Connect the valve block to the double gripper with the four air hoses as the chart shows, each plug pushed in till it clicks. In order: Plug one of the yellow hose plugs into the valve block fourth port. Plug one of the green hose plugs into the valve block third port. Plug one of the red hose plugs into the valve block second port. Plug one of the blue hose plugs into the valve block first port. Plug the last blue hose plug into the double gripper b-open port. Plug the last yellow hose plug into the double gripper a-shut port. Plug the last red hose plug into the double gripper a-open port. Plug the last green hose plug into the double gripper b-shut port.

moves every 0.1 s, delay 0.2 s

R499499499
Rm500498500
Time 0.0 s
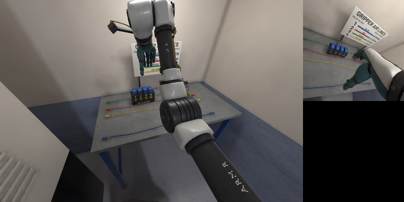C537 R490544374500600500511500599096t515488623i521606624m504606625r487607622l472604602e518553303 E506534

Ri498500500m500481499r500489501l500498501
R499498498i496500500m500456485r500458494l502476507
Ri495500500m502445462r502437467l506446496
Rm502458456r503449447l507439468
Ri498500500m502482469r502476456l505461455
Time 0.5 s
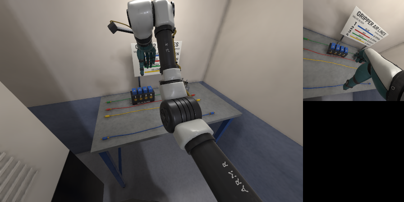C537 R490544374500600500511500599081t515488623i517606624m504562610r488563614l474578609e518553302 E506534

Rr501496479l501489465
Rm500499494l500501483
Rm500500495r500500498
Rr500501496l501500497
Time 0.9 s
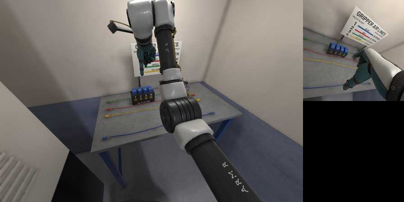C537 R490544374500600500511500599072t515488623i516605624m506544578r490539570l478539563e518553303 E506534

R500499500500501500500
R501499501501502501500r500500498
R501500502501503502500r500500499
R502500502502505502500
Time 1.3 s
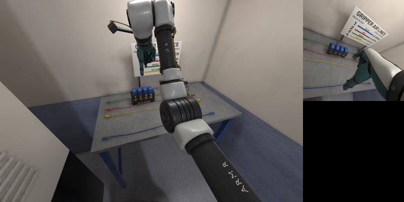C537 R490544375499600500512500599072t515488623i516605624m506544574r490540567l479539560e519553303 E506534

R502501504502507503500
R503501505503508503500
R504502507503509504500
R505502508504510505500
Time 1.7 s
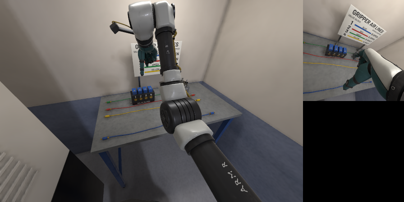C537 R491545377496600503521498598072t515488623i516605624m506544574r490540566l479539560e519554303 E506534

R507502509504512506500
R508502509505513506500
R509503510506515507500
R510504511506516508500
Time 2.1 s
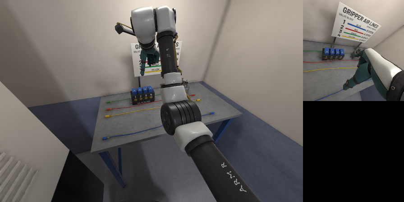C537 R494546381489599510536495593072t515488623i516605624m506544574r490540566l479539560e519557303 E506534

R511504513507516508500
R512503513508517509500
R514504514509519510500
R515503514509520510500
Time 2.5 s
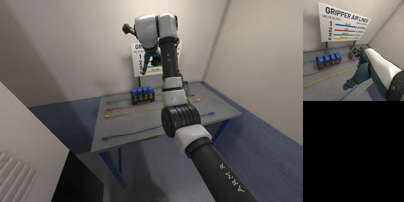C537 R498549387481596523557492582072t515488623i516605624m506544574r490540566l479539560e520561303 E506534

R517503514510520510500
R519503513511520511500
R520503513512521512500
R521503513513522512500
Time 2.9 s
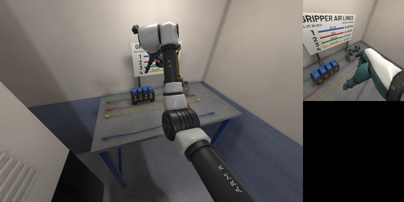C537 R505550393476588541578492562072t515488623i516605624m506544574r490540566l479539560e521565303 E506534

R523503512514522512500
R525503511516522513500
R526502510517522513500
R528501509518522513500
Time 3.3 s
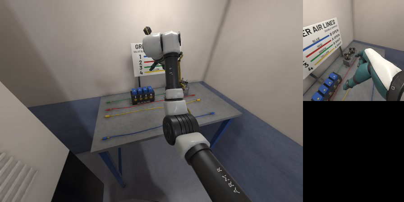C537 R515551400478573564594498534072t515488623i516605624m506544574r490540566l479539560e522571302 E506534

R529501507519522513500
R529500505520521513500
R529499503522520513500
R529498501523519513500
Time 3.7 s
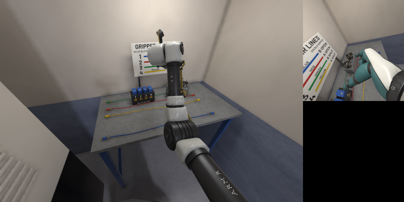C537 R527551404489551586599511506072t515488623i516605624m506544574r490540566l479539560e523578301 E506534

R528498500524518513500
R527495499526516513500
R525493498528514512500
R521491496530510512500
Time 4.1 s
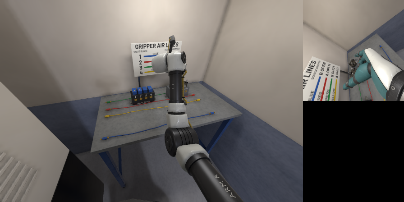C537 R540550405506519598595530489072t515488623i516605624m506544574r490540566l479539560e524585299 E506534

R516488496532506512500
R511483497535502512500
R503478497537497511500
R495474497537490510500
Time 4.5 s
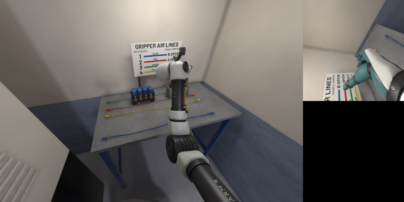C537 R548544404516477596587549497072t515488623i516605624m506544574r490540566l479539560e525592296 E506534

R487471496536485509500
R483470493534482508500
R480470490532480506500
R481470487530480502500
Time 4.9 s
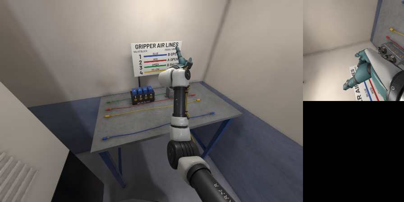C537 R544532402506435576577551537072t515488623i516606624m506544574r490540566l479539560e526597293 E506534

R483472483527481498500
R488474480525483494500
R493478478523487488500
R498483477520493480500
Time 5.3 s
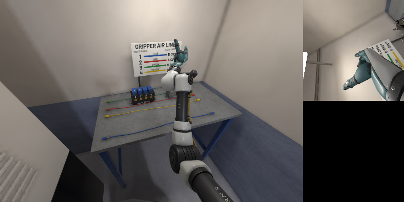C537 R537520395490412546563530572072t515488623i516606624m506544574r490540566l479539560e530601291 E506534

R504491478517501470500
R511501482513510459500
R517512488509519451500
R523519493505524448500
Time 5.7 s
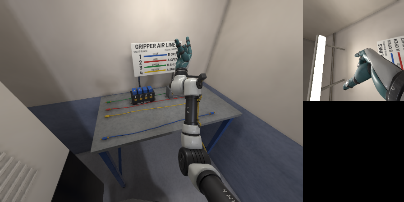C537 R537517387454415525565487575072t515488623i516606624m506544574r490540566l479539560e542605290 E506534

R526525498503526448500
R529529501500525451500
R533533502498523453500
R537535500495520456500
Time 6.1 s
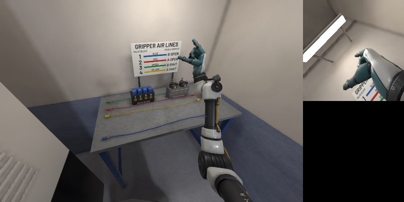C537 R546529387420461546559438551072t515488623i516606624m506544574r490540566l479539560e561607286 E506534

R540537498492517458500
R541539495488514462500
R542541491484512466500
R542541486480511471500
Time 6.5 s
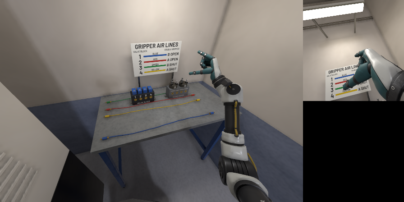C537 R562547387426514566527417549072t515488623i516606624m506544574r490540566l479539560e576606280 E506534

R541540482478510477500
R539536479477510483500
R537532477477511487500
R534528475477512491500
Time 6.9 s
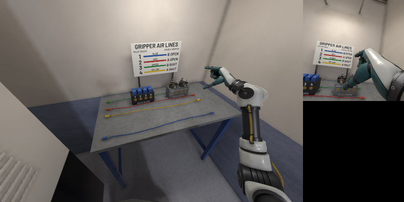C537 R580565381447555565509428569072t515488623i516606624m506544574r490540566l479539560e588605272 E506534

R532525474479513493500
R530521474480514495500
R528518474482515496500
R526514474484515498500
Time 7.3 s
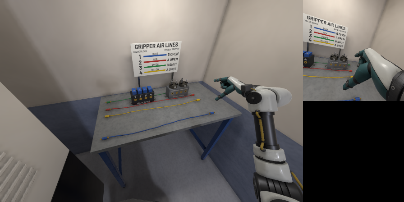C537 R595577371464577552517450585072t515488623i516606624m506544574r490540566l479539560e595605265 E506534

R523512475486515498500
R521509477487515499500
R519507478489514499500
R517505479491513499500
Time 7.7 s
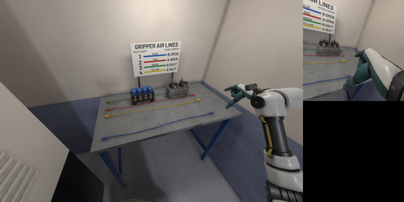C537 R605583360476588542535468588072t515488623i516606624m506544574r490540566l479539560e599604260 E506534

R515503480492512499500
R513501483493511499500
R511501485495509499500
R509500488496508499500
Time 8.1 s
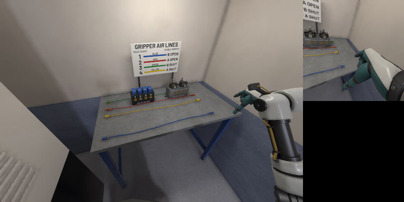C537 R612586352483592535550477584072t515488623i516606624m506544574r490540566l479539560e602603257 E506534

R507500490497507499500
R504498492498505500500
R502499494498503500500
hold
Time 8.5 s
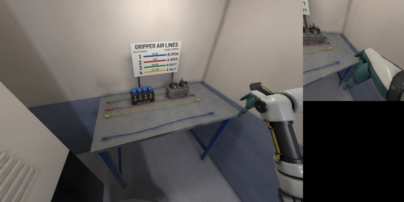C537 R616587348487594533558480579072t515488623i516606624m506544574r490540566l479539560e603603255 E506534

R499498499
hold
hold
hold
hold
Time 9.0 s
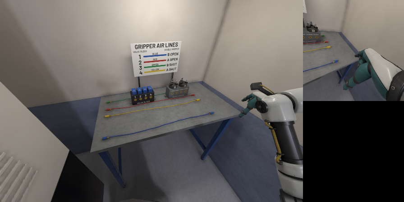C537 R616587348487594532559481579072t515488623i516606624m506544574r490540566l479539560e603602255 E506534

R498496499
R497496499
hold
R498498499
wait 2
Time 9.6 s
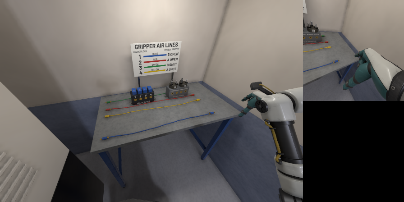C537 R616586347488594532559481579072t515488623i516606624m506544574r490540566l479539560e603602255 E506534

B500499501
B503494508
B506485519
B511475531
B515466542
B520457553
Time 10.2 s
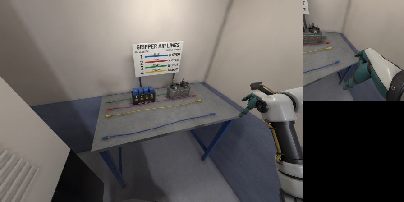C537 R617585348488594532559481579072t515488623i516606624m506544574r490540566l479539560e606602257 E506534

B523450562
B527444570
B529441576
B530438580
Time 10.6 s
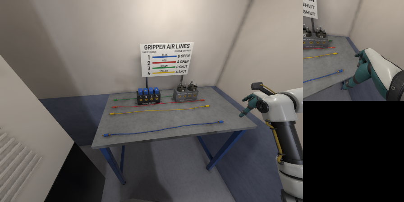C537 R617586348488594532559481579072t515488623i516606624m506544574r490540566l479539560e606602259 E506534

B532435583
B532435582
B531437580
B529440576
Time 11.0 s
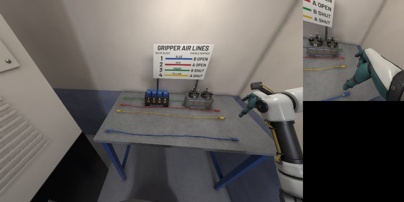C537 R616586348488594532559481579072t515488623i516606624m506544574r490540566l479539560e606602260 E506534

B527444571
B524449564
B520457555
B516464545
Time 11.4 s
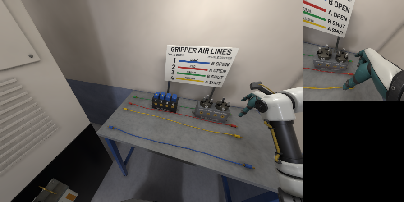C537 R615586348487594532559481579072t515488623i516606624m506544574r490540566l479539560e603603259 E506534

B512474533
B507483521
B503493510
hold
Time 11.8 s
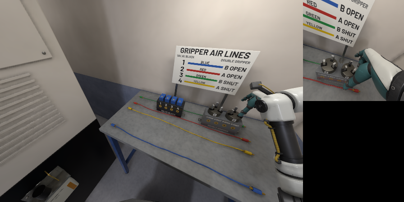C537 R615586347487594532559481579072t515488623i516606624m506544574r490540566l479539560e602603256 E506534

hold
hold
hold
R501499500 E498500
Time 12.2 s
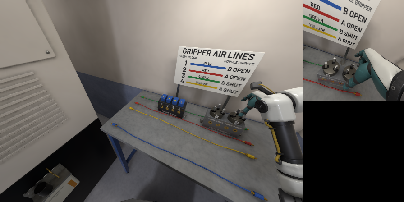C537 R616586347488594532559481579072t515488623i516606624m506544574r490540566l479539560e603602256 E506534

E482504
E452511
E416520
E388527
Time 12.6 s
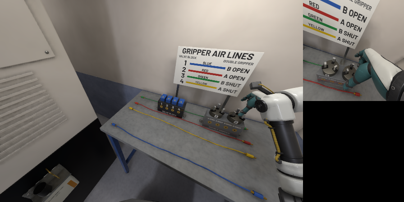C538 R612586351486594531556481581072t515488623i516606624m506544574r490540566l479539560e602602259 E504534

E375530
E381528
E405522
E441514
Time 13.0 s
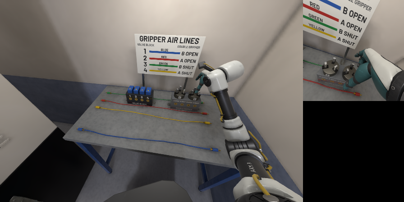C544 R548584389474594523516481597072t515488623i516606624m506544574r490540566l479539560e579600301 E479540

hold
hold
hold
hold
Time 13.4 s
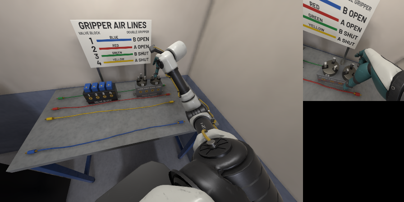C547 R505582397469594515491481598072t515488623i516606624m506544574r490540566l479539560e557599320 E464544

hold
hold
R512503508500499499500t500506502i500494502
R524507519499498498500t500512501i500489501
R537512528499496497500i500488501
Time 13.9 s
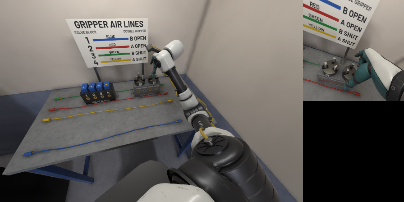C547 R505583398470594515489481598071t515489623i516604624m506544574r490540566l479539560e558598321 E463544

R540514531499496498500t500511499i500489496
R541519532499496499500t500509495i500488489
R538523532499496500500t500511489i500487483
R534530530499495502500t501511484i501489486
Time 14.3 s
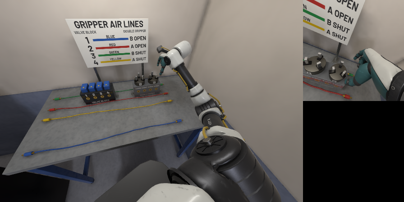C547 R520589410472595511484484597046t515504623i516586621m506544574r490540566l479539560e570590320 E463544

R529536528499495504500t501510487i501490493
R521544524499496507500t501512492i501490498
R512548519498497510500t501510497i501495500
R505547513498497510500t500505499i500496500
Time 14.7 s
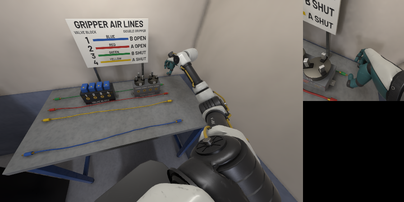C547 R532604422466594507478485596025t517518608i517572608m506544574r490540566l479539560e571588320 E463544

R501542509499498508500i500498500
R498535505500499505500
R496527501500500503500t500502500
R496517499t500502499i500496499m500500499r500500499l500500499
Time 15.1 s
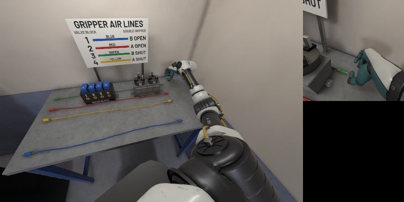C547 R533622427455589503477485596018t517523607i517568608m506544574r490540566l479539560e565591321 E463544

R497511498t501502500i500499500m501500500r500500499
R498504498t501503499i501496499m500500499
Rt501501500i500502500m500500501r500500501
Rr500500501l500500501
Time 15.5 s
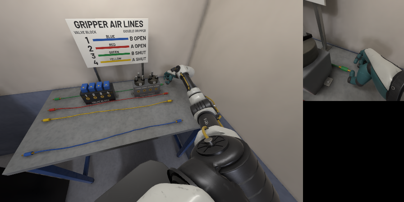C547 R532628427454589503477485596014t517526606i517566607m507544574r490540566l479539559e563593321 E463544

Rt500499501
hold
R495501497501499500500
R487507497
R482513496500499500500
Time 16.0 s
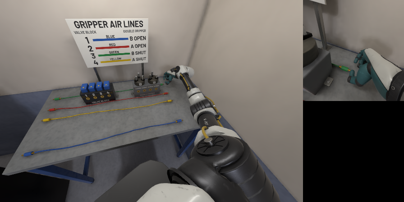C547 R532628427454589503477485596015t518526607i517568607m506544575r490540567l479539560e563594321 E463544

R483514496500499500500
R488512496
R491510496
R494507496
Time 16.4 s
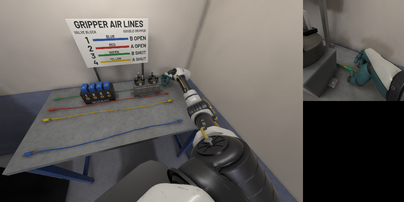C547 R526634426454589503475484596015t518526607i517568607m506544575r490540567l479539560e559597321 E463544

R496504497
R497501498
hold
hold
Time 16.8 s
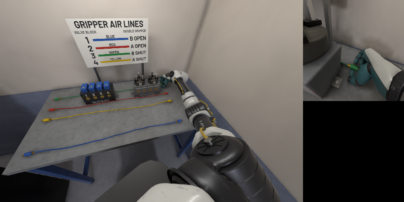C547 R524637426454589503475484596015t518526607i517568607m506544574r490540567l479539560e557598321 E463544

hold
R499501498t500505499i500495500
R499503499
Rt500505500
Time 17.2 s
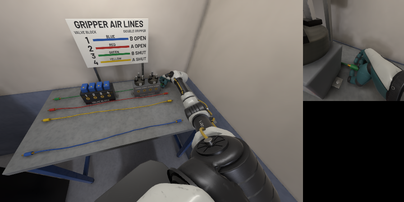C547 R523637426454589503475484596014t518527607i517567607m506544574r490540567l479539560e557598321 E463544

R499502498i501495500
Rt500500501i501495500
Rt500496500i501495500
Ri500495500
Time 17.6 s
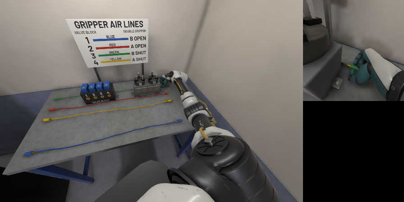C547 R523637426454589503475484595006t518531607i518561608m506543573r490540567l479539560e557598321 E463544

Rt500502499i500498499m500500501r500500499
Rt501511496i501492495m500500499r500500497l500500498
Rt502518492i503487491m500500497l501500497
Rt502517492i503485491m500500497r500500497
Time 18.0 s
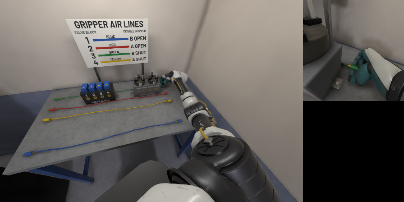C547 R523637426454589503475484595005t518531606i518558607m506543572r490540566l478539560e557598321 E463544

Rt502518491i504484490m500500497r500500497l501501497
Rm500500497r500500497
Rm500500497r500500497l500500498
Rm500500497r500500497l500500498
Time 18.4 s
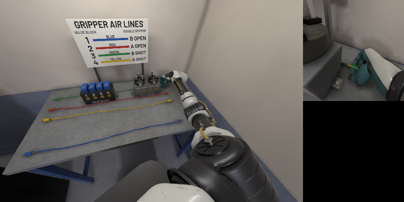C547 R523638426454589503475484595004t518533606i518559608m506544568r490540562l479540556e556598321 E463544

hold
Rt501516491i504483489m500500497r500501497l500501498
hold
hold
R500486497501500500500m500501499r500501499l500501498
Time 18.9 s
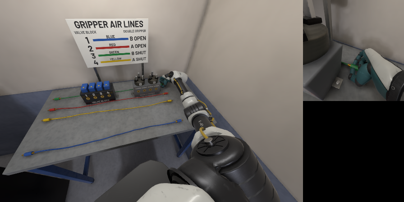C547 R523638426454589503475484595003t518533606i518559608m506544564r490541558l478541553e557598321 E463544

R500470496502500501500
R500452496505499501500
R500445495506498501500m500501500r499501499
R498440495508499500500
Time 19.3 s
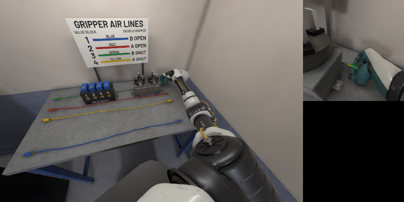C547 R523628425453588506475481595003t518533606i518559608m506544563r490541557l478542551e561597319 E463544

R497441494509499498500
R494441494509500497500
R493442494509500496500
R491441494510501495500
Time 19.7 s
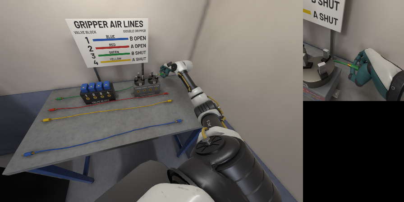C547 R522606424456588515473471592004t518533606i518559608m506545563r490542556l478542551e569592319 E463544

R490442493511501494500
R485444492511502494500
R480446491510503494500
R472449489510504494500
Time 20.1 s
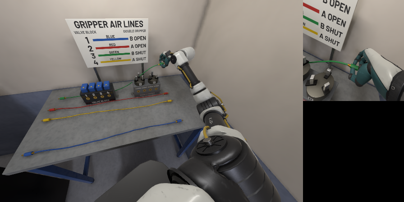C547 R518583423463588529472460587004t518533606i518559608m506545563r490542556l478542551e568589321 E463544

R467453487510505493500
R461458486509506492500
R457462485508507492500
R453465484508507493500
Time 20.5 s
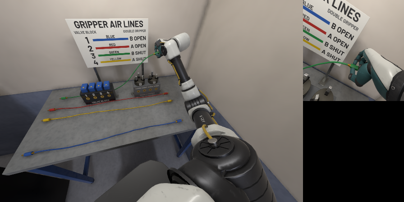C547 R507565419474587543474451583004t518533606i518559608m506545563r490542556l478542551e549592327 E463544

R452468483508508493500
R452472482507508492500
R451473479507507492500
R453478473506505492500
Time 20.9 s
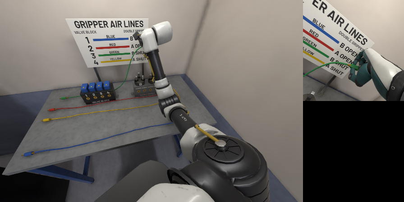C547 R489552414487584553477445581004t518533606i518559608m506545563r490542556l478542551e516591327 E463544

R459484467504503493500
R476498459500498496500
R497512455496492498500
R515524457493489500500
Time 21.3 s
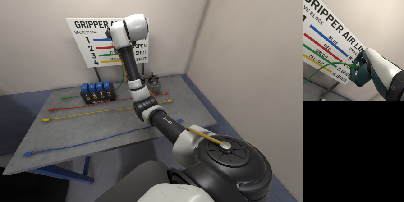C547 R474546402496581558475443578004t518533606i518559608m506545563r490542556l478542551e494589319 E463544

R525531462492488500500
R527537468491488500500
R526541472490489500500
R525543476490492499500
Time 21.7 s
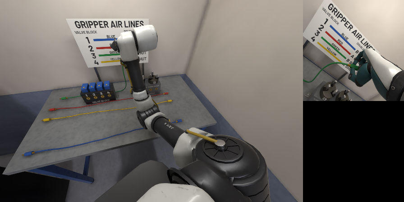C547 R481559387488586549463450579004t518533606i518559608m506545563r490542556l478542551e505602317 E463544

R524545479490494498500t500516491i504482488r500501500
R523547483489495497500
R522547486488497496500
R522548488487498495500
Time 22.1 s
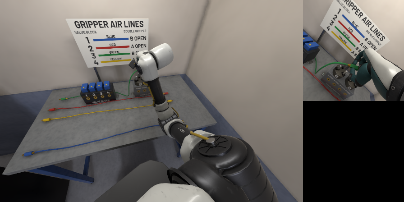C547 R490577378486592536455462581004t518533606i518559608m506545563r490543556l478542551e533612314 E463544

R522547490486499494500
R524547493485500494500
R527546496484502494500
R530542499483504494500
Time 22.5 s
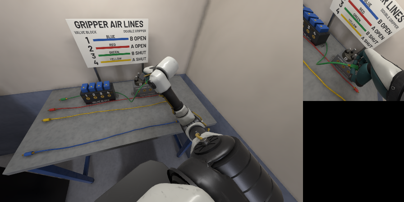C547 R500597374493598518452481586004t517533606i518559608m506545563r490543556l478542551e560610309 E463544

R533538502482505495500
R535531507482507496500
R537524511482509497500
R538516515484511498500
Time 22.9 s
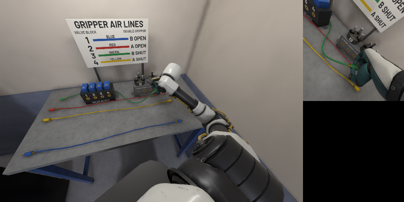C547 R513614374501600493458506590004t517533607i518559608m506545563r490543556l478542551e581596308 E463544

R538512518487512500500
R534515522493512501500
R528521524500511502500
R516528520505509502500
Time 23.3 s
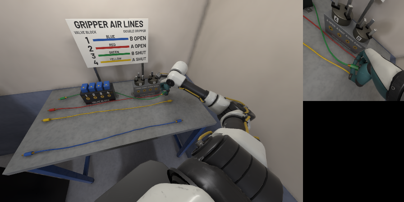C547 R528621380499597475472523593004t517533607i518559608m506545563r490543556l478542551e589582309 E463544

R508531514509505502500
R500529507507502501500
R499523502
R498516500502500500500
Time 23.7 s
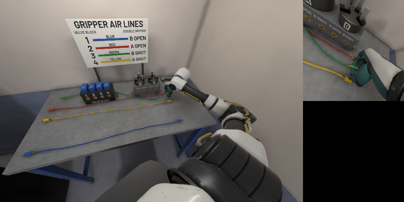C547 R533633387494598483480516597004t517533607i518559608m506545563r490543556l478542551e589588305 E463544

R499510499
R499505499
hold
hold
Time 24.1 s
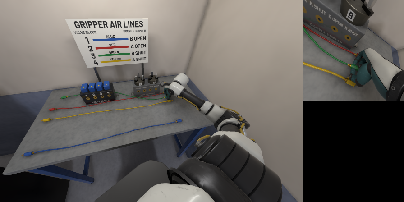C547 R533637388494599485480514597004t517533606i518559608m506545563r490543556l478542551e586594304 E463544

R499501498t501512495i503486492
Rt500504498i501495497
R500501498t500499500i500501500
R499499497t500496501i500503500
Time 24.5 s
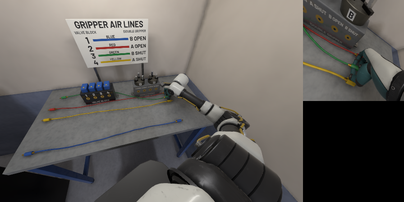C547 R533637388494599485480513597004t517533606i518559608m506545563r490543556l478542551e587594304 E463544

R498488496t500494501i500505500
R495475494498500498500t500491501i499509499m500499505r500499502l500498504
R490464487496499496500t500495500i499507500m500498507r500498506l500499503
R483462479494498494500t500499499i499503500m500498507r500499504l501498506
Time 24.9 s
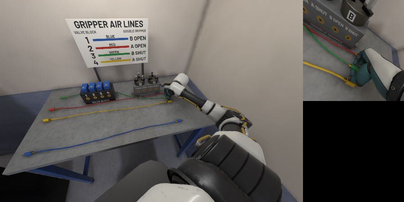C547 R532634386495599484480515597013t517527607i518565608m506545564r490543557l478541552e588590305 E463544

R476467479498499499500m500500506l501499504
R471474482503501504500m500500505r500500502l500500503
R471480483505502506500l500500502
R472482483504501505500r500500502
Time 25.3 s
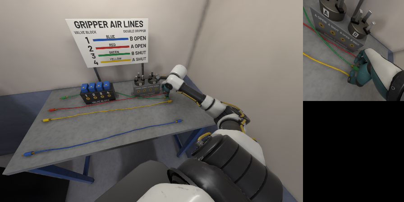C547 R524621379497598482480517596015t517526606i517568608m506543573r490541561l478539557e587589307 E463544

R478484486502500503500r500500502
R485488490r500500502l501500501
R493493495r500500502
R497497497500500500500
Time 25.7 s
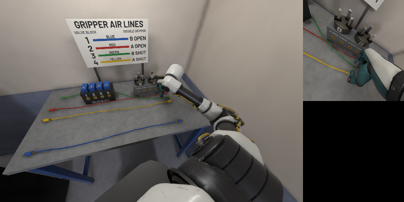C547 R515615374492599486480512597015t517526606i517568608m506543574r490541564l478539559e582595308 E463544

Rr500499501
R499499499r500499501
hold
hold
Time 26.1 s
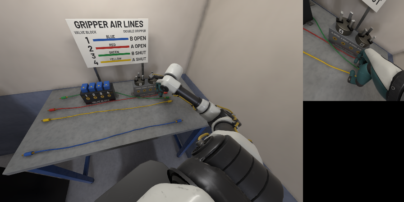C547 R515615373492599486480512597015t517526606i517568608m506543574r490540566l479539559e581595308 E463544

B500503501
B502510503
B504522505
B506534508
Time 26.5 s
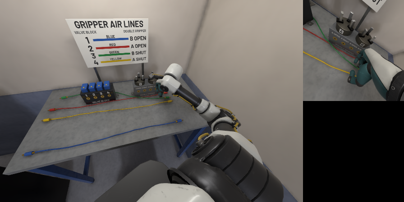C547 R514615373491599486480513597015t517526606i517568608m506543574r490540566l479539559e580596307 E463544

B507544510
B509554512
B510561514
B510565515
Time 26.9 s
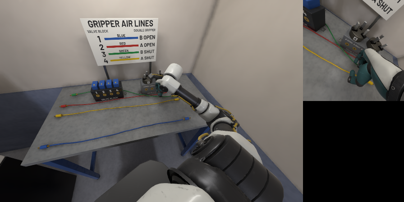C547 R514615373491599486480512597015t517526606i517568608m506543574r490540566l479539559e580596307 E463544

B511568516
B511568516
B511567516
B510563515
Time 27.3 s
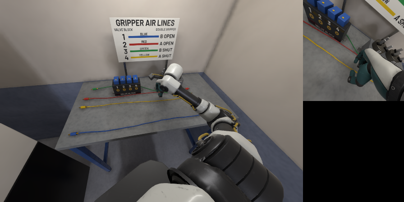C547 R515615373492599486480512597015t517526606i517568608m506543574r490540566l479539559e581596308 E463544

B509557513
B507549512
B506540510
B505530507
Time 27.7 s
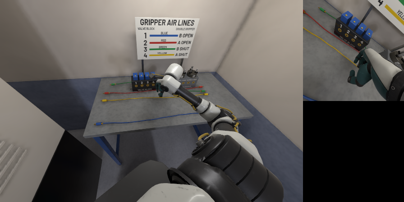C547 R516615374492599486480512597015t517526606i517568608m506543574r490540566l479539559e583595308 E463544

B503518504
hold
hold
hold
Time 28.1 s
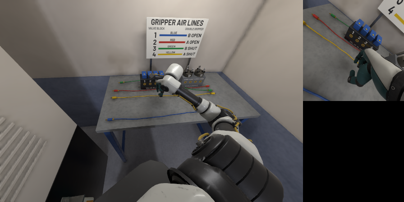C547 R516615374492599486480512597015t517526606i517568608m506543574r490540566l479539559e584595308 E463544

hold
hold
hold
hold
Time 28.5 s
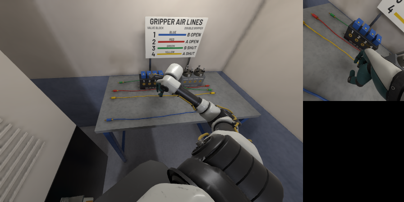C547 R515615373492599486480512597015t517526606i517568608m506543574r490540566l479539559e581596308 E463544

hold
hold
hold
R486499501501501502500
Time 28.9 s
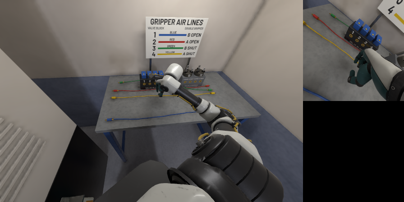C547 R515615373492599486480512597015t517526606i517568608m506543574r490540566l479539559e581596308 E463544

R472500503501502504500
R458502505500504507500
R453502506501504507500
R449502506501504508500
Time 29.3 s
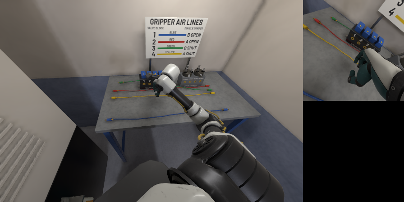C547 R506616375486598487482511598015t517526606i517568608m506543574r490540566l479539559e563610308 E463544

R447501506502504508500
R447501506502505508500
R447502506502505508500
R448502506502505508500
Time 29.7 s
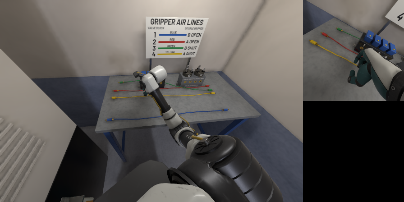C547 R485617378474596489487507599015t517526606i517568608m506543574r490540566l479539559e532619305 E463544

R448501507503504509500
R448502507503504509500
R449503506502504508500
R453505505502504508500
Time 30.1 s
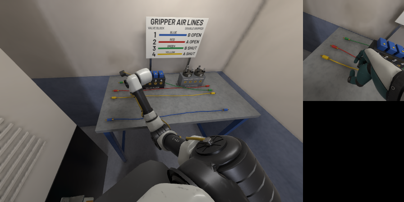C547 R464618382463593494492503600015t517526606i517568608m506543574r490540566l479539559e512619301 E463544

R460508504502503506500
R469512502502502505500
R478513501502501503500
R488513500501501502500
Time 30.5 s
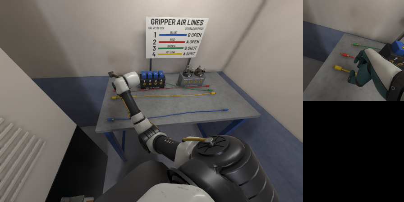C547 R447622385455589497495501600015t517526606i517568608m506543574r490540566l479539559e500617297 E463544

R494510499
R498505498
R499501498
hold
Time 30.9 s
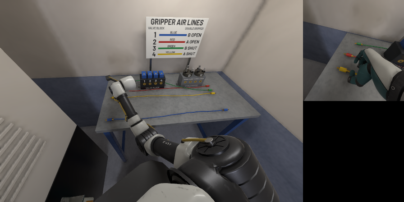C547 R443626385453588498496500600015t517526606i517568608m506543574r490540566l479539559e499617295 E463544

hold
R495506497500498500500
R490513496500496500500
R487518495500495500500
R487515496
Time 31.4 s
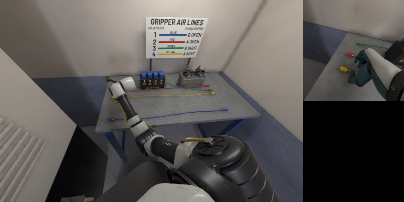C547 R442629384453588497494500600015t517526606i517568608m506543574r490540566l479539559e499618294 E463544

R489514496
R492510497
R494507498
R495505499
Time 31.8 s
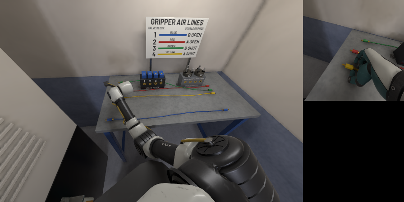C547 R437636383453588496491500600015t517526606i517568608m506543574r490540566l479539559e497618292 E463544

R496503499
R497501499
hold
hold
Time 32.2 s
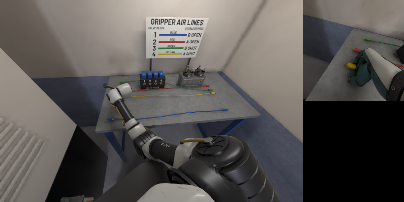C547 R436638383453588496491500600015t517526606i517568608m506543574r490540566l479539559e496617292 E463544

hold
hold
Rt501504500i501495500
R500499498
Ri501495500
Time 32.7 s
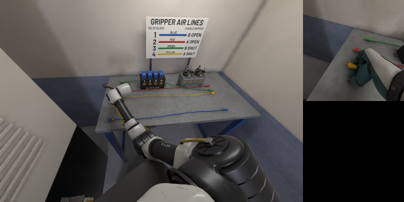C547 R435638383453588496491500600013t517527606i517567608m506543574r490540566l479539559e496617292 E463544

Rt500502500i500495500
R500498499t500502500i500495500
Rt500502500i500495500
Ri500499500
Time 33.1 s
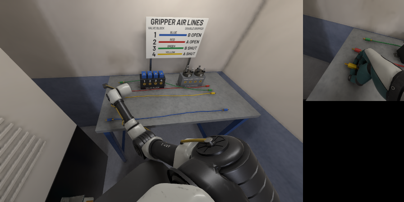C547 R435638383453588496491500600006t517531606i518560608m506543574r490540566l479539559e496618292 E463544

Rt500505498i501494497m500500499r500500499l500500499
Rt501512494i502488492m500500497r500500497l500500497
Rt502516491i504484489
Rt502515492i503485490m500500497r500500497
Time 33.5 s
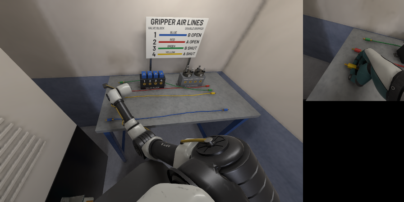C547 R436638383453588496491500600004t518532606i518559608m507543573r490540565l479539558e496617292 E463544

Rt502517491i504483490m500500497r500500497l501501498
Rm500500497l501501498
Rt501512494i502486493m500500497r500500497l501501498
Rt500508496i502490495m500500497r500501497l500500498
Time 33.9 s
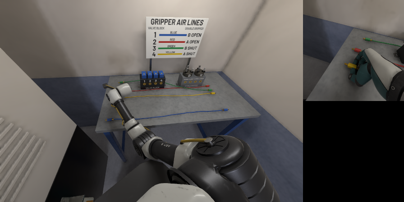C547 R436638383453588496491500600003t518533606i518559608m507543569r490540561l479540555e496618292 E463544

R500496499m500500497l500500498
R502483498i500489494m500500497r500501497l500500498
R506468498499503500500m500500497l500501498
R516457496497509501500t501510495m500501498r500501498
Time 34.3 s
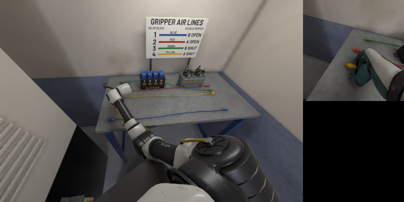C547 R436636383453588496491500600003t518533606i518559608m507543565r490541558l479540553e496617292 E463544

R526457494495514502500i502488494
R534463494495517502500t501512493i503487492m500502499r499502499
R538470496496520501500t501514493i503485491
R538477497499520500500t501515492i503484490
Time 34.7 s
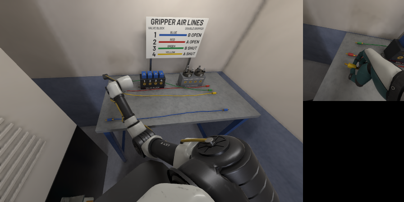C547 R445620382451587499508505600004t518533606i518559608m507545563r490542556l478541551e497617294 E463544

R538481499501520499500t502517490i501482488
R538484500502520498500
R538485501503520497500
R537487501504520497500
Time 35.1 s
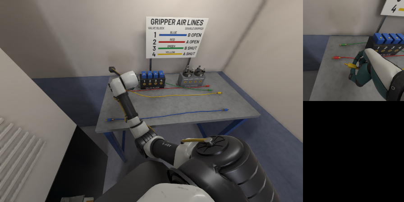C547 R460613382453587513535505594004t517533606i519559608m507546563r490543556l478541551e499618293 E463544

R537489502504520496500
R537490502504520495500
R537490503504520495500
R536491502504520495500
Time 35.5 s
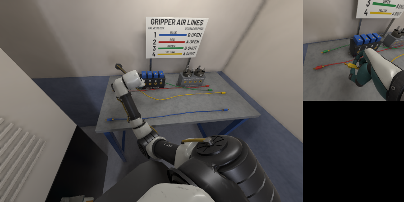C547 R476609384463588530559498580004t517533606i519559608m507546563r490543556l478541551e502620293 E463544

R536492502504520494500
R536495501503519494500
R537498500503519494500
R538502499503520495500
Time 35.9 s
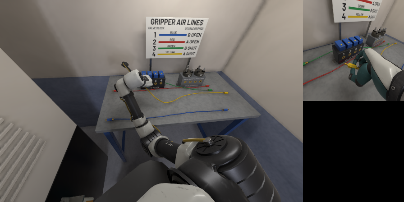C547 R491606385479588542578489561004t517533606i519559608m507546563r490543556l478541551e505620295 E463544

R539507498504520495500
R540514496504519494500
R541520495504519494500
R541526496503520495500
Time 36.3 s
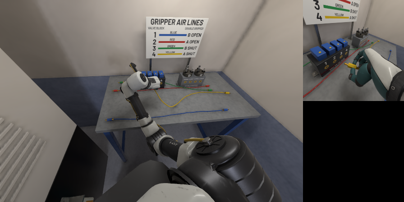C547 R507609385498587550591481537004t518533606i519559608m507546563r490543556l478541551e513623296 E463544

R539528501502519496500
R531528511499516498500
R521523520497513501500
R511515523496509503500
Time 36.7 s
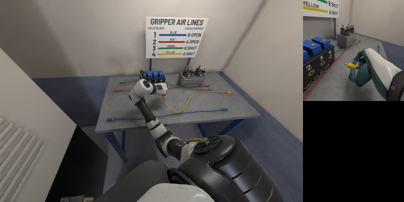C547 R523621386515585550596475513004t518533606i519559608m507546563r490543556l478541551e524624296 E463544

R504507520497505503500
R500502514
R499499508
R499498503
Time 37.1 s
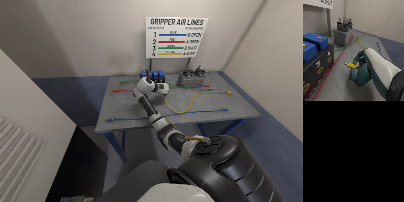C547 R526626394517588545598479505004t518533606i519559608m507546563r490543556l478541551e524620303 E463544

hold
hold
Rt503517491
hold
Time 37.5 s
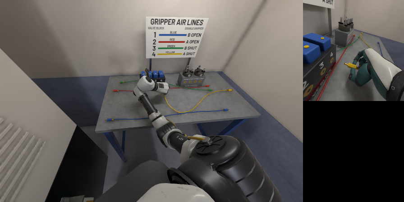C547 R526626396516588545598479505004t518533606i519559608m507546563r490543556l478541551e523619304 E463544

hold
hold
hold
R499498504498500500500
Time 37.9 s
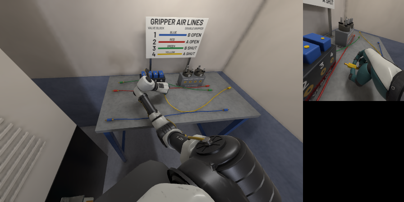C547 R526626396516588545598479506004t518533606i519559608m507546563r490543556l478541551e523619304 E463544

R499498510495501500500
R499498515494501499500
R498499516495501499500
R498498515497500500500
R498497513
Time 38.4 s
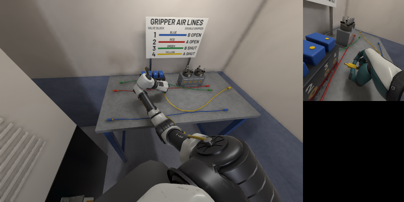C547 R526626400517590539598479506004t518533606i519559608m507546563r490543556l478541551e520614310 E463544

R499498509
R499498506
R499498505
R499497505
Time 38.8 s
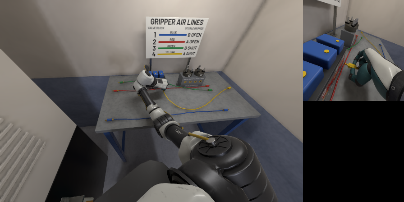C547 R525626405517591538598479506004t518533606i519559608m507546563r490543556l478541551e518611313 E463544

R499497506
R499498505
R499498503t504517490i503483489
hold
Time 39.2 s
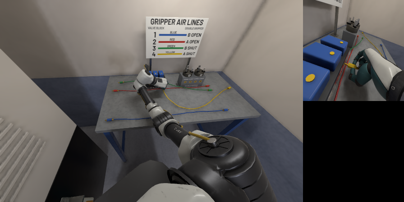C547 R525626408517591537598479506004t518533606i519559608m507546563r490543556l478541551e517609315 E463544

hold
hold
hold
R500497503500502501500t504519488i504481487
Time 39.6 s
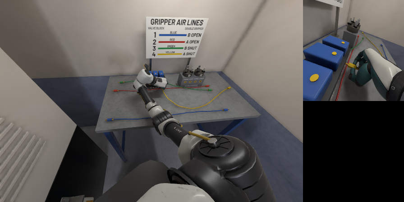C547 R525626408517591538598479506004t518533606i518559608m507546563r490543556l478541551e517609315 E463544

R500497505501504501500t504523486i505478485
R499497508501506502500t504523485i505478484
R499497508502508503500
R499496509502508504500t505523485
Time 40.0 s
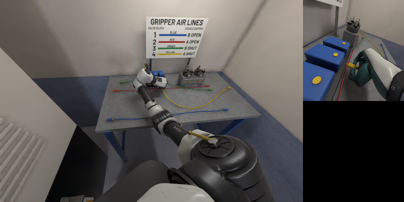C547 R525626409517591537598480503004t518533606i518559608m507546563r490543556l478541551e516607317 E463544

R499497509502508504500t504523486i505477483
R499497510501506503500
R499497510501504502500
R499498509501503501500
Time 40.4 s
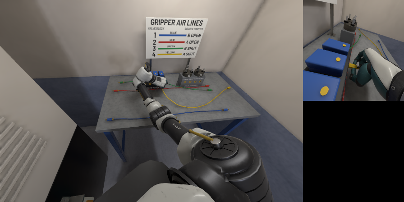C547 R524626411517591537599484492003t514534606i518559609m507546563r490543556l478541551e513602321 E463544

R498497506
hold
hold
R499498503500500500500t506517490i504481487
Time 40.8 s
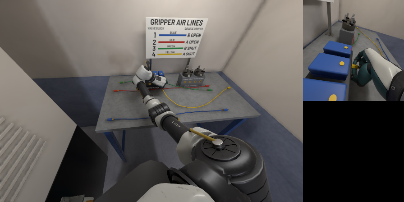C547 R524626413518591537598485489003t512534606i518559609m507546563r490543556l478541551e512600322 E463544

R500498501t502506497i501493496
R500498499t500499500i500501500
R499496498t500497500i500503500
R498485494500498499500t500494500i500505500
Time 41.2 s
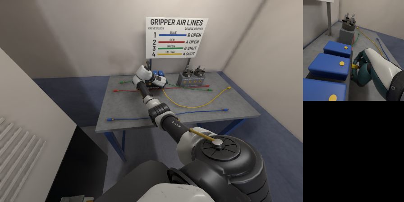C547 R524626412518591537598486489004t512534606i518560609m507546563r490543556l478541551e513601321 E463544

R496473490500495499500t502490501i499509499m500499505r500498504l500499502
R492468488500489500500t504494501i499507499m500499506r500499504l500498505
R488470490501484500500i499503499m500500506r500498507l500499504
R487476492501481500500t503501500m500500506
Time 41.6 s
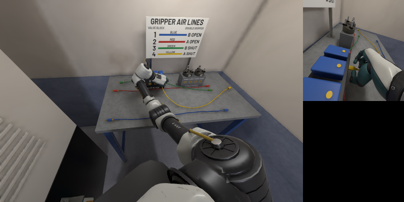C547 R523618409515591538599485496017t514525607i517569608m507544566r490541559l478540553e514603318 E463544

R487479493501481500500i500499500m500499505r500500503l501500502
R488481493501481500500t501501500i500499500m500499504r500500502
R487481494501481500500r500500502
R487482495501480500500t501500500l500500502
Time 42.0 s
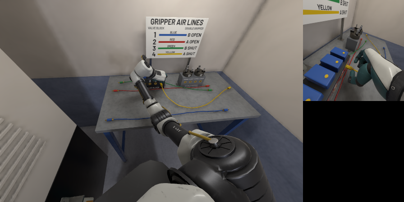C547 R517610407505591542596485522015t516526607i517568608m507544573r490541564l478540557e516608315 E463544

R486483495501480501500r500500502
R485484496502481501500m500500501
R483484497502481500500l501500501
R480485498503481499500
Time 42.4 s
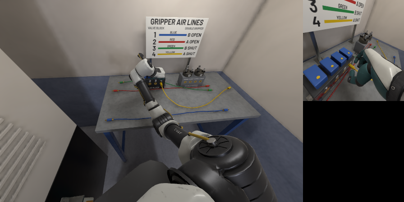C547 R511604405492590543587485547015t517526607i517568608m507544574r490541566l478540559e518611313 E463544

R477488500505481500500
R475490501506482500500
R474490502506482500500
R476489501505482500500
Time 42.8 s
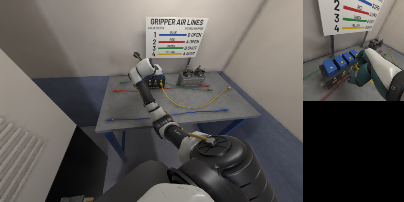C547 R502599406482588545572481567015t517526607i517568608m507544574r490541566l479540559e518613311 E463544

R480488500504483501500
R486489498503486501500
R491491498502490501500
R495495498
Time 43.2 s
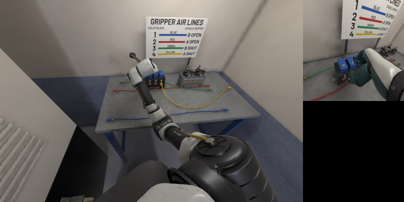C547 R493595407471585544555477580015t517526607i517568608m507544574r490541566l479540559e519614310 E463544

R498497498500498500500
hold
hold
R500498499
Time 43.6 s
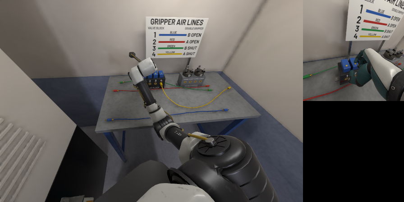C547 R492595406469585543551477583015t517526607i517568608m507544574r490541566l479540559e519614311 E463544

B500497502
B500490509
B500479519
B499468529
B499459537
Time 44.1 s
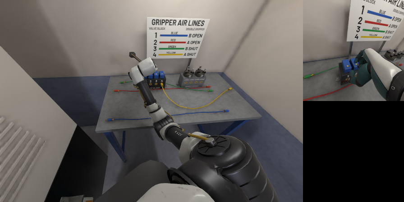C547 R493594407469585543551477583015t517526607i517568608m507544574r490541566l479540559e521613312 E463544

B500453543
B501451545
R498498499 B500452544
B500455541
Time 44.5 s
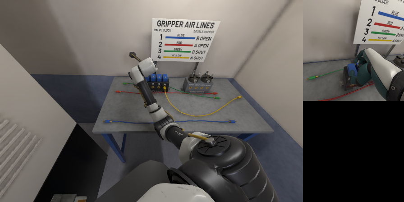C547 R492595407469585543551477583015t517526607i517568608m507544574r490541566l479540559e519613311 E463544

B500461535
B500471526
B500482516
hold
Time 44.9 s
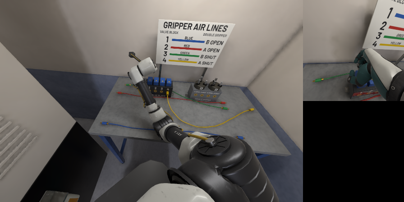C547 R491595406469585543551477583015t517526607i517568608m507544574r490541566l479540559e517613310 E463544

hold
hold
hold
hold
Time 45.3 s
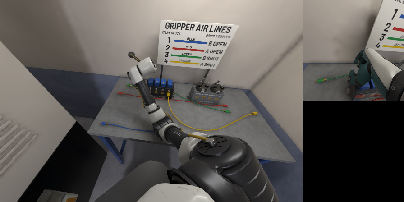C547 R491594406469585543551477583015t517526607i517568608m507544574r490541566l479540559e519613311 E463544

hold
hold
hold
R491501503499495500500
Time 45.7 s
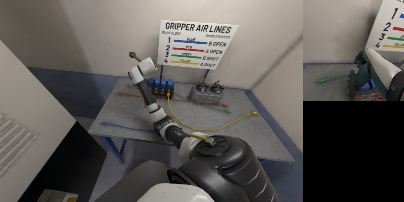C547 R492595407469585543551477583015t517526607i517568608m507544574r490541566l479540559e519613310 E463544

R483505509497490500500
R476510514496486499500
R472514516495484499500
R470521517495483498500
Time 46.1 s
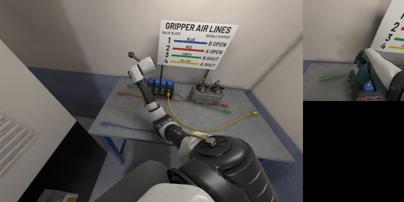C547 R486597410465586536542480589015t517526607i517568608m507544574r490541566l479540559e518611313 E463544

R470527517495482498500
R471533515496483498500
R474535514496485499500
R478535511497488499500
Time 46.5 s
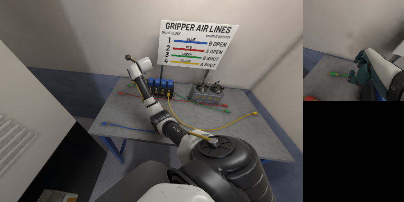C547 R475608417460590521519486597015t517526607i517568608m507544574r490541566l479540559e514607316 E463544

R482531508498491499500
R486527504499494499500
R490521502
R494514499
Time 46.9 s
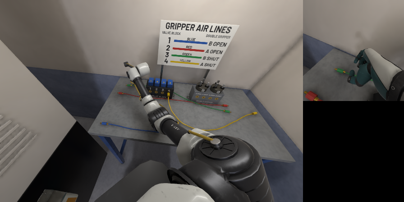C547 R467622420460591511505490599015t517526607i517568608m507544574r490541566l479540559e511604317 E463544

R497509498
hold
R500500499
hold
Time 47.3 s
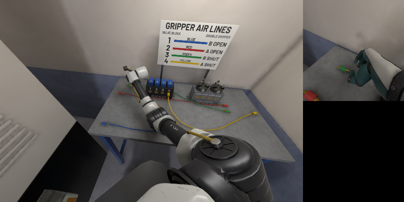C547 R465627421460591511504490599015t517526607i517568608m507544574r490541566l479540559e510604317 E463544

hold
R496504499500499500500
R492510499
R489514499500498500500
R489514499
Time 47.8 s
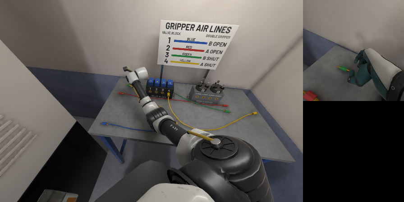C547 R464629421460591511503490599015t517526607i517568608m507544574r490541566l479540559e509604316 E463544

R489513499501498500500
R491511499
R493508499
R495506499500499500500
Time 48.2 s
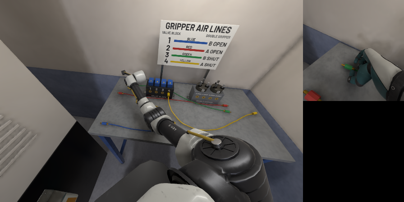C547 R460635421459591510501489599015t517526607i517568608m507544574r490541566l479540559e507603316 E463544

R496504499
R497502499
R498501498
hold
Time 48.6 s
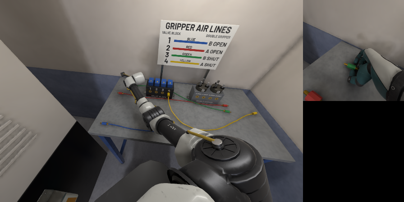C547 R458638421459591510500489599015t517526607i517568608m507544574r490541566l479540559e505602316 E463544

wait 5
Rt500505500i501495500
hold
Ri501495500
Ri500495500
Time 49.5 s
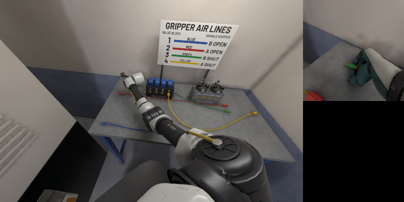C547 R458638421459591510500489599010t517530606i518564608m507544574r490541566l479540559e505602316 E463544

Rt500501500i500495500
Rt500501500i500495500
Rt500501499i500497499r500500499
Rt501508496i502492495m500500497r500500497l500500498
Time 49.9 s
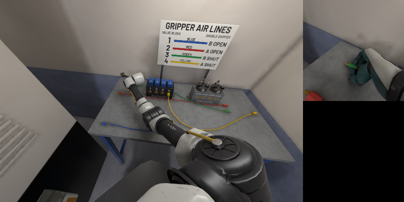C547 R458638421459591510500489599006t517531607i518560608m507544574r490541566l479540559e505602316 E463544

Rt502515492i503487491
Rt502516492i503486491m500500497r500500497l501500497
Rt502517492i503484491m500500497r500500497
Rm500500497l501501498
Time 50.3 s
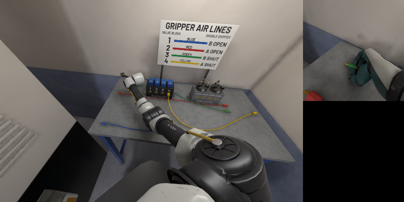C547 R458638421459591510500489599004t518533606i520559607m507544572r490540563l479540557e505602316 E463544

Rm500500497r500500497l500500498
Rm500500497l500500498
hold
R500496498t502516491m500500497r500501497l500501498
R500484498
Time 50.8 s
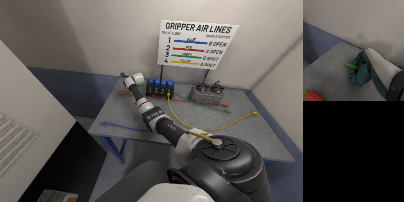C547 R458638421459591510500489599003t518533606i518559608m507544567r490540560l479540554e505602316 E463544

R501470498i504483490m500500497l500501498
R503455497502499502500m500501498r500501498
R505449494503497504500
R509448491504494507500
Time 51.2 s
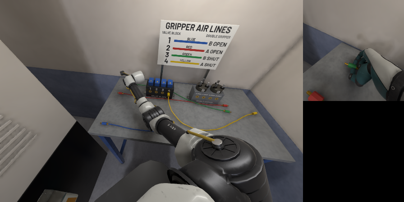C547 R458631421459591510500489599003t518533606i518559608m507544564r490541558l478541552e506602317 E463544

R512449489505491510500
R514454487506490512500m500500499r500501499l500501499
R515458486507489513500
R514463486506489513500
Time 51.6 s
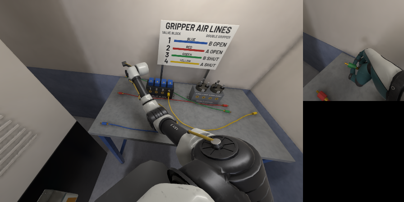C547 R462611418449585512493482598004t518533606i518559608m507545563r490542556l478541551e516605318 E463544

R512469487505490511500
R509477490504492509500
R506485493502494506500
R503491497
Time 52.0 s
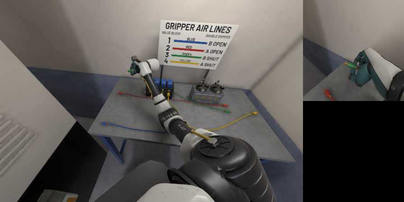C547 R466597413435575511484472595003t518533606i518559608m507545562r490543556l478542550e529607318 E463544

R500495498
hold
hold
hold
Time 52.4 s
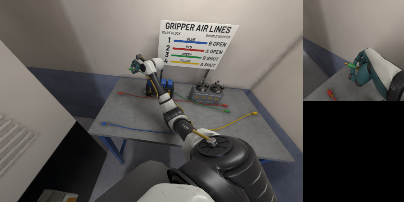C547 R467595412431572509481471594003t518533606i518559608m507545562r490543556l478542550e531606319 E463544

R500496499
R500490499501500501500e501492500
R500482498e501484499
R500474498e500476499
R500471497e499473500
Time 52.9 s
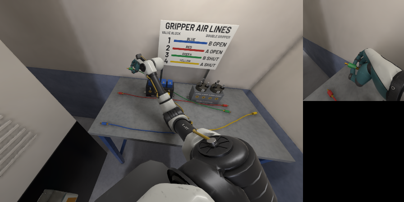C547 R467594412431572509481470594003t518533606i518559608m507545562r490543556l478542550e531605319 E463544

R500472498e498473500
R500475499e499474499
R500478499e499475499
R499477499e499475499
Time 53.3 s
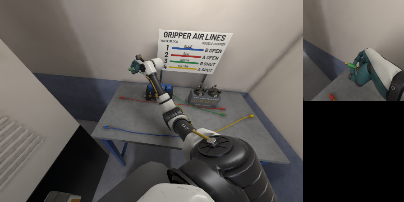C546 R465592415431571509481470593003t518533606i518559608m507545562r490543556l478542550e529604321 E463544

R499477498e499476499
R499478498e500477499
R500479498e501477499
R500480498500500499500e501477499
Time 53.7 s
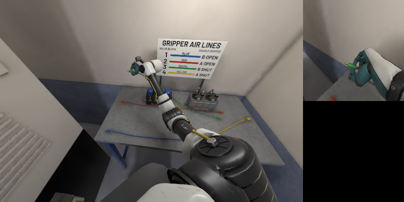C545 R464593416431571509481470594003t518533606i518559608m507545562r490543556l478542550e527604322 E463544

R500479498e501476499
R500478499e501476499
R500481499e501478499
R500488498e502484498
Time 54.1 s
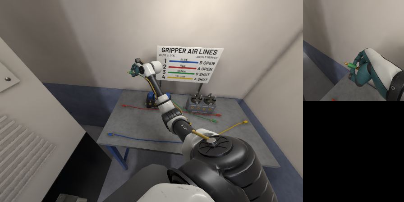C544 R463594417431572509481470594003t518533606i518559608m507545562r490543556l478542550e526604323 E463544

hold
hold
hold
hold
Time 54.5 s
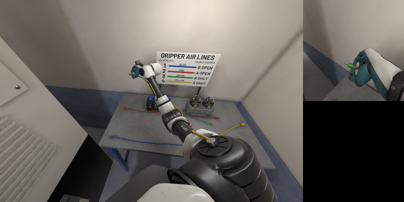C544 R463597418431572509481470594003t518533606i518559608m507545562r490543556l478542550e526606323 E463544

hold
hold
R517501496500507500500
R534505494501513500500
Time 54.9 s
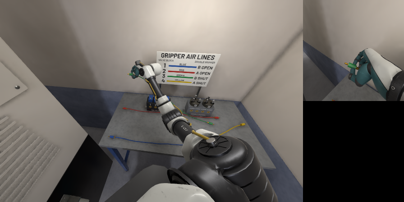C544 R463597418431572509481470594003t518533606i518559608m507545562r490543556l478542550e526606322 E463544

R548510491501518500500
R551510490501519500500
R553511490501520500500
R552511491502521499500
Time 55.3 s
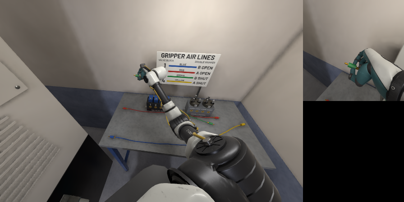C544 R479600416435572524502469595003t518533606i518559608m507545562r490543556l478542550e540613316 E463544

R551511491502521499500
R551511491501520499500t501516492i504483489
R552511491501520499500
R553511490501521499500
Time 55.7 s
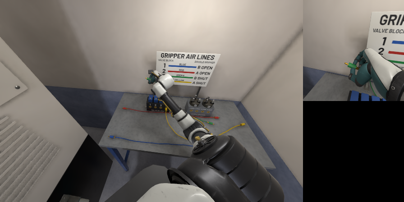C544 R500606413445572543528467590003t518533606i518559608m507545562r490543556l478542550e558615307 E463544

R552512488501521499500
R551513485500521499500
R547515479499520499500
R541516471498519498500
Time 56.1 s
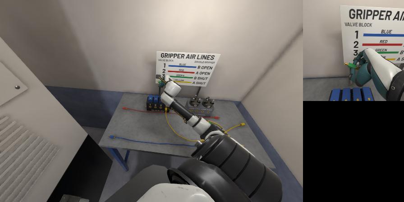C544 R522611409460572557552466579003t518533606i518559608m507545562r490543556l478542550e575609301 E463544

R531518461497517498500
R520518453496514498500
R507518447494509499500
R498517446493507499500
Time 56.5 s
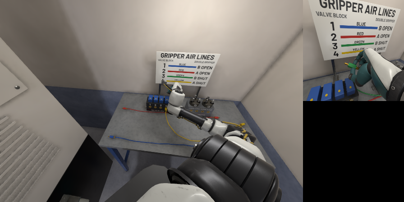C544 R535618395475574563568467566003t518533606i518559608m507545562r490543556l478542550e589601294 E463544

R496518451494509499500
R499520457495512499500
R504518472497516499500
R510515489500519499500
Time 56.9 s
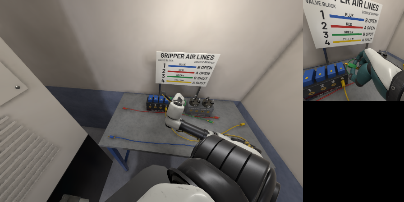C544 R536626375483578560575471559003t518533606i518559608m507545562r490543556l478542550e583613280 E463544

R513513502501520499500
R513512509501520499500
R509513510501521499500
R502515508500521499500
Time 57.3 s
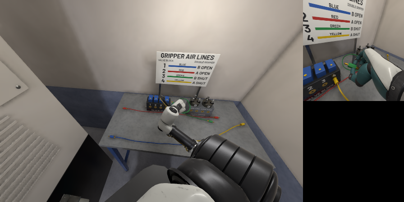C544 R542631374500578563588470538003t518533606i518559608m507545562r490543556l478542550e569625276 E463544

R490519501498521500500
R479523496497520501500
R468527489495518502500
R461529485494517503500
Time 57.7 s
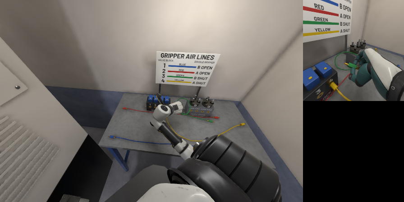C544 R540639375517579559595471512003t518533606i518559608m507545562r490543556l478542550e547632278 E463544

R457529483493515504500
R456530484493514505500
R463528492494511505500
R473525504496509504500
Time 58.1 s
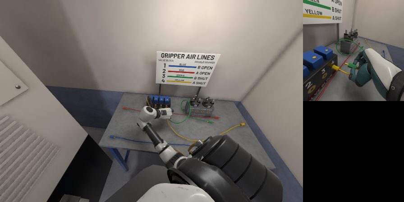C544 R524652369525585547597476493003t518533606i518559608m507545562r490543556l478542550e524633279 E463544

R486517514497505503500
R495509518
R501502515
R502499510
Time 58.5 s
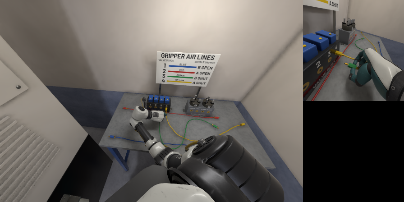C544 R517660372525588541597479486003t518533606i518559608m507545562r490543556l478542550e516630285 E463544

hold
hold
hold
hold
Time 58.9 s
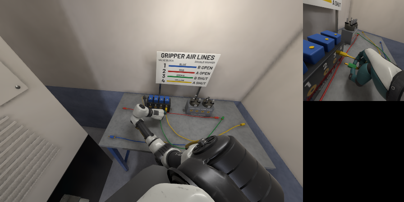C544 R518660375525588541597479486003t518533606i518559608m507545562r490543556l478542550e516629288 E463544

R500500506498501500500
R501500512496501500500
R502499517496502501500
R502499516497501501500
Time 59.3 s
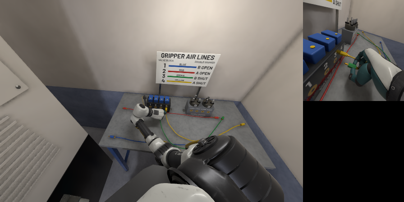C544 R518661378525589538597479486003t518533606i518559608m507545562r490543556l478542550e515628291 E463544

R501498513
R500498508499500500500
R500498505
R501498505
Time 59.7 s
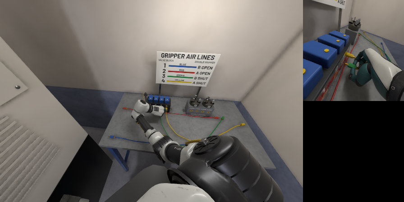C544 R519661383525590535597479485003t518533606i518559608m507545562r490543556l478542550e514625297 E463544

R501498506
R501498506
hold
R500498502
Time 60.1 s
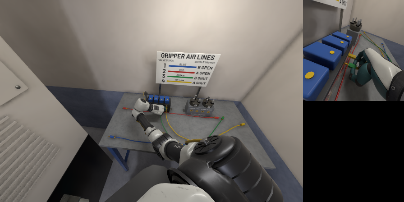C544 R519661385525590535597479485003t517533606i518559608m507545562r490543556l478542550e514624299 E463544

hold
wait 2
R500498504501502501500t503521488i505478484
R500498506501504501500t504522487i506478483
R500497508502506502500i506477482
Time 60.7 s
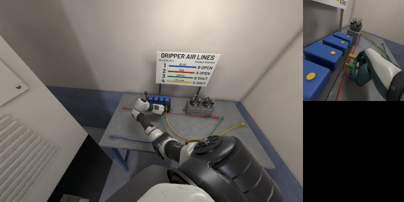C544 R519661386525590535597479485003t517533606i518559608m507545562r490543556l478542550e514623300 E463544

R500497508502508503500
R500496509503508504500
R501496510503507503500
R501497511502506502500
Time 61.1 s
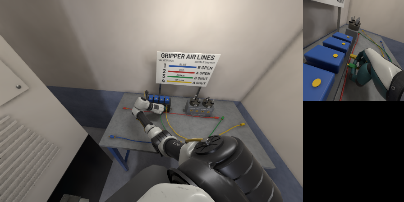C544 R519661388525591534595483476003t516534606i518559608m507545562r490543556l478542550e512620304 E463544

R500497511502505502500t506523486i506477484
R500497510
hold
hold
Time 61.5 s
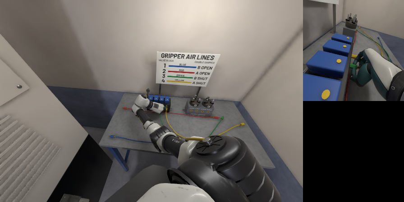C544 R519661390525590535594486468003t514534606i518559608m507545562r490543556l478542550e511618307 E463544

hold
R500498504t504512494i503487493
R500498501t500499500i500499500
R499499500t500498500i499502500
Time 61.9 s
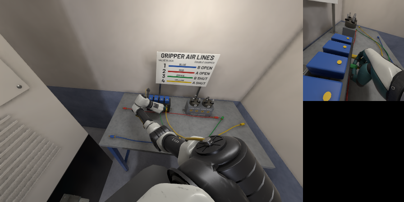C544 R519661390525590535594486468003t513534606i518559608m507545562r490543556l478542550e511618307 E463544

R498496498t500495501i498504500
R496485492499499500500t501491500i498509499m500499503r500499502l500499501
R494472486499496500500t502492500i498508499m500499507r500498506l501498505
R489470483499491500500t503497500i499505499m500499509r500499505l500498504
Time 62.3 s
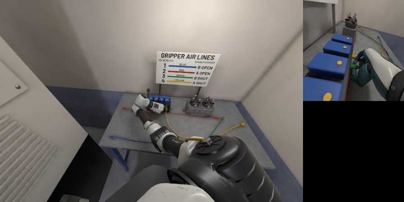C544 R519660388525590535594487468008t513531606i518563609m507545562r490543556l478542550e511619304 E463544

R485477482498487500500i500501500r500499503l501498506
R487488486498488500500t502501500i500499500m499500505r500500502
R491493491498491499500l501499504
Rr500500502
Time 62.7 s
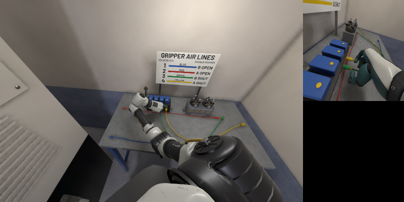C544 R514651383520591536597486481016t516526606i517569608m507543571r490541561l478539556e512624298 E463544

Rm500500501r500500502
R500499499500500500500
Rr500500502
hold
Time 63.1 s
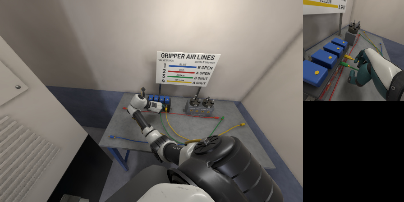C544 R513650381518592536598485487015t517526606i517568608m506543574r490541564l479539559e512625296 E463544

Rr500500502 B501503501
B505511504
B511524508
B516537512
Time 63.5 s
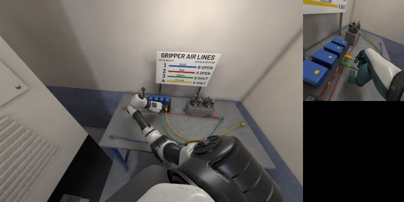C544 R512650381518592536598486487015t517526606i517568608m506543574r490541566l479539559e510625296 E463544

B520548515
R494498499 B524555518
B526560519
R501499501 B526561520
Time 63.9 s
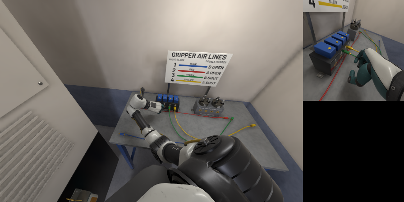C544 R511650381518592536598486487015t517526606i517568608m506543574r490541566l479539559e510625295 E463544

B524559519
B522553517
B519544514
B515533511
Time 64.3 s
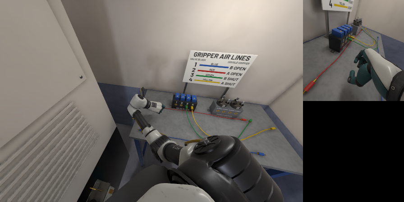C544 R513650381519592536598485487015t517526606i517568608m506543574r490541566l479539559e513625296 E463544

B509520507
hold
hold
hold
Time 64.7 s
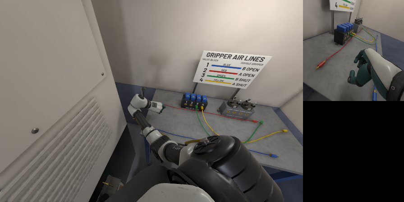C544 R514650381519591536598485487015t517526606i517568608m506543574r490541566l479539559e515625297 E463544

hold
hold
hold
hold
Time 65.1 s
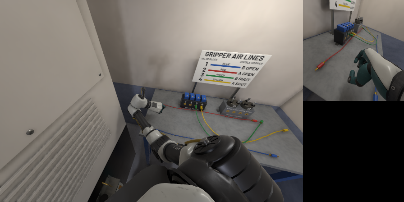C544 R512650381518592536598486487015t517526606i517568608m506543574r490541566l479539559e511625296 E463544

hold
hold
E496500
E477501
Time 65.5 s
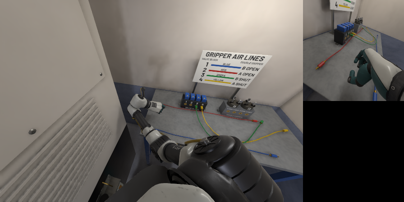C544 R513650381518592536598486487015t517526606i517568608m506543574r490541566l479539559e512625296 E463544

E445502
E411503
R499498498 E389504
E385505
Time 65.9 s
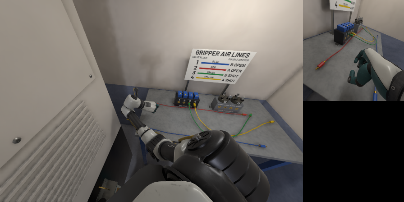C544 R487650382512592538599486504015t517526606i517568608m506543574r490541566l479539559e500624298 E453544

E401504
E434503
hold
hold
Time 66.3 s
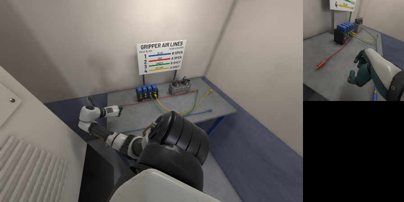C545 R424650363495592540588486544015t517526606i517568608m506543574r490541566l479539559e471624292 E429545

hold
hold
hold
hold
R500498504500494501500
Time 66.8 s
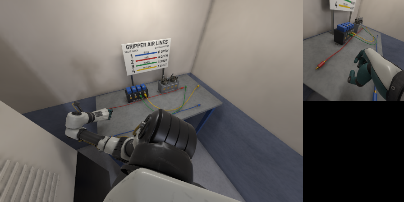C546 R418650360493592539586486549015t517526606i517568608m506543574r490541566l479539559e468624291 E426546

R500499509500488501500
R500500514500484502500
R499501515500482503500
R499500516500481503500
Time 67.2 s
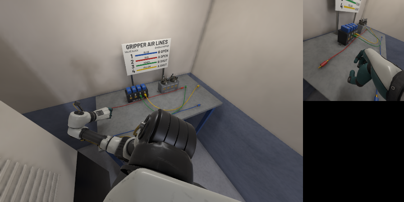C546 R417650363487592538579487560015t517526606i517568608m506543574r490541566l479539559e473626293 E426546

R499500516500481502500
R499499516500481502500
R498500515500481503500
R498500515499481503500
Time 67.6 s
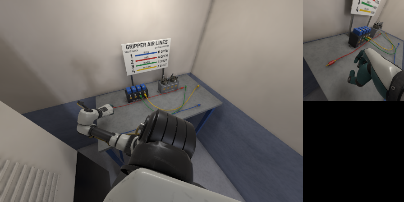C546 R416651370475591532561489578015t517526606i517568608m506543574r490541566l479539559e482628297 E426546

R499500516499481502500
R499500516499481502500
R499500516499482502500
R498500516499482503500
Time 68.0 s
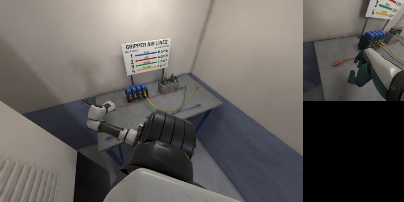C546 R415652376464591523539492592015t517526606i517568608m506543574r490541566l479539559e492628305 E426546

R498500516499481502500
R498500516498481502500
R498499516498481502500
R498500516498481502500
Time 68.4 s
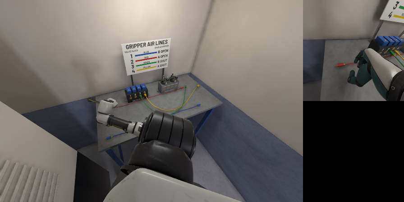C546 R414652382457590510514495599015t517526606i517568608m506543574r490541566l479539559e501624314 E426546

R498500516498481501500
R498501516498481501500
R497503515498482501500
R497505513498484501500
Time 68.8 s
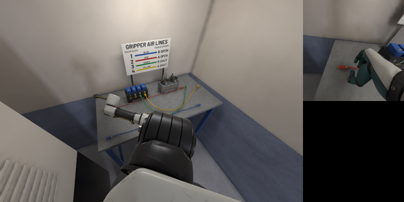C546 R413653388455589496487498599015t517526606i517568608m506543574r490541566l479539559e507618324 E426546

R496506511499486501500
R495510507499489501500
R495513504500493501500
R496513500500497501500
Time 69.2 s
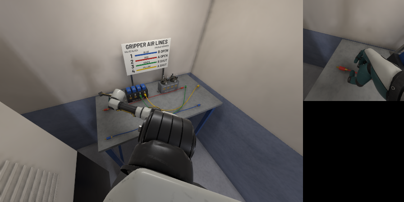C546 R411656393456588485467500595015t517526606i517568608m506543574r490541566l479539559e506614328 E426546

R497509498500499500500
hold
hold
R500498499
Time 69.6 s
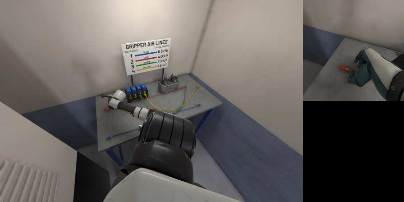C546 R410661393456588483464500593015t517526606i517568608m506543574r490541566l479539559e504615327 E426546

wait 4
R499498499
hold
hold
hold
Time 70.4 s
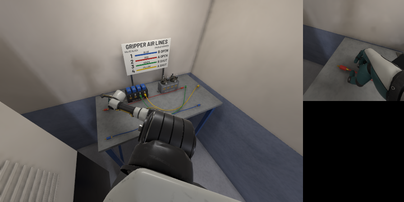C546 R409661393456588483465500594015t517526606i517568608m506543574r490541566l479539559e503615327 E426546

R496504497
R491510495
R488515493500499500500
R488515494
R489513495
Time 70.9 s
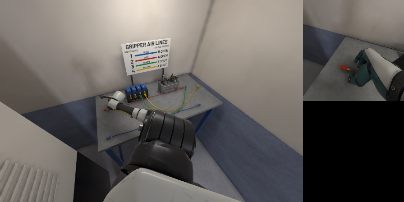C546 R407664392456588483465500594015t517526606i517568608m506543574r490541566l479539559e499617325 E426546

R491511496
R493509496
R494507496
R496504497
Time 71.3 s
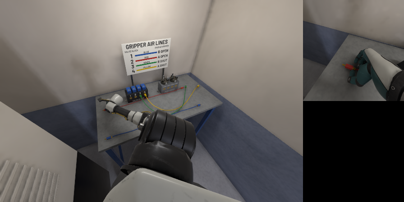C546 R403670391456588483464500593015t517526606i517568608m506543574r490541566l479539559e493618322 E426546

R497502497
hold
R500499499501499500500
hold
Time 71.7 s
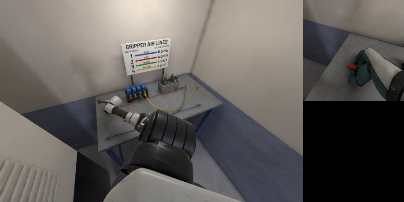C546 R401672390456588483464500593015t517526606i517568608m506543574r490541566l479539559e490618321 E426546

hold
hold
Rm500501501
Rt501505500i501495500
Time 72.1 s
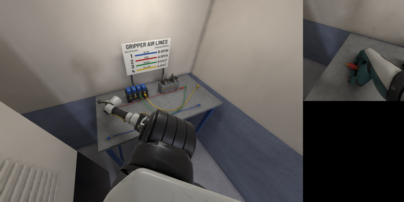C546 R401672390457588483463500593015t517526606i517568608m506543574r490541566l479539559e490618321 E426546

hold
R501498499i501495500
Ri500495500
Rt500501500i500495500
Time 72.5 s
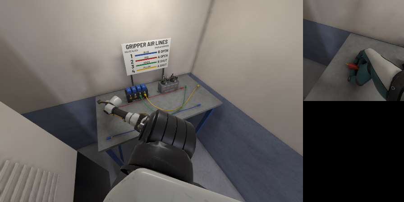C546 R401672390457588483463500593010t518530606i518564608m506544575r490541566l479539559e490618321 E426546

Rt500501500i500495500
Rt500503500i500500499
Rt500505498i501494497m500500498r500500499
Rt501511494i502488493m500500497r500500497l500501498
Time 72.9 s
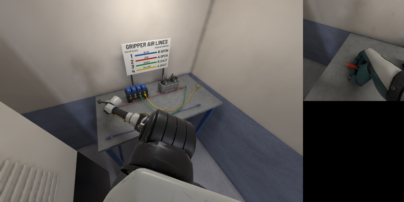C546 R401672390457588483463500593006t518531606i518560608m506544575r490541566l479539559e491618321 E426546

Rt502516491i504483490l501500497
Ri503485491m500500497r500500497l501500497
Rt502517491i504484491m500500497r499500497l501500497
Rm500500497
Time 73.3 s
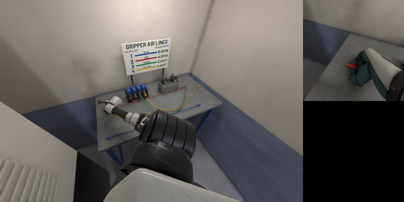C546 R401672390457588483463500593004t518533606i518559607m506544572r491541563l479539557e491618321 E426546

Rm500500497r500500497l500500498
Ri504483490m500500497l500500498
Rm500500497r500501497l500500498
hold
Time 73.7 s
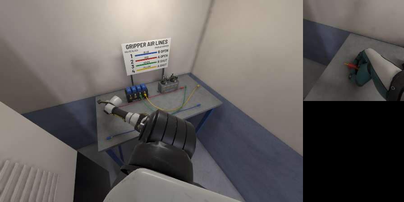C546 R401672390457588483463500593003t518533606i518559608m506544568r490540560l479539554e491618321 E426546

R501496498m500500497r500501498l500501499
R502484498500502501500
R505472497500505501500m500501498r500501498l500501499
R510469494501510500500
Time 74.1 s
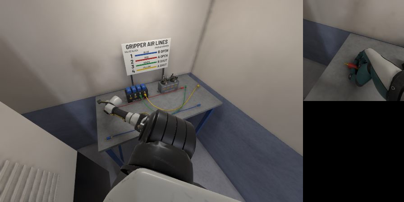C546 R402671390456588483464500593003t518533606i518559608m506544564r490541557l479540552e492618321 E426546

R515477490502515500500
R518485489502518501500m500500499r499501499l500501499
R519490489502519501500
R521493491503519501500
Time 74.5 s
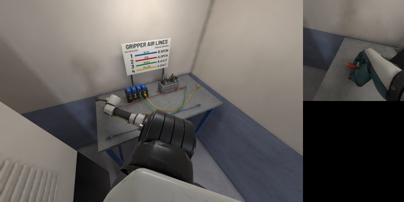C546 R406661388453588494482497598004t518533606i518559608m506545563r490542556l478541551e500621320 E426546

R524494491503519500500
R528494493503519500500
R531493495502519500500
R534494496503520500500
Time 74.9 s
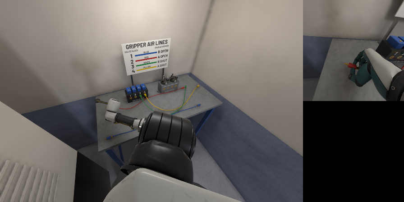C546 R416659385453588509508494599004t518533606i518559608m506545562r490543556l478541551e507624316 E426546

R536494497503520500500
R538494497503519499500
R539493499502518499500
R540493499502519499500
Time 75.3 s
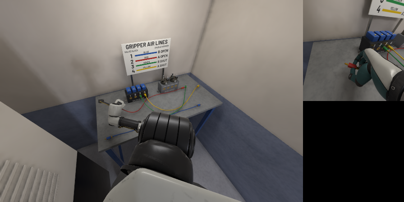C546 R430657385457587525534490593004t518533606i518559608m506545562r490543556l478541551e515624314 E426546

R539494500502519499500
R539495501503519498500
R537496502502519498500
R535496502502520498500
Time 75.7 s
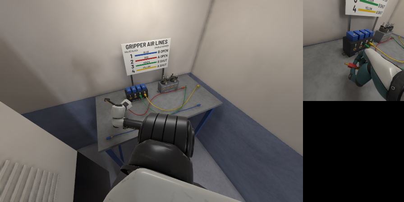C546 R447655386466586538557487581004t518533606i518559608m506545562r490543556l478541551e522622315 E426546

R533496504503519498500
R531498505503519497500
R529500507503519497500
R525502510502519497500
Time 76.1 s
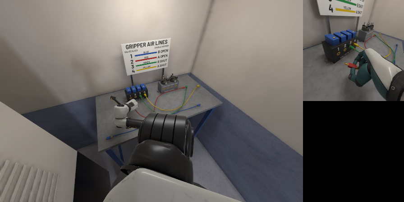C546 R461654387480585548576482562004t518533606i518559608m506545562r490543556l478541551e525620317 E426546

R523505514502519497500
R516509520501515498500
R509513524500511499500
R502511523499506500500
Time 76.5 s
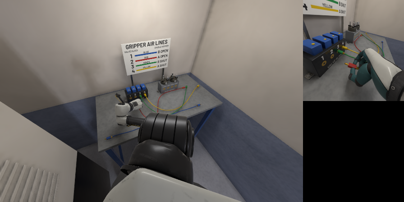C546 R471656393496584554588478541004t518533606i518559608m506545562r490543556l478541551e521620319 E426546

R498508519
R496502512
R497500506500500500500
R498498502
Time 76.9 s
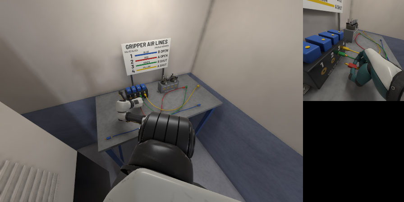C546 R471660401498585553591479537004t518533606i518559608m506545562r490543556l478541551e515620321 E426546

hold
hold
hold
R497498505497501499500
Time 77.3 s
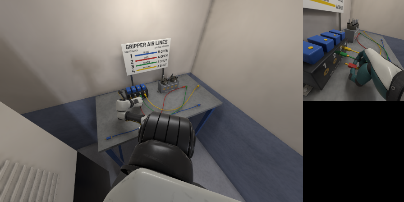C546 R471660402498585553591479537004t518533606i518559608m506545562r490543556l478541551e514619321 E426546

R494499511495501498500
R492498515495501498500
R492499515496501498500
R493498512
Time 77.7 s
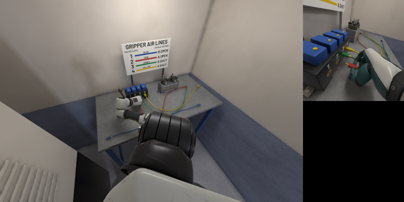C546 R469661406501588548591479537004t518533606i518559608m506545562r490543556l478541551e508619323 E426546

R495498508499500500500
R498498505
R498498505
R498498505
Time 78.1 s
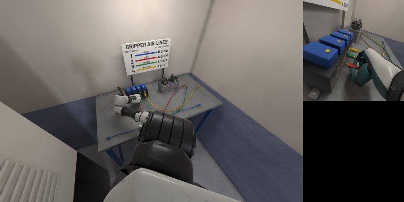C546 R467661410501589546591479537004t518533606i518559608m506545562r490543556l478541551e503617324 E426546

R497498505
hold
hold
hold
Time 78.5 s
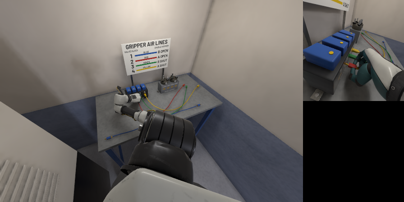C546 R467661412501589546591479537004t517533606i518559608m506545562r490543556l478541551e501617325 E426546

R497498504500502501500t503519489i504481488
R496498505500504502500t503522486i505478485
R495497507500506503500t504523485i505478484
R495496507500508504500i505477484
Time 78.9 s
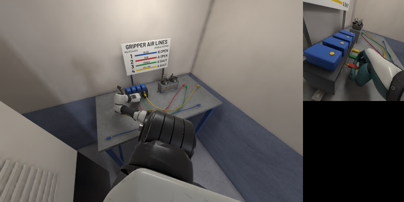C546 R466661413502589546592481534003t517534606i518559608m506545562r490543556l478541551e499616326 E426546

R495496509500508504500
R495497510501507504500
R495497510501505503500
R495497508500504503500
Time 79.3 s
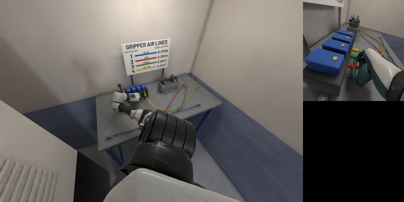C545 R465661415502589546596485525003t515534606i518559608m506545562r490543556l478541551e493615328 E426546

R495497508500503502500
hold
hold
hold
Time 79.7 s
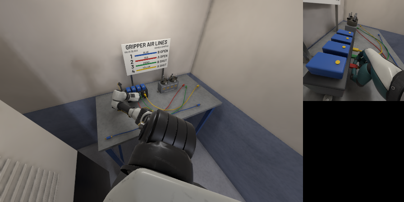C545 R465661416502589545597488521003t514535606i518560609m506545562r490543556l478541551e490614329 E426546

R497498504t504512494i503486493
R499498501500500500500t500499500i500499500
R499498500t500497500i498502500
R499496498t500495502i495504500
R500487490500498500500t501491501i498509499m500499503r500499502l500499501
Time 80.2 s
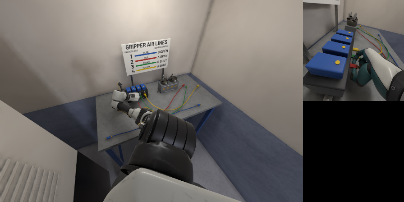C546 R465661415502589546597488521004t513534605i521560609m506545562r490543556l478541551e492614328 E426546

R500476480500494500500t502494500i498508498m500499507r501497503l501498505
R498475471500488501500t503497499m500498507r500498506l500499504
R494483467500483501500i500501500m500499507r500499504
R492491465499480501500t502500500i500498500m500500505l501499504
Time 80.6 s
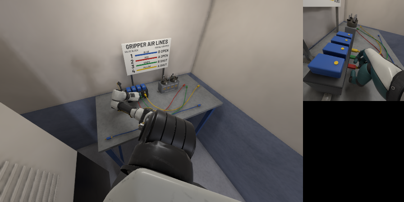C546 R465655410499589546596488526016t515526606i517569608m506544567r490541558l478540553e503615326 E426546

R490496466499479501500m500501504r500500502l501499504
R489498467499479502500r500500502l501499504
R488499467499479502500r500500502
R488499467499479502500r500500502
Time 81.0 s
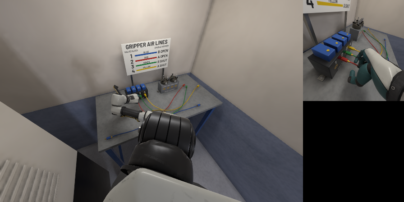C546 R460652397485589543586490551015t517526606i517568607m506543573r490540562l479539558e517617324 E426546

R489499467499479501500r500500502
R489499468499479501500r500500502
R488500468499479501500
R488500468499480502500
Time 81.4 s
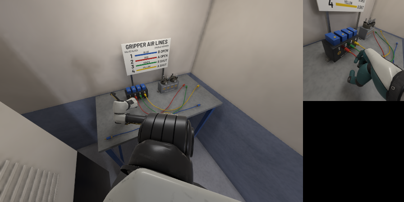C546 R456652384472589536568492573015t517526606i517568607m506544574r490540565l479539560e528617320 E426546

R488500468499480502500
R488500468499479501500
R488500468499479501500
R488500468499480501500
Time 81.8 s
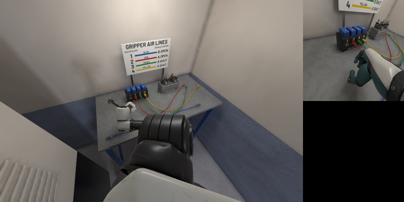C546 R450653371462589525545494589015t517526606i517568607m506544574r490540566l479539560e536617315 E426546

R488500468498480501500
R488499468498479501500
R487499468498479501500
R487500468499479500500
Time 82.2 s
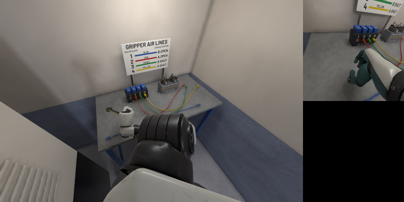C546 R446653358456589512518496598015t517526606i517568607m506544574r490540566l479539560e542617311 E426546

R487500468499479500500
R487501468498479500500
R487502468498480501500
R487505470498482501500
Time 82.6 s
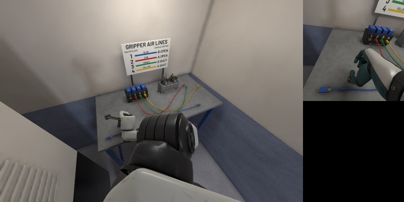C546 R441653345454589497489497599015t517526606i517568607m506544574r490540566l479539560e545618305 E426546

R487506473499484500500
R487510478499487500500
R489514484499491500500
R492514490499495500500
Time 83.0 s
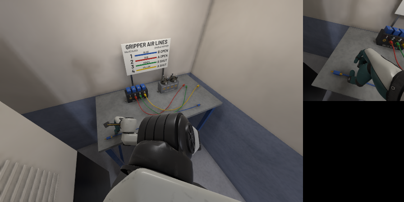C546 R436655334456588485466499594015t517526606i517568607m506544574r490540566l479539560e543622297 E426546

R495510495
R497505498
hold
hold
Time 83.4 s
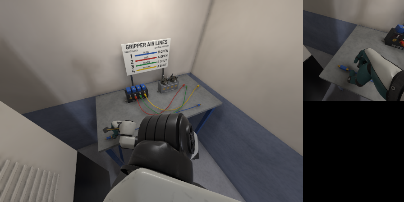C546 R434661330457588481460500592015t517526606i517568607m506544574r490540566l479539560e541625292 E426546

hold
hold
hold
R498500500
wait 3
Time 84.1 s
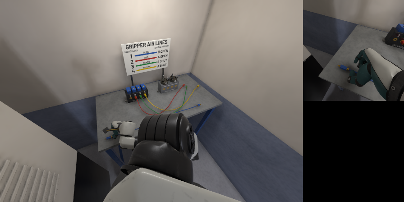C546 R433661330457588481460500592015t517526606i517568607m506544574r490540566l479539560e541625293 E426546

R495505497
R490511496
R487515495500501500500
R487515495
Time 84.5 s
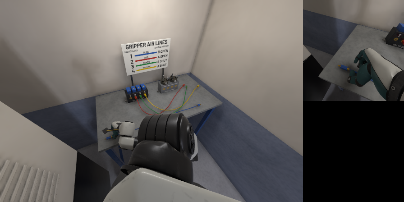C546 R432663330457588481460500592015t517526606i517568607m506544574r490540566l479539560e538627290 E426546

R489514495500501500500
R491512496
R492509497501501500500
R493507497
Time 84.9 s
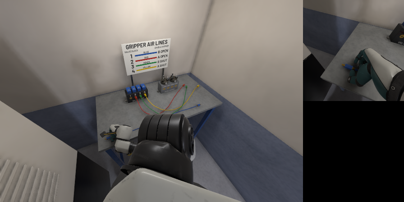C546 R428669328457588481461500592015t517526606i517568607m506544574r490540566l479539560e533630283 E426546

R495505497
R496504498
hold
hold
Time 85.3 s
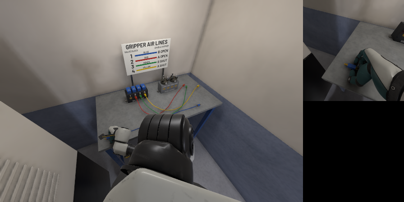C546 R426672328456588482462500592015t517526606i517568607m506544574r490540566l479539560e530632281 E426546

hold
hold
Rt500505500i500495500
hold
hold
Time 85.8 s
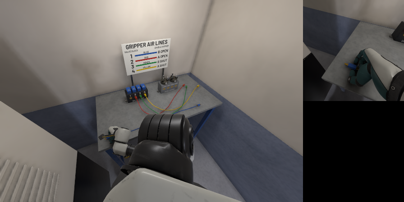C546 R425672328456588482462500592015t517526606i517568607m506544574r490540566l479539560e530632281 E426546

Ri500495500
R499499499t500501500
Rt500502500i500495500
Rt500499500i500499500
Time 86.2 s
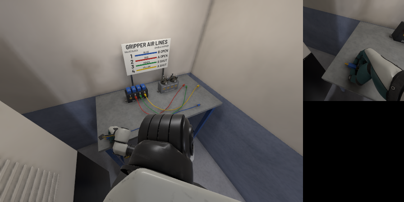C546 R425672328456588482462499592007t517531606i518562608m506544574r490540566l479539560e530632281 E426546

Rt501507497i501492496m500500499r500500499l500501499
Rt502514493i503486492m500500497r500500497l501500497
Rt502518491i503483490
Rm500500497r500500497l501500497
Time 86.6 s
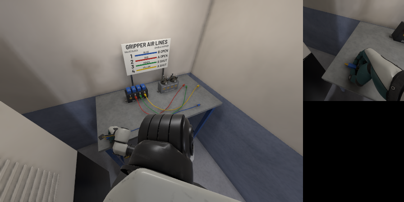C546 R425672328456588482462500592005t517532606i518559607m506544573r490540565l479539559e530632280 E426546

Rt502517491i502483490m500500497r500500497l501500497
Rm500500497
Rm500500497r500500497l500500498
Rm500500497r500501497l500500498
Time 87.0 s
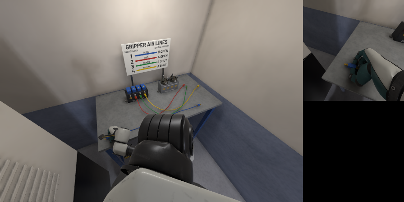C546 R425672328456588482462499592003t517533606i519559608m506544569r490540561l479539555e530632280 E426546

hold
R500489501500502500500m500500497r500501498l500501498
R500475504500503500500
R499469512500508501500
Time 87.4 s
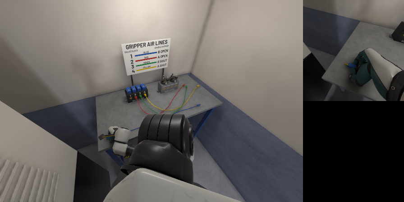C546 R425672328456588482462500592003t517533606i518559608m506544566r490541558l479539553e530632281 E426546

R499474520500514501500m500501498r499501499l500501499
R499482526500519502500
R499488528501520502500
R502493528502520502500r500501499l500501500
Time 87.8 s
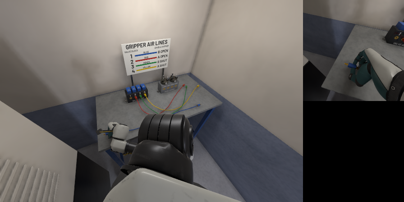C546 R426662334453588489475499597003t517533606i518559608m506544563r490542557l478540551e528632286 E426546

R505494528502520501500
R509494529502519501500
R510493530503519500500
R513494530503520499500
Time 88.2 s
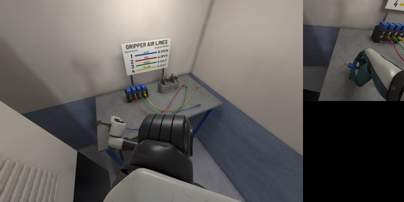C546 R427659346450586504503497600004t517533606i518559608m506545563r490542556l478542551e524632291 E426546

R514494529503520499500
R516494530503520499500
R517494530503520499500
R518495530503519498500
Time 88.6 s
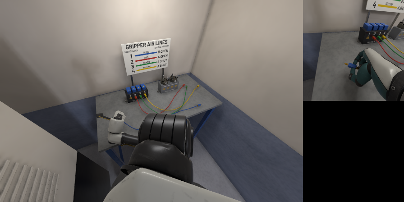C546 R433657359453586520529494595004t518533606i518559608m506545563r490543556l478542551e522630297 E426546

R519495529503519498500
R519495528503520498500
R519495526503520498500
R520496524502520498500t501516491i504483489
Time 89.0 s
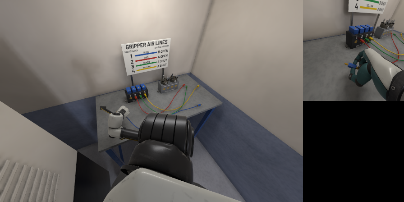C546 R441655372462586535554490584004t518533606i518559608m506545563r490543556l478542551e519628305 E426546

R520496522502520499500
R521497518502520500500
R522498515502520500500
R522500513503519500500
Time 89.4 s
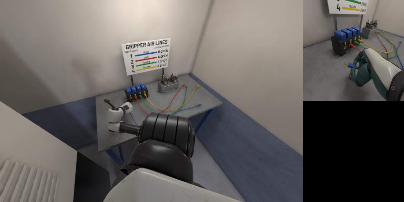C546 R450654382475585546574487565004t517533606i518559608m506545563r490543556l478542551e515626310 E426546

R521502512503519500500
R517508515501517498500
R510512520500515496500
R504512521499511495500
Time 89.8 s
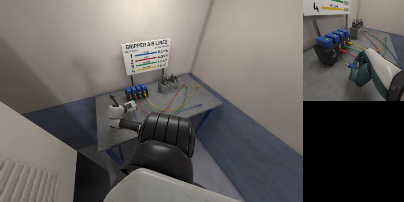C546 R459655388488583554589485543004t517533606i518559608m506545563r490543556l478542551e511625314 E426546

R498509518499506496500
R496504514499502497500
R496501509
hold
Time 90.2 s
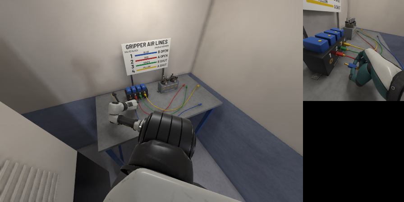C546 R461660396500584554593480531004t517533606i518559608m506545563r490543556l478542551e502623316 E426546

hold
R500498499
hold
hold
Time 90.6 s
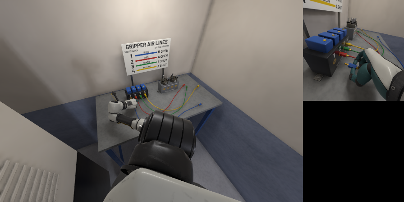C546 R460661398500585553593480531004t517533606i518559608m506545563r490543556l478542551e501623316 E426546

hold
hold
R501497499
Rt500516491
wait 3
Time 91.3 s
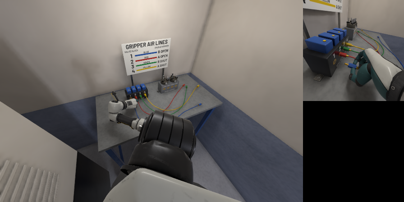C546 R461660398500585553593480531004t516533606i518559608m506545563r490543556l478542551e501623317 E426546

R497498504498499499500
R495498510496499498500
R493498515495499498500
R493499515496499498500
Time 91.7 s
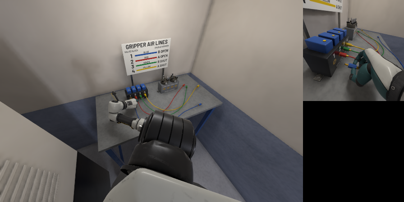C546 R460660399501585552592480532003t516534606i518559608m506545563r490543556l478542551e499622318 E426546

R494498512
R496498507
R497497505
R498498505
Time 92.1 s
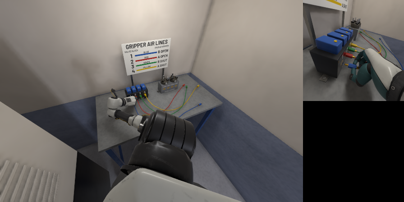C546 R458661405502588548592479534003t515534606i518559608m506545563r490543556l478542551e493620320 E426546

R498498505
R498498505
hold
R498498503
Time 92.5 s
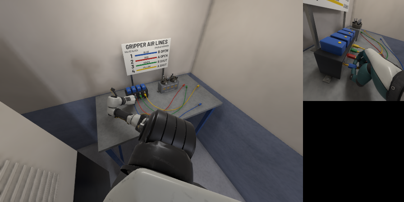C546 R457661407502588548592479534003t514534606i518559608m506545563r490543556l478542551e491619321 E426546

hold
hold
hold
R500498497
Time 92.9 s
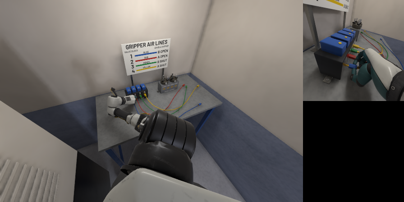C546 R457661408502588548592479534003t513534606i518559608m506545563r490543556l478542551e491619321 E426546

R502498491
R505499486
R507499483
R508498483
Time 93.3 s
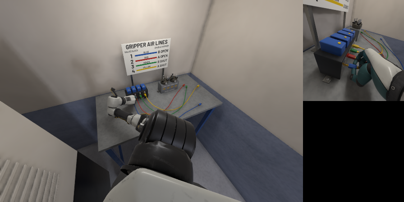C546 R458661405502588548592479534003t514534606i518559608m506545563r490543556l478542551e494620320 E426546

R507498485
R504498490
R503498493
hold
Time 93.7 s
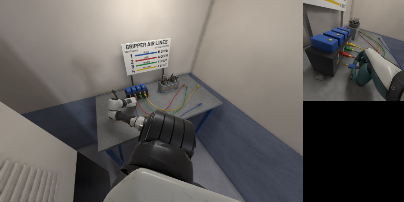C546 R460661400502588548592479534003t514534606i518559608m506545563r490543556l478542551e499622318 E426546

hold
hold
R497498504501504500500
R495498509502507500500t504516491
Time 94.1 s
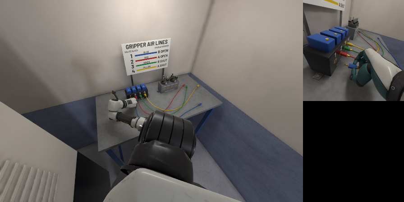C546 R461661399502588548592479534003t514534606i518559608m506545563r490543556l478542551e500622318 E426546

R492498512502507501500
R493498512501505500500
R495498510
R497498507
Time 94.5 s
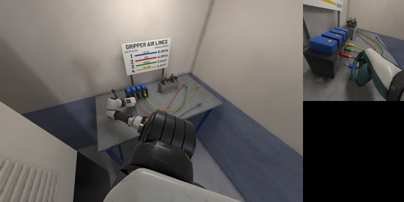C546 R459661403505587550594479527003t515533606i518559608m506545563r490543556l478542551e491620319 E426546

R498498505
R498498505
R497498505
R498498505
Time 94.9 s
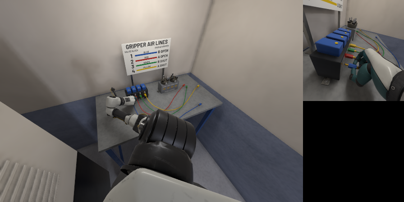C546 R457661406506587549594479525003t515533606i518559608m506545563r490543556l478542551e488618320 E426546

R499498503
hold
hold
R499497503500502501500t504519489i504480487
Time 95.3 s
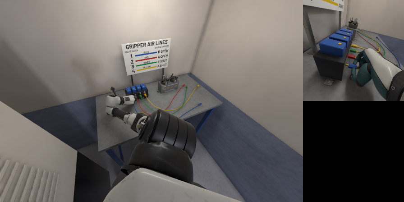C546 R457661408506587549594479525003t515533606i518559608m506545563r490543556l478542551e486617321 E426546

R498497504500504502500t505522486i505478484
R497497506501506503500t505523485i505477483
R496497507501508504500
R496496508501508505500
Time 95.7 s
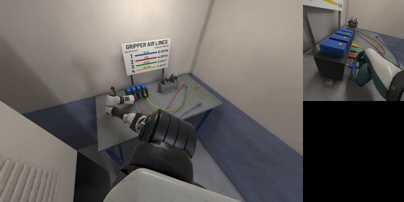C546 R456661409507587549595480522003t515534606i519559608m506545563r490543556l478542551e483616322 E426546

R496496508501507505500
R496496508501505503500
R495496509501504502500
R495496508501503502500
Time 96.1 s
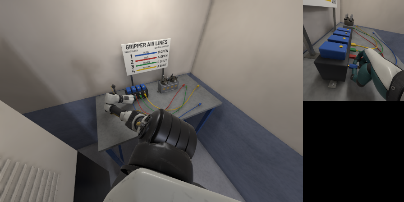C545 R455661410507587549598485512003t512535606i519559608m506545563r490543556l478542551e478612324 E426546

R496496506t509523485i505476483
R496496505
hold
hold
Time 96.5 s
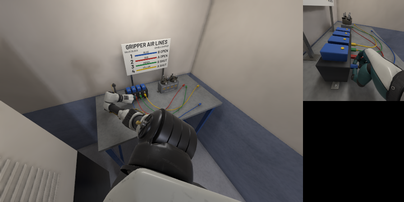C546 R455661411507587549599487509002t511535606i519559608m506545563r490543556l478542551e476611325 E426546

R498498503500500500500r500501500
R499498501t509516492i504482489m500500503r500500502l500499501
R499499500t507503498i501496496m500499506r500499504l501497503
R500497499t506493501i499507499m500499510r500498508l501498507
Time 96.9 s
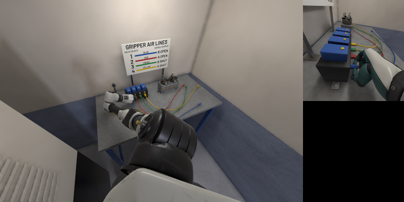C546 R455661411507587549599487509002t511535606i518559608m506545563r490543557l478541551e476611324 E426546

R501487495499499500500t506490502i499509500m500499508
R503476489498496500500t505490502i499509500m500500506
R505474484495491500500t502495500i499504500r500500502l500500502
R506480481493487500500t501500499
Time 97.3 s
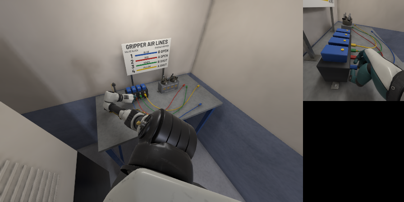C546 R456657409506587548599487511015t517526607i517568608m506543573r490541564l479539558e482613323 E426546

R505487482492485499500t499501499i500499500r500499501
R504491483491484499500r500499501
R503494485491483498500t499501500
R503496485491484498500
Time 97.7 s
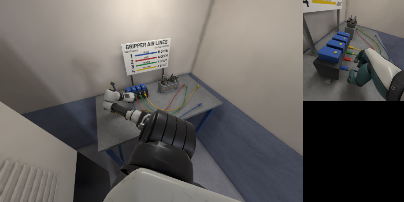C546 R457651402498592539594488532016t517525606i517568607m506544574r490540566l478539559e496617324 E426546

R503496485491484497500
R502495485492484497500
R502495486492483496500
R502496485492483496500
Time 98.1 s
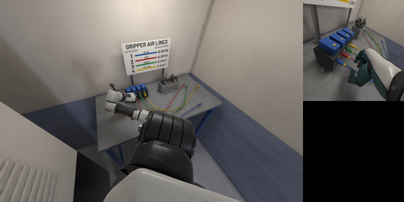C546 R458650396494596527584490553015t517526607i517568607m506544574r490540566l478539559e507616326 E426546

R502496486493484495500
R502497486493484495500
R502496486493484495500
R502496486493484495500
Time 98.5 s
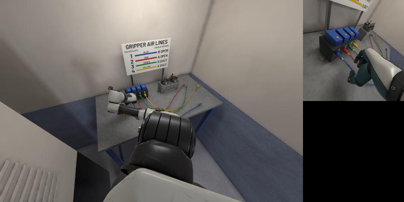C546 R458649390495599516569492572015t517526607i517568607m506544574r490540566l478539559e515614328 E426546

R501496486494484494500
R501497487495485494500
R501497490496488495500
R501497493497492497500
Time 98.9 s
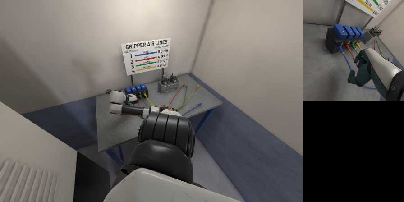C546 R459648384500600507551494586015t517526607i517568607m506544574r490540566l478539559e521611330 E426546

R500497496
hold
R499499499500500500500
hold
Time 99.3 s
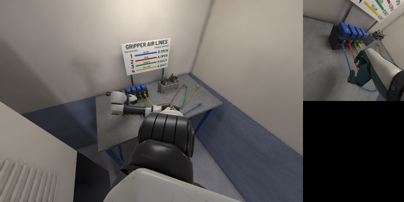C546 R460648383503600504544495590015t517526607i517568607m506544574r490540566l478539559e524609331 E426546

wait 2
B498497497
B496493494
B494489491
B492486489
B490482486
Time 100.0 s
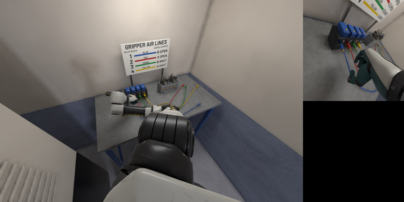C546 R460648383503600504544495590015t517526607i517568607m506544574r490540566l478539559e525609332 E426546

B489479483
B487476480
B485473477
B483470475
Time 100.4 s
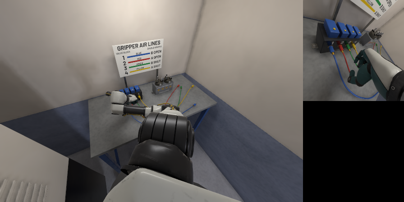C546 R460648383503600504544495589015t517526607i517568607m506544574r490540566l478539559e526609332 E426546

B482468473
B481466472
B479464470
B478463469
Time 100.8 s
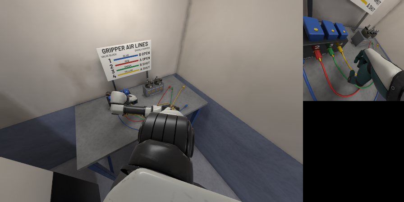C546 R460648383503600504544495590015t517526607i517568607m506544574r490540566l478539559e526609332 E426546

B478463469
B478461468
R499498498 B478460467
B478460467
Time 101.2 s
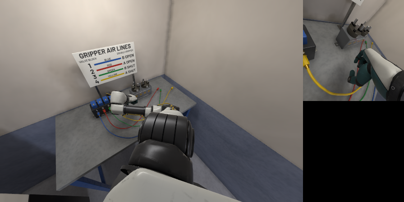C546 R460648383503600504544495590015t517526607i517568607m506544574r490540566l478539559e526609332 E426546

B477461467
B477462468
B479463469
B480464470
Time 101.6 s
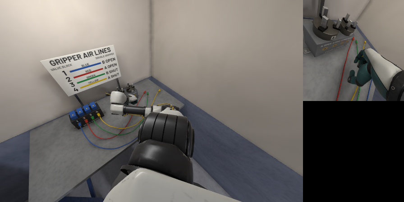C546 R460648382503600504544495590015t517526607i517568607m506544574r490540566l478539559e526609331 E426546

B481466472
B482468474
B483470475
B484473477
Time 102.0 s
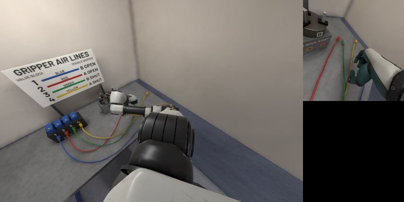C546 R459648382502600504544495590015t517526607i517568607m506544574r490540566l478539559e525609331 E426546

B486476480
B488479483
B490482485
B492486488
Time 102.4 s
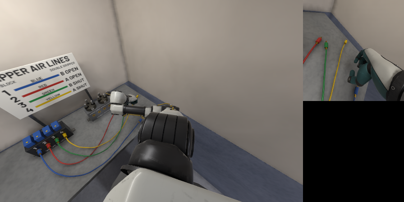C546 R459648382502600504544495590015t517526607i517568607m506544574r490540566l478539559e524609331 E426546

B495489491
B497493494
hold
hold
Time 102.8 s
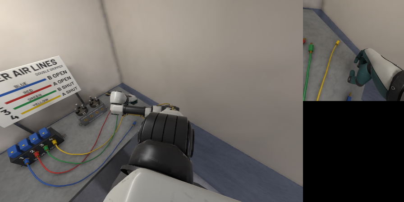C546 R459648382502600504544495590015t517526607i517568607m506544574r490540566l478539559e523609330 E426546

hold
E505500
E525502
E557504
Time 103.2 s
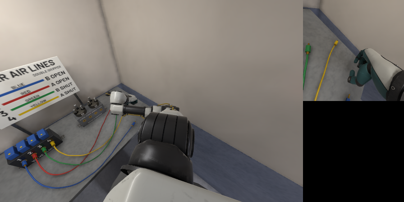C546 R460648382503600504544495589015t517526607i517568607m506544574r490540566l478539559e523610331 E426546

E593507
E620509
E633510
E627509
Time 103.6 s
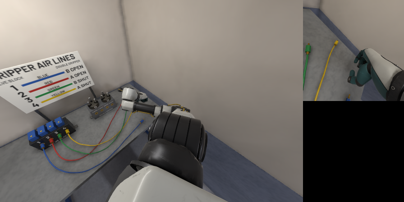C547 R497648388503600503564495576015t517526607i517568607m506544574r490540566l478539559e547609322 E440547

E605507
E570505
hold
hold
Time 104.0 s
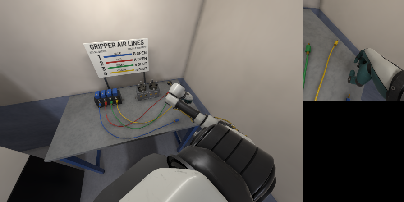C549 R574647369505600501593495536015t517526607i517568607m506544574r490540566l478539559e585608287 E469549

hold
hold
hold
hold
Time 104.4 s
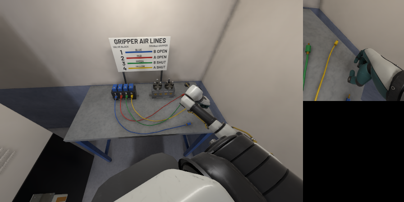C549 R586647362505600501596495527015t517526607i517568607m506544574r490540566l478539559e590608280 E474549

R497499497497495499500
R494500494494489498500
R493500492493485497500
R492501491492484497500
R492501491491484496500
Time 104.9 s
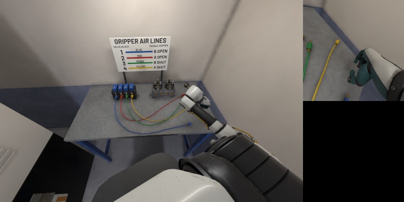C549 R584647360507600496593495537015t517526607i517568607m506544574r490540566l478539559e591608278 E474549

R491501491491483496500
R491501491492483495500
R491501491493483495500
R492501491493483494500
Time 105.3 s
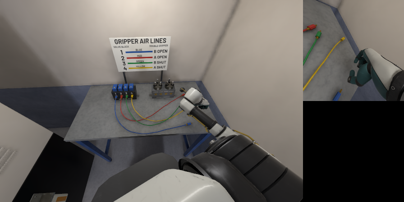C549 R582648356514598487582496558015t517526607i517568607m506544574r490540566l478539559e591609275 E474549

R492501491493483494500
R491501491493483493500
R491501491494483493500
R491501491495483493500
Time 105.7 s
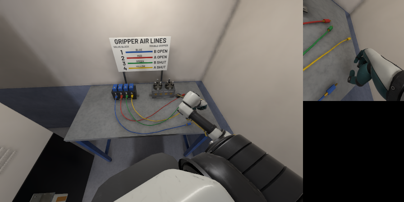C549 R580649353525595482566497575015t517526607i517568607m506544574r490540566l478539559e589613271 E474549

R491501491495484492500
R491501491495484492500
R491501491496483492500
R491501491496483492500
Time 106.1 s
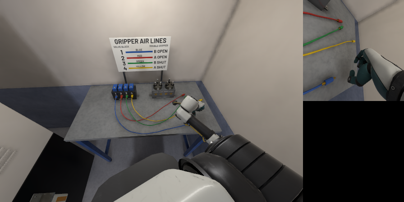C549 R577649349539590482546497589015t517526607i517568607m506544574r490540566l478539559e585617266 E474549

R491502490497483491500
R491502491497483491500
R491502490498483491500
R491501491499483491500
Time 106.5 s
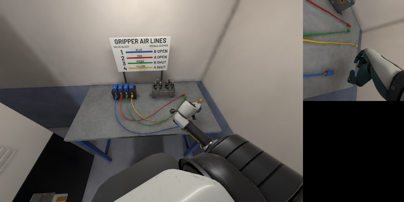C549 R574650346553584489523498597015t517526607i517568607m506544574r490540566l478539559e582620258 E474549

R491502490499483491500
R491503491499484491500
R492504491500484491500
R492506492500485492500
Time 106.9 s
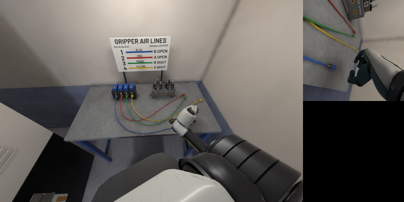C549 R572651342565576501500499600015t517526607i517568607m506544574r490540566l478539559e580621248 E474549

R493508493501487493500
R494512495501490495500
R496515496501493496500
R497514498500496498500
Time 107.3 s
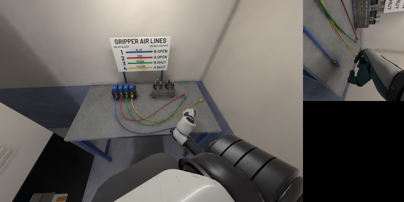C549 R569653340571569515480500598015t517526607i517568607m506544574r490540566l478539559e578621239 E474549

R498510500
R499504501
R499501500
hold
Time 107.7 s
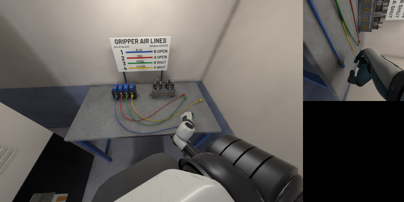C549 R569659340572567518475500597015t517526607i517568607m506544574r490540566l478539559e576622237 E474549

hold
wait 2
R499499501
R499499502
hold
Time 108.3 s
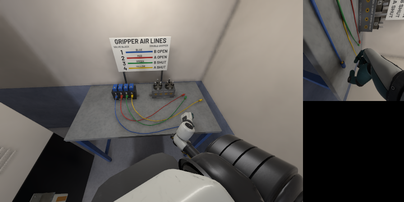C549 R569659339572567518475500597015t517526607i517568607m506544574r490540566l478539559e576622237 E474549

R499499501
hold
hold
R498507500
R498515500
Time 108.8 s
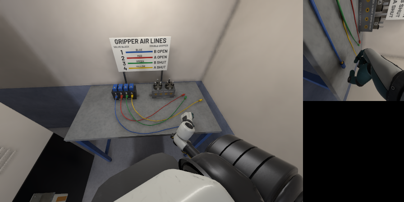C549 R569659340572567518475500597015t517526607i517568607m506544574r490540566l478539559e576622237 E474549

R498519500
R498517500
R498515500
R498512500
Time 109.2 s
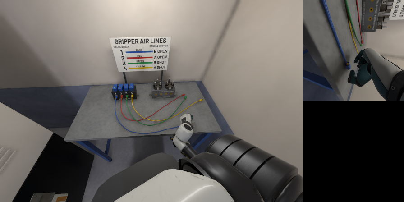C549 R569666339572567518476500597015t517526607i517568607m506544574r490540566l478539559e573623236 E474549

R498509501
R498505501
hold
R499500500
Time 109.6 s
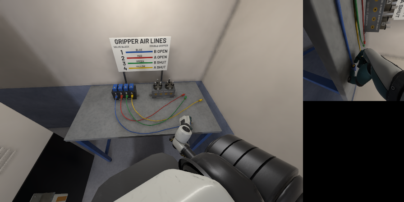C549 R568670340572567518476500597015t517526607i517568607m506544574r490540566l478539559e572624236 E474549

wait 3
Rt501504500i500495500
hold
hold
Rt501502500i501495500
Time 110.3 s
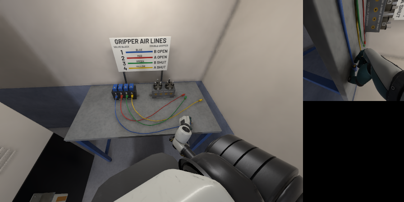C549 R569670340572567518475500597011t517529606i517565607m506544574r490540566l478539559e572624236 E474549

hold
Rt500498500i500495500
Rt500497500i500495500
Rt500499500i499500500
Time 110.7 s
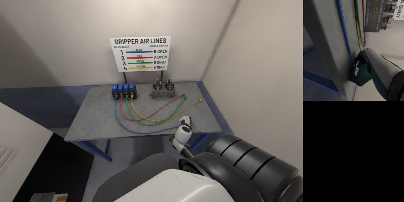C549 R569670340572567518475500597007t517530606i518561608m507544574r490540566l478539559e572624236 E474549

Rt501507498i501495497m500500498r500500499l501500499
Rt502515494i503489493m500500497r500500497l501500497
Rt502518492i503485491m500500497
Rt501514493i502486492m500500497r500500497
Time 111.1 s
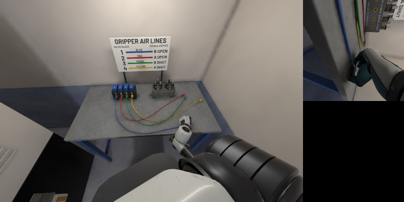C549 R569670340572567518475500597005t518531606i519559607m507544573r490540565l479539558e572624236 E474549

Rt501515492i501484490m500500497r500500497l501500498
Rt502515492m500500497l501501498
Ri501484490m500500497r500500497l500501498
Rm500500497r500500497l500500498
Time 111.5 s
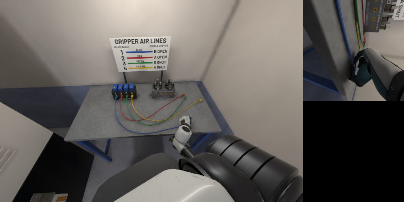C549 R568670340572567519475500597004t518533606i520560608m507544569r490540561l479539555e572624236 E474549

hold
R499498501m500500497r500501498l500501498
R498486501499498500500
R495474503499495501500
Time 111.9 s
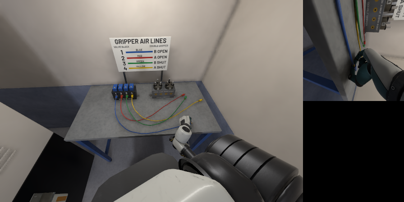C549 R569670340572567518475500597004t518533606i520560608m507544566r490540558l479540553e572624236 E474549

R491471506498490503500t501511494i501487492m500501498r500501498l500501499
R487477508497485505500t500506497i500491495m500501498l500501498
R485484511496482506500t500505497i501492496
R485489512495482506500r499502499
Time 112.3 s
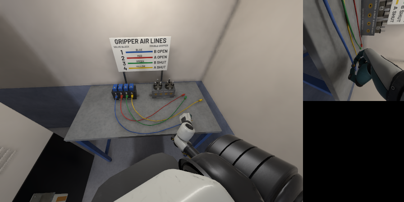C549 R566661342566570525463501593005t519533606i518560608m507545563r490541556l478542551e580620238 E474549

R485492514494482506500
R484493514494483507500
R483494515493483507500t500507496i501490494l500500501
R484495514492483506500t500509495i501489493
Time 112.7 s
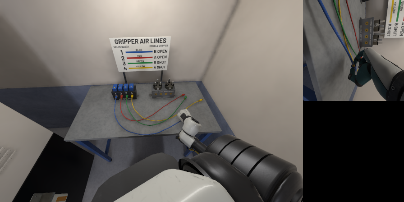C549 R559658347552578535441503581005t519533606i519560608m507545562r490543556l478542550e592612246 E474549

R484495515492482505500t500510494i502487492
R484495515492482505500t500512493i503486491
R483495515492483504500t500514492i503484490
R484495514491483504500t501514492
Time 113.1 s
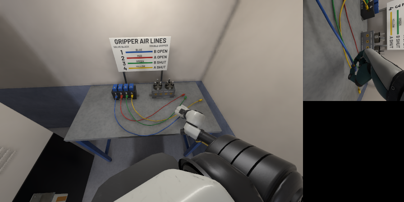C549 R553657353538585537423506564005t519533606i520560608m507545562r490543556l478542551e602601259 E474549

R483494514492483503500
R484494514493482503500
R483494514494482503500
R483493514497481503500
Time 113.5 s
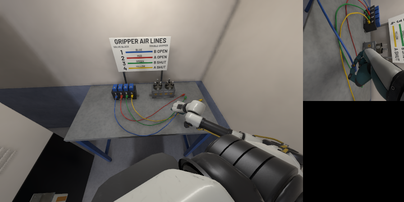C549 R547655358525590535410509543005t519533606i518560608m507545562r490543556l478542551e604596270 E474549

R483493515502482504500
R485493514506483505500
R487494513509485506500
R489493512513488507500
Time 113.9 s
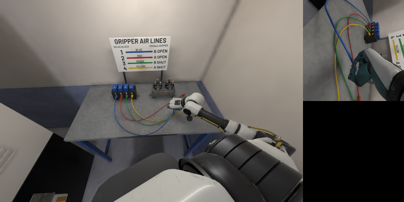C549 R540653364511591541402504519005t519533606i518560608m507545562r490543556l478542551e602596276 E474549

R491495510515492509500
R493495509516495510500t499513493i503485491
R494496510517497510500t498508495i502489493l500500499
R494496510517498510500t498505497i502492495
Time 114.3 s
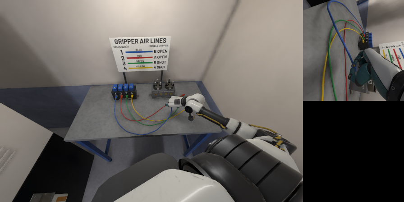C549 R536651370495581558401490505005t519533606i518560608m507545562r490543556l478542551e603594276 E474549

R494497511514498509500i501492495
R495498512512498508500l501500500
R494498513510499507500
R494501519509499507500
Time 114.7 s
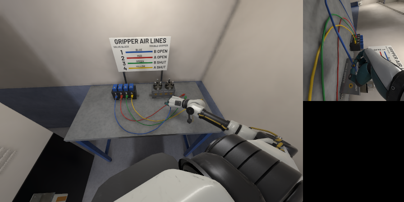C549 R534649375484566573403477499005t518533606i518560608m507545562r490543556l478542550e602596275 E474549

R493502526508499506500
R492502527505499504500i502490495l500500501
R493502522502499502500i502491495
R496501515
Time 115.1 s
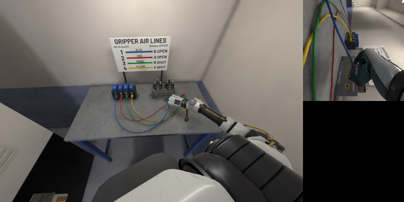C549 R532650385479556580405470496005t518533606i518560608m507545562r490543556l478542550e596602279 E474549

R498499509
hold
R499498500t499504498
hold
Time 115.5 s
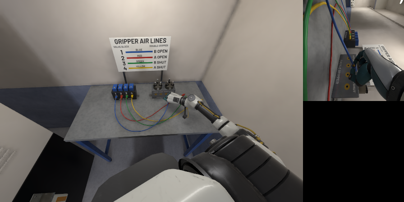C549 R532651389478556580405469495005t517533606i519560608m507545562r490543556l478542551e592605282 E474549

hold
hold
hold
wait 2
R498504505496498499500
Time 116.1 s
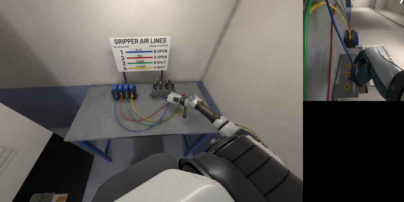C549 R532651389478556580405469495005t517533606i519560608m507545562r490543556l478542551e592605282 E474549

R498509512492497499500
R497512516489496500500
R497513516489496500500
R497511513491497499500
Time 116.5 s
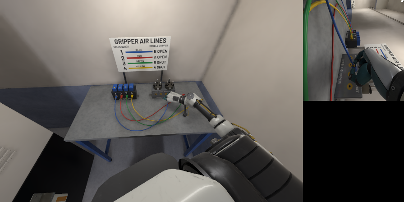C549 R531655393475563574405469495005t517533606i519560608m507545562r490543556l478542551e586608286 E474549

R498507508494498499500t500506497i502490494
R499502503t500505497
R499499500499499500500t500504498i501491495
hold
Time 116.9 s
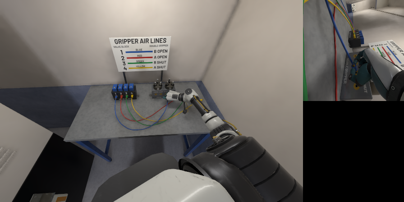C549 R531659396473570567405469494005t517533606i519560608m507545562r490543556l478542551e579610292 E474549

hold
hold
R499498501500501500500
R499498503500502500500
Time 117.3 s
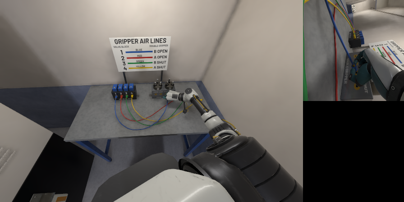C549 R531659396473570566405469494005t517532606i518560608m507545562r490543556l478542551e579610292 E474549

R499497504
R499497504500501500500
R499498504
R499499505
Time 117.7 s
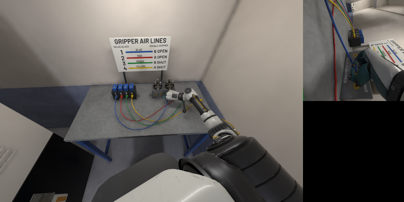C549 R531658398474570567405469495005t517532606i518560608m507545562r490543556l478542551e578611293 E474549

R499498506
R499498506
R499498504500501499500t500505497i502491494
R500498503t499507496i502489493
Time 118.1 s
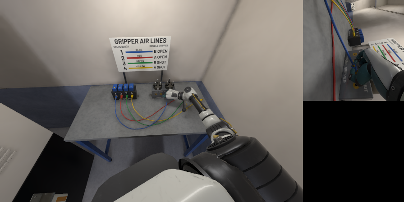C549 R531659400474570567405469496005t518532606i518560608m507545562r490543556l478542551e576611295 E474549

Rt500509495i503487492
Rt500511495i503486492
Rt500513494i503485491
Rt500514493i501484490
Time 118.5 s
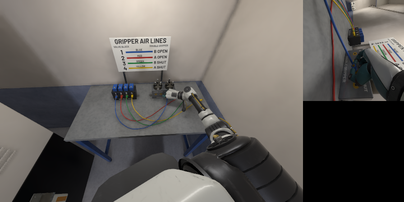C549 R531659401475570567405469496004t518533606i521559607m507545562r490543556l478542551e576611295 E474549

R499497502t501518490i503480486
R500497504501499498500t502521488i505478484
R500497507501497497500
R500497509502495495500
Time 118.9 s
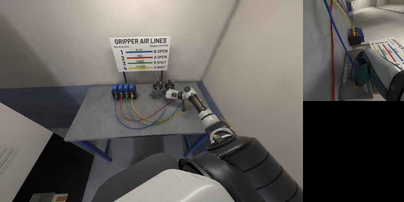C549 R531659401475570566405470496004t518533606i518560607m507545562r490543556l478542551e575611296 E474549

R499497509502495494500i505478483
R499496510503495494500
R499495511503495494500
R500496512503496495500
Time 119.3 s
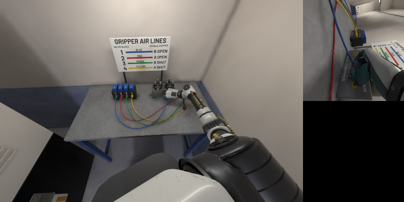C549 R531659403475571566404476488004t520533606i519559607m507545562r490543556l478542551e572610300 E474549

R500496512502497497500t500522487i504479487
R500496512501498498500
hold
hold
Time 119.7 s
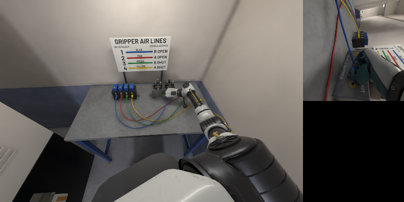C549 R531659405474571566403481482003t523534605i519559607m507545562r490543556l478542551e570609303 E474549

R499497504t499518490i503481488
R499498501500500500500t499509496i501490495
R499498500t500499500i500499500
R499496499t500497500i500502500
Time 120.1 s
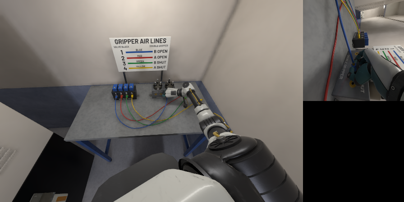C549 R531659404474570566403481482003t523534605i519559607m507545562r490543556l478542551e570609302 E474549

R500485495500502501500t500495500i500504500
R500474490501503502500t497493501i499507500m500499504r500499502l500499501
R500475485502505505500t495493501i499507500m500498507r500498506l501498505
R500484485503508507500t495497501i499504500m500498508r500499504l501499503
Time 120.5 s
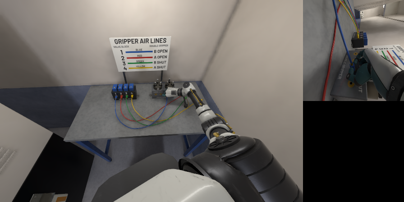C549 R531654402474570567403480484010t522529605i518564607m507544563r490543556l478542551e575609298 E474549

R500493488503508508500m500500506r501497504l501499505
R500497492502507506500m500501505r501498504l501499504
R499500495502505504500
R499500497501503503500r500500502l500499502
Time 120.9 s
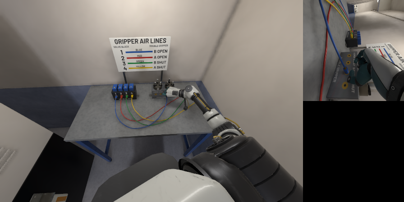C549 R531650398475565571404472493015t518526606i517568607m507543572r490539562l479540557e583608291 E474549

R499499498501502502500r499500502l500500502
Rl500500501
Rr500501501
Rr500501501
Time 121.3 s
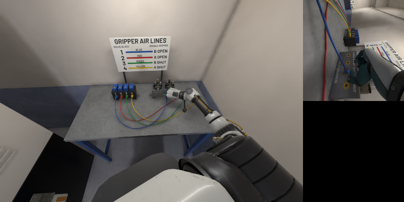C549 R531650397476564573405469496015t518526606i517568607m507544574r490539565l479539559e584608289 E474549

hold
R505499499500502499500
R517499500500508497500
R530499500500513496500
R537499499500517495500
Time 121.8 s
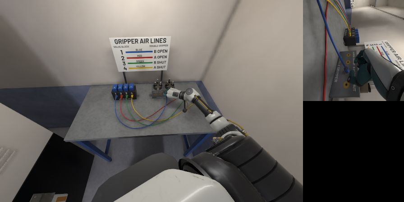C549 R534651397480564574404471500015t518526606i517568607m507544574r490540566l479539559e586607288 E474549

R540499499499518495500
R539499500499518495500
R538498501500518495500
R537499500500518495500
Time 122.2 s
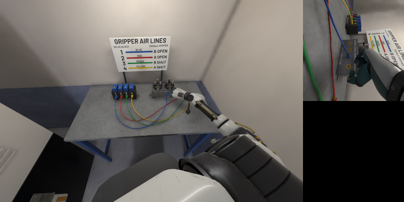C549 R551651398502566575405477523015t517526606i517568607m507544574r490540566l479539559e593604282 E474549

R537499500499518495500
R538499500498519495500
R540499500498519495500
R541499501498519495500
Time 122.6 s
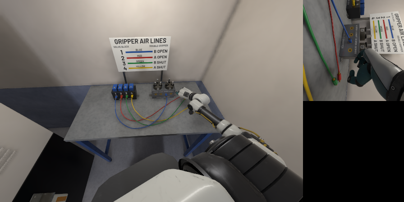C549 R567651398524567571412483545015t517526606i517568607m507544574r490540566l479539559e594605278 E474549

R542500501498519495500
R541500501497520496500
R541500501497520496500
R540500501497519496500
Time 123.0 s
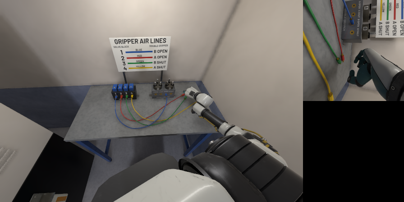C549 R585651397545567559426490567015t517526606i517568607m507544574r490540566l479539559e596603277 E474549

R539501501496518496500
R535504500496516497500
R530506500497514497500
R522512500498510498500
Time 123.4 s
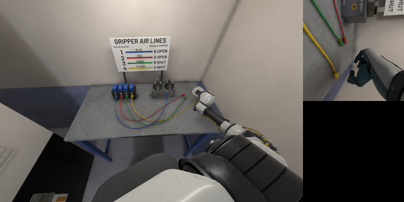C549 R601652397560567542445497583015t517526606i517568607m507544574r490540566l479539559e595603280 E474549

R513513500499507499500
R505512499499503499500
R501508499
hold
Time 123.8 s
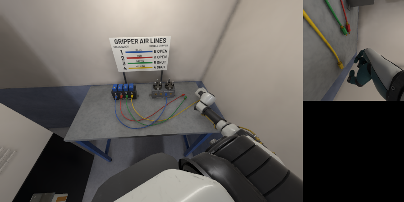C549 R608658397566567534454500589015t517526606i517568607m507544574r490540566l479539559e590606282 E474549

hold
hold
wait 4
R499506499500501500500
R499514498500502500500
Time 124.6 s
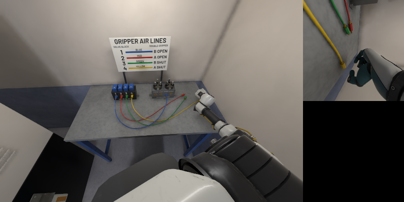C549 R608659397566567534454501589015t517526606i517568607m507544574r490540566l479539559e589607282 E474549

R498518498500503500500
R498517499501503500500
R499514499
R499511499500502500500
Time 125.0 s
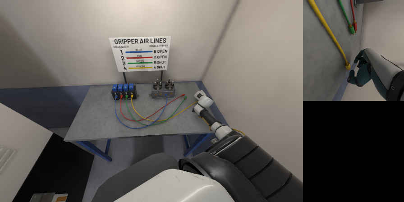C549 R608666397567567532457500590015t517526606i517568607m507544574r490540566l479539559e584611283 E474549

R499507499
R499505499
hold
hold
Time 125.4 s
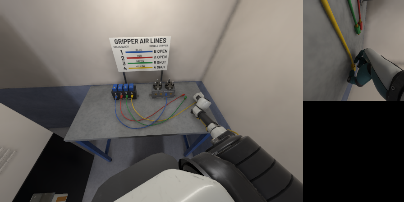C549 R608670396568567531459500591015t517526606i517568607m507544574r490540566l479539559e581613284 E474549

hold
Rt500505500i500496500
hold
Ri500496500
Ri500496500
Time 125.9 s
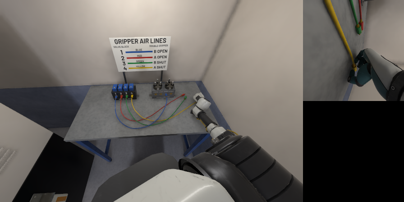C549 R608670396568567531458500591010t517529606i518565607m507544574r490540566l479539559e581614284 E474549

Ri500496500
Rt500497500i500496500
Ri500495500
Rt500502499i500498499
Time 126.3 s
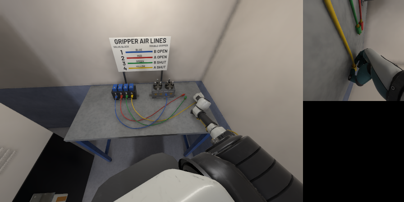C549 R608670396568567531458500591007t517530606i518561608m507544574r490540566l479539559e581613284 E474549

Rt501508498i501495497m500500498r500500497l500500498
Rt501510497i501494496m500500497l501500497
Ri501493497m500500497r500500497
Rm500500497r500500497l501501497
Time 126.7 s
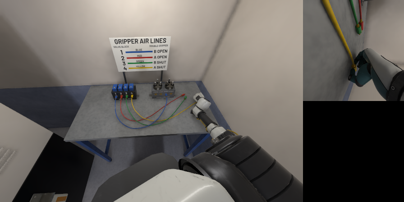C549 R608670396568567531459500591005t517532606i518559607m507544572r490540564l479539558e581613284 E474549

Rm500500497r500500497
Ri502492496m500500497r500500497l500500498
Rm500500497r500500497l500500498
R498496499
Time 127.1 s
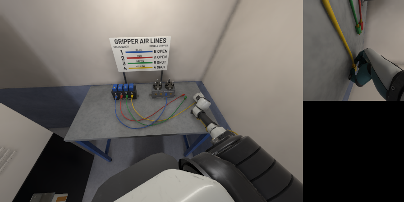C549 R608670396568567531458500591005t517532606i518560608m507544568r490540561l479540555e581613284 E474549

R495485497500499500500t500507496i501491495m500500497r500501497l500501498
R489472494500496500500t501506497m500500497l500501498
R475467486498490499500t500506497
R461471478496484499500m500501498r500501499l500501499
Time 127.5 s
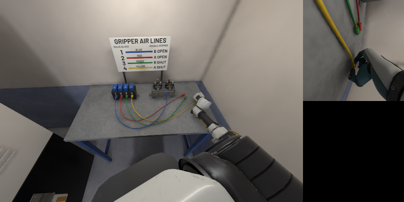C549 R607665395567567532457500590005t518533606i518560608m507544565r490541557l478541552e585611281 E474549

R453479473496481499500t500508496i502490495l500501499
R451483473496480499500t500510495i502488494r500501499
R451488474495480498500t501512494i503487493r499501499
R451489477495480498500t501514493i503485491r499502499
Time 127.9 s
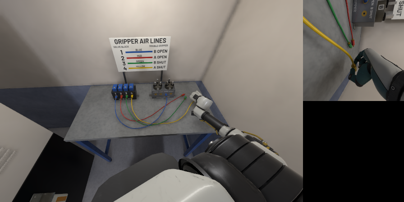C549 R589656387559568544436505577005t518533606i518560608m507545563r490542556l478542551e598603273 E474549

R450491480495480498500t501516492i503484490
R450491484496480498500t501516491i501484489
R449493488496480498500t502516491
R449494492497481497500i503483489
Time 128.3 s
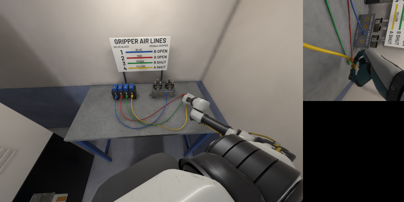C549 R569653379547569555418512556005t517533606i519560608m507545563r490543556l478542551e600600270 E474549

R449496496497481497500
R449497499497480497500
R449498503497480496500
R449500506497480496500
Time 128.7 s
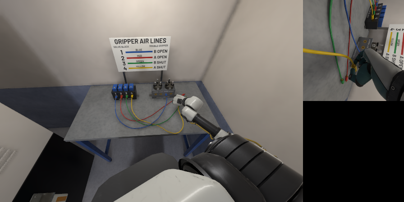C549 R549652377535570563407518532005t518533607i518560608m507545563r490543556l478542551e590611270 E474549

R448502509497480496500
R450504511498480496500
R460509516499485497500
R473514521499490498500
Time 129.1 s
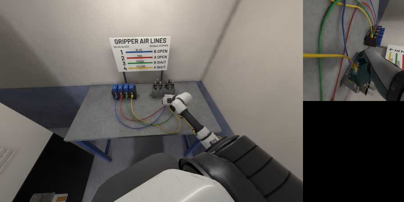C549 R529653381520570568403524505005t518533607i518560608m507545563r490543556l478542551e570623277 E474549

R486513522499495499500
R494509519
R499504514
R499501508t501512493i503487491
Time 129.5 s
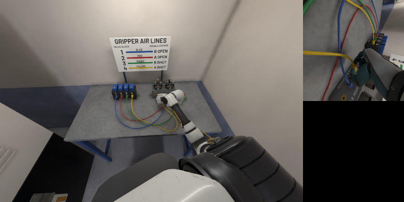C549 R521658389515571569403526495005t518533607i518560608m507545563r490543556l478542551e558625284 E474549

Rt500508496i502491495m500501499
Rt500507496i502492495
hold
R500498499
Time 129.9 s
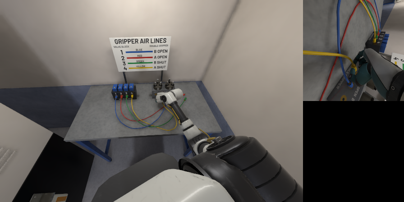C549 R521659392515571569403526495005t517533606i519560608m507546562r490543556l478542551e556625286 E474549

hold
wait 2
R499498503
R499498507501500500500
R498498511
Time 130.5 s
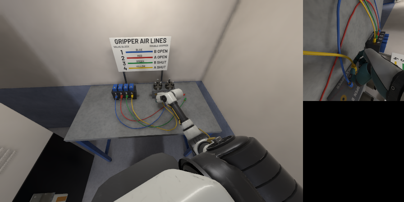C549 R521659392515571569403525495005t517533606i519560608m507546562r490543556l478542551e556625286 E474549

R498498511501500500500
R498497510
R499498507501500499500
R499498506
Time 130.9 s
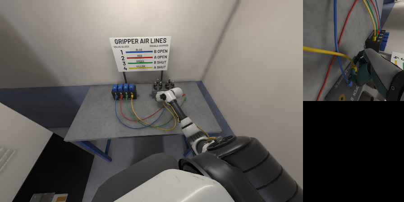C549 R521659396515570570403525496005t517533606i519560608m507546562r490543556l478542551e554624290 E474549

R499498506
R499498506
R499498505
R499497504t501508496i501490494m500499501
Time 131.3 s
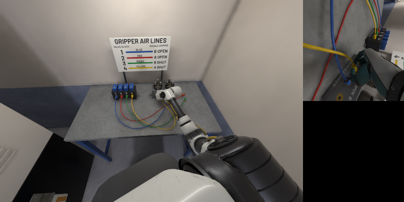C549 R521659399516569570404526496005t518533606i519560608m507546562r490543556l478542551e552623292 E474549

Rt500510495i501488493
Rt501512494i502487492
R500498502t500513493i503485491
Rt500515492i503484490
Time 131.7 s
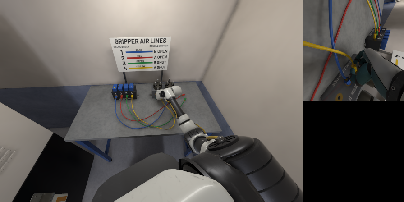C549 R521659400516570570404526496005t518533606i518560607m507545563r490543556l478542551e552623293 E474549

R499498502500499500500t501521488i502479486
R499498505500498498500t501522487i503478484
R499497508500497496500t502523486i504477484
R499497510499495494500
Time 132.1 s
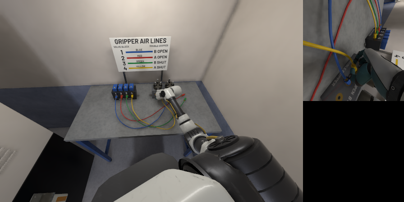C549 R521659401515570570404526495005t519533606i519560608m507545563r490543556l478542551e552622294 E474549

R499496510499494494500
R499496511499494494500
R499496512500495495500
R499496512500496495500
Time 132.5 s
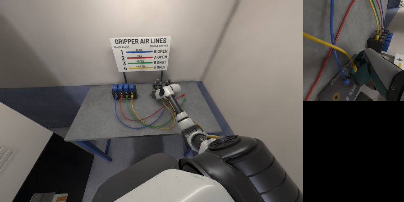C549 R521659403515570570406533487004t521533606i518559607m507545563r490543556l478542551e549621298 E474549

R500496512t498524485i505478486
R500496512501499498500
hold
R499496508
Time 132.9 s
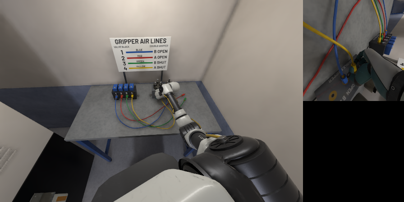C549 R520659404515570570409538482003t524534605i518560607m507545563r490543556l478542551e547619301 E474549

hold
hold
R499497505501500500500t498512494i502487494
R499498501t500499500i500499500
R499498500500500500500t500498500i500502500
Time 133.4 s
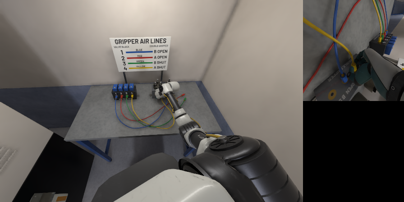C549 R520659404515570570409538482003t524535605i518560607m507545563r490543556l478542551e547619301 E474549

R500497499t500496501i499504500
R500486495500501501500t498493502i499507500m500499503r500499502l500499501
R500475489502502502500t496492502i499507500m500499507r501496504l501497503
R500475485504504505500t494495500i499504500m500498507r500499505l500499504
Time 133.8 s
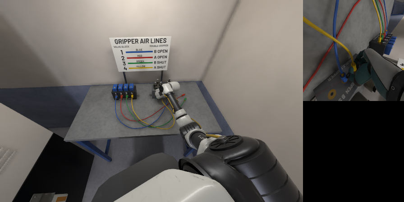C549 R521657403515570570409538482009t524530606i518564607m507545563r490543556l478542551e548620298 E474549

R501485485505506508500t496499499i500501500m500500506r500499503l501499503
R501494488505506508500t497501499m499500505r500501505l501500506
R500498491505505507500
R500499495504503505500
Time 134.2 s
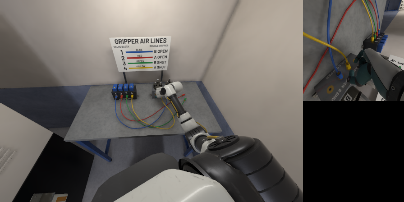C549 R521651398514567573405530490015t518526606i517568607m507543572r490541561l479540556e555622292 E474549

R500499497502502503500m500500501r500500502l500500501
R499498498501501501500
Rr500499501
Rr500499501
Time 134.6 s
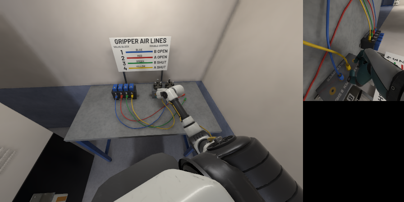C549 R521650397513565575404526495015t518526606i517568607m506543574r490541565l479539559e557623289 E474549

hold
hold
R514494499501505500500
R529488500501510500500
R541483500502514500500
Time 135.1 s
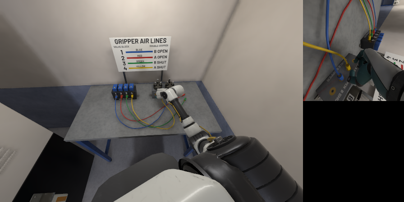C549 R522650397515564575403526497014t518526606i517568607m506543574r490540566l479539559e559623288 E474549

R545481500502516500500
R548481500502517500500
R548482502502517501500
R547484504502518501500
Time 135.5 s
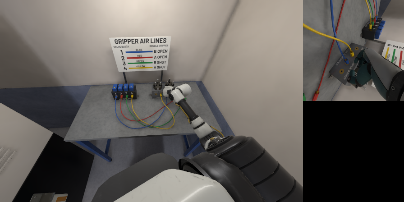C549 R541644397530563572405525518014t518526606i517568607m506543574r490540566l479539559e573618286 E474549

R545488506501519502500
R541493508501519503500
R536498511501518504500
R529504515502517506500
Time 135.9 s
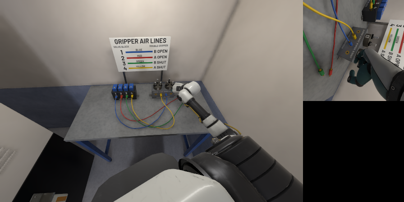C549 R560639399545563563412522542014t518526606i517568607m506543574r490540566l479539559e584610286 E474549

R523510518502517508500
R516517520502516510500
R510522521502515510500
R507525520503513509500
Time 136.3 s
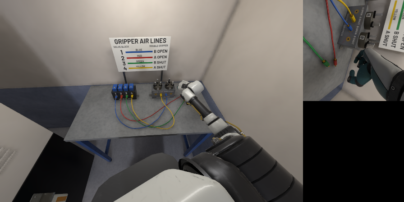C549 R570643405552567553422512561014t518526606i517568607m506543574r490540566l479539559e581611289 E474549

R505525517503511508500
R503524511502507506500
R501521507501504503500
R500516502501502501500
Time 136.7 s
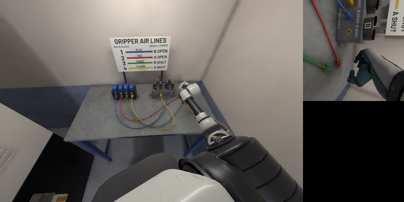C549 R573654412551572547432501573014t518526606i517568607m506543574r490540566l479539559e571615294 E474549

R499510500
R499504499
hold
hold
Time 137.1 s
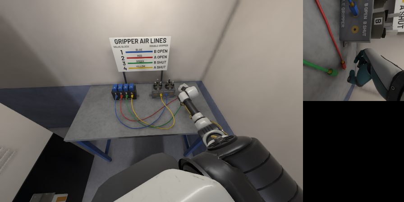C549 R574659413551572546433500574014t518526606i517568607m506543574r490540566l479539559e568616295 E474549

hold
R499501499499504501500
R498504500498508502500
R497509500497511503500
R498512500497511503500
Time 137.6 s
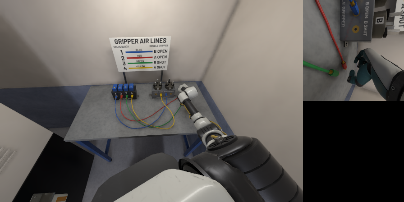C549 R573661413553573543437500577014t518526606i517568607m506543574r490540566l479539559e565616296 E474549

R498515500498509503500
R499515500
R499512499500502500500
R500508498
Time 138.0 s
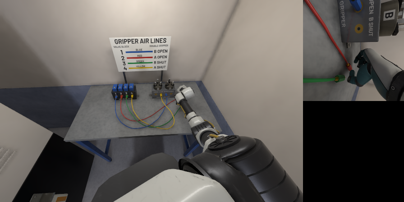C549 R573667413554577534446500584014t518526606i517568607m506543574r490540566l479539559e560617298 E474549

R500506498
R500505498
Rt501499501
hold
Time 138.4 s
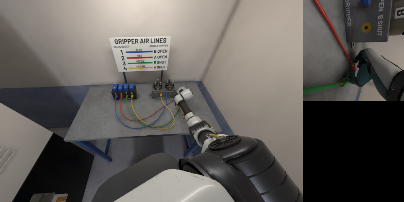C549 R573670414555576534447500585014t516526606i517568607m506543574r490540566l479539559e558617300 E474549

Rt502499501
hold
Rt503500500
R500501497t502505500i500495500
R500503497
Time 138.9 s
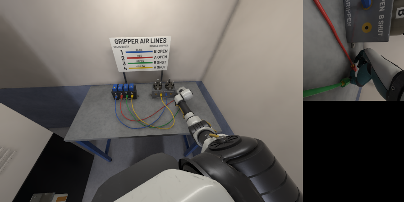C549 R573670414555576534447501585015t516526607i517568607m506543574r490540566l479539559e558617300 E474549

hold
Rt502502500i501495500
R500501497
Rt501502500i501495500
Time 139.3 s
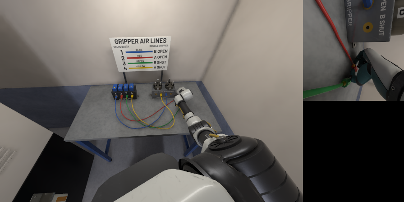C549 R573671414555576534447500585008t517531607i518564607m506543574r490540566l479539559e558617299 E474549

Rt501500500i499500500
Rt501504497i501494497m500500499r500500499l500500499
Rt502511494i502489494m500500497r500500497l500500497
R500501498t502516492i503484491l501500497
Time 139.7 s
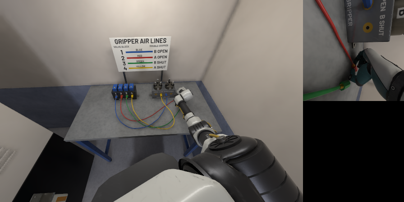C549 R573671413555576534447500585006t517532606i518561607m506543574r490540566l479539559e558617299 E474549

Rt502515493i503485492m500500497r500500497
Rt502516492i503484491m500500497r500500497l501501498
Rm500500497l500500498
Rm500500497r500500497l500500498
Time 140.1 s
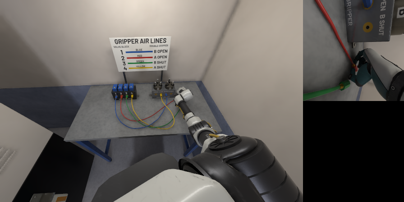C549 R573670414555576534447500585004t518533605i519560607m506543570r490540563l479539556e558617299 E474549

Rm500500497r500500497l500500498
hold
Rm500500497r500501498l500501498
R500498498
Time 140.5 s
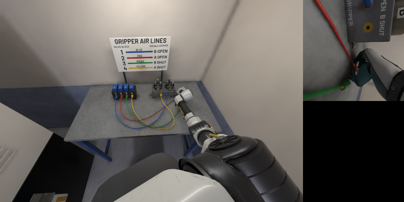C549 R573671413555576534447500585003t518534605i518560607m506543566r490540559l479540553e558617299 E474549

R500485497500499500500
R500469495500498500500i504483491m500501498r499501499l500501499
R502451491499494500500t501512494i503487493r499501498
R503445485498491501500t500509496i502490495l500501499
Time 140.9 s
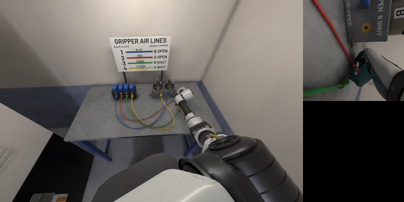C549 R573666412554577535446500584003t518534606i518560607m506544564r490541557l479541552e561617297 E474549

R501442480497488500500t500511495i502488494m500501499r500501499
R496444477497487498500t501512494i500487492m500501500r500502499
R488447474496486495500t502514493i502485491
R480452471495485493500t502516491i503484489
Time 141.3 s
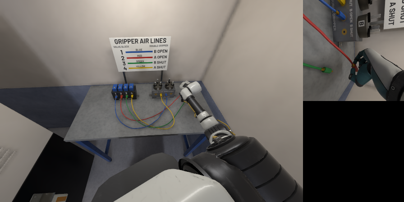C549 R573645406549577540434503575004t517533606i518560608m506545562r490542556l478542551e580610291 E474549

R471463470494484492500
R463473471494482492500
R457487474495482493500t503515493i501484490
R452498476496481494500
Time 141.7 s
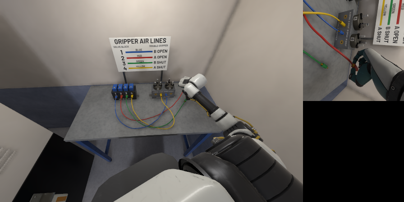C549 R563630395548575546420515559003t517534605i521559608m506545563r490543556l478542551e591602289 E474549

R449509479496482495500
R450516482496482496500t502511494i503487492
R450523484496483498500t501509496i502489494
R451527486496483499500t501506497i502491495m500500499
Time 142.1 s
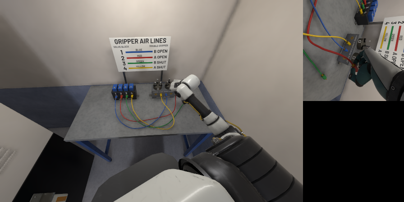C549 R544632387541574553410524536004t518534606i518559608m506545563r490543556l478542551e579614287 E474549

R453528488496484500500t501508497i501490494
R455529490496484500500t502510495i503488493
R457530492497484501500t502512494i502486492m500500501
R459531495497485501500t502514493i502485490
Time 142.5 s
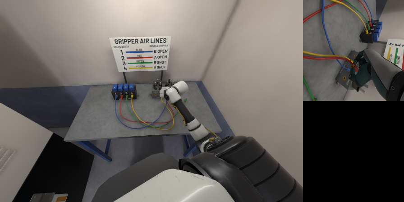C549 R525644383529577557404526513004t517533606i520559608m506545562r490543556l478542551e560624285 E474549

R468530503497489500500t503516492i499484489
R478527512498493500500
R489519518499496500500t504514494i501486491
R495511518t504516492i503484490
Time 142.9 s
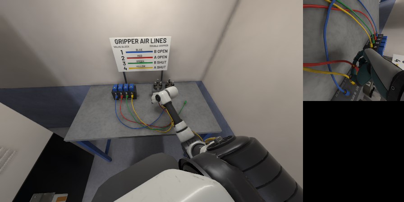C549 R512656384519579558404526497004t517534606i518559608m506545563r490543556l478542551e546627286 E474549

R498503513
R499500507i502484489
R499498503t503514493i502486490
Rt502509496i501490494m500500499
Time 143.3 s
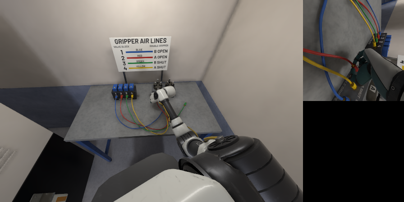C549 R510660390518579558404526495004t518533606i519559608m506545563r490543556l478542551e543625290 E474549

Rt502506498i501493496
hold
Rt501506497
hold
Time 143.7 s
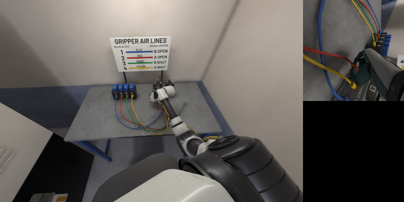C549 R510660390518579558404526495005t519533607i519559608m506545562r490543556l478542551e543625290 E474549

hold
hold
hold
hold
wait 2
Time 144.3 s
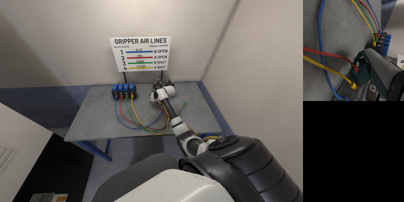C549 R510660390518579558404526495005t519533607i519559608m506545562r490543556l478542551e543625290 E474549

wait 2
R499497504498501500500
R498496509496502500500
R498495513496502500500
R498497513497502500500
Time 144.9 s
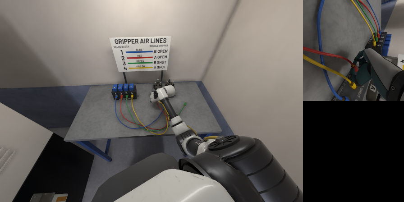C549 R510659392519581556403526495005t519533607i519559607m506545562r490543556l478542551e541624293 E474549

R499498510
R499498506t500507497m500500501
R499498504
R499497505
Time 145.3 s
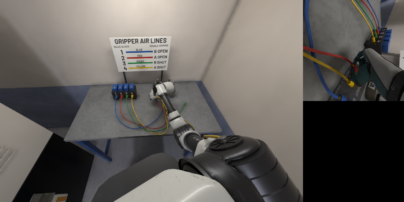C549 R510659396520582554403526496005t518533607i519559607m506545562r490543556l478542551e539621298 E474549

R499498506
R499498506501499500500
R499498503506498500500
R499497501512497500500t501509496i501491495
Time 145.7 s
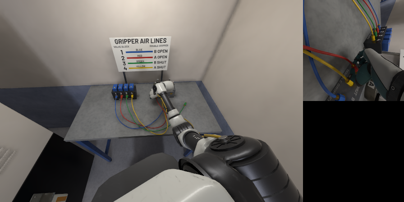C549 R510659399519582554403526496005t519532607i519559607m506545563r490543556l478542551e538620300 E474549

R499498500515497501500t500511495i501490494
R499497500513497501500t501513494i502488493
R500497501508498500500t501514493i502486492
Rt501516492i502485491
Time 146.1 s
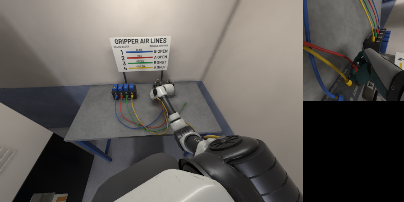C549 R510659399516573567403525496005t519533606i520559607m506545563r490543556l478542551e541624294 E474549

Rt501517491i500485490
R498497500501500500500
hold
hold
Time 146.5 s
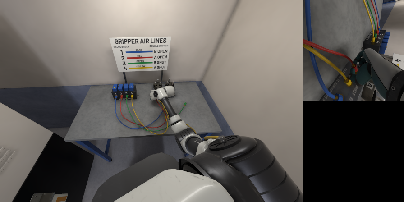C549 R509659399516571569403526496004t519533606i518559608m506545563r490543556l478542551e541624293 E474549

R501496501
R501496502501499499500t502521487i505480485
R501495504500498498500t502523486i505479484
R501495506499497496500i505478484
R500494509500496495500
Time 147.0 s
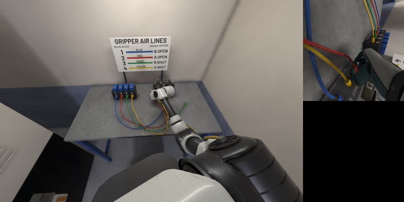C549 R509659399516571569404526495004t519533606i518559607m506545563r490543556l478542551e541624294 E474549

R500495509500494494500
R499494510500494494500
R499494510500495495500
R499494511500496496500
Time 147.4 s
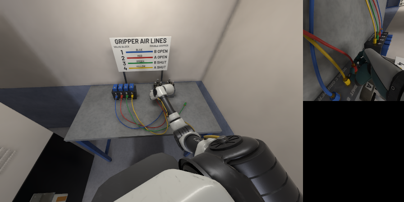C549 R510659401516571568406533487004t521534606i519559607m506545563r490543556l478542551e539622298 E474549

R500494511501497497500
R500494511501499498500
R500495510501500499500
hold
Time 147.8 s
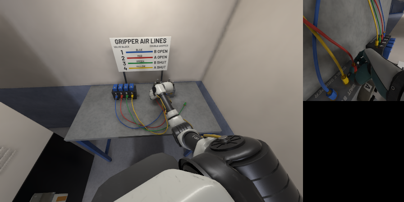C549 R509659403515571568409537482003t523535605i519559607m506545563r490543556l478542551e537620300 E474549

hold
R500496504501500500500t499516491i503483489
R500498501t499506497i501493497
R500498500t500499500i500501500
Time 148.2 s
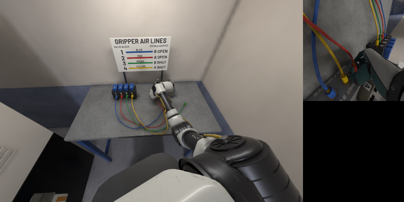C549 R509659403515571568409537481003t523535605i519559607m506545563r490543556l478542551e537620301 E474549

R500496498t500497501i500503500
R500486494500501501500t500495501i499505500
R500475489501502502500t497491501i499507500m500499505r500498504l500498504
R500475485504504505500t495493501i498507500m500500506l500499503
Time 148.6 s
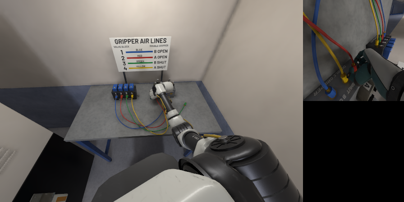C549 R510657402515571569409537482008t524532606i519563608m506545563r490543556l478542551e538621299 E474549

R501484485506505508500t495497500i499503500m500500506r500498507l501498506
R500494488507506508500t497500500m500500506r500500504l500500503
R500497491506505506500t498501500m500499505r500500502l500500503
R499499494504503504500m500499504r500500502l500500502
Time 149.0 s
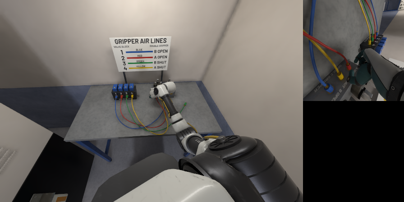C549 R510650397514567573405530490016t518526606i517568608m506545570r490541562l478540556e544624292 E474549

R500498497503502503500r500500502
R499499498
Rr500500502l501500501
hold
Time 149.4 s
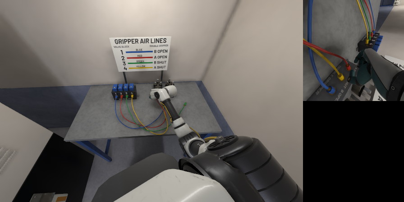C549 R510650396513565575404526495015t517526606i517568608m506544574r490541564l478540558e546626288 E474549

Rr500499501
Rr500499501l500499501
R508499498500502501500
R522499496500507503500
R538499494501511504500
R547499492501513506500
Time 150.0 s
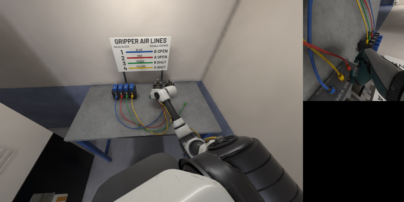C549 R512651395514565575403525497015t517526606i517568608m506544574r490540566l479539560e550626287 E474549

R553499491501515507500
R553499491501515507500
R553499491501516506500
R552499492502516506500
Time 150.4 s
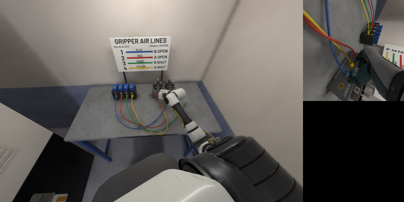C549 R531651393523566572403516516015t517526606i517568608m506544574r490540566l479539560e570622281 E474549

R553500492502516506500
R552500492503515506500
R548502493503514505500
R543504493502513504500
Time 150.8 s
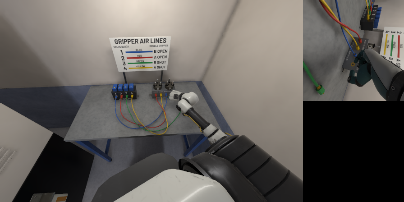C549 R553651389532567567407508537015t517526606i517568608m506544574r490540566l479539560e590610274 E474549

R534509494502510503500
R522514496502507502500
R511516498501504501500
R503512499
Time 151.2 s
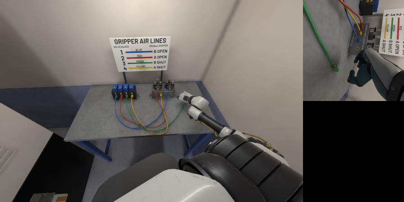C549 R569654386538567564414501551015t517526606i517568608m506544574r490540566l479539560e597604271 E474549

R500507500
hold
hold
hold
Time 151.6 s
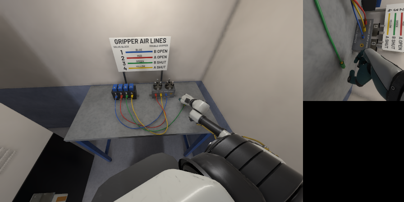C549 R571659386540567563415500553015t517526606i517568608m506544574r490540566l479539560e595607270 E474549

R498506500
R498514500
R498518500500501501500
R499517500
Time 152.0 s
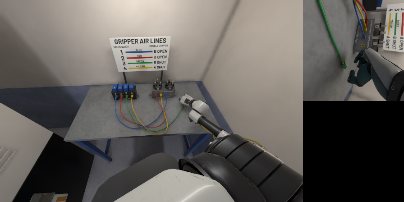C549 R571662386539567563415500553015t517526606i517568608m506544574r490540566l479539560e592609270 E474549

R498514500
R498512499
R499507499
R499505499500501500500
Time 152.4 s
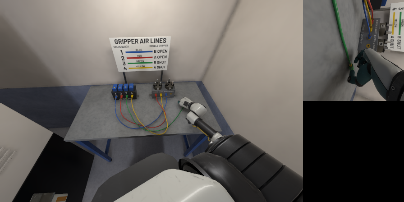C549 R571669386540567563416500553015t517526606i517568608m506544574r490540566l479539560e588614269 E474549

hold
hold
hold
Rt500505500i500495500
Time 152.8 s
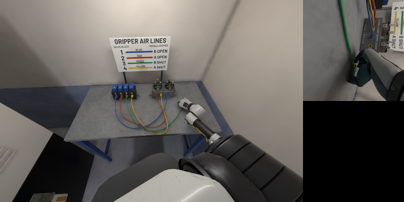C549 R571670386540567563416499554015t517526606i517568608m506544574r490540566l479539560e586615269 E474549

hold
Ri501495500
Ri501495500
Ri501495500
Rt500501500i500495500
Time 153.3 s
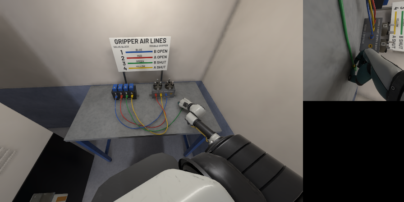C549 R571670386540567563416499554007t517531606i518563608m506544574r490540566l479539560e586615269 E474549

Rt501498500i500499500
Rt501505497i501494496m500500499r500500498l500500499
Rt501512494i502489493m500500497r500500497l501500497
Rt501510495i502492495
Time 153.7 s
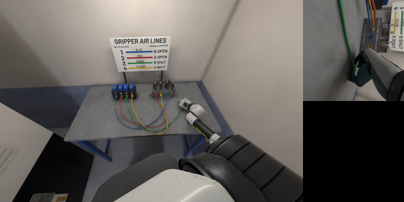C549 R571670386540567563416499554006t518530606i518560608m506544574r490540566l478539560e586615269 E474549

Rt500506498i501494497m500500497r500500497l501501497
Rm500500497r500500497l501501497
Rm500500497
Rt500505497m500500497r500500497l500500498
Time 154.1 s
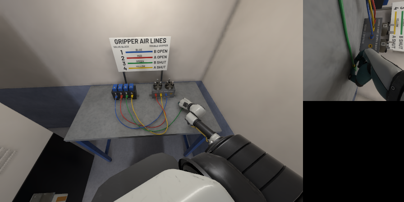C549 R571670386540567563416499554005t518532606i518560608m506544570r490540562l479540556e586615269 E474549

hold
Rm500500497r500501497l500500498
hold
R499499500m500500497r500501498l500501498
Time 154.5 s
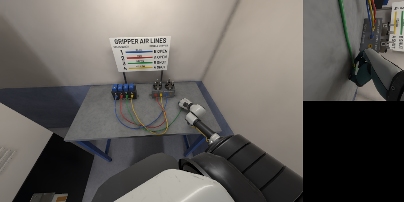C549 R571670386540567563416499554004t518533606i518560608m506544567r490540559l479540553e586615269 E474549

hold
hold
R500484501499498500500m500501499r499501499l500501499
R501469503498496499500
R504462506497491499500t500505497i502492496r500501499
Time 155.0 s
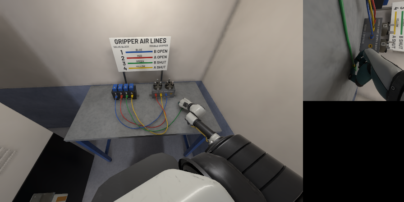C549 R571670386540567563416499554004t518533606i518560608m506544564r490541557l478541552e588614269 E474549

R505467507495487498500r500502499
R503474507494484499500
R498482505495483500500t500507496i501490494
R490488501497484503500t500509495i501488493
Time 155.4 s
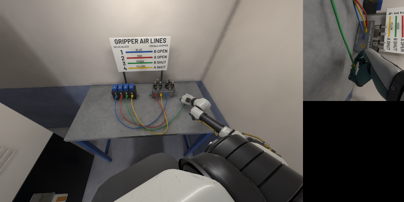C549 R572657389532569564409504542005t518533606i519560608m506545563r490543556l478542551e600598276 E474549

R482492497498485506500t500511494i502487492
R475496492499486509500t500509495i502488493
R469499489500487512500t501511494i503487492
R463501487501488514500t501513493i503485491
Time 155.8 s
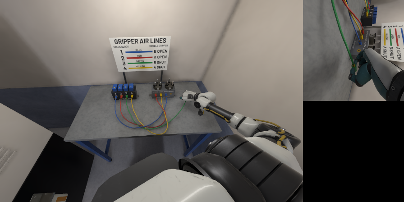C549 R568654389515573567402500521005t518533606i518560608m506545563r490543556l478542551e604588282 E474549

R459503488501488515500t501514492i503484490
R458505490501488516500t501516492i502482489
R463507500500489514500
R471509510500492511500
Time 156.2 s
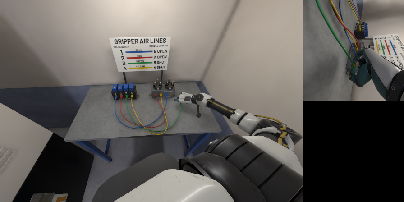C549 R553655385490572569402482504004t517534605i521559608m506545563r490543556l478542551e602591283 E474549

R481508518t503514493i502483490
R491505518500498502500t503510496i502487493m500501499
R497501514t502506497i501490495
R499500508
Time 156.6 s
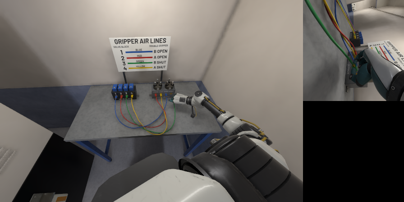C549 R542658389474569567405469495004t516533606i519560608m506545563r490543556l478542551e591603287 E474549

R499499503t502507497
hold
hold
hold
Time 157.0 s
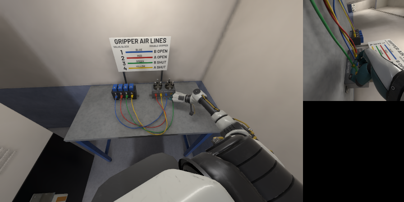C549 R542659393474569567405469495005t517533606i518559609m506546562r490543556l478542551e588604289 E474549

hold
R500497503497499500500
R500497507494497500500
R499497512493496500500
R498498513493496499500
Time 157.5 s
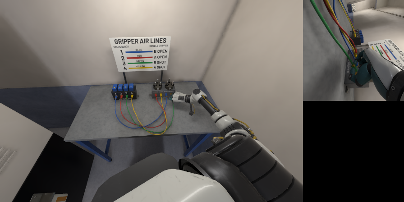C549 R542659393473571565405469494005t518533606i518559608m506546562r490543556l478542551e586605292 E474549

R498498510
R498497506
R499498504
R499497505
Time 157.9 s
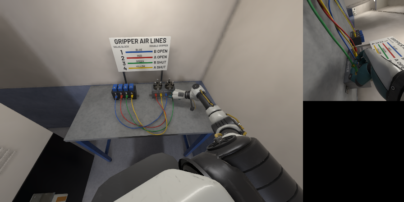C549 R542659398471576558405469493005t518533606i518559608m506546562r490543556l478542551e580605298 E474549

R499498506
R499498505
R499498503505502500500i502490494
R500498502509504501500t500510496i502488493
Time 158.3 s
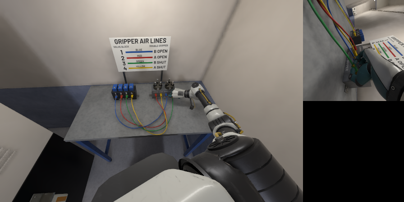C549 R542659400471576558405469493005t518533606i518559608m506546562r490543556l478542551e578605300 E474549

R500498501508503501500t500512495i503487492
Rt500513494i503485491
Rt501515492i504484489
Rt501517491i501483488
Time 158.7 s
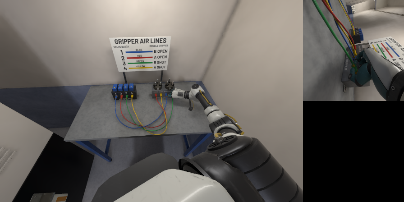C549 R542659401472570566405469493005t518533606i520559608m506546562r490543556l478542551e580606298 E474549

hold
hold
R500497504501499499500t502522487i505478484m500499501
R499497507501498497500t502523486i505477483
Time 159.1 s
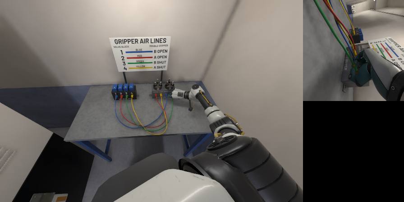C549 R542659401472570566405469493005t518533606i518559608m506546562r490543556l478542551e580606298 E474549

R498496509502496496500
R498496509502495495500
R499496510503494494500
R499496511503495494500
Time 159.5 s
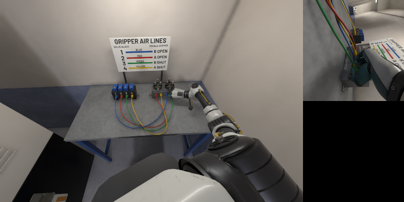C549 R542659403472570565405472488004t519533606i519559608m506545563r490543556l478542551e577605301 E474549

R498496512502496495500
R498496512502497496500t499523486i505477484
R499496511
R499496509
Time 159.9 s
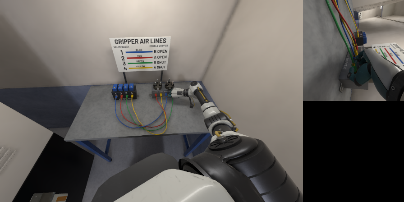C549 R542658405472571565404479481003t522534605i519559607m506545563r490543556l478542551e573605306 E474549

R499495509501500499500
hold
hold
R499497505t499517491i504482490
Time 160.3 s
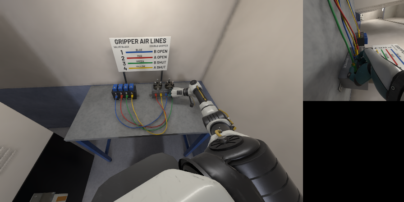C549 R541659405472571565404481479003t523534605i519559607m506545563r490543556l478542551e572604307 E474549

R499498501500500500500t499506497i501493497
R500498500t500499500i500501500
R500496500499501500500t500496502i500503500
R500485495500502501500t500495502i500505500
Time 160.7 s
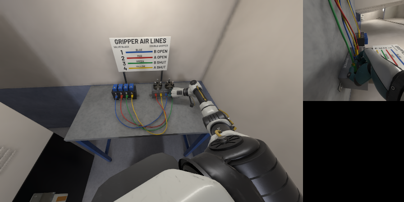C549 R542659405471571565404481478003t523534605i518559607m506545563r490543556l478542551e573604305 E474549

R500474489501504502500t496491502i499507500m500499505r500498504l500499504
R500474484502507505500t495492501m500498507l500499503
R500483484503510508500t495497499m500498507r500498507l501498506
R500493488503510508500t497501499m500500506r500500504l500500503
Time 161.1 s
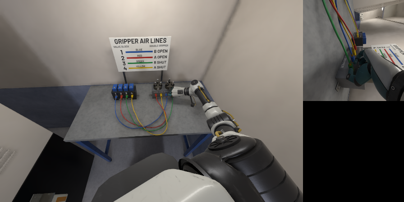C549 R542653402473570566404480482014t521526607i518566607m506544566r490542558l478541553e583603297 E474549

R500498492502508506500m500501504r500500504l500500503
R499500495502506504500m500501503r500500502l500500502
R499500497501504503500r500500502
R499499498r500500502
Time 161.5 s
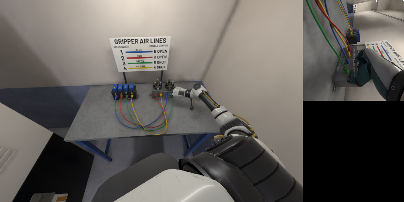C549 R542650398475565572405471493015t517526606i517568608m506543573r490541563l478540557e589602291 E474549

Rl501500501
Rr500499501
hold
Rl500499501
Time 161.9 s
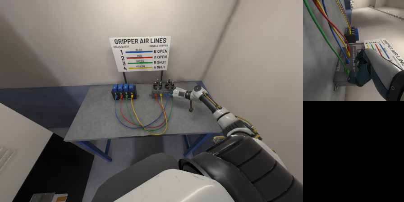C549 R542650398476564573405469496015t517526606i517568608m506543574r490540566l479540559e590602290 E474549

R503496497498501497500
R509492493494502493500
R516487490490504490500
R519485488487505488500
R520484487486507487500
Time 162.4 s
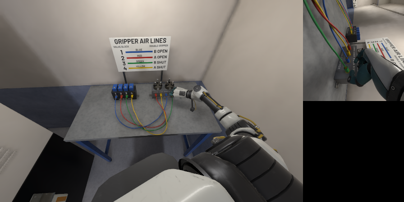C549 R546648395483571568403476500015t517526606i517568608m506543574r490540566l479539560e594598289 E474549

R520484488485507488500
R520485488484508489500
R520485488484508489500
R519486488485509490500
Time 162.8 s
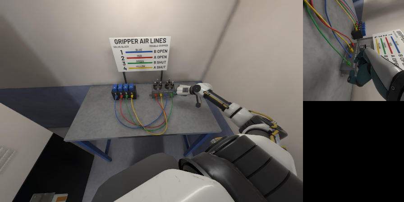C549 R555643390501585553401494513015t517526606i517568608m506543574r490540566l479539560e601587289 E474549

R518486489485509491500
R516488490487508493500
R512490492490506494500
R507494494493504496500
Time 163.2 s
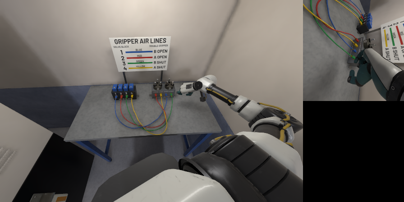C549 R563639385517593534403509524015t517526606i517568608m506543574r490540566l479539560e604579291 E474549

R502496497
hold
hold
hold
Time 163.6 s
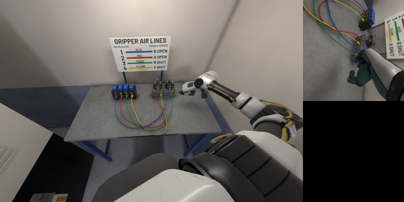C549 R566638384521594527405514527015t517526606i517568608m506543574r490540566l479539560e604577291 E474549

hold
hold
hold
hold
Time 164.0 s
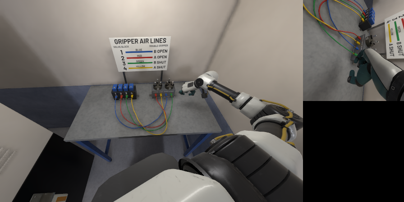C549 R566638384521594527405514526015t517526606i517568608m506543574r490540566l479539560e604577292 E474549

hold
hold
hold
hold
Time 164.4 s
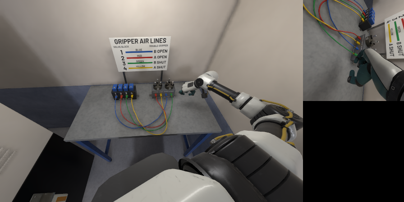C549 R566638384521594527405514526015t517526606i517568608m506543574r490540566l479539560e604577292 E474549

done
